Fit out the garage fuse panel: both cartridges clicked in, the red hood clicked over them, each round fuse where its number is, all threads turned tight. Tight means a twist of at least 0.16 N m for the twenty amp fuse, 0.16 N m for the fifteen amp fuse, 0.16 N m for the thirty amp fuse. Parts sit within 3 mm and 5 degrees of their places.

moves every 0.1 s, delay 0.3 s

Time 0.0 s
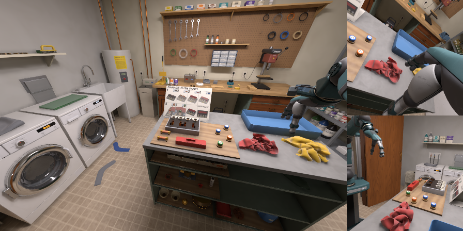C531 R612562344499600500551500586096t515488623i521606624m504606625e559539245 E530530

hold
B500500503
B500500509
B500500519
B500500529
R499500500 B500500538
B500500547
B500500554
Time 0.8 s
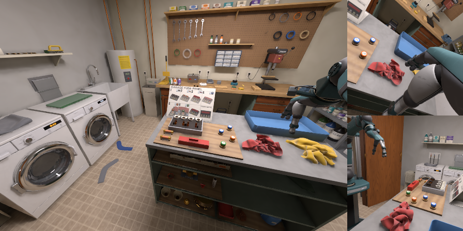C531 R612562344499600500551500586096t515488623i521606624m504606625e559539244 E530530

B500500561
R500500501 B500500567
R499500501 B500500572
B500500576
B500500579
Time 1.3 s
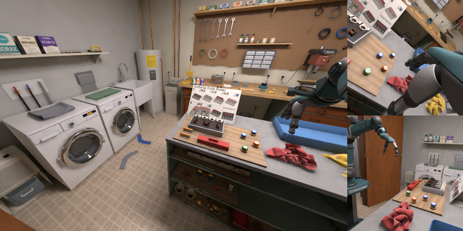C531 R612562344499600500551500586096t515488623i521606624m504606625e559539244 E530530

B500500581
B500500582
B500500582
B500500580
B500500577
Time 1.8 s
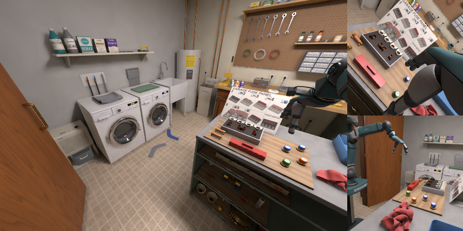C531 R612562345499600500551500586096t515488623i521606624m504606625e559539245 E530530

B500500573
B500500568
B500500562
B500500556
B500500548
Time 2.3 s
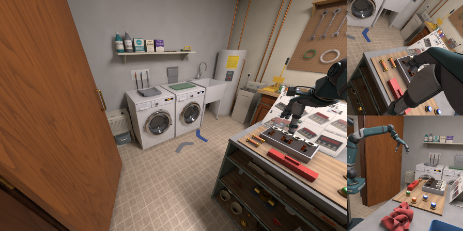C531 R612562345499600500551500586096t515488623i521606624m504606625e560539244 E530530

B500500539
R501500499 B500500530
B500500521
B500500512
R501500500 B503500504
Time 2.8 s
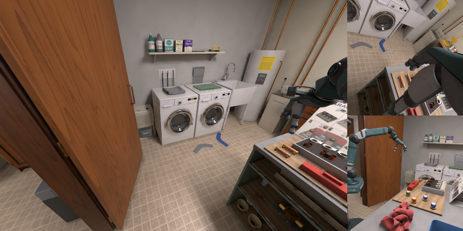C531 R612562344499600500551500586096t515488623i521606624m504606625e559539244 E530530

B512500500
R501500501 B525500499
B538500500
B549500500
B556500500
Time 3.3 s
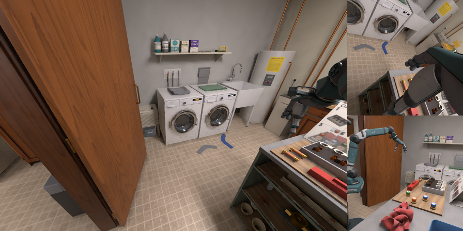C531 R612562344500600501551500586096t515488623i521606624m504606625e559539244 E530530

B561500500
B561500500
B558500500
B551500500
B543500500
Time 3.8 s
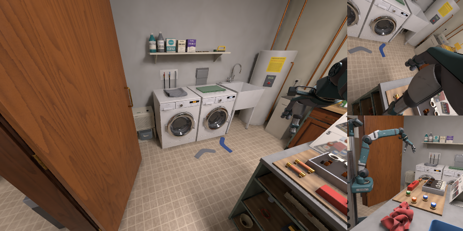C531 R612562344499600500551500586096t515488623i521606624m504606625e557539242 E530530

B531500500
B517500500
hold
hold
hold
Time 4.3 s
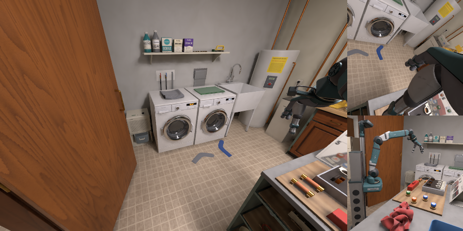C531 R612562344499600500551500586096t515488623i521606624m504606625e559539244 E530530

hold
E498500
E484501
E457502
E424503
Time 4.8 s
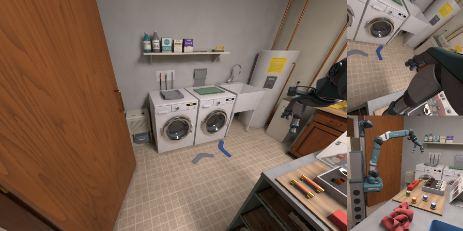C531 R612562344499600500551500586096t515488623i521606624m504606625e559539244 E530530

E392504
E369506
E358506
E360506
E375505
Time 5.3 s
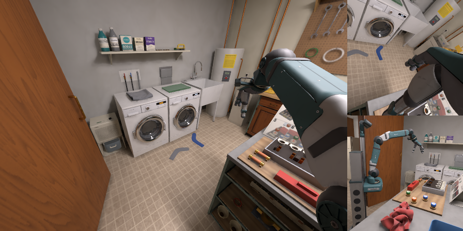C531 R568562375499600500519500598096t515488623i521606624m504606625e551539263 E511531

E401504
E435503
hold
hold
hold
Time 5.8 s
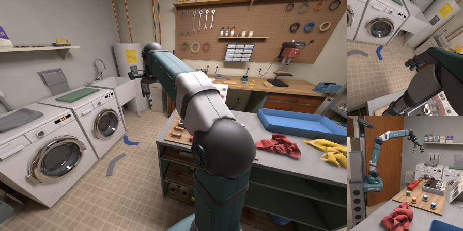C533 R458561385499600500451500587096t515488623i521606624m504606625e517538288 E471533

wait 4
Rm500497500
Ri498500500m500480498
Ri496500500m500453483
Ri495500500m502445459
Rm502462455
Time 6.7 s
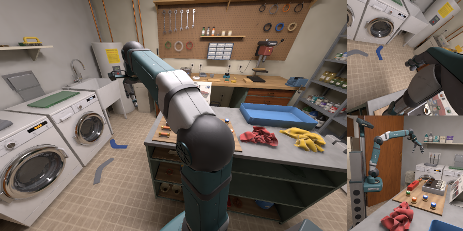C533 R450561382499600500447500585096t515488623i521606624m504604625e514538289 E468533

Ri498500500m502485468
hold
hold
R510511508497506501500t500502501i500498501
R521523516494513502500t500512501i500489501
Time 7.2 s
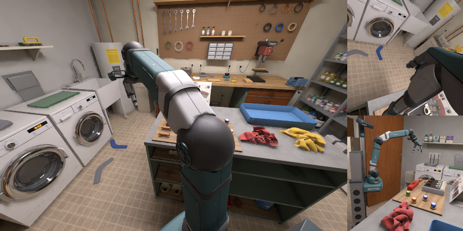C533 R450561382499600500447500585071t515488623i516604624m506544579e514538289 E468533

R526528520493516503500i500489501
R528528519494516503500t500512501i500487500
R529528518494516503500t500507499i499487500
R530529518493516502500t500506499i500487500
R531532518494516502500t500509499i500487500
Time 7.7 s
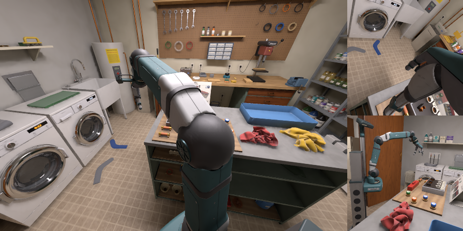C533 R457569387496600493461505592058t515496625i516595625m506543575e514538290 E468533

R531535517494516503500t500511500i500488500
R531538515494516503500t500511500i500495500
R531542515495515503500t500511500i500495500
R528545513496514502500t500509500
R524547509496512502500t501506499i501490498m500500499
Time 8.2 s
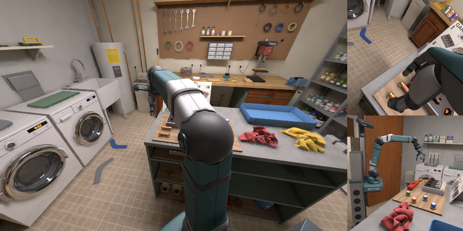C533 R473588397486597483493516598031t515512624i515574625m506543575e516539294 E468533

R519549507497509501500t500502500i500499500
R515548505498506501500t501510498i501490498
R510543503499504500500t501522494i502480494m500500497
R505533502t500503500i500498500m500501500
R503519501t499492502i498511503
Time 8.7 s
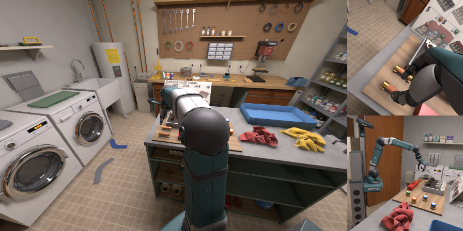C533 R484610401478595479512524596017t516522624i516567624m506543574e516540299 E468533

Rt499487503m500500502
Ri499508501
R500499500
hold
hold
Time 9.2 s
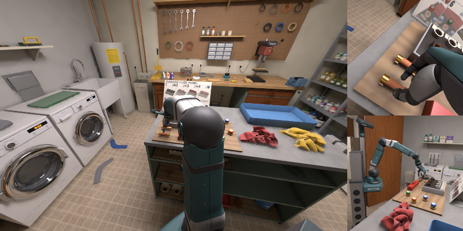C533 R486625402477595479515525596015t515526624i515568625m506544574e516541303 E468533

R500507500500501501500
R499515500500502501500
R499517500
R500515500t500505500i500496500
R500512500
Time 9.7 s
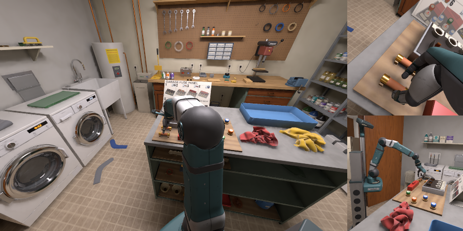C533 R486628402476595480517525595018t515523624i515570625m506543574e515541304 E468533

R500509500t500505500i500496500
Rt500504500i500495500
R500501500t500504500
Ri500495500
Rt500501500i501495500
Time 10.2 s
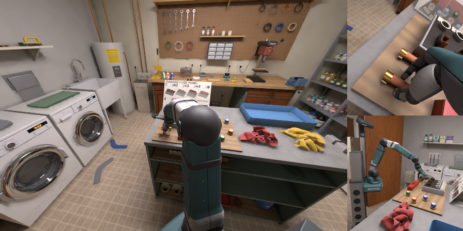C533 R486634402476595480517525595010t515529624i515566625m506543574e515542306 E468533

Rt500502499i500497499
Rt500508498i501493498m500500498
Rt501513496i502489496m500500497
Ri502489496m500500497
R501498500t501513496i502488496m500500497
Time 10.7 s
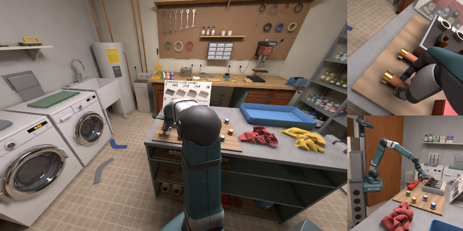C533 R486634402476595480517525595008t515530624i515562625m506543574e515542306 E468533

R502487502501500500500m500500497
R505474506503501500500m500500497
R512466515506501500500m500500497
R519465524509500499500
R525471531512500498500m500500497
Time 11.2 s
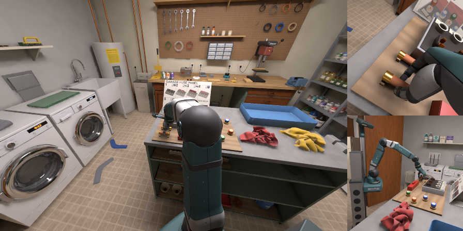C533 R487630403476595481517524596006t515532624i516562625m507544569e515541305 E468533

R529477535514500498500
R531484537515500497500m500500497
R531490537515500497500
R527498533514500497500
R521503525511500497500t502512497m500501499
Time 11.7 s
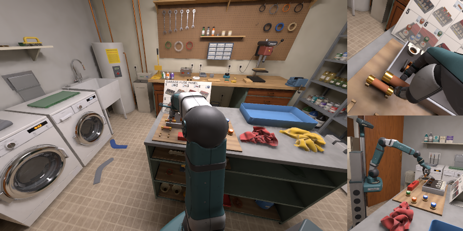C533 R499614419478598500518504598006t515532624i516562625m507544565e518541304 E468533

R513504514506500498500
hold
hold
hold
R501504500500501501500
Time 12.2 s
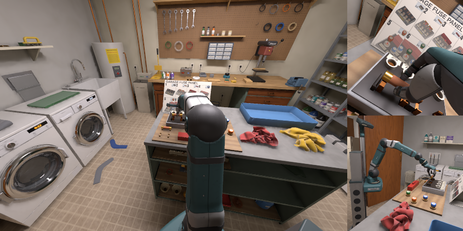C533 R509614432483597518518485597006t516532624i516562625m507545563e520543309 E468533

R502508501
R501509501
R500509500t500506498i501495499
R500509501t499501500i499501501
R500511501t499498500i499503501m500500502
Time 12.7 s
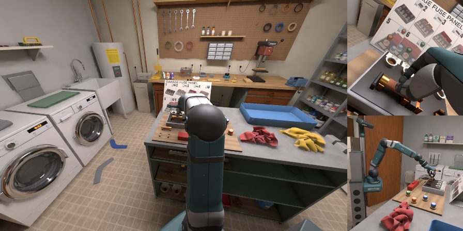C533 R510616432483597518519485597000t517539622i517553622m507545563e520543310 E468533

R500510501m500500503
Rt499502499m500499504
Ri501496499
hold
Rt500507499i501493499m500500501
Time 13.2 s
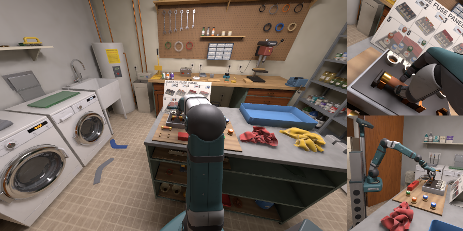C533 R510618433483597519519485597004t516533624i516560625m507545565e520543311 E468533

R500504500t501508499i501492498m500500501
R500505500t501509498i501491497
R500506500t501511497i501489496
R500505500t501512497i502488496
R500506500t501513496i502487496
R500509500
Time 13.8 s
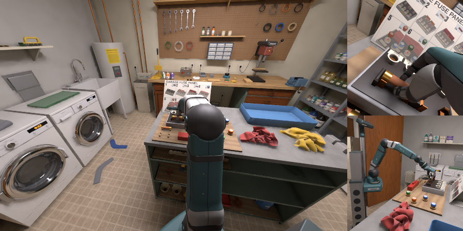C533 R510619432483597518519485597006t515532624i516562626m507544568e520544311 E468533

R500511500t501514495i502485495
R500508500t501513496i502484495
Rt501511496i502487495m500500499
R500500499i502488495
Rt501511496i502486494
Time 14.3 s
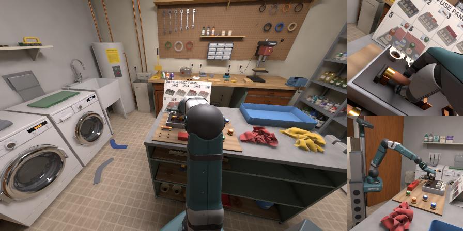C533 R510623432483597518519485597000t516537623i516558624m507544568e520544312 E468533

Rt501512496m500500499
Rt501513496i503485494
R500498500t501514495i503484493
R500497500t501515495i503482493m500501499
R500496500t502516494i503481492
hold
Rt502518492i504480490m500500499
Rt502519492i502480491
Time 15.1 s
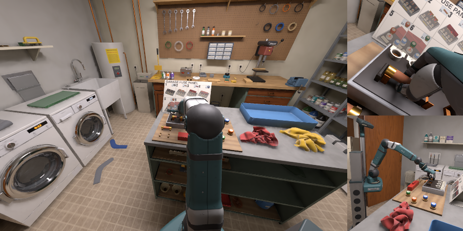C533 R510623432483597518519486597000t516539623i516556624m507544566e520544313 E468533

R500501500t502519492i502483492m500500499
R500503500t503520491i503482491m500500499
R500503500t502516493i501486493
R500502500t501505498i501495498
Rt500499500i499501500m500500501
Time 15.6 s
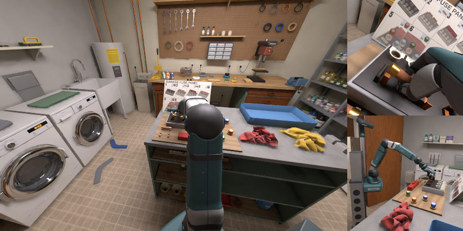C533 R510623433483597518519485597000t515541622i518551623m507545565e520544312 E468533

Rt499496500i495504500
Rt499495500i499505500
Rt500488501i498512501m500498504
Rt499486502i497512502m500499507
Rt499485502i497509502m499499507
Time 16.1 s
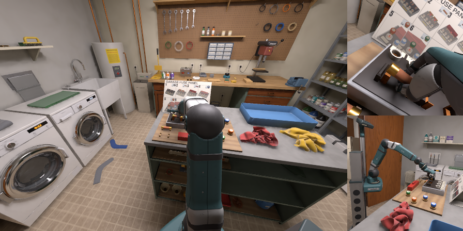C533 R510623433483597518519485597000t516538622i519553623m507545565e520544313 E468533

Rt499487502i498505501m499500505
Rt499489502
R500502500t500490501m500501503
R500497500496500500500t500491501
R500491500492500500500t500496501i500501500
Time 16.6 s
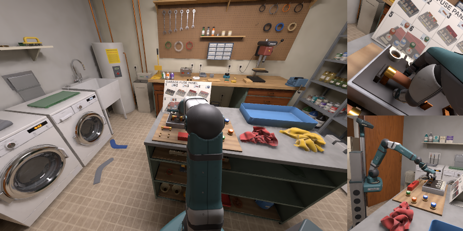C533 R510623433483597518519485597014t515526624i516567625m506543572e520544313 E468533

R500486501490500499500t501511499i501494499m500500499
R500485501490500499500t501524495i502483495m500500497
R500491501494500500500t500504499i500499500m500499500
R500497500498500500500t500508498i500493498m500500499
Rt501510497i501490497m500500497
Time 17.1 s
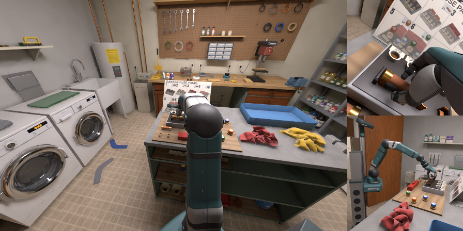C533 R510618432483598507519496598014t516525624i516565625m506544574e520545314 E468533

Rt501513496i502488496m500500497
R499501500t500506499i501493499m500500497
Rt499498501i500499500m500500497
R498502501t500496502i500501501m500500498
Rt500497501m500500501
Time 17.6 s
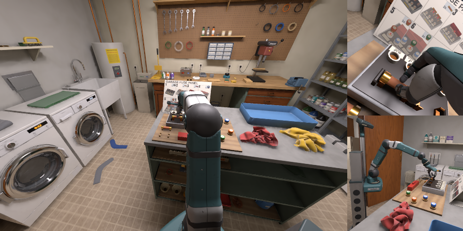C533 R510617432483599503519500598000t516537621i517558623m506543570e520545315 E468533

Rt500500501i500499500
R499504500t500502500i500498500
R499506500m500500501
R500509500t500503500i500497500
R500511500
R500513500
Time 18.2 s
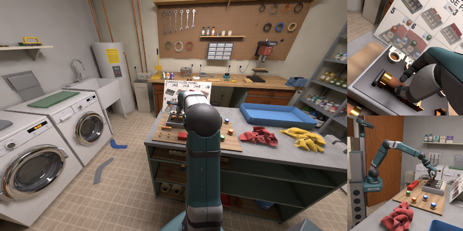C533 R510617433483599504519500598001t516535623i516559624m506543570e520546316 E468533

R499515500t500503499
R499513500
hold
R500510500
Rt500502500
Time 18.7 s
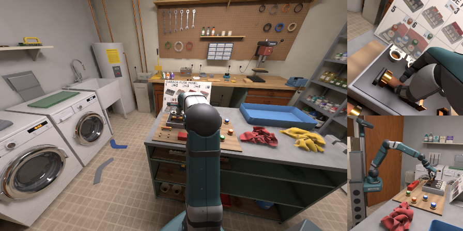C533 R509619433483598504519499598001t516535624i516559625m506543570e520546317 E468533

Rt500501500
Ri500499500
Rt500499500i500501500
Rt500497500i500504500
Rt500495500i500506500
Rt499493500i499507500m500500502
Rt499493500i499506500
Rt499496501i499504501m500500502
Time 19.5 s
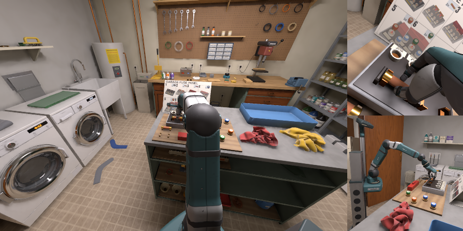C533 R510621433483599503519500598008t516530624i516564625m506543570e520546317 E468533

Rt500504501i500497501m500500502
R500499500t500505500i500496500
R500498500t500506500i500494500
R500498500t500505500i500494500
Ri500494500
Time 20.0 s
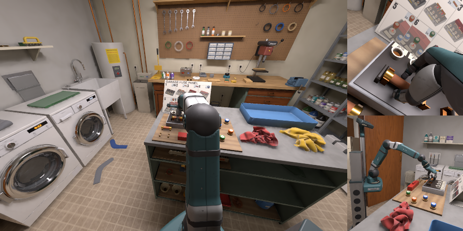C533 R510621433483599503518500598013t515527624i515567626m507543573e520546317 E468533

R500498500t501500500i500497499
R500498500t501508497i502490496m500500499
R500498500t502517494i503482493m500500497
Rt502523492i504477491
Rm500500497
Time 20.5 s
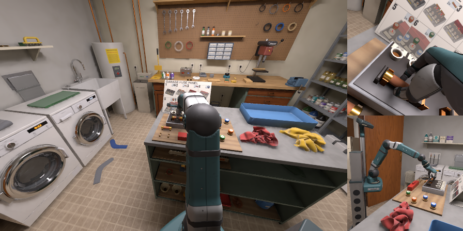C533 R510620433483599503518500598008t515530625i515563626m507543574e520546317 E468533

Rt502522492m500500497
Rt502517494i503483494
Rt501506498i501494498m500500501
Rt500499500i500501500
Rt500497500i500503500
Rt500495500i500505500
Rt500494500i500506500m500500502
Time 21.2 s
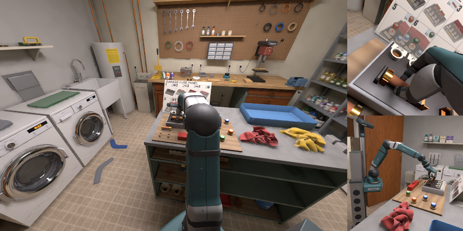C533 R510620433483599503518500598006t515531624i515562625m507544570e520546317 E468533

Rt500496500i500504500
Rm500500502
R499499499m499500502
R495490495504499500500
R490481489508499501500
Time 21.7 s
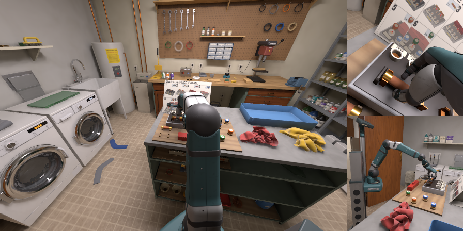C533 R510620433483599503518500598016t515525624i515568625m507544572e520546317 E468533

R484485482513499502500
R480498479516498503500
R478508477518498504500t500506499i500494499m500500499
R477512476518497505500t501500500i499499500m500500501
R478516476518497505500t501508498i501492498m500500499
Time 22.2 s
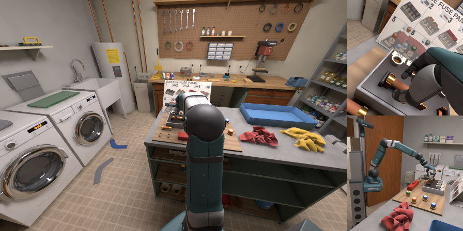C533 R505615429482597514517489598016t515525624i516569625m506544574e519542308 E468533

R478520477518497506500t500499501i500501501m500500501
R480522480516497506500
R482523483513497505500i499504501
R489515490507498503500
hold
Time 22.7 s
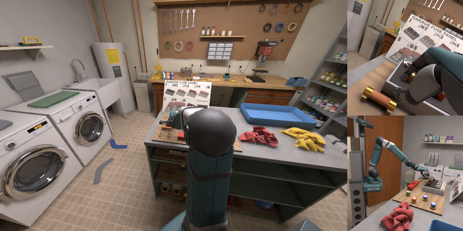C533 R493622417471584547515455588010t516529624i516565625m506543574e518539298 E468533

hold
hold
hold
hold
R500506504
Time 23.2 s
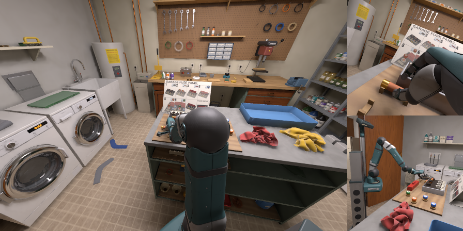C533 R489627413467578553514448584014t515527625i515567626m506543574e517540300 E468533

R500512508501500499500
R501514510
R501513508
R501510506
R501507505t500507500i500494500
R501503503
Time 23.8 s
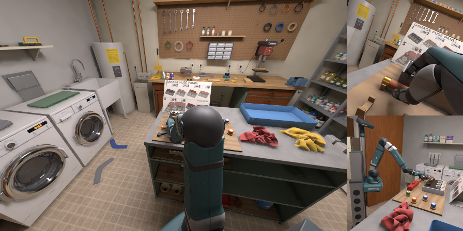C533 R489631416468578554514448584014t515527625i515567626m506543574e516541305 E468533

R500501502500500500500t499505500i500494500
R500500501t499501499i500496499
Rt500507498i501492498m500500498
Rt501512496i502488496m500500497
Rt501514496i502487496m500500497
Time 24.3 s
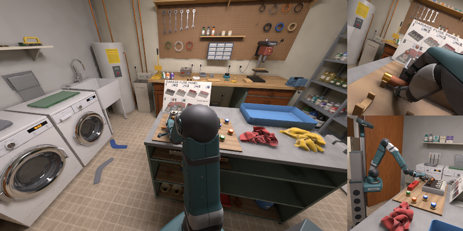C533 R489634418468578554514447584007t515532625i515564626m506543574e516543309 E468533

Rt501509497i502491497m500500497
Ri501491497m500500497
R501498501m500500497
R502488501499500499500m500500497
R505476502497501498500
R514467503494502497500m500500497
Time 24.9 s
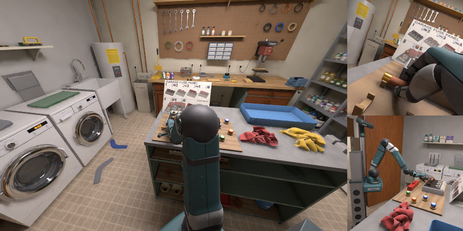C533 R489634418468578554514447584006t516532624i515562625m506544570e516543309 E468533

R523464506490503495500
R530467509487504494500t501511497i502490497m500500497
R533474510486504494500t501512497i502489497m500500497
R535480510485504493500t501513496i502488496m500501498
R536484510484504494500m500501498
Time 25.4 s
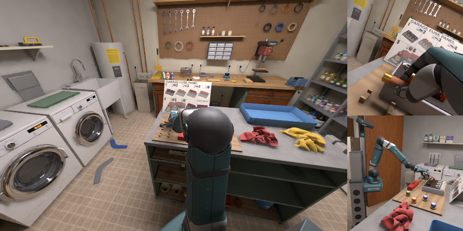C533 R497620420475585546514457589006t516532624i515562625m506544566e518540299 E468533

R536487510484504495500m500501499
R537490510484503495500
R537493510484503495500
R537496510484502496500
R534500510485502497500
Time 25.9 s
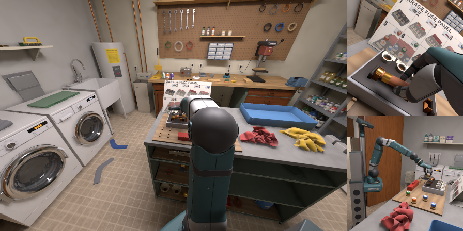C533 R515611424486597520518482597006t516532624i515562625m506545562e521540300 E468533

R529504508488502498500
R517503504493501499500
R507501501
hold
hold
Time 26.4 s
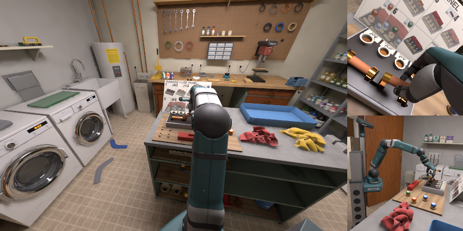C533 R532611428491600495521507598006t516533624i515562625m506545562e525545313 E468533

hold
hold
R500504500
R500509501
R500512501
R500511501
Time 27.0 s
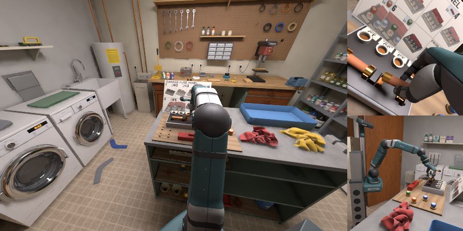C533 R533611428492599494521507598006t516533624i515562625m506545562e525545315 E468533

R500509500
R500509500
R500508500
R500507500t501510497i501489497
Rt501506498i501493498
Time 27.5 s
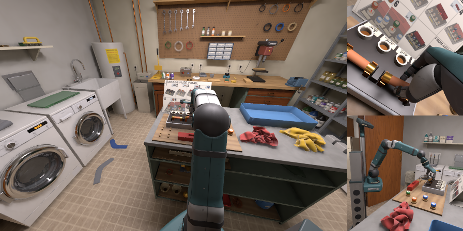C533 R533616428492599494521507598006t516533624i515562625m506545562e525546316 E468533

Ri501494499m500500501
Rt502508498i501493498
Rt502509498i501491498
Rt501507498i501493498
Rt500502499i500498499
R500501500t500499500i500501500
R500500500t500498500i500502500
R501499500501500500500t500498500i500502500
R501496499504499499500
R500494498507497497500
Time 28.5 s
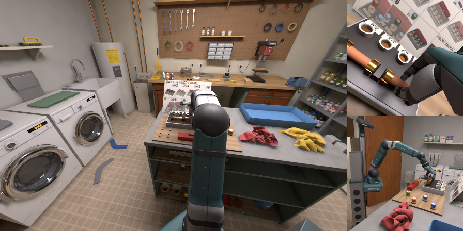C533 R533618428492600494521507598008t515531624i515563625m506545563e525546316 E468533

R500495498i500501500m500499501
Rm500499505
Rm500500505
Rt500503501i500495500m500499509
hold
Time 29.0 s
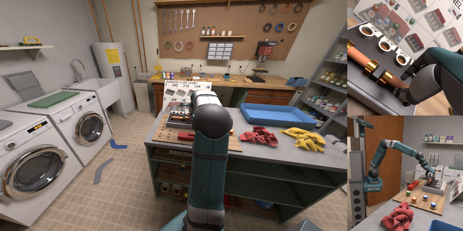C533 R533617428495600501518500598011t515529624i515565625m506545564e525544313 E468533

Rt500504500i500494500
Rt500505500i501494500
Rt500505500i500499500
Rt500506498i501492497
Ri501491497m500500499
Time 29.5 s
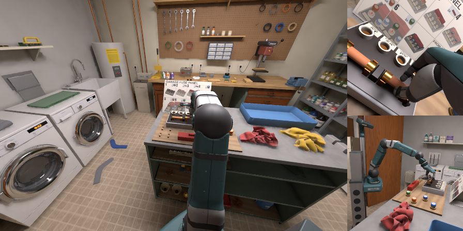C533 R533617428495600501518500598005t515532625i515562626m506543574e525544313 E468533

Rt501507498i502489498m500500498
hold
R500503500m500500498
R500506500i501491497
R499509499500500500500
R499511499
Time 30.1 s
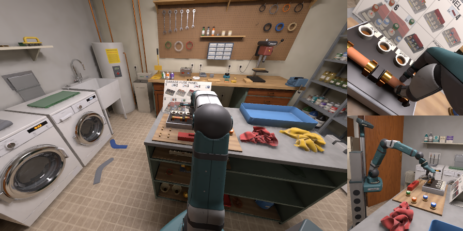C533 R533616428495600501518500598002t515534624i516560626m506543572e525544313 E468533

R500513499
R500515499
R500513499
hold
R500510500
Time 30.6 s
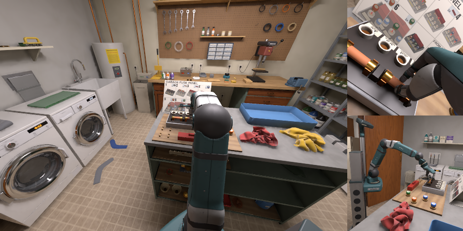C533 R533618429495600502518499598001t515535624i516559626m506543571e525545314 E468533

hold
Rt500505499i501493498
Rt500502500i500498500
Rt500499500i500501500
Rt500497500i500503500
Rt500495500i499505500
Rt500495500i500504499m500500501
Rt500496500i500503499m500500502
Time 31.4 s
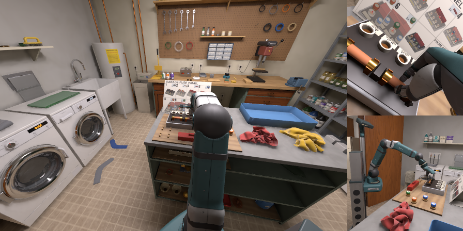C533 R533620428495600501518500598006t515532625i515563627m506543571e525545314 E468533

Rt500498499i500501499m500500502
Rt500507500i500494500m500500502
R500499500t500506500i500495500
R500497500i500495500
Rt501504499i501495499
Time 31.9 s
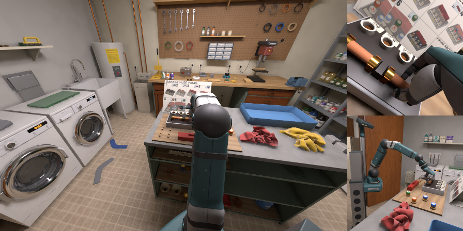C533 R533621428495600501518500598012t515528624i515566625m506543573e525545314 E468533

R500498500t501513496i502486496m500500498
R500497500t502521492i504478491m500500497
R500496500t502523491i504476490m500500497
Rt502524491i504475490m500500497
Rm500500497
Rm500500497
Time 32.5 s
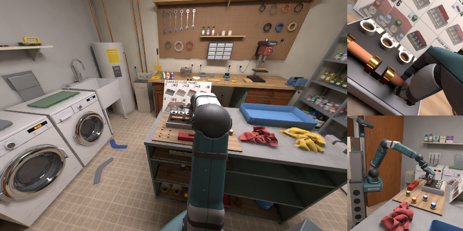C533 R533621428494600501518500598005t515532624i515562626m507543572e525545314 E468533

Rm500500497
Rt500519493i496481492
Rt500507498i498493498m500500501
R497497499t500499500i501501500
R499493499t501497500i503503500
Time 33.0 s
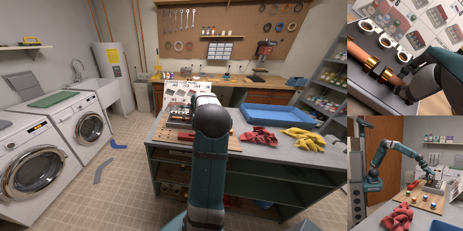C533 R534620428494600501519500598005t517532625i523561626m507544568e525545314 E468533

R498489499t501495500i502505500
R499484500t499493500i497507500m500500503
R500481500t499495500i497505500m500500504
R500487500i496502500m500500504
Ri496500500
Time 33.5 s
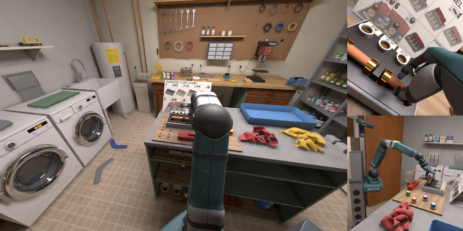C533 R533617428495600501518500598010t517529625i523564626m507544569e525544313 E468533

Rt499500500m500500502
Ri497500499
hold
Rt500496501i499506501m499500505
Rt500485502i502515502m499504521
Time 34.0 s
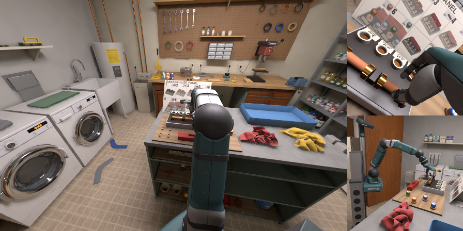C533 R533612428495600501518500598017t516524625i517569626m507543573e525544312 E468533

Rt500473501i505527501m498524542
Rt500470498i507529498m499553544
Rt500478496i506521496m499552527
Rm502538507
Ri502504499m502518500
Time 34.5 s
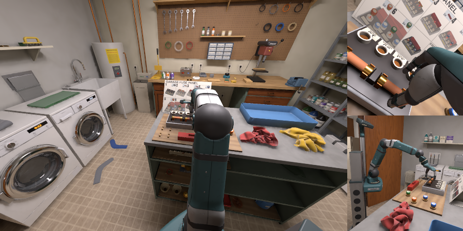C533 R533612428495600501518500598054t515504627i519591628m504555609e525544312 E468533

hold
R500500499t500506501i501498500m501496500
R500501489t500517502i500488501m500489500
R501503475t500516501i500486501m500489500
R501504461500500499500t500512500i500489500m500489500
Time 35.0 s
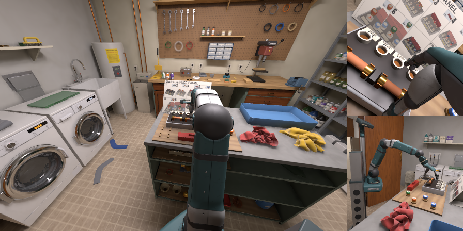C533 R533612428495600501518500598096t515488623i524605625m506606626e525544312 E468533

R501505452t500510500i500490500m500488500
R501507449499499499500t500513500i500490500m500488500
R502509449499499498500t500513500i500489500m500488500
R502511456t500510500i500489500m500488500
R501512465t500509500i500488500m500488500
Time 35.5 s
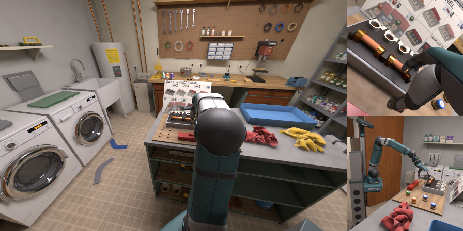C533 R533615410496600502518499598062t515509625i524586626m506587626e524539298 E468533

R501509480t500502499i500497499m500498499
R501504493499500500500t500500499i500496500m500497500
Rt500501500i500497500m500498500
Rt501510499i499493499m500493499
Rt500503501i500498500m500497500
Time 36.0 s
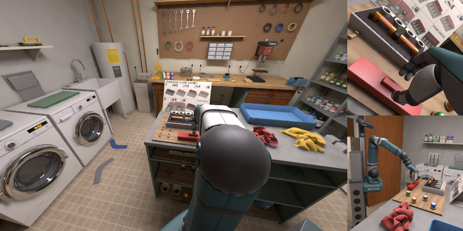C533 R534620392498600501518499598035t515522624i524572625m506573625e521537281 E468533

Rt500504499i500497499m500497499
Rt499498500i500501500m500500501
Ri500501500
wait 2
R500509500
R500517500t500504500i500496500m500494499
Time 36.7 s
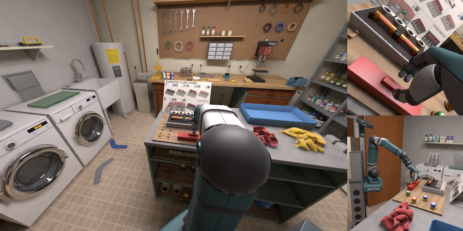C533 R534620392498600501518500598026t515526624i524568625m506568626e521537281 E468533

R500517500
R500512500i500496500m500494499
R500506500t500503500i500496500m500495500
R500502500i500496500
Rt500503500i500496500m500496500
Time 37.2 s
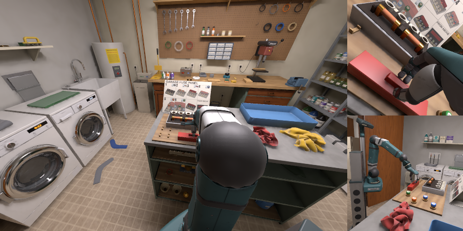C533 R534626392498600500518500598019t515529624i524564625m506563625e522537283 E468533

Rt500503500i500496500m500495500
Rt500501500i500496500m500501500
Rt500498500i500495500m500501500
Rt500501500i500499500m500498499
Rt501509498i499497499m500494498
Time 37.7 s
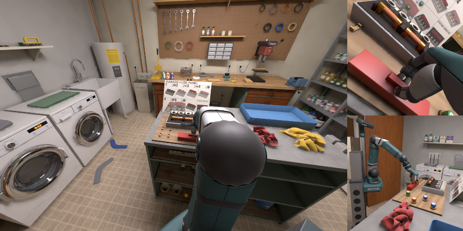C533 R534627392498600501518500598012t515531624i524559625m506558626e522537284 E468533

R500498500t501517495i499495497m500492497
R500488502t502521493i498492497m499491496
R499476505
R496467512500500501500i498491497m499490496
R494463521t501518494
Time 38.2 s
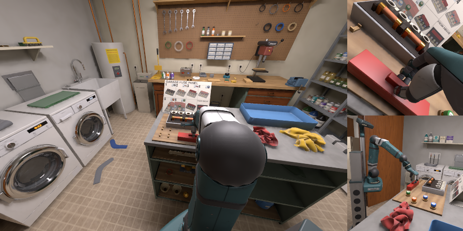C533 R534625392498600501518500598009t516533624i524557625m507557625e522537283 E468533

R491466530501500502500
R489471536501499502500
R487477540501499502500
R487482542501500502500
R487488543502500502500
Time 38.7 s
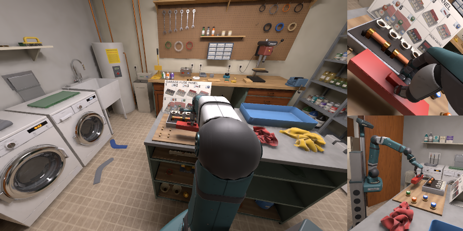C533 R531609403495600501518500598008t516533624i523557625m506556625e522537286 E468533

R486492542502500502500
R488498536501500502500
R491503528501500502500
R494503515
hold
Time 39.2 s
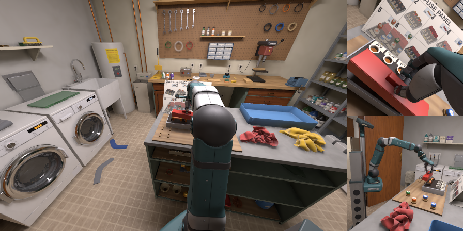C533 R524601425492600502517499599008t516533624i523557625m506556625e523541305 E468533

R500500500501500500500
hold
R500501500
R499504499502498498500
R499508498503496497500
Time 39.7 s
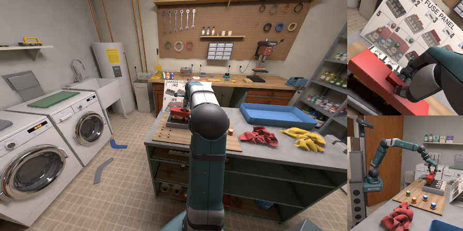C533 R522602431490599503517499599008t516533624i523557625m506556625e522544312 E468533

R499510498502497498500
R499510500
R500511500
R500511500
R500510500
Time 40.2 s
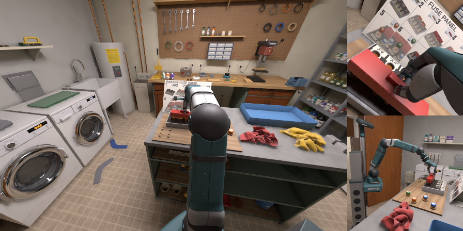C533 R522606431493600506513495599008t516533624i523557625m506556625e522543311 E468533

R500509500
hold
R500502500
hold
R500500500t500518494m499490495
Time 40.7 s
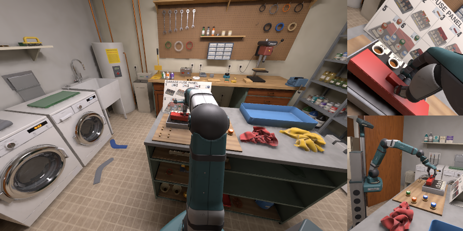C533 R522611431493600506513495599008t516533624i523557625m506556625e522544312 E468533

hold
R500503500
R499506500
R498507500
R498505500
R499505500
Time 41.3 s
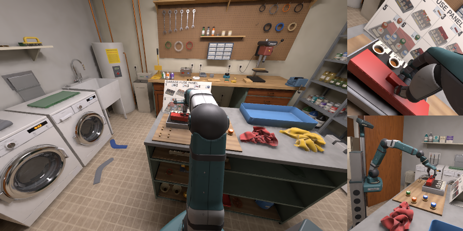C533 R522612431493600506513495599008t515533624i523557625m506556625e522544312 E468533

R499506500
R499509500
R500511500
hold
Rt502519494m500491496
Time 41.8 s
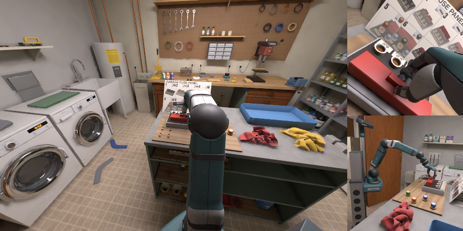C533 R521614431493600506513495599008t515533624i523557625m506556625e522544313 E468533

hold
hold
R500503500
R500497500
R500497500
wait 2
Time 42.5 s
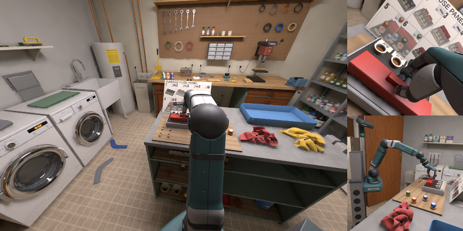C533 R521614431493600506513495599008t516533624i523557625m506556625e522544313 E468533

Rt501509497i499495498m500495498
Rt500500499i500499500m500499500
Rt500498500i500502500m500502500
Rt500496500i500504500m500504500
Rt500495500i500508499m500509499
Ri500507500
R499500500t500499500i500504500m500505500
hold
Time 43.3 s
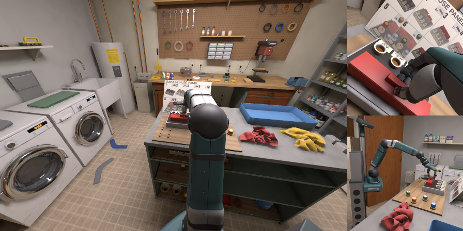C533 R521613431493600506513495599015t516530624i523561625m507560625e522544313 E468533

R506498499
R518493498500501498500i501500500
R531492497500502497500
R542497496499502496500
R549502495498502495500t499490500i500510500m500510500
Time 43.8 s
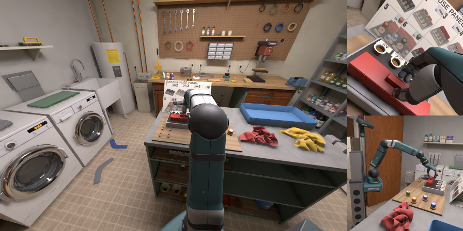C533 R523613431494600506513495599023t516527624i523566625m507566625e523544312 E468533

R553504495498502494500
R554506494498502494500
R553508494498503495500i500503500
R553509495498503495500
R553510495498502494500
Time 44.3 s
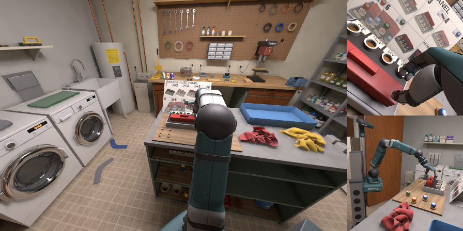C533 R544612428502600504516496599037t515521624i524573625m507574625e527544312 E468533

R552513494498502494500
R551514494498502495500
R545516495498501496500
R535518496498501497500
R523514497499501498500
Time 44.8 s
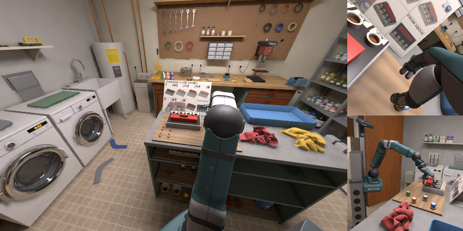C533 R572617425511599500520498598043t515518624i524576625m507576625e534547315 E468533

R511507498
hold
hold
hold
R500509501
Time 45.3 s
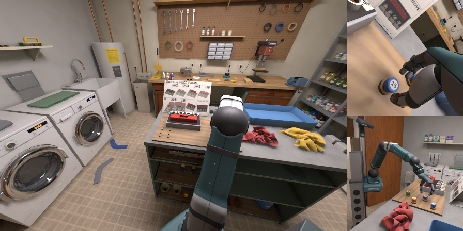C533 R587624424516599496522500597043t515518624i524576625m507576625e540550319 E468533

R499517501500499499500t501506500i500495500m500495500
R499518501
R499513500i500495500m500495500
R500507500t500504500i500495500m500495500
Rt500504500i500495500m500495500
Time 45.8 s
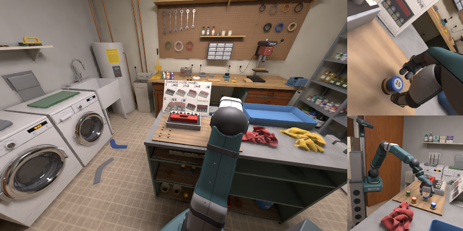C533 R588629424517599497522500598038t515520624i524573625m507574625e540550320 E468533

Ri500495500m500495500
Rt500499500i499500500m500495500
Rt500504499i499498499m500499499
Rt501512497i499494498m500496498
Rt501516496i499492498m500495497
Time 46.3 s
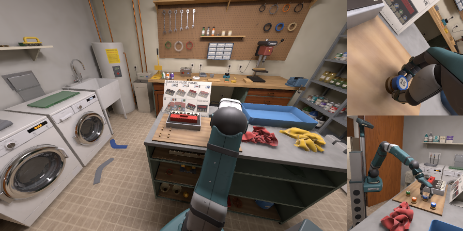C533 R588632424517599497521500598028t515524625i524568626m507567626e541551321 E468533

hold
R499498500t501513497
R496488501
R491476502500499500500
R481469506500496500500
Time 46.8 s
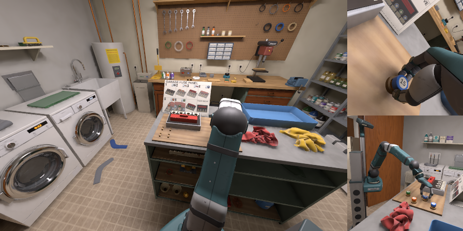C533 R587632424517599497521500598026t515526624i524568625m507566625e541551321 E468533

R470468510500494500500
R462472513500493500500
R457478514500492500500
R454483516500492500500
R452486517500491500500
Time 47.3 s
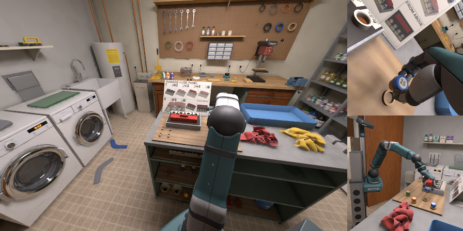C533 R578618427517599498515500599026t515526624i524568625m507566624e537549318 E468533

R452489516500491500500t501514497
R451491516500491501500
R450494517500492501500t501513497m499495499
R450496517500491500500
R450496516500491500500
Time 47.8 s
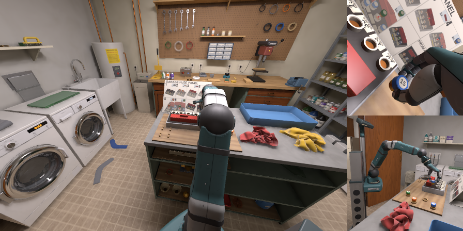C533 R554610436517599501499500600026t515526624i524568625m507566624e531548320 E468533

R450498516500492500500
R450499517500492501500
R450501516500492500500
R451503516501492500500
R453506515501493500500
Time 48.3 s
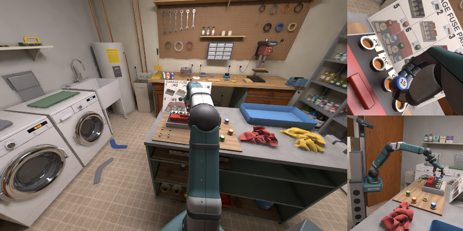C533 R528608445517599503483500599026t515526624i524568625m506566625e524552326 E468533

R461510512500494500500t501515496i499491498m500494498
R471511509500496500500t501517496m500493498
R484507505t501515496m500494498
Rt501513497i499492498m500495498
hold
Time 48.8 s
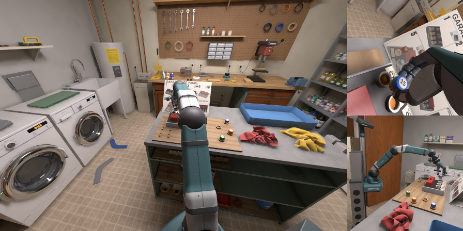C533 R505611453516599505470501595026t515526624i524568625m506566625e517559335 E468533

R499500500500500500500
R499500500
hold
R500503500
R500507500
R500508501
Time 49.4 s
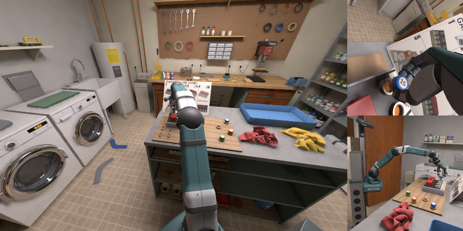C533 R502613454516599505469500595026t515526624i524568625m506566625e515560337 E468533

R500507500
R500505500
R500503500500501501500
R501502500499506504500
R501501500498511508500t502514497m500494498
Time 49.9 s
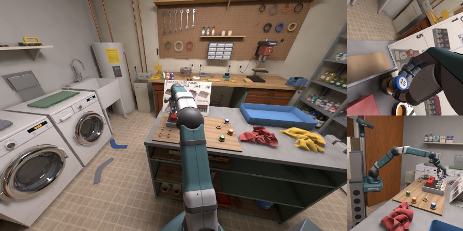C533 R502616454516599505469500595026t515526624i524568625m506566625e515561337 E468533

R502501500498513509500t502513497
R502501500498513509500t502510498i500494499m500495499
R501500500499508506500t501503500i500498500m500498500
Rt500499500i500501500m500501500
Rt500497500i499503500m500503500
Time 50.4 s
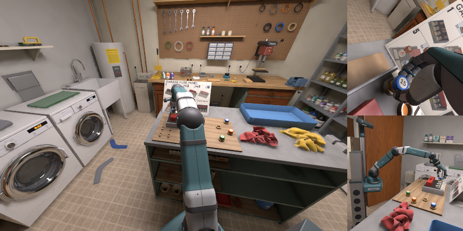C533 R502617454507600502482500598026t514526624i524568625m506566625e516561337 E468533

R498500499t500495500i499505500m500505500
R490500497500498500500t501494500i500506500m500507500
R482499494500497500500t502496500i500503500m500505500
R484500489m500502500
R493500487500499500500
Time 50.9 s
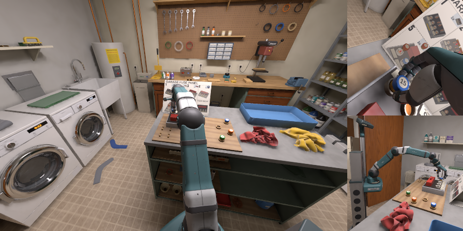C533 R502617454502600500489500599032t513523624i523571626m506570625e516561337 E468533

R508500494500501500500
R522500503500503500500
R533500504499505500500m499495499
R536500503499506500500m498492498
R520501513m499493498
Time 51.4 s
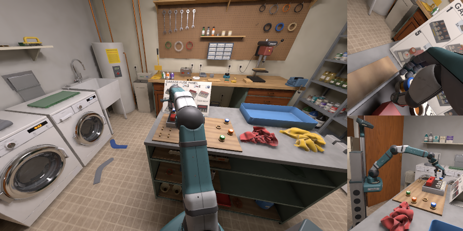C533 R498616450502600501486499599042t515519624i524574626m507579626e515558334 E468533

R498501525500500500500i499493499m500499500
R484502519500498500500
R480501503500497500500i500500499m500502501
R477498496501496500500t502502500i500501500m500501500
R474499498501496500500t505504500
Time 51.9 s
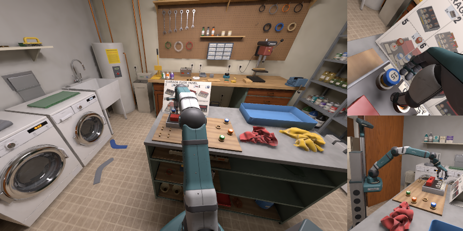C533 R507617456501600500492500600039t515519624i524574626m506573625e517563340 E468533

R483500486500497500500t506507500
R496500473t503506500
R511498480500502500500t500501500
R522500498500504500500
R533502504500505500500m499495499
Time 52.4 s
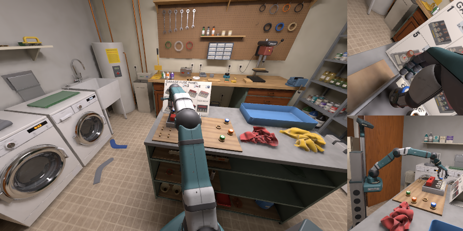C533 R497617454502600500486500599041t516519624i524575625m506574625e514562338 E468533

R535501502500506500500t499499500m499492499
R519500513m499493499
R498500526499500500500i499492499m500499500
R485502519499497500500i500497500
R480501503500497500500i500499500
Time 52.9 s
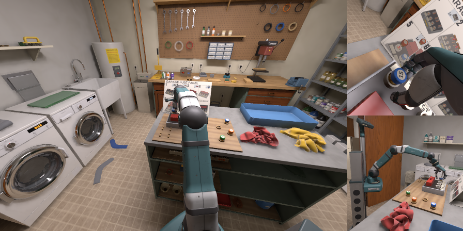C533 R507617451501600501492499600043t516520624i525581626m506575625e518558334 E468533

R476499497501496500500i500501500m500501500
R474500498501496500500t505503500
R483500486t506507500
R496499472500499500500t504507499
R511498480500501500500t500502500
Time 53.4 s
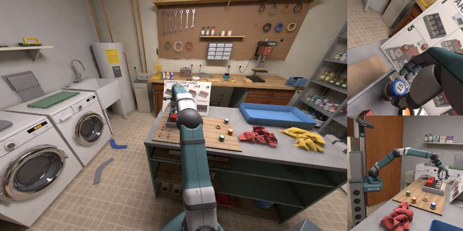C533 R500617457502600500488500599045t511514624i524574625m506574625e515565341 E468533

R522500498500504500500t499499500
R532502504499506500500m499495499
R535501502499506500500t499499500m499492499
R519501513500503500500i499494500m499493499
R499501526500500500500i499491500m500498500
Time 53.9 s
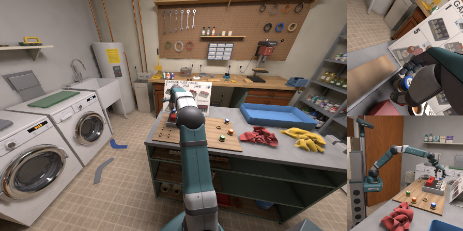C533 R501617450502600501488499599042t516520624i524574625m508581626e516558334 E468533

R485502519500498500500i500497500m500501500
R480501503500497500500i499500500
R476498497501496500500i500501500
R475500499500496500500t505504500
R488501494500498500500t506507500
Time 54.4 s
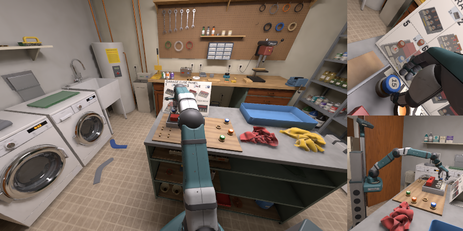C534 R505618457501600500491500600040t513518624i524573625m506573625e517564340 E468533

R504500487500500500500t504507500
R513499489500502500500t500502500
R514500497500502500500t499500500
R509501502500502500500t498499500
Rt499499500
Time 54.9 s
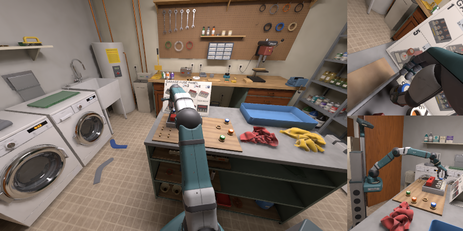C533 R499618454502600500487500599039t516520624i524574625m506574625e515562338 E468533

hold
R501500500t500499500
hold
hold
R508500502500501500500
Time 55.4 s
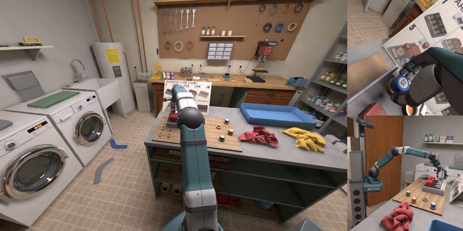C533 R502618454501600500489500599039t515520624i524574625m506574625e516561337 E468533

R514500504500502500500
R512501509500502500500
R504501513
R493501507500499500500
R483500498500497500500
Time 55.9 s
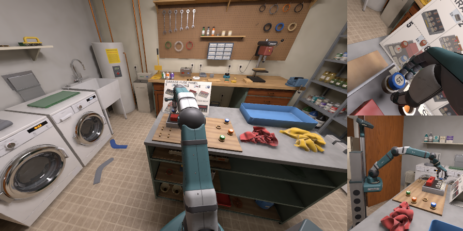C533 R505618454502600500491500600040t515519624i524574625m506574625e517561338 E468533

R476499496500496500500
R474500497500496500500t504503500
R483501486
R495501474t503505500
R510498481501501500500t500501500
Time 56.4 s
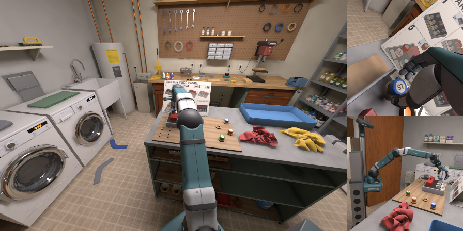C533 R501618457502600500488500599044t512515625i524574625m506574625e515564341 E468533

R522500498500503500500
R533502504499505500500t499499500
R536501502499506500500m498492499
R520500512m499493499
R499501525500500500500i498492499m500498500
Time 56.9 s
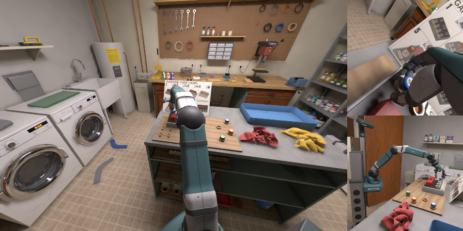C533 R502618451502600501489499599043t516520625i524576626m507581626e517558334 E468533

R484502518500498500500i499498500m500501500
R480501502500497500500
R476498497501496500500i500501500
R474500498500496500500
R483501487500497500500t504505500
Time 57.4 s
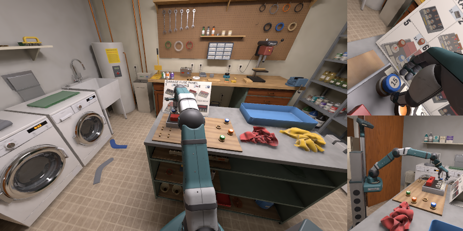C534 R506619457502600500491500600040t514518625i523574625m506573625e517564340 E468533

R496500474
R511498480500502500500t500501500
R523500498500504500500
R533502504499505500500m499494499
R535501502499506500500m499491499
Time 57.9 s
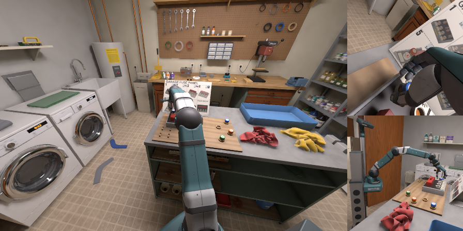C533 R497618451502600501486500599040t516519625i523574625m506574625e514559335 E468533

R519501512i499494500m500493499
R499501525500500500500i499492500m500499500
R485501519500497500500i500498500m500501500
R480500502500497500500m500502500
R476499496501496500500
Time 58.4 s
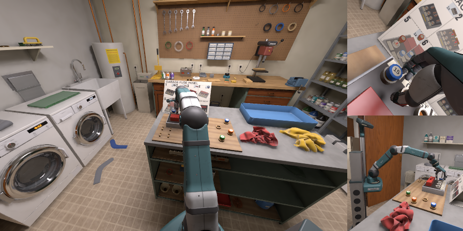C533 R508618453501600500493500600040t515520625i524576626m506573625e518560337 E468533

R474500498501496500500t504502500
R483501487500497500500t504505500
R496500473
R511498481500502500500t500501500
R522500498500504500500
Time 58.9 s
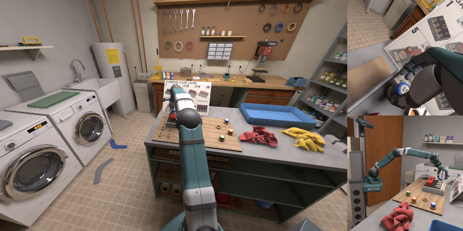C533 R498619457502600500487500599043t514516625i524574626m506574625e514564340 E468533

R533502504499505500500m499494499
R535501502499506500500m499492499
R519501513m499493498
R499501525500500500500i499492499m500499500
R485501518500497500500i500498500m500501500
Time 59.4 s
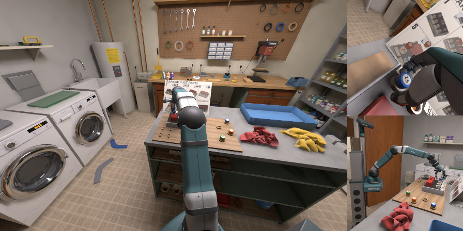C533 R504619451502600501490500599044t515520625i525580626m507579626e517558334 E468533

R480500502500497500500
R476499496501496500500i500501500
R474500498501495500500
R483501486501494498500t505505499
R496500472501494496500t503505499
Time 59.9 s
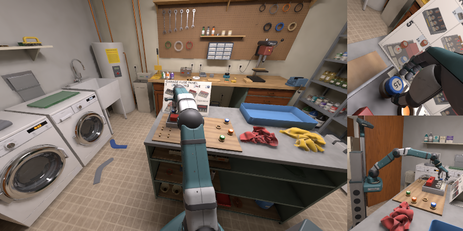C533 R503619457502600499490501599041t512517625i524574626m506574625e516564341 E468533

R511498480501495496500t500501500
R522500499500497495500
R532502507500499495500t499497501
R534501507501499495500m498492499
R516501515501496495500m499493499
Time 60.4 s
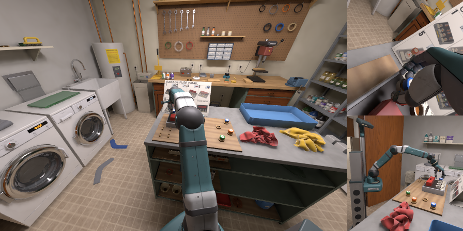C533 R498619450506600502480499598039t516522624i524574625m507579626e515558334 E468533

R493501524501492495500i499492500m500499500
R481502514501490495500i500497500
R479500497502490495500i500499500
R476498490503489495500i500501500m500501500
R475500491503489495500t503503499
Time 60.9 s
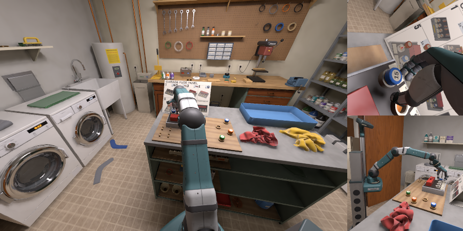C533 R506619457515599504472500596039t515519625i524574625m506573625e516563340 E468533

R490501490502492495500
R507500488502495495500t501504499
R514499494503496495500t500501500
R513500502503496495500
R508501504t500499500
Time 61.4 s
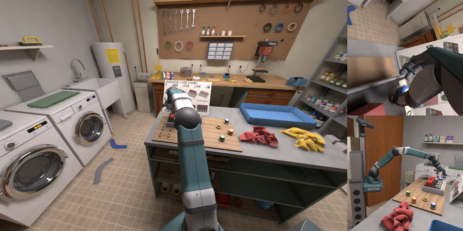C533 R497619454523596512455500589040t515519624i524574626m506574625e513560336 E468533

hold
hold
hold
R492500494500498500500
R485499488500497500500
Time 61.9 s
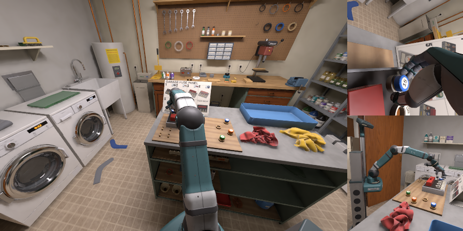C533 R502619453528594517450500587040t516519624i524574626m506574625e515558334 E468533

R489499484
R500500485
R510500498500501500500
R519500510499503500500
R529501516500505500500t501496501m499495499
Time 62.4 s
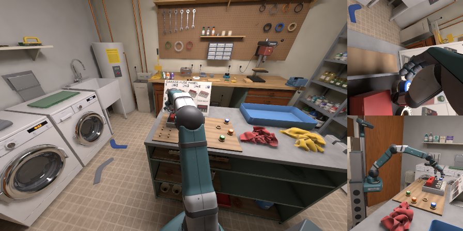C533 R498619449528594517448500585040t515519624i524574626m506574625e514555331 E468533

R533501517500506500500t500499501m499492499
R513501520500502500500m500493499
R488501523500498500500t500501500i499492499m500499500
R478501511500497500500i499498499m500501500
R481500494500497500500
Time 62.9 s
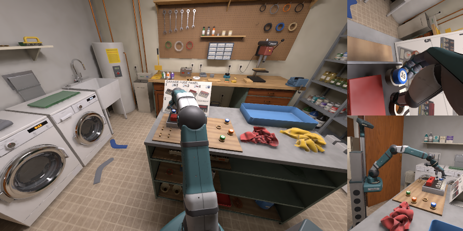C533 R507619453529594516452500588044t515519625i525580626m506575625e517557333 E468533

R479498487501496500500i500501500
R477499488501496500500
R491500489500499500500t505507499
R509500490500502500500t503507499
R517499496500503500500t501502500
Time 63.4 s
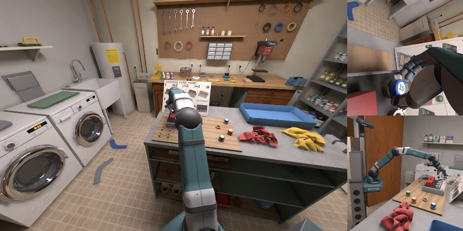C533 R499619456528594517448500585045t511514625i523574625m506574625e513561337 E468533

R514500503500503500500t499499500
R508501505
R504500502t499499500
hold
hold
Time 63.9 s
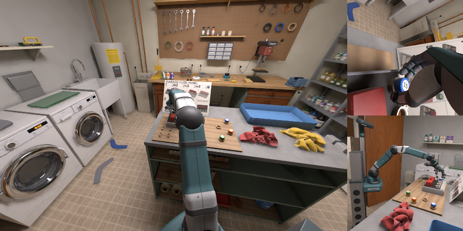C533 R501619453528594517449500586039t516520624i524574625m506574625e514558334 E468533

Rt500505500i500496500m500495500
hold
Ri500496500m500495500
Rt500504500i500496500m500495500
Ri500496500m500501500
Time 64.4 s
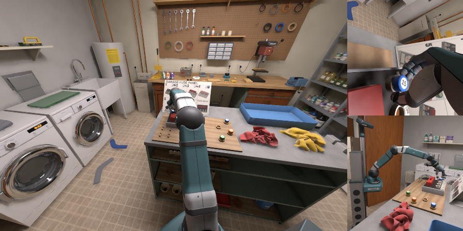C533 R502619454529594517450500586035t515522624i524572625m506571625e515558334 E468533

Rt500503500i500501500m500501500
Rt500506499i500497500m500495499
Rt501520494i499490497m500488496
R500501500499501501500t502527490i498485495m499484494
R501500501497505504500t503527490i498485496
R502500501496510508500t503528490i498485496m499484494
R502500501496513510500t504530489i498484496m500484494
R502500501496513510500t505534486i497482494m500482493
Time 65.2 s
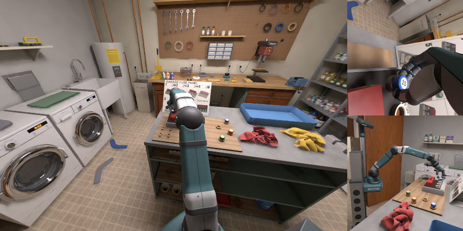C533 R502619454528595516450500587025t515528624i524568625m506568625e515558334 E468533

R503500501496513509500t507538483i497481494m499480492
R503500501497513509500i497481493
R503500501498514510500
R503500501498514510500
R503500501498514510500
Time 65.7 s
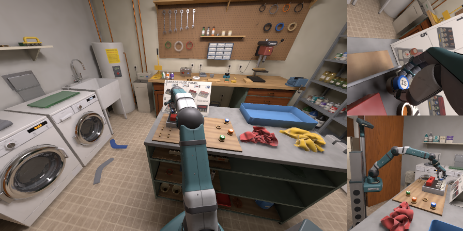C533 R502619454515599505470500595024t513528624i524567625m506567625e515561337 E468533

R502500501499513509500
R503500500500513510500t511537483
R503500500500514510500
R503500500500514510500
R503500500501514510500
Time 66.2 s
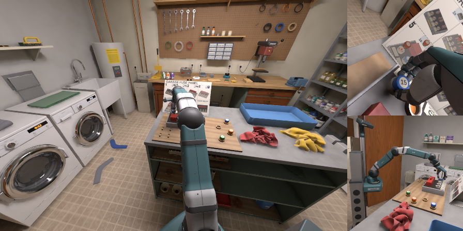C533 R502619454498600500494500600023t511528624i525566625m505567625e516561337 E468533

R502501500502514511500t513537483i495480493
R502501500503514511500
R503501500503514511500
R503501499503513511500
R502501500502508507500t515537482
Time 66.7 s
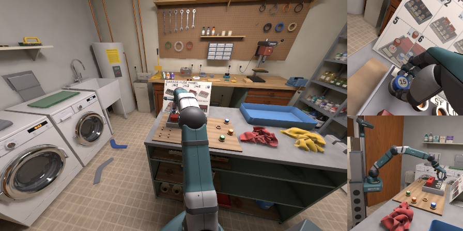C533 R503619454480598504519500598023t510529623i525567625m505567625e517559335 E468533

Rt512529489i497484495m500486495
Rt505510498i499495499m500495499
Rt500499500i500501500m500501500
Rt500497500i500503500m500503500
R501500500t501496500i500505500m500505500
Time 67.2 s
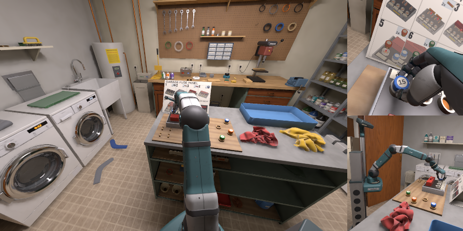C533 R503619454469594512535499594023t510528623i524567626m505567625e518556332 E468533

Rt503491500i500508499m500509500
Rt505492500i500505499m501505500
R500500500t504496501i500502500
hold
Rt501501500
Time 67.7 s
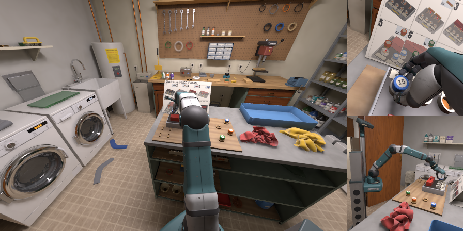C533 R503619454468594512536500593039t511520624i524574625m505574625e518556332 E468533

Rt501501500
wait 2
R512495498500500498500t500498500i500501500m500501500
R526490496500500496500
R540490494499500495500
R548494493499500493500
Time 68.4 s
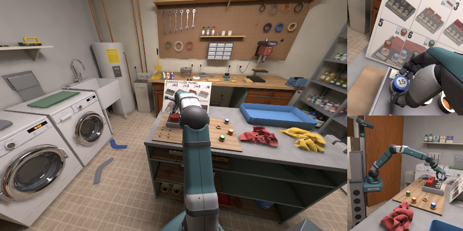C533 R503619454468594512536500593041t515519624i524575625m506575625e518556332 E468533

R552497493499499492500
R553498492499499492500
R554499492498499492500
R555500492498500492500
R555501493498500492500
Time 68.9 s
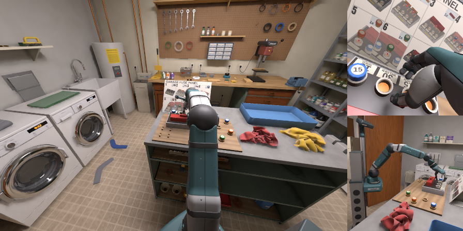C533 R527615450480597511535497594043t515517624i524576625m506576625e524554329 E468533

R555502492498499492500
R554503492497499492500
R555503492497499493500
R555503492497500493500
R555505492497499493500
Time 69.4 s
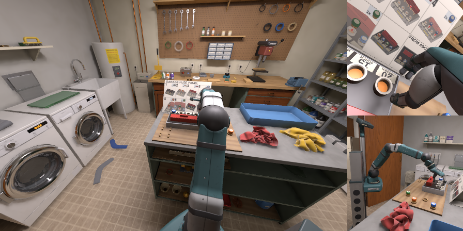C533 R556616445494600507533495594044t515517624i524576625m506576625e532554328 E468533

R555505492497499493500
R554506492497499493500
R553507492496499493500
R551509493496498494500
R544512494497498495500
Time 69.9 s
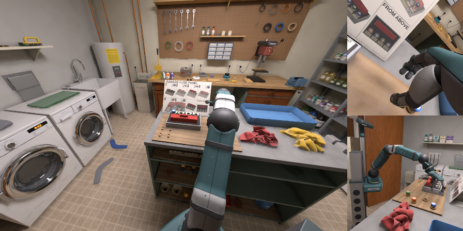C533 R585618441506600501531497595044t515517624i524576625m506576625e542558330 E468533

R533513495498499496500
R519508496
R507502498500500499500
hold
hold
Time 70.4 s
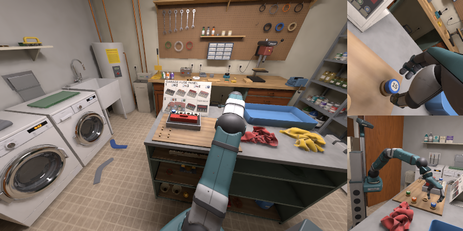C533 R607624438515599495529500596044t515517624i524576625m506576625e551565334 E468533

R499510501
R498518502t500505500i499495500m500496500
R499519502
R500514500t500505500i500495500m500496500
Rt500504500i500495500m500496500
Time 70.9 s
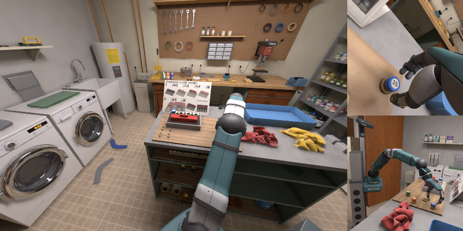C533 R608628438516599495529500596042t515518624i524575625m506575625e552566334 E468533

Rt500504500i500495500m500496500
R500500500t500504500i500495500m500496500
Rt500499500i500500499m500496501
Rt500499500m500496501
Rm500495500
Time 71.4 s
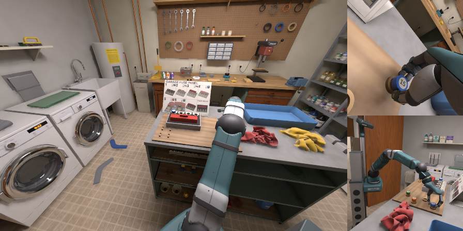C533 R608632438516599495529500596030t515524624i524568626m506569625e552567335 E468533

Rt501504499i500499500m500498499
Rt501511498i499496500m500496498
R498498500t501512498i499495500
R493488501500499500500t501513498i499494499m500494498
R486477502500498500500t500512497i499493498m500494497
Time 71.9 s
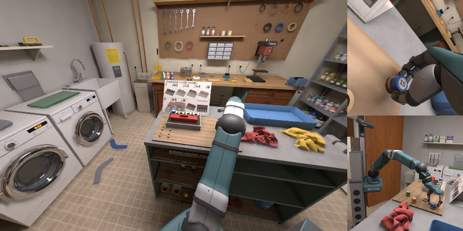C533 R608632438516599495529500596028t515524624i524568625m506565626e552567335 E468533

R473472503500496500500
R460473505500494500500
R453477506500492500500
R449482506500492500500
R447486507500492500500
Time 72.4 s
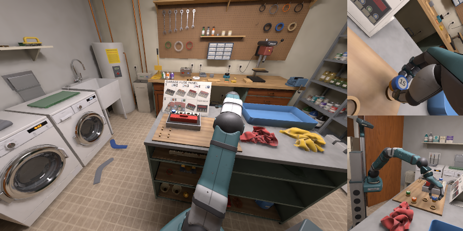C533 R599622439516599496524500597026t515525624i523567625m506565625e549564333 E468533

R446488507500491500500t501514496m500494498
R446491507499491500500t501516496i499493498m500493498
R446492508499491500500t501513497m500494498
R445494508500491501500
R445495507500492501500
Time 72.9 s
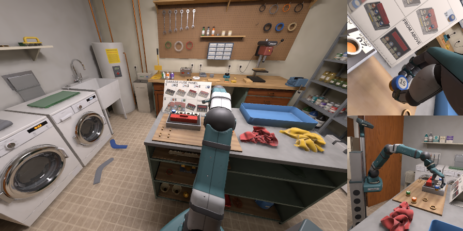C533 R572614443517599499509499600025t515525624i523567625m506565625e539557330 E468533

R446496507500491500500t501512497i500494498
R447499507500491500500m500495498
R454502506500493500500i499494499
R464504504500495501500
R479503503500497500500
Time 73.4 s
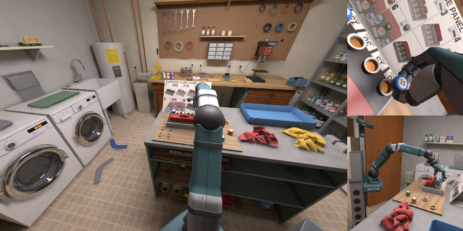C533 R541611447517599502490500600026t515525624i524567625m506565625e528555330 E468533

hold
R498500500
hold
hold
R500503500
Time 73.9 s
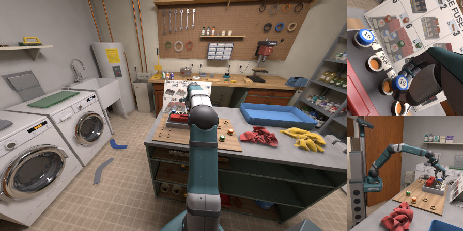C533 R532613448517599502485500599026t515526624i524568625m506565625e525555331 E468533

R501507500
R501508500
R500507500
R500506500
R500504500500501501500
R501502500500506504500t501513497i499492498m500494498
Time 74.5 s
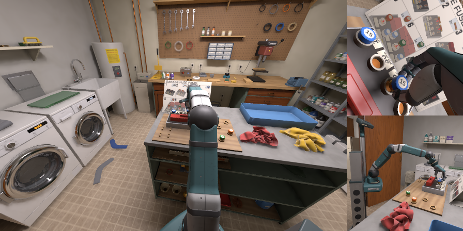C533 R532615448517599503485500599026t515526624i524568625m506565625e525555331 E468533

R501500500499511508500
R502500500499514510500t503514497i499491498m500492498
R502501500500513510500t502511497i499493498m500494498
R501500499500508506500t501504499i500498499m500498499
Rt500499500i500502500m500501500
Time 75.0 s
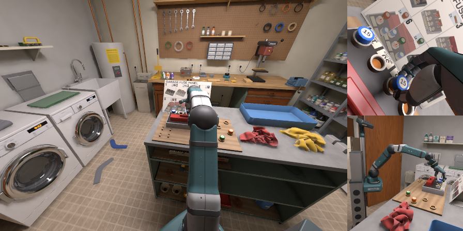C533 R532617449511599501494500600026t513526624i524568625m506566625e525556332 E468533

Rt500497500i500503500m500503500
R499500499t500495500i500505500m500505500
R489500499500498500500t501494500i499506500m500508500
R480499497500497500500t501496500i500503500m500507500
R482499491500497500500t501498501i500501500m500503500
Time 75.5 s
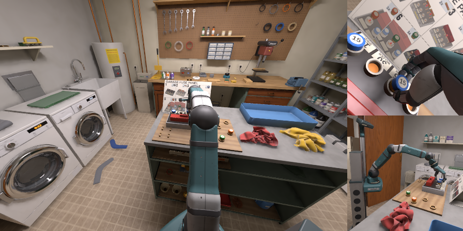C533 R532617448502600500506500600029t513524624i524570625m506568625e526556332 E468533

R491500487t501500501
R507500492500501500500m500499500
R521500499500504500500
R533501498500506500500m499493499
R536501497499506500500m498490498
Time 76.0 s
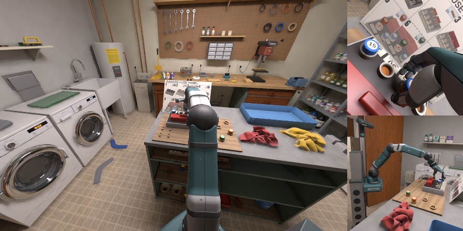C533 R526617445502600500503500600042t514519624i524574625m507577626e524553328 E468533

R522501511m499491498
R504501527500500500500i498491500m500498500
R488501522500498500500i499497500m500502501
R481500506500497500500i500499500
R476499501501496500500i500501500m500502500
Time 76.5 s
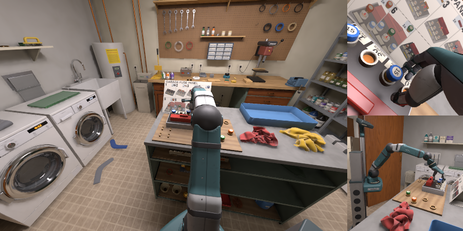C533 R537616449501600500510500600039t515519625i524575625m506572625e527558334 E468533

R474500502501496500500t507504500
R479500488500497500500t508508499
R491500472t505507499
R508498477501502500500t500501500
R522499494500504500500
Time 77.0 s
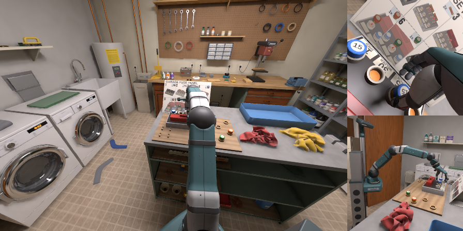C533 R528617452502600500504500600044t513515625i524574625m506574625e524559335 E468533

R533502499499505500500t498499500m499495499
R537501497499506500500m498491499
R523500510m499492498
R504501527500500500500i499491499m500498499
R488502523500498500500i500497499m500501500
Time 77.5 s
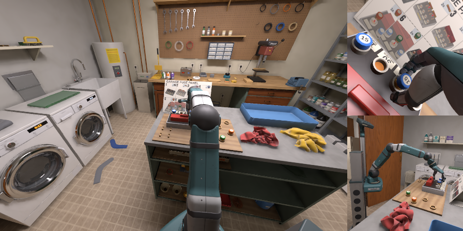C533 R532617445502600500507500600044t516520624i525579626m507579626e526553328 E468533

R480501507500497500500i500499500
R475499501501496500500i500501500
R474500502501496500500t506504500
R480500488500497500500t507508500i500501500
R491500472t504508500
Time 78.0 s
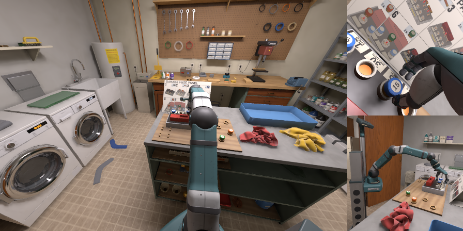C533 R533617452501600499507501600042t510516624i524573625m506574625e526559335 E468533

R508498477500501500500t501502500
R522500493500504500500t499499500
R533502499499506500500m499495499
R536501497500506500500m499491499
R522500510m499492499
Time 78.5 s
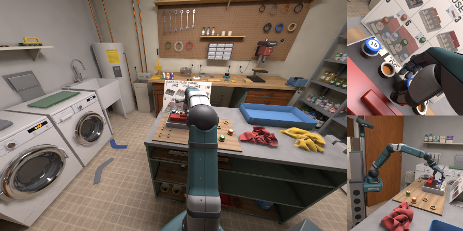C533 R527617445502600500503499600040t517521624i524574625m507579626e524553329 E468533

R504500527499500500500i498492499m500498499
R488502523499498500500m500501500
R480501507500497500500i500499500
R476498500501496500500
R474500502501496500500t506505500i501501500m500501500
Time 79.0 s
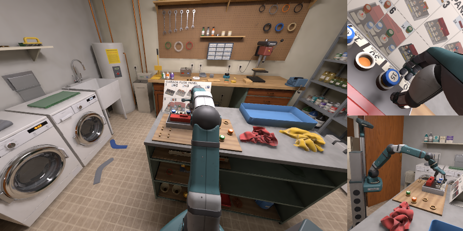C533 R537617450502600500509500600039t516519624i524575625m506572625e527558334 E468533

R480501488501497500500t507508500i500501500
R492500472500499500500t504508500
R508498477500502500500t500501500
R522500494500504500500
R533502498499506500500t498498500
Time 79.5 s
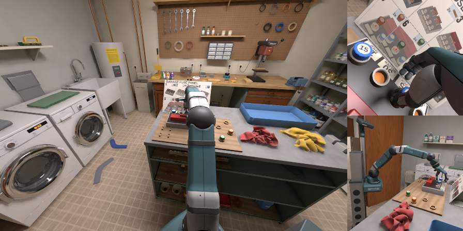C534 R526618450502600500503500600040t516519624i524574625m506574625e524557332 E468533

R536501496499506500500m498492499
R521500511i499494500m499492499
R503501528500500500500i499491500m500498500
R488502523500498500500i500497500m500501500
R481501506500497500500i500499500
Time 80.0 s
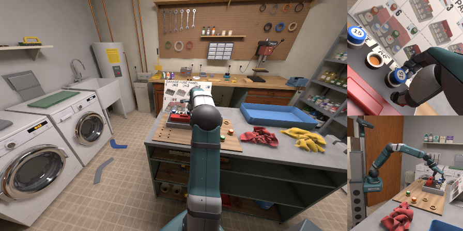C533 R536617444502600500509500600044t515520624i525582626m506575625e527553328 E468533

R476499500501496500500i500501500
R475500503501496500500t506504500
R486500496500498500500t507508500
R502500486500501500500t505508499
R512499487500502500500t501502500
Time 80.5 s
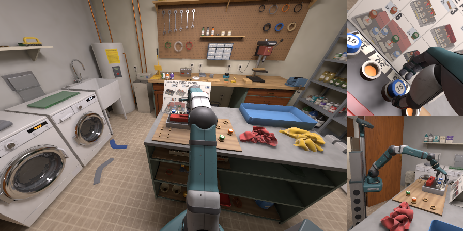C533 R531618452502600500505500600046t510513624i524573625m506574625e525559335 E468533

R514499495500502500500t499499500
R509501500
R503500499500501500500
hold
Rt499500500
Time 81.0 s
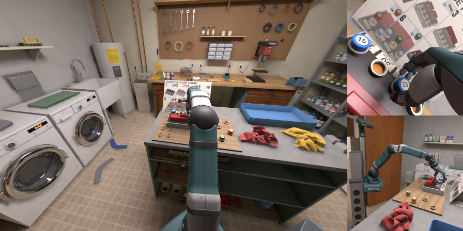C533 R531618448502600500506500600039t517520624i524574625m506574625e525556332 E468533

R502500501
R508500501500501500500
R514501502500502500500
R513501507500502500500
R507501512
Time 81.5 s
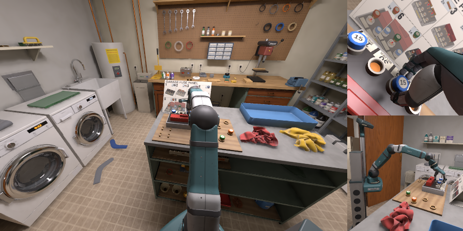C533 R532618448502600500506500600040t515520624i524574625m506574625e526556331 E468533

R494501508500499500500
R483500501500497500500
R475499501500496500500t502501500
R474500502500496500500t505503500
R480501489t506506500
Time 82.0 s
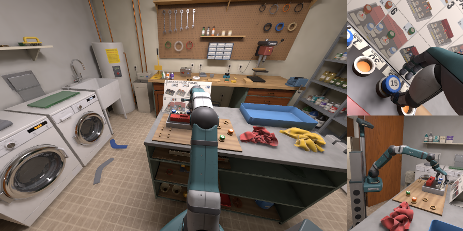C533 R535618451502600500508500600041t513518624i524574625m506574625e527559335 E468533

R491500473t503505500
R507498478500501500500t500501500
R521500494500503500500
R533502498500506500500m499494499
R536501496500506500500m499491499
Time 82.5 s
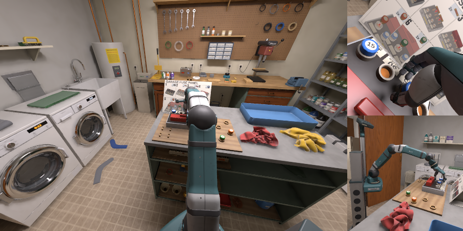C533 R526618446501600500503500600039t516520624i524574625m506574625e524554330 E468533

R521501510499503500500m500492498
R503501526499500500500i498490499m500498499
R488502522500498500500i499497500m500501500
R481500506500497500500
R476498501501496500500i500501500
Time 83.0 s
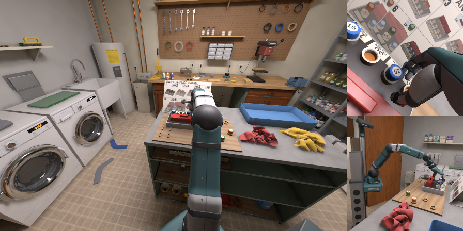C533 R537618448502600500509500600039t515520624i524575626m506572625e527557334 E468533

R474500502501495500500t505503500
R481501488500494498500t506506500m500501500
R492500472500494496500t503505500
R507498478500495496500t500501500
R521500495500497495500t499500500
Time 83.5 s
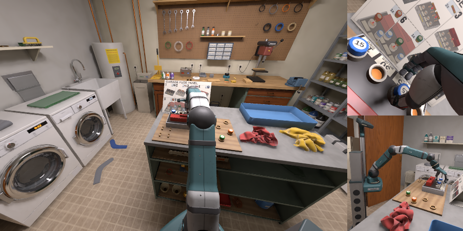C533 R528619452502600500503500600043t514516625i523574625m506574625e524558335 E468533

R533502501499499495500t498498500m499494499
R535501500500499495500m498492499
R518501513500496495500m499492499
R498501527500492495500i499491499m500499500
R483502519500490495500i500497500
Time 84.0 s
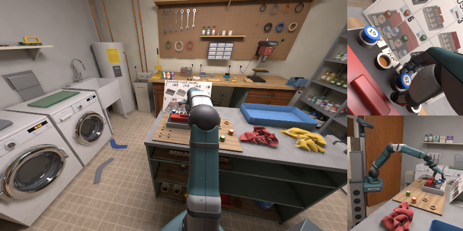C533 R533619445510599501495500600044t516520624i525580626m507579626e526554328 E468533

R479500501501490495500
R474498493502489495500i500501500m500501500
R473500495502489495500t505503500i500501500
R488501492502491495500t505506500
R506500486502494495500
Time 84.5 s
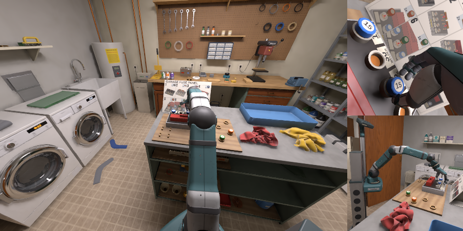C533 R532619451519598503481501598042t511516624i524573625m506574625e525558334 E468533

R514499490502496495500t500501500
R513500499502496495500
R508501503t499499500
R503500501500499499500
hold
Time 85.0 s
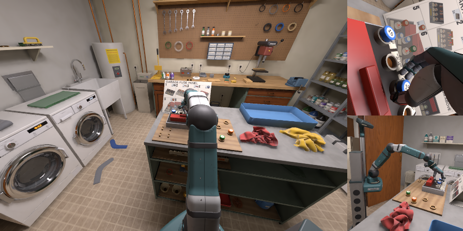C533 R529619447528595510467500595039t516520625i524574625m506574625e523553329 E468533

hold
Rt500505500i500495500m500495500
hold
Rt500505500i500495500m500495500
Rt500505500i500498500m501500500
Rt499505500i500501500m500501500
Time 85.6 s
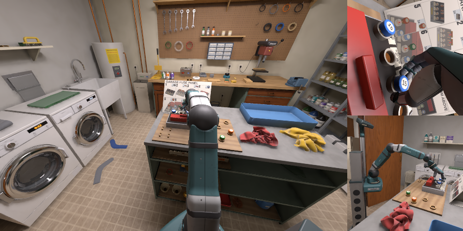C533 R531619448531594512465500594038t515520625i524573625m506573625e524554329 E468533

Rt499505500i500501500
Rt500506498i500495499m500495499
Rt502521493i499486497m500487496
Rt504534485i498480494m499481492
R500500500t505538482i497479493m499480491
R500500500500501501500
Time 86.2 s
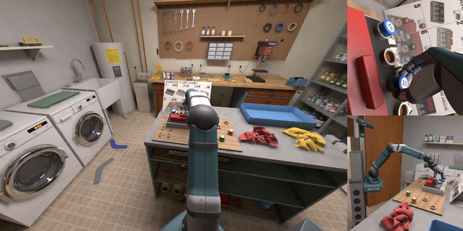C533 R531619448531594512465500594028t515528625i524571625m506571626e524554329 E468533

R501500501499505504500m499480492
R502500502497510508500
R503500502497513510500
R503501502498514511500
R503500502498514510500
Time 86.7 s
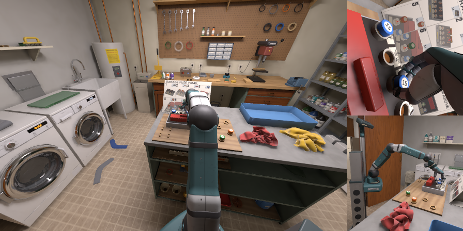C533 R531619448527596509470500595024t515529624i525568625m506569625e524554329 E468533

R503500502498514510500
R503501501499514510500
R503501501500514510500
R504501501500514510500
R504501500501514510500t509539482
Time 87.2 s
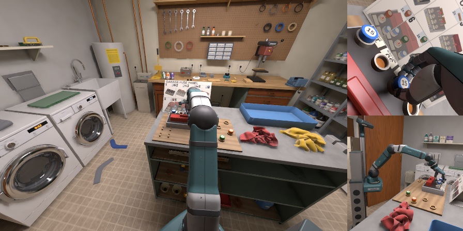C533 R531619448510600500494500600024t514528624i525566625m506568624e525556332 E468533

R504501500501514510500
R504501500502515510500
R504501500502515510500
R504501500503515510500
R504501499504515511500t513539482i496481493
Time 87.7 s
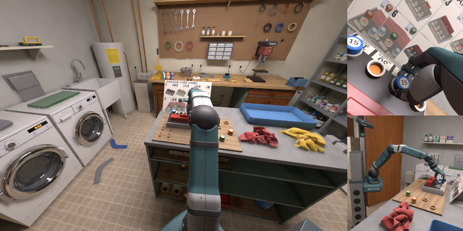C533 R532619448493600501519500598023t511529624i525566625m506568624e526555331 E468533

R504501499504515511500
R504501499504514511500
R504502499505513510500
R503502499504509507500t515539482
Rt512530488i496485495m500485495
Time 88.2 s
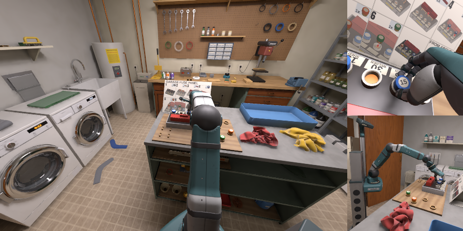C533 R532619448476596512543500590023t510529624i525566625m506568624e526553328 E468533

R502501500t505511498i498495499m500494499
Rt501499500i500501500m500501500
Rt501497500i500503500m499503500
R502501500t501495500i500505500m499504500
Rt504490500i499508500m500508500
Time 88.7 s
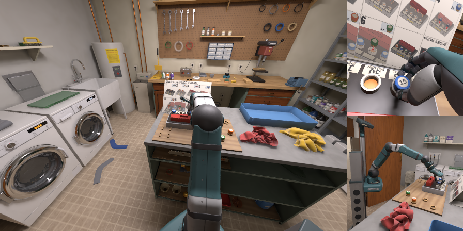C533 R532619448470594518551500586025t509528624i525567626m506569625e526552326 E468533

Rt505491500i499505500m500504500
Rt504496501i499502500m501500500
R502496499t502498501i499501500m500500501
R507486496500500499500t501500500m500501500
R515479491499499497500m500501500
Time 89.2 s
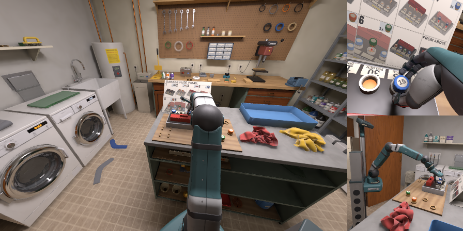C533 R532619448470594519552500585043t513518624i525575626m506576625e526552326 E468533

R526481484498497494500t501500500i500501500
R536486479498497492500
R540493475497497491500
R542499474497496491500
R543502475496496491500
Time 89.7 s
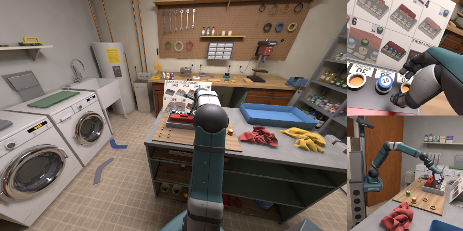C533 R541612443476596516550498587044t515517624i524576626m506576625e528549322 E468533

R543504475496497491500
R543506475496497491500
R543508475496497491500
R543509475495497492500
R543510475495497492500
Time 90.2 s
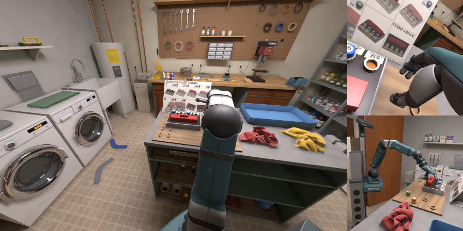C533 R563612429491599509544495590044t515517624i524576626m506576625e532546314 E468533

R543511475495497492500
R542511475495498492500
R541513475495498493500
R538514477495498493500
R532514482496498494500
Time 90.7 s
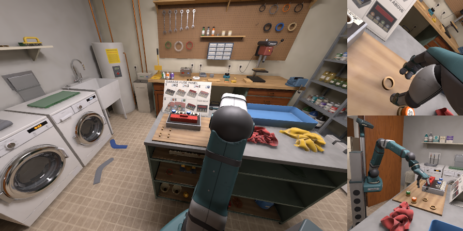C533 R588618414507600500538497592044t515517624i524576626m506576625e537545310 E468533

R523512487497498496500
R512506492
R504501497
hold
hold
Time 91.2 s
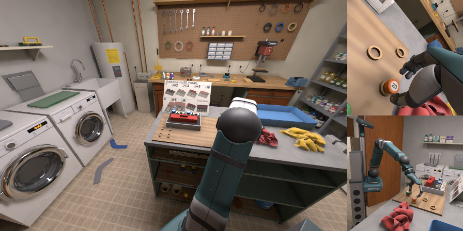C533 R601624406515599494535500594044t515517624i524576626m506576625e541545309 E468533

R500509501
R500518502t500505500i500494500m500495500
R500518502
R500514500t500505500i500494500m500495500
R500507499t500504500i500494500m500495500
R500502500t500504500i500494500m500495500
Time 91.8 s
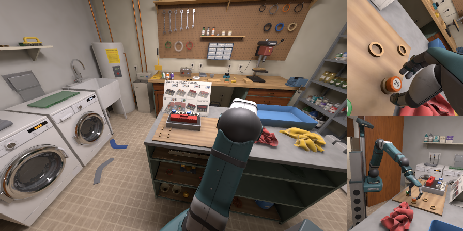C533 R602628406516599494535500594042t515518624i524575626m506575625e542546311 E468533

Rt500504500i500499500m500495500
Rt500500499m500495500
R500500500t500499500m500498500
Rt501508499i499493499m500497499
Rt501515497i499491498m500495498
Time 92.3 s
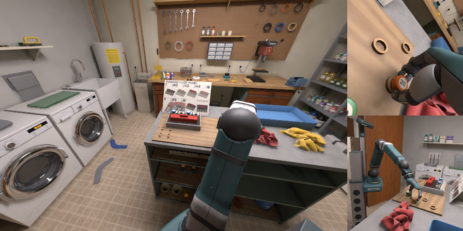C533 R602632406516599494535500594028t515524625i524568626m506567625e543547312 E468533

Rt501514497
R499498500t501515496i499492497m500494497
R496489502500499500500
R492478506500498500500i499491498
R482473512500496500500t502515496
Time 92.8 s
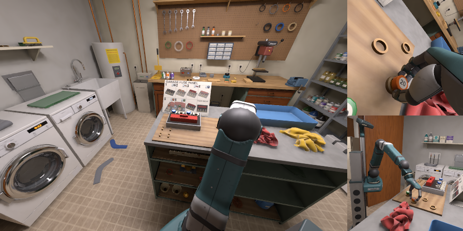C533 R602632406516599494535500594026t515525624i524567626m506566625e543547312 E468533

R472474519500494500500
R466478524500492500500t502516496
R463481526500492500500m500493498
R461485527500492500500t502517495i498490497
R459488528500491500500t502518495i498489497m499492497
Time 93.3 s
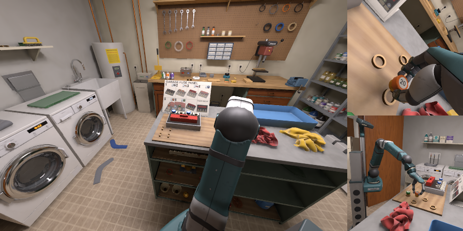C533 R595621411516599495529500596025t515526624i525567626m506566625e539545311 E468533

R459491529500491500500t502519495
R459492529500492500500
R458493528500492501500m500492497
R458495528500492500500
R458497528501492500500
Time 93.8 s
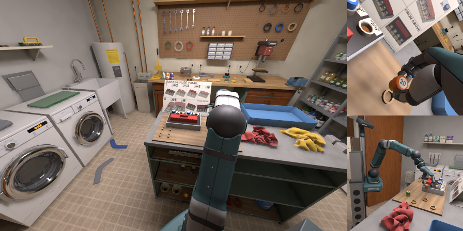C533 R573613427517599498512500599025t515526624i525567626m506565625e534548318 E468533

R460499527501493500500
R466502522500494500500
R474505517500495500500
R485503510
hold
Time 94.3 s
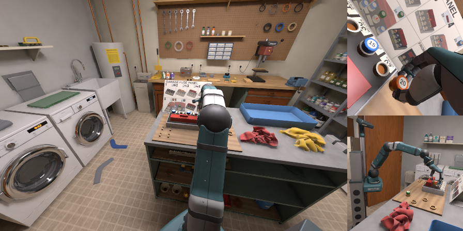C533 R552611442517599500498500600025t515526624i525567626m506565625e530553327 E468533

R498500500
R499500500
hold
hold
R500503500
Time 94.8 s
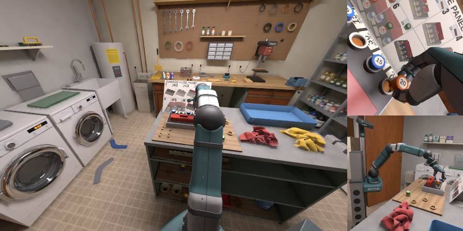C533 R547612446517599501494500600025t515526624i525567626m506565625e529554329 E468533

R500507500
R500508500t503519494i498488496
R500507500
R500506500
R500505500500501501500
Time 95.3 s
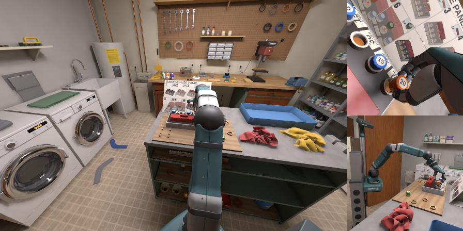C533 R547615446517599501494500600025t515526624i525567626m506565625e529555329 E468533

R501502500500506504500
R501500500500511508500
R502500500500514510500
R502500500501513509500t503514497i498491498m500494498
R501500500501508506500t501505499i499497499m500498499
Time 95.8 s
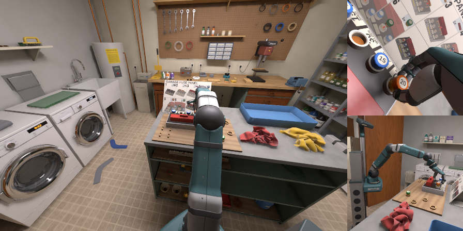C533 R547617446511599500503500600025t514526624i525567625m506565625e530555330 E468533

R500499500t500499500i500501500m500501500
Rt500497500i500503500m500503500
R498499499t500496500i500505500m500505500
R489500499500498500500t501494500i500507500m500508501
R480500499500497500500t501496500i500505500
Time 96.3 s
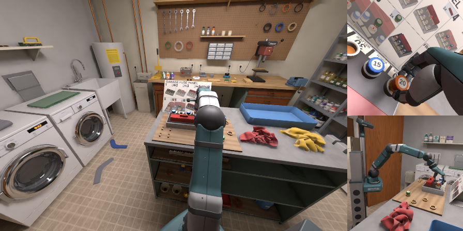C533 R547617446502600500515500599028t514524624i525568625m506566625e530555330 E468533

R481500494500497500500t501498500i499502500m500504500
R490500489m500501500
R507500492500501500500
R522500497500504500500
R532501495499506500500m499495499
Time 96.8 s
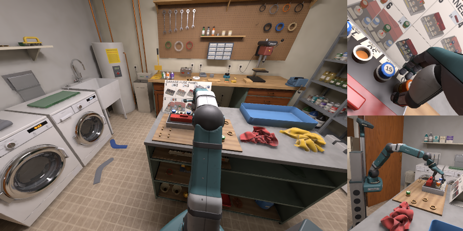C533 R540617444502600500512500599041t515519624i524575625m506575625e528554328 E468533

R535500493499506500500m499492498
R522500508i499494499m500493498
R506500525500500500500i499492499m500499500
R490502523500498500500i500498500
R481501508500497500500m500502501
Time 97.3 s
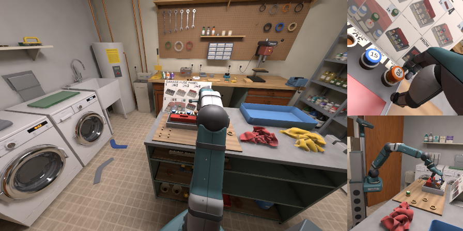C533 R552616442502600500519500598042t515519624i524578626m506574625e531553327 E468533

R476499503501496500500i500501500
R474500504501496500500t505504500
R480500491500497500500t506507500
R489500474t504507500
R505499478500501500500t500502500
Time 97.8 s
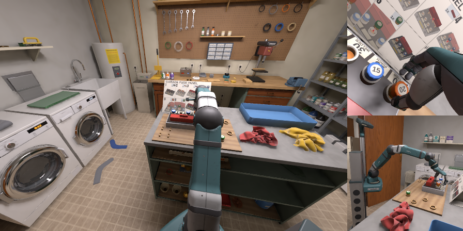C533 R543617450502600500513500599044t514515624i524574625m506574625e529558333 E468533

R521500492500504500500t499500500
R533501496500506500500m499495499
R535500493500506500500t499499500m499492498
R522500508m499493498
R505501526499500500500i499492500m500499500
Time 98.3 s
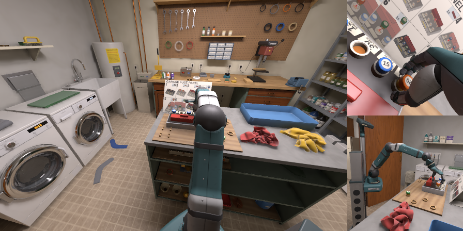C533 R546617442502600500515500599043t516520624i524576625m507580626e529553326 E468533

R490502523499498500500i500497500
R481501508500497500500i500499500m500502501
R476499502501496500500i500501500
R474500504501496500500t506504500
R480500491500497500500t507507500
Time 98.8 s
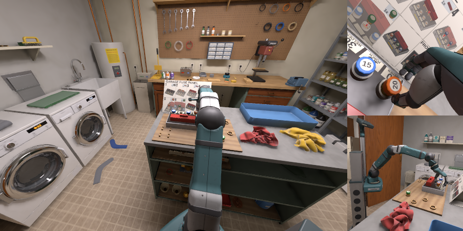C533 R549617449501600499517501599041t511517624i524573625m506573625e531558333 E468533

R489500475t504507500
R505499478501501500500t500501500
R521500492500504500500
R533502496499506500500m499495499
R535501494499506500500t499499500m499492498
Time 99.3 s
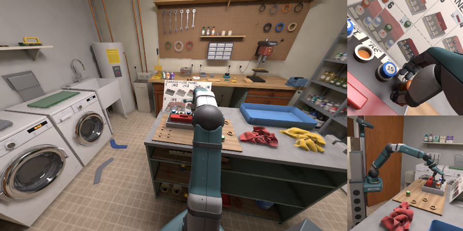C533 R540617443502600500512500599039t517521624i524574625m506576626e528554329 E468533

R522500508
R505500525500500500500i499493499m500499500
R490502522500498500500m500501501
R481501508500497500500i500499500
R476499503501496500500i500501500
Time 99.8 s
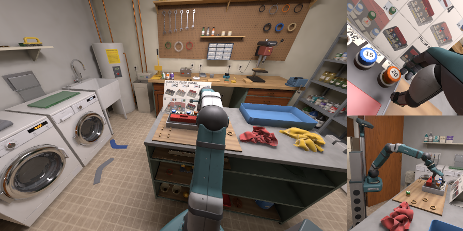C533 R552617445501600500518500598039t515520624i524575625m506573625e532554329 E468533

R474500504501496500500t505503500
R480500491500497500500t506507500
R489500475t504507500
R505499478500502500500t501502500
R521500492500504500500t499500500
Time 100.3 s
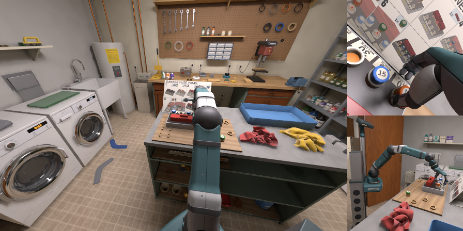C533 R542618449502600500512500599042t514517624i524574625m506574626e529558333 E468533

R533502496500506500500m499495499
R535501493500506500500t499499500m498492498
R521500508i499495500
R505501526499500500500i499493500m500499500
R490502523499497500500m500501500
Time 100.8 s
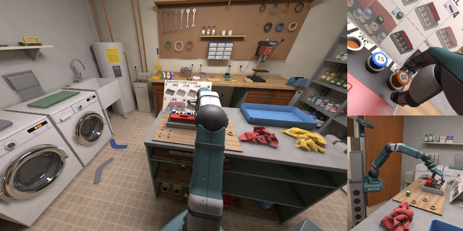C533 R549618442501600501517499599043t515520624i525581625m507576626e530553326 E468533

R482500507500496500500i500499500
R476498502501496500500i500501500m500501500
R475500506501496500500t505504500i500501500
R487501498t506507500
R501501487500501500500t504507499
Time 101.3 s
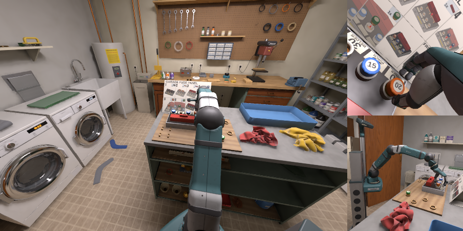C533 R547618449502600499515500599043t511515624i524573625m506574625e531558334 E468533

R510499486500503501500t501502500
R513500494500503500500t499499500
R509501499
R504500499
hold
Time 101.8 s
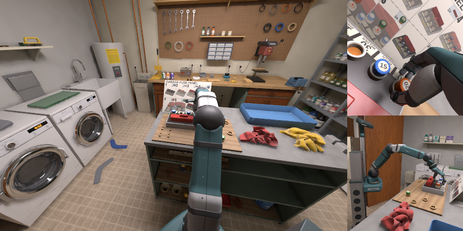C533 R546618446501600500515500599039t516520624i524574625m506574625e530555330 E468533

hold
R508500500500501500500
R515499501500503500500
R515499507
R508499512
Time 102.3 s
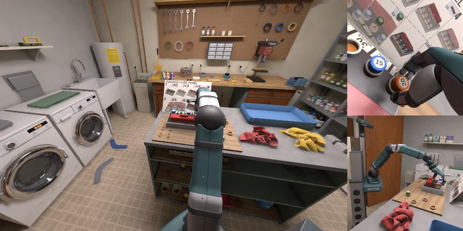C533 R548618445502600500516500599040t516519624i524574625m506574625e531555330 E468533

R495500509500499500500
R483500502500497500500
R476500503500496500500
R474500504500496500500t505503500
R479501490500497500500t506507500
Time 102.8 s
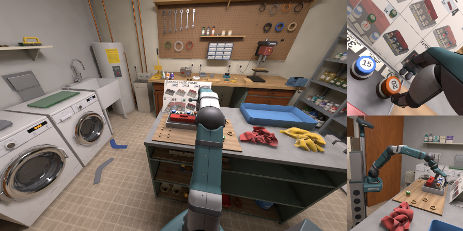C533 R549618449502600499516500599043t511517624i524574625m506574625e531558333 E468533

R488501475t504507500
R505498478501502500500t500502500
R521500492500504500500t499500500
R533502495499506500500m499494499
R535501493499506500500t499499500m499491499
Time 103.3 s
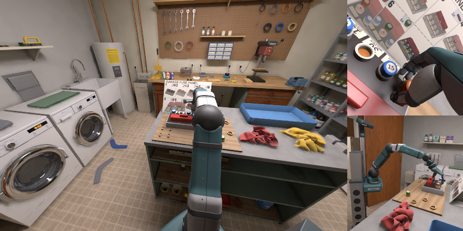C533 R541618443502600500512500599040t517520625i524574625m506577626e528554329 E468533

R521500508i498494500m500494499
R505501526500500500500i498492500m500499500
R490502523500498500500i500498500m500501500
R481500508500497500500
R476498502501496500500m500501500
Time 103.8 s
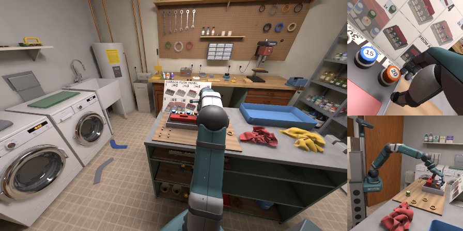C533 R552618445501600500519500598039t515520625i524575626m506573625e532554329 E468533

R474500504501496500500t506503500i500501500
R480500490500497500500t507507500
R489500475t504507499
R505498478500501500500t500502500
R521500492500504500500t499499500
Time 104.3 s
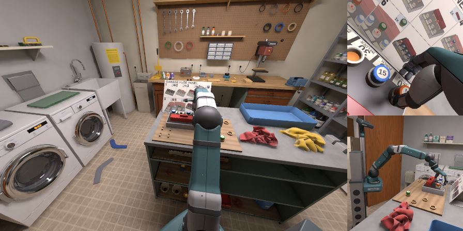C533 R542619449502600500512500599042t515517625i524574626m506574625e530558333 E468533

R533502495499506500500
R535501493499506500500t499499500m498492499
R521500508i499494499m499494499
R505501526500500500500i499492499m500499500
R490502523500498500500i500498500
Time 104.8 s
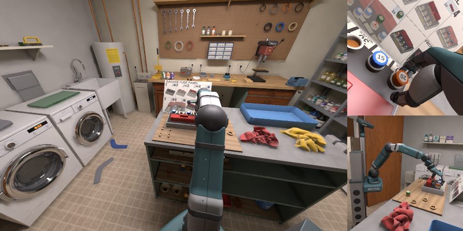C533 R549618442502600500517500599044t516520624i525581626m507576626e530553327 E468533

R482500508500497500500
R476498502501496500500i500501500m500501500
R474501504501495499500t505503500
R479501490500494498500t506507500
R489500473500494496500t504507500
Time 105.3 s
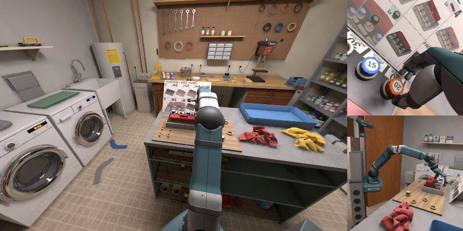C533 R547618449501600499515500599043t511515624i524574626m506574625e531558334 E468533

R505498477500495495500t501502500
R521500493499497495500t499500500
R533502499499499495500m499494499
R535501498499499495500t499499500m499491498
R519500511499496495500
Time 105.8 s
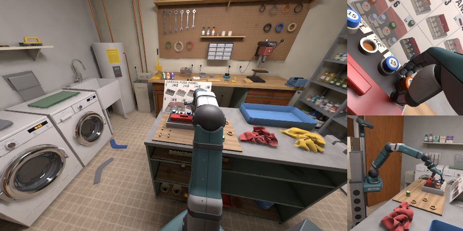C533 R543619443508600500505499600042t516520625i524574625m507581626e528552327 E468533

R499501527500492495500i499493500m500499500
R485502520500490495500m500501501
R479500503501490495500i500499500
R474498496502489495500i500501500m500501500
R473499497501489495500t504503500
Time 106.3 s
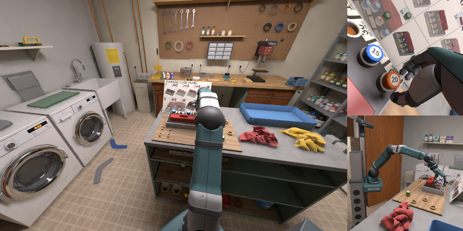C533 R551619449517599500496500600039t515519625i524574626m506573625e531557332 E468533

R487501493501492495500t505506500
R504501486501494495500t503506499
R512500489501495494500t501502500
R513500498501496495500t499500500
R509501502501498497500t499499500
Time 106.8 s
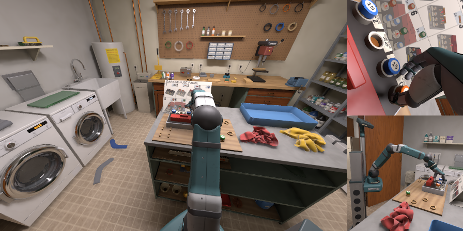C533 R542619446526596506479500598040t516519625i524574626m506574625e528555330 E468533

hold
hold
hold
Rt500505500i500494500m500495500
hold
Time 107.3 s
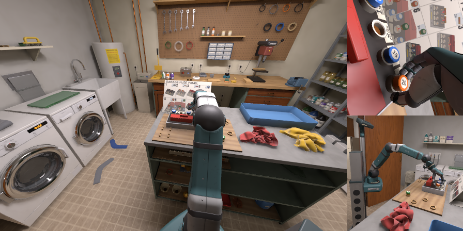C533 R547619445532594509474500596040t515520624i524574626m506574625e528553328 E468533

Ri500494500m500495500
Rt500504500i500499500m500495500
Rt499504500m500499500
hold
Rt500505499i499494499m500496499
Rt502520494i498486497m499487496
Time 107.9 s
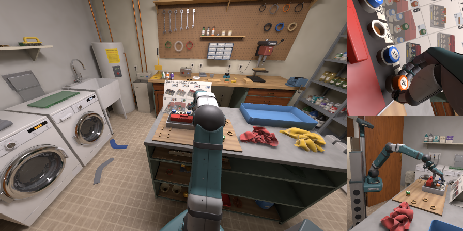C533 R547619445532594509474500597030t516525624i524570626m506569626e528553327 E468533

Rt504533486i498479493m499481492
Rt504538483i497478492m499480491
R500499500500501501500t504538483i497478492m500480491
R500499500499505504500
R501500501498510508500
R501500501498513510500
R501500501498513510500
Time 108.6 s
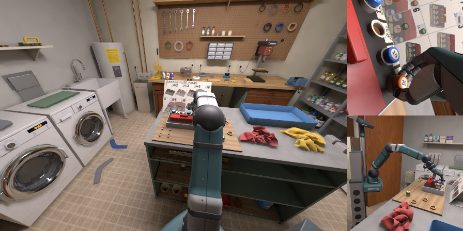C533 R547619445529595507477500597024t515528624i525568625m507567625e528553328 E468533

R502500500499513510500t507538482
R502500500500514510500
R502500500500514510500
R502500500500513510500t510538482i496480493
R502500500501513509500
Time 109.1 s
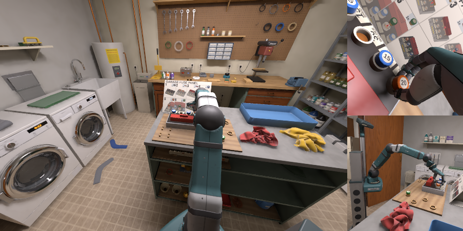C533 R547619445514599501498500600024t512528624i525567625m507567625e529555330 E468533

R502500500502513509500
R502500500502514510500t512539482
R502500499502514510500
R501500499503513509500
R501500499503513509500
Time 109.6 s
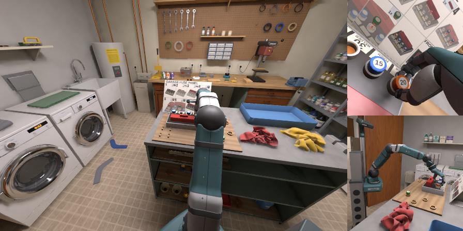C533 R547619446496600501523499597023t511528624i525566625m508567625e530555330 E468533

R502501499504514510500t514539482
R502501499505514510500
R502501499506514510500t516539481i496480492
R502501499506513510500
R501501499504509506500
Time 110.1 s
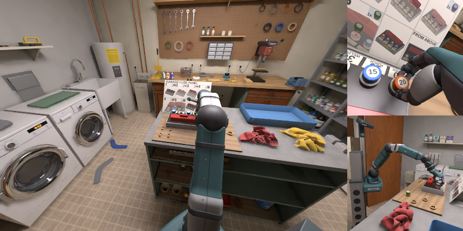C533 R547619445481598510546500589023t510528624i525566625m508567625e531553328 E468533

Rt514530488i497484495m498484494
R500500501500501501500t506510498i499494499m499494499
Rt501499500i500501500m500501500
Rt501497500i500503500m500503500
R500500500t501496500i500505500m500505500
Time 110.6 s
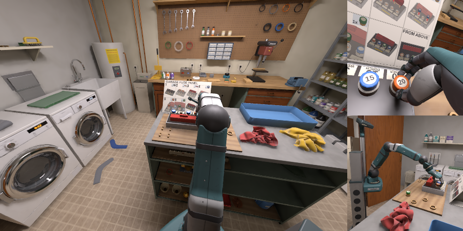C533 R547619445473594520558500582023t509529623i525567626m508568625e530551325 E468533

Rt504491501i499509500m499509500
Rt506491501i499505500m499506500
Rt505496500m499501500
R503495496500499499500t502498500i499501500m499500500
R507485490499498497500t501500500
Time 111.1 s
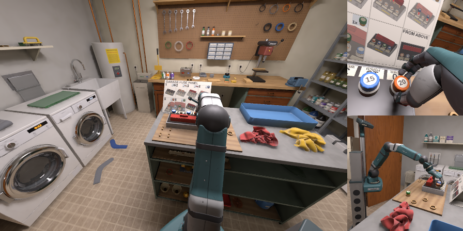C533 R547619445472594520558500581042t512519624i525575626m507576625e530551325 E468533

R513481479498496495500
R519485467497494491500
R525491460496492489500
R527497457495492489500
R528502456495492489500
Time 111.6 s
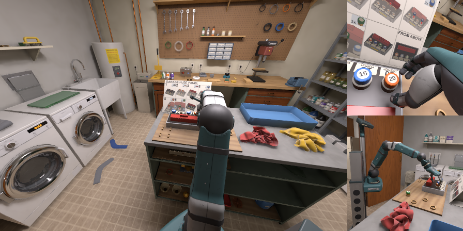C533 R551614439477596517555498584043t515517624i524576626m506576625e531549321 E468533

R528505456495492488500
R528507456494492489500
R528510457493493489500
R528513457493493490500
R527514458494494490500
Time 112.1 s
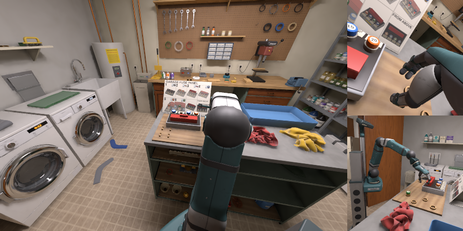C533 R566614415496600507541495591043t515517624i524576626m506576625e530541304 E468533

R524516463494495491500
R520519471495496494500
R513515482497498496500
R507507492498499498500
R503502497
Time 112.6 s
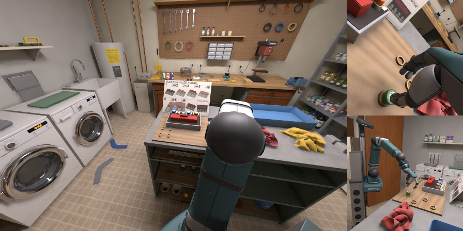C533 R579621394514599497530498595043t515517624i524576626m506576625e529539293 E468533

hold
hold
hold
R500509501
R499518501t500505500i500494500m500495500
R499518501
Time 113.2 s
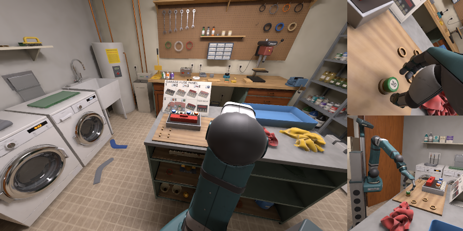C533 R581624390516599495528500596043t515517624i524576626m506576625e529538292 E468533

R499513500t500505500i500493499m500495500
R500507500t500504500i500493500m500495500
Rt500504500i500494500m500495500
R500500500t500504500i500501500m500495500
Rt500499500i500501499m500495500
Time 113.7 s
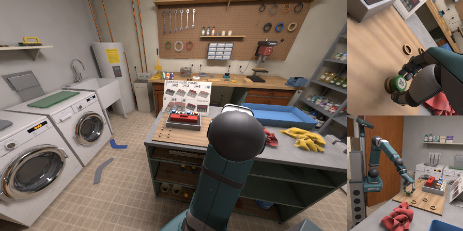C533 R581631390516599495528500596034t515522624i524570626m506571625e530539295 E468533

Rt500503499i499495499m500499499
Rt501510497i499490498m500496498
Rt501516496i499489498m500494497
Rt501514497i499491498
R500498500
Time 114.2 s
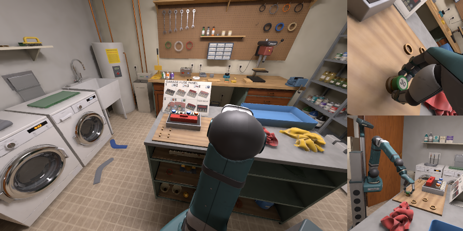C533 R581632390516599495528500596029t515524624i524568625m506567626e530539295 E468533

R497487502500499500500
R494475506500498500500
R486468512500496500500
R477466520500494500500
R471469527500492500500
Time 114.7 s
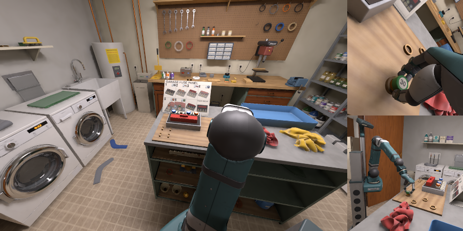C533 R580628391516599496527500596026t515525624i525567626m507566625e529539294 E468533

R467474530500491500500
R464479532500491500500t502515496i498490497m499494498
R462482533500491500500t503517496i498489497m499493498
R461486534500491500500t503519495i498488497m500492498
R461489535500491500500
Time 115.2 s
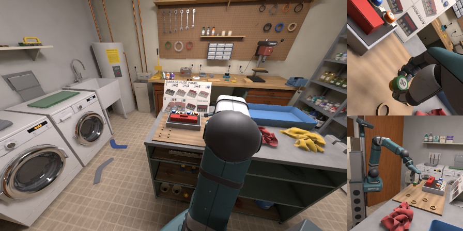C533 R569613402517599497516500599026t515525624i525567626m507566625e528539295 E468533

R461491535501491500500
R460492535501492500500
R460494534500492500500
R460497534500492500500
R460500535501493500500
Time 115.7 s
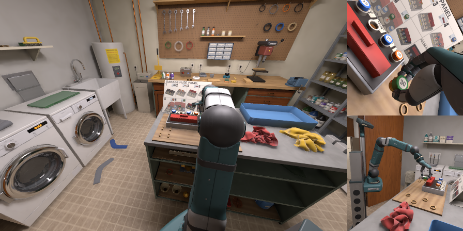C533 R550606420517599500499500600025t515526624i524566626m507566625e527542306 E468533

R460502535501493501500
R461506534501493500500
R464511532501494500500
R472517524501496500500
R481520515501497500500
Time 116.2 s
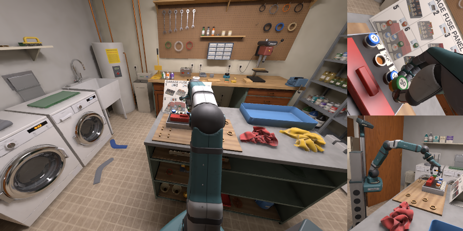C533 R529604439516599502484501599025t515525624i524566626m507566625e524549322 E468533

R490513507
R496505502t502513497i498491498m499495498
hold
hold
R500503500i499491497
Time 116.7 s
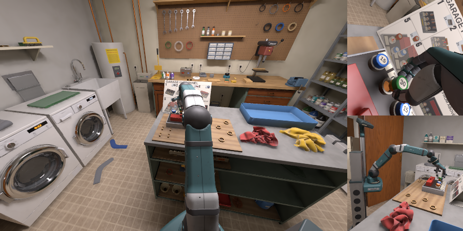C533 R517612451516599504477500597025t515525624i524566626m507566625e520557333 E468533

R501507501
R501508501
R501507500
R500505500
R500504500500501501500
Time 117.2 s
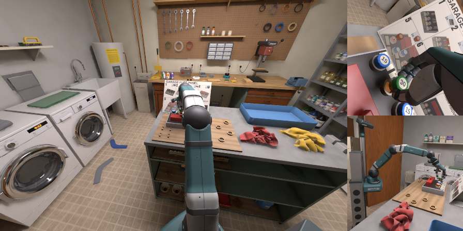C533 R517614451516599504477500597026t515525624i524566626m506565625e520557333 E468533

R501502500499506504500
R502500500498511508500
R502500500498514510500
R502500500499513510500t502510498i499492498m500496499
R501499500500508506500t501504500i500497500m500499500
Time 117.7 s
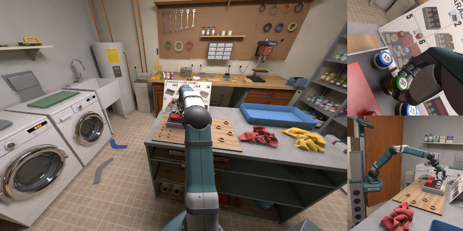C533 R517616451514599503480500598026t515526624i524567626m506566625e520557333 E468533

R501499500500503502500t500499500i500501500m500501500
Rt501497500i500503500m500503500
Rt501495500i499505500m500505500
Rt501494500i499508499m500507500
Rt500497500i499505499
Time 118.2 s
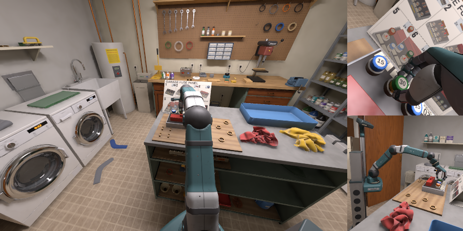C533 R517616451502600500498500600027t514525625i525567626m506567625e521558334 E468533

hold
Rm501501500
Ri500499500
R498500499
R489500497500498500500
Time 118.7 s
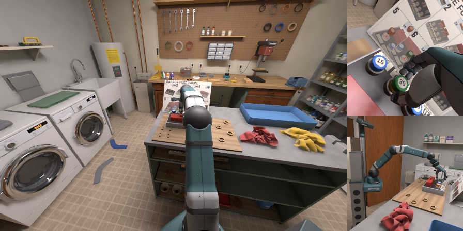C533 R517616451502600500498500600040t515519624i524575625m506574625e521558334 E468533

R481500495500497500500
R483500490500497500500
R493500487
R508500493500502500500
R522501501500504500500
R533501501499506500500m498494499
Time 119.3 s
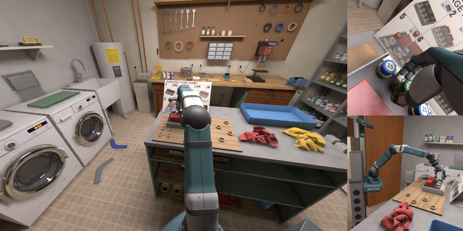C533 R512616448502600500494500600040t515519624i524574625m507575625e519555331 E468533

R536501499499506500500m498491498
R521501512m499492499
R501501526500500500500i498492500m500499500
R486502521500498500500i499498500
R480501505500497500500m500502500
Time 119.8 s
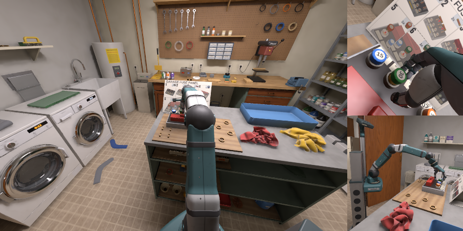C533 R522616448501600500501500600043t515519624i525581626m506575625e522555330 E468533

R476498498501496500500t502501500i500501500
R474499499501496500500t506503500
R481500487500497500500t507507500
R494500473t505507499
R510499479500502500500t500502500
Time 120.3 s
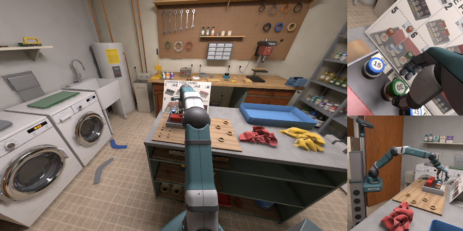C533 R516617455501600500497500600045t510514624i523574625m506574625e520561338 E468533

R522500495500504500500t499499500
R533502501499505500500m499494499
R536501499499506500500t499499500m499491499
R520501512i499494500m499492499
R500501527500500500500i499491499m500499500
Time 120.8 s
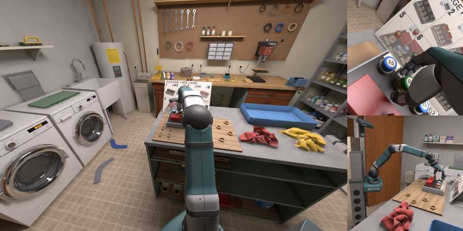C533 R515617448502600501497499600042t516520624i523574625m508581626e521555330 E468533

R487502521500498500500i500497500
R481500504500497500500i501500500m500502500
R475498498501496500500i500501500
R473500500501496500500t505503500i500501500
R482500487500497500500t506507500
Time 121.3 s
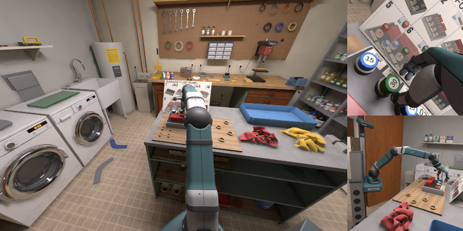C534 R521618454501600499500501600040t513518624i523573625m506573625e522561337 E468533

R494500472t504506500
R509499479500501500500t500501500
R522500496500504500500
R533502501499506500500m499494499
R536501499499506500500m499491499
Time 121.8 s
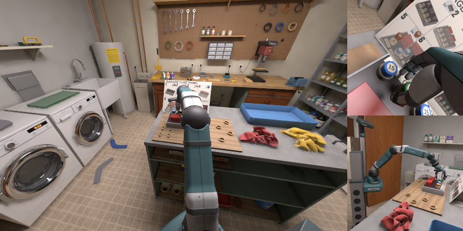C533 R511617449502600500494500600039t516520624i524574625m506574625e519556332 E468533

R521501512m499493499
R501501527500500500500i498491499m500499500
R486502521500498500500i500497500m500501500
R480500504500497500500i500499500
R476498498501496500500i500501500m500501500
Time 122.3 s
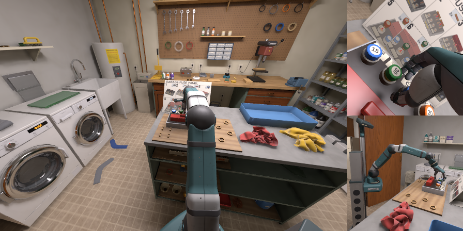C533 R523617450501600500501500600040t516520624i524576626m506573625e523557333 E468533

R474500500501496500500t505503500i500501500
R481500487500497500500t506506500
R493500472t504507500
R509499478500501500500t501502500
R522500496500504500500t499500500
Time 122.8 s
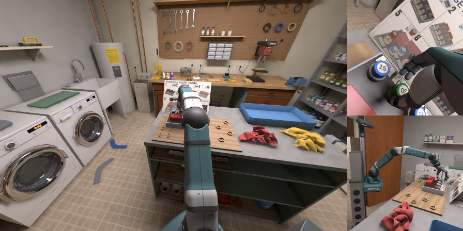C533 R512618454502600500495500600042t515517624i524574625m506574625e519559335 E468533

R534502502499506500500m499494499
R537501499499506500500m498491499
R521500512t499499500m499493499
R500501527500500500500i498492499m500499500
R486502521500498500500i500497500
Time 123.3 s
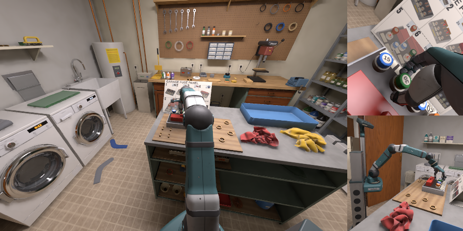C533 R518618448502600500499500600044t516520624i525579626m507579626e522555330 E468533

R480501504500497500500i500499500
R476498498501496500500i500501500m500501500
R475499501501496500500t506503500i500501500
R488500495t507507500
R503501487500501500500t504507499
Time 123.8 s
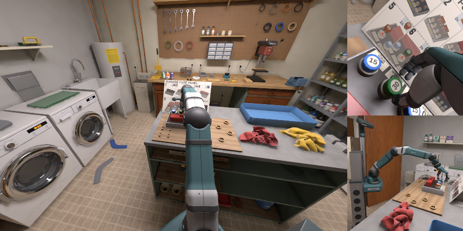C533 R518618454501600499499501600042t510517624i524573625m506573625e521561338 E468533

R512499488500502500500t500502500
R514500496500502500500
R509501500t498499500
Rt499499500
R501499500
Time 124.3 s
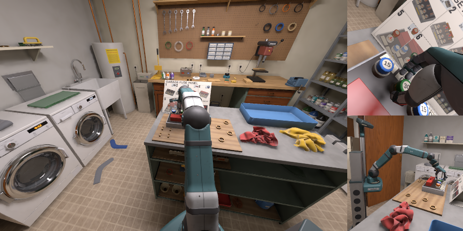C533 R515618451502600500497500600038t517521624i524574625m506574625e520558334 E468533

hold
hold
hold
R508500501500502500500
R515501504500503500500
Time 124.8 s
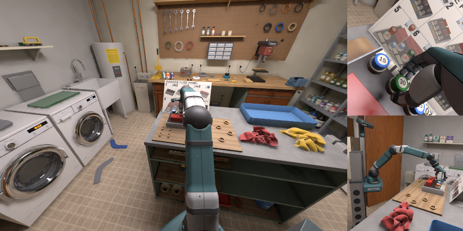C533 R517618451502600500498500600039t515520624i524574625m506574625e521558334 E468533

R513501510
R505501514
R493501508500499500500
R483500500500497500500
R475499499500496500500
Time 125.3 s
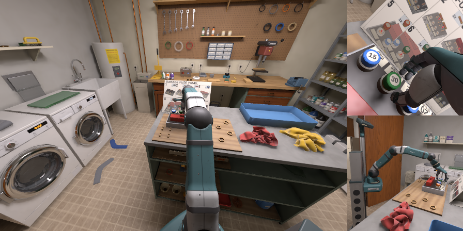C533 R522618454502600500500500600039t515520624i524574625m506574625e522559336 E468533

R473500499500496500500t505503500
R481500486t507508500
R493500473t504508500
R509499479501502500500t501502500
R522500496500504500500t499499500
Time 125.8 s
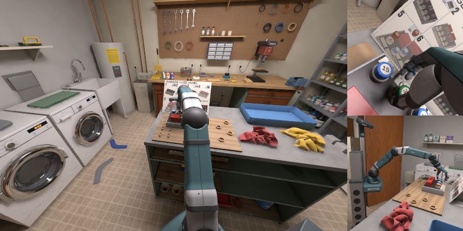C533 R512619454502600500495501600043t514516625i524574625m506574625e520561337 E468533

R533502501499505500500
R535501499499506500500m499491498
R520501512
R501501527500500500500i499492499m500499500
R487502521500497500500i500498500m500501501
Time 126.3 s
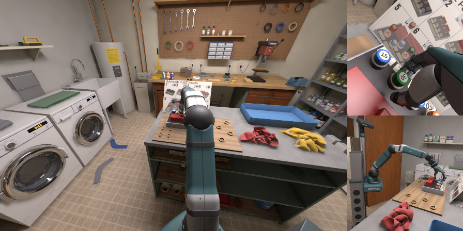C533 R520618448502600500500500600044t516519625i525581626m506576626e521555331 E468533

R480500504500496500500
R475498498501496500500m500501500
R474500500501496500500t505503500
R482500486500494498500t506507500
R494500471500493496500t504507499
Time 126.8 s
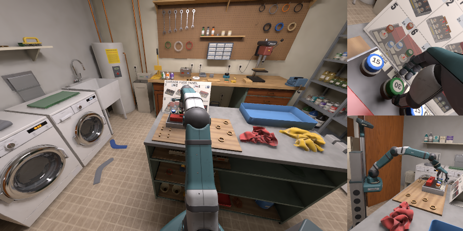C533 R517619455502600500498500600044t511515624i524574625m506574626e521561338 E468533

R509499479501495496500t501502500
R521500497501497495500t499500500
R532502504500499495500t498498500m499494499
R535501504500499495500m499492499
R517500515500496495500m499493499
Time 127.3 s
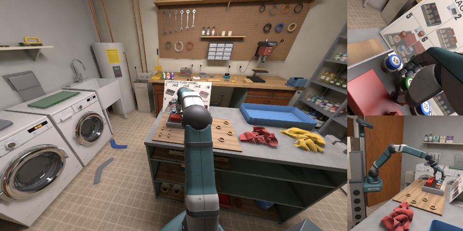C533 R514619448507600502488499599041t517521624i524574625m508580626e520555331 E468533

R495500526501492495500i498492499m500499500
R481502517501490495500i499498500m500501500
R478501500501490495500
R476498492502489495500i500501500m500501500
R474500493502489495500t505503500
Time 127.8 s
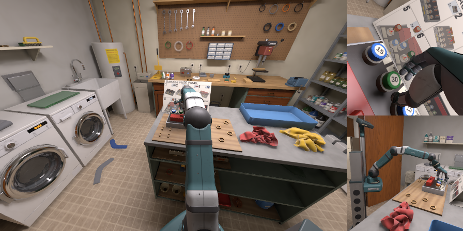C533 R521619455516599504479500598038t515519624i524573625m506573625e522560336 E468533

R488500490502492495500t506506500
R505500487502494495500t504507500
R515500492503496495500t501502500
R514500500502496495500t499500500
R508501503
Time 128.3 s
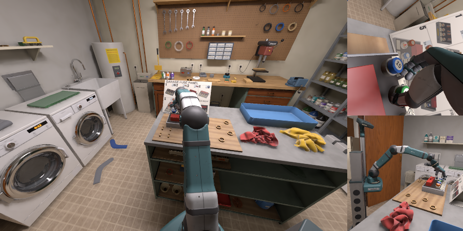C533 R513619451525596510462500592040t516519624i523574625m506574625e518558333 E468533

R503500501501499499500
hold
R500500500500500500500
hold
R500500500t500505500i500495500m500495500
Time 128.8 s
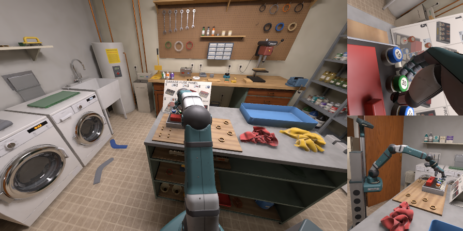C533 R517619451530594514457500590039t516520624i523574625m506574625e520555331 E468533

hold
Ri500495500m500495500
Rt500504500i501500500m500495500
Ri500501500m500499500
Rt499504500
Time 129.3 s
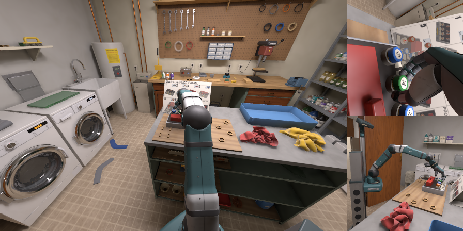C533 R517619451530594514457500590031t516524624i523570625m506570625e520555331 E468533

Rt500506498i499495499m500495498
Rt502521493i499487497m499487495
Rt504534486i498481495m499480492
Rt503529489i498485496m499484494
R501499500500501501500t502525491i498487496m500486495
R501499500498506504500
R501500501496510508500t503527490i498486496m500485494
R502500501496513510500t504531487i498484495m499483492
R502499501497513510500t505535485i498482495m499481492
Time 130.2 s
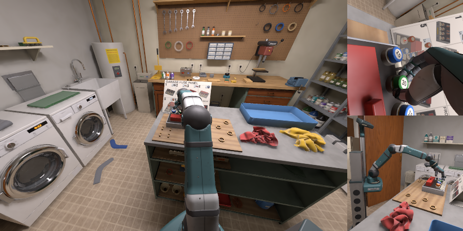C533 R517619451529595514458500591025t516528624i523568625m506567625e520555331 E468533

R502499501498513510500t505536484i498481494m499481492
R502499500498513510500i498482494
R502499500498513510500t507537483
R502499501499513510500
R502499500500514510500
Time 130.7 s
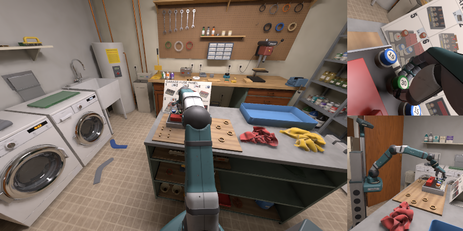C533 R517619451515599504479500598024t513528624i524567625m506567625e520557334 E468533

R503500500500514510500
R503500500500513509500t511536484
R503500500500513509500
R502500500501514510500
R502500500502514510500t512536483i496482493
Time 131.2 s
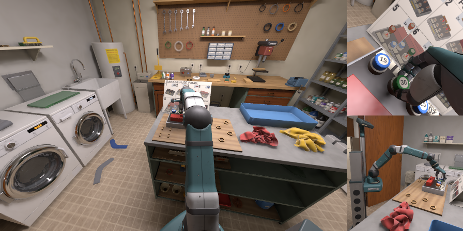C533 R517619451497600501504500600023t511529623i525567625m505567625e521557334 E468533

R502500500502514510500
R502500499503514511500
R503501499504514511500t514536483
R502501499504513510500
R502500500502508507500
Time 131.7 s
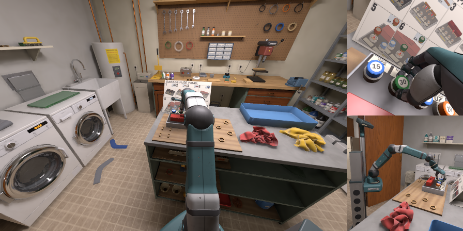C533 R517619451481598506527500596023t510529623i525567625m505567625e522556332 E468533

R501500500t513528490i497486496m500485495
Rt505510498i499495499m500495499
Rt500499500i500501500m500501500
Rt500497500i500503500m500503500
R500500500t500496500i500505500m500505500
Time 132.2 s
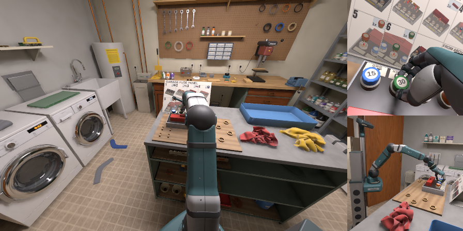C533 R517619451469594514543500590023t510529623i525567625m506567624e522554329 E468533

Rt503491500i499508500m500509500
Rt505492501i499504500m501506501
Rt504496501m501502501
hold
Rt502501500m500499500
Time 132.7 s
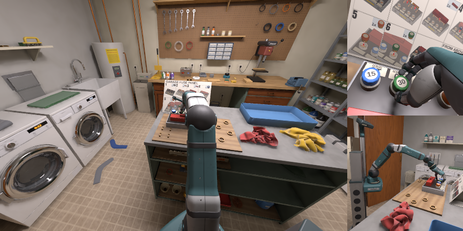C533 R518619451469594515543500590035t510523623i525573625m506573625e522554329 E468533

hold
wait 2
R500488500500499499500t500493500i500507500m500507500
R500475500499498498500
R499464500498495496500
R499460501496492494500
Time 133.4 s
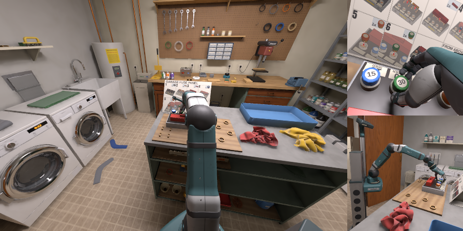C533 R518619451469594515543500590040t515519624i524575625m506575626e522554329 E468533

R499462502495490492500
R498467502495489492500
R498472502495488491500
R498476501495488492500
R499486500496493495500
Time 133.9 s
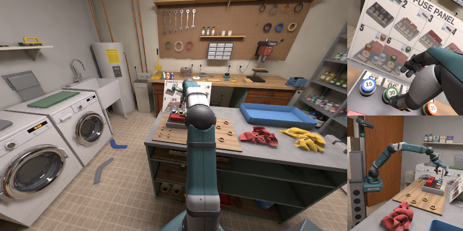C533 R518601451477597507533501594054t515512624i524581625m506582626e522555330 E468533

R499495500
hold
hold
hold
hold
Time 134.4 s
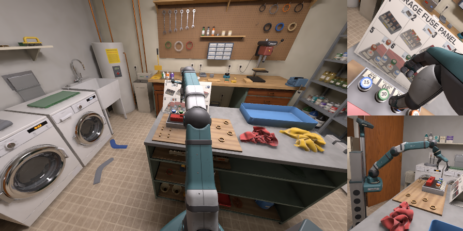C533 R518591451487599497519506598054t515512624i524581625m506582626e522561338 E468533

hold
hold
hold
hold
hold
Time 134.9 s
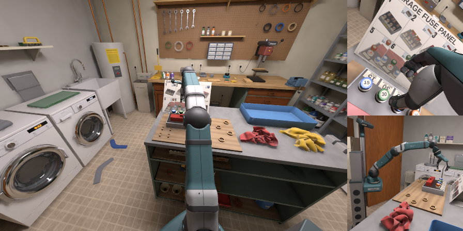C533 R517591451487599497519506598054t515512624i524581625m506582626e522561338 E468533

hold
hold
hold
hold
hold
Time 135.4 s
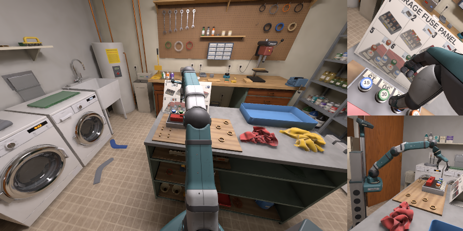C533 R517591451487599497519506598054t515512624i524581625m506582626e522561338 E468533

done
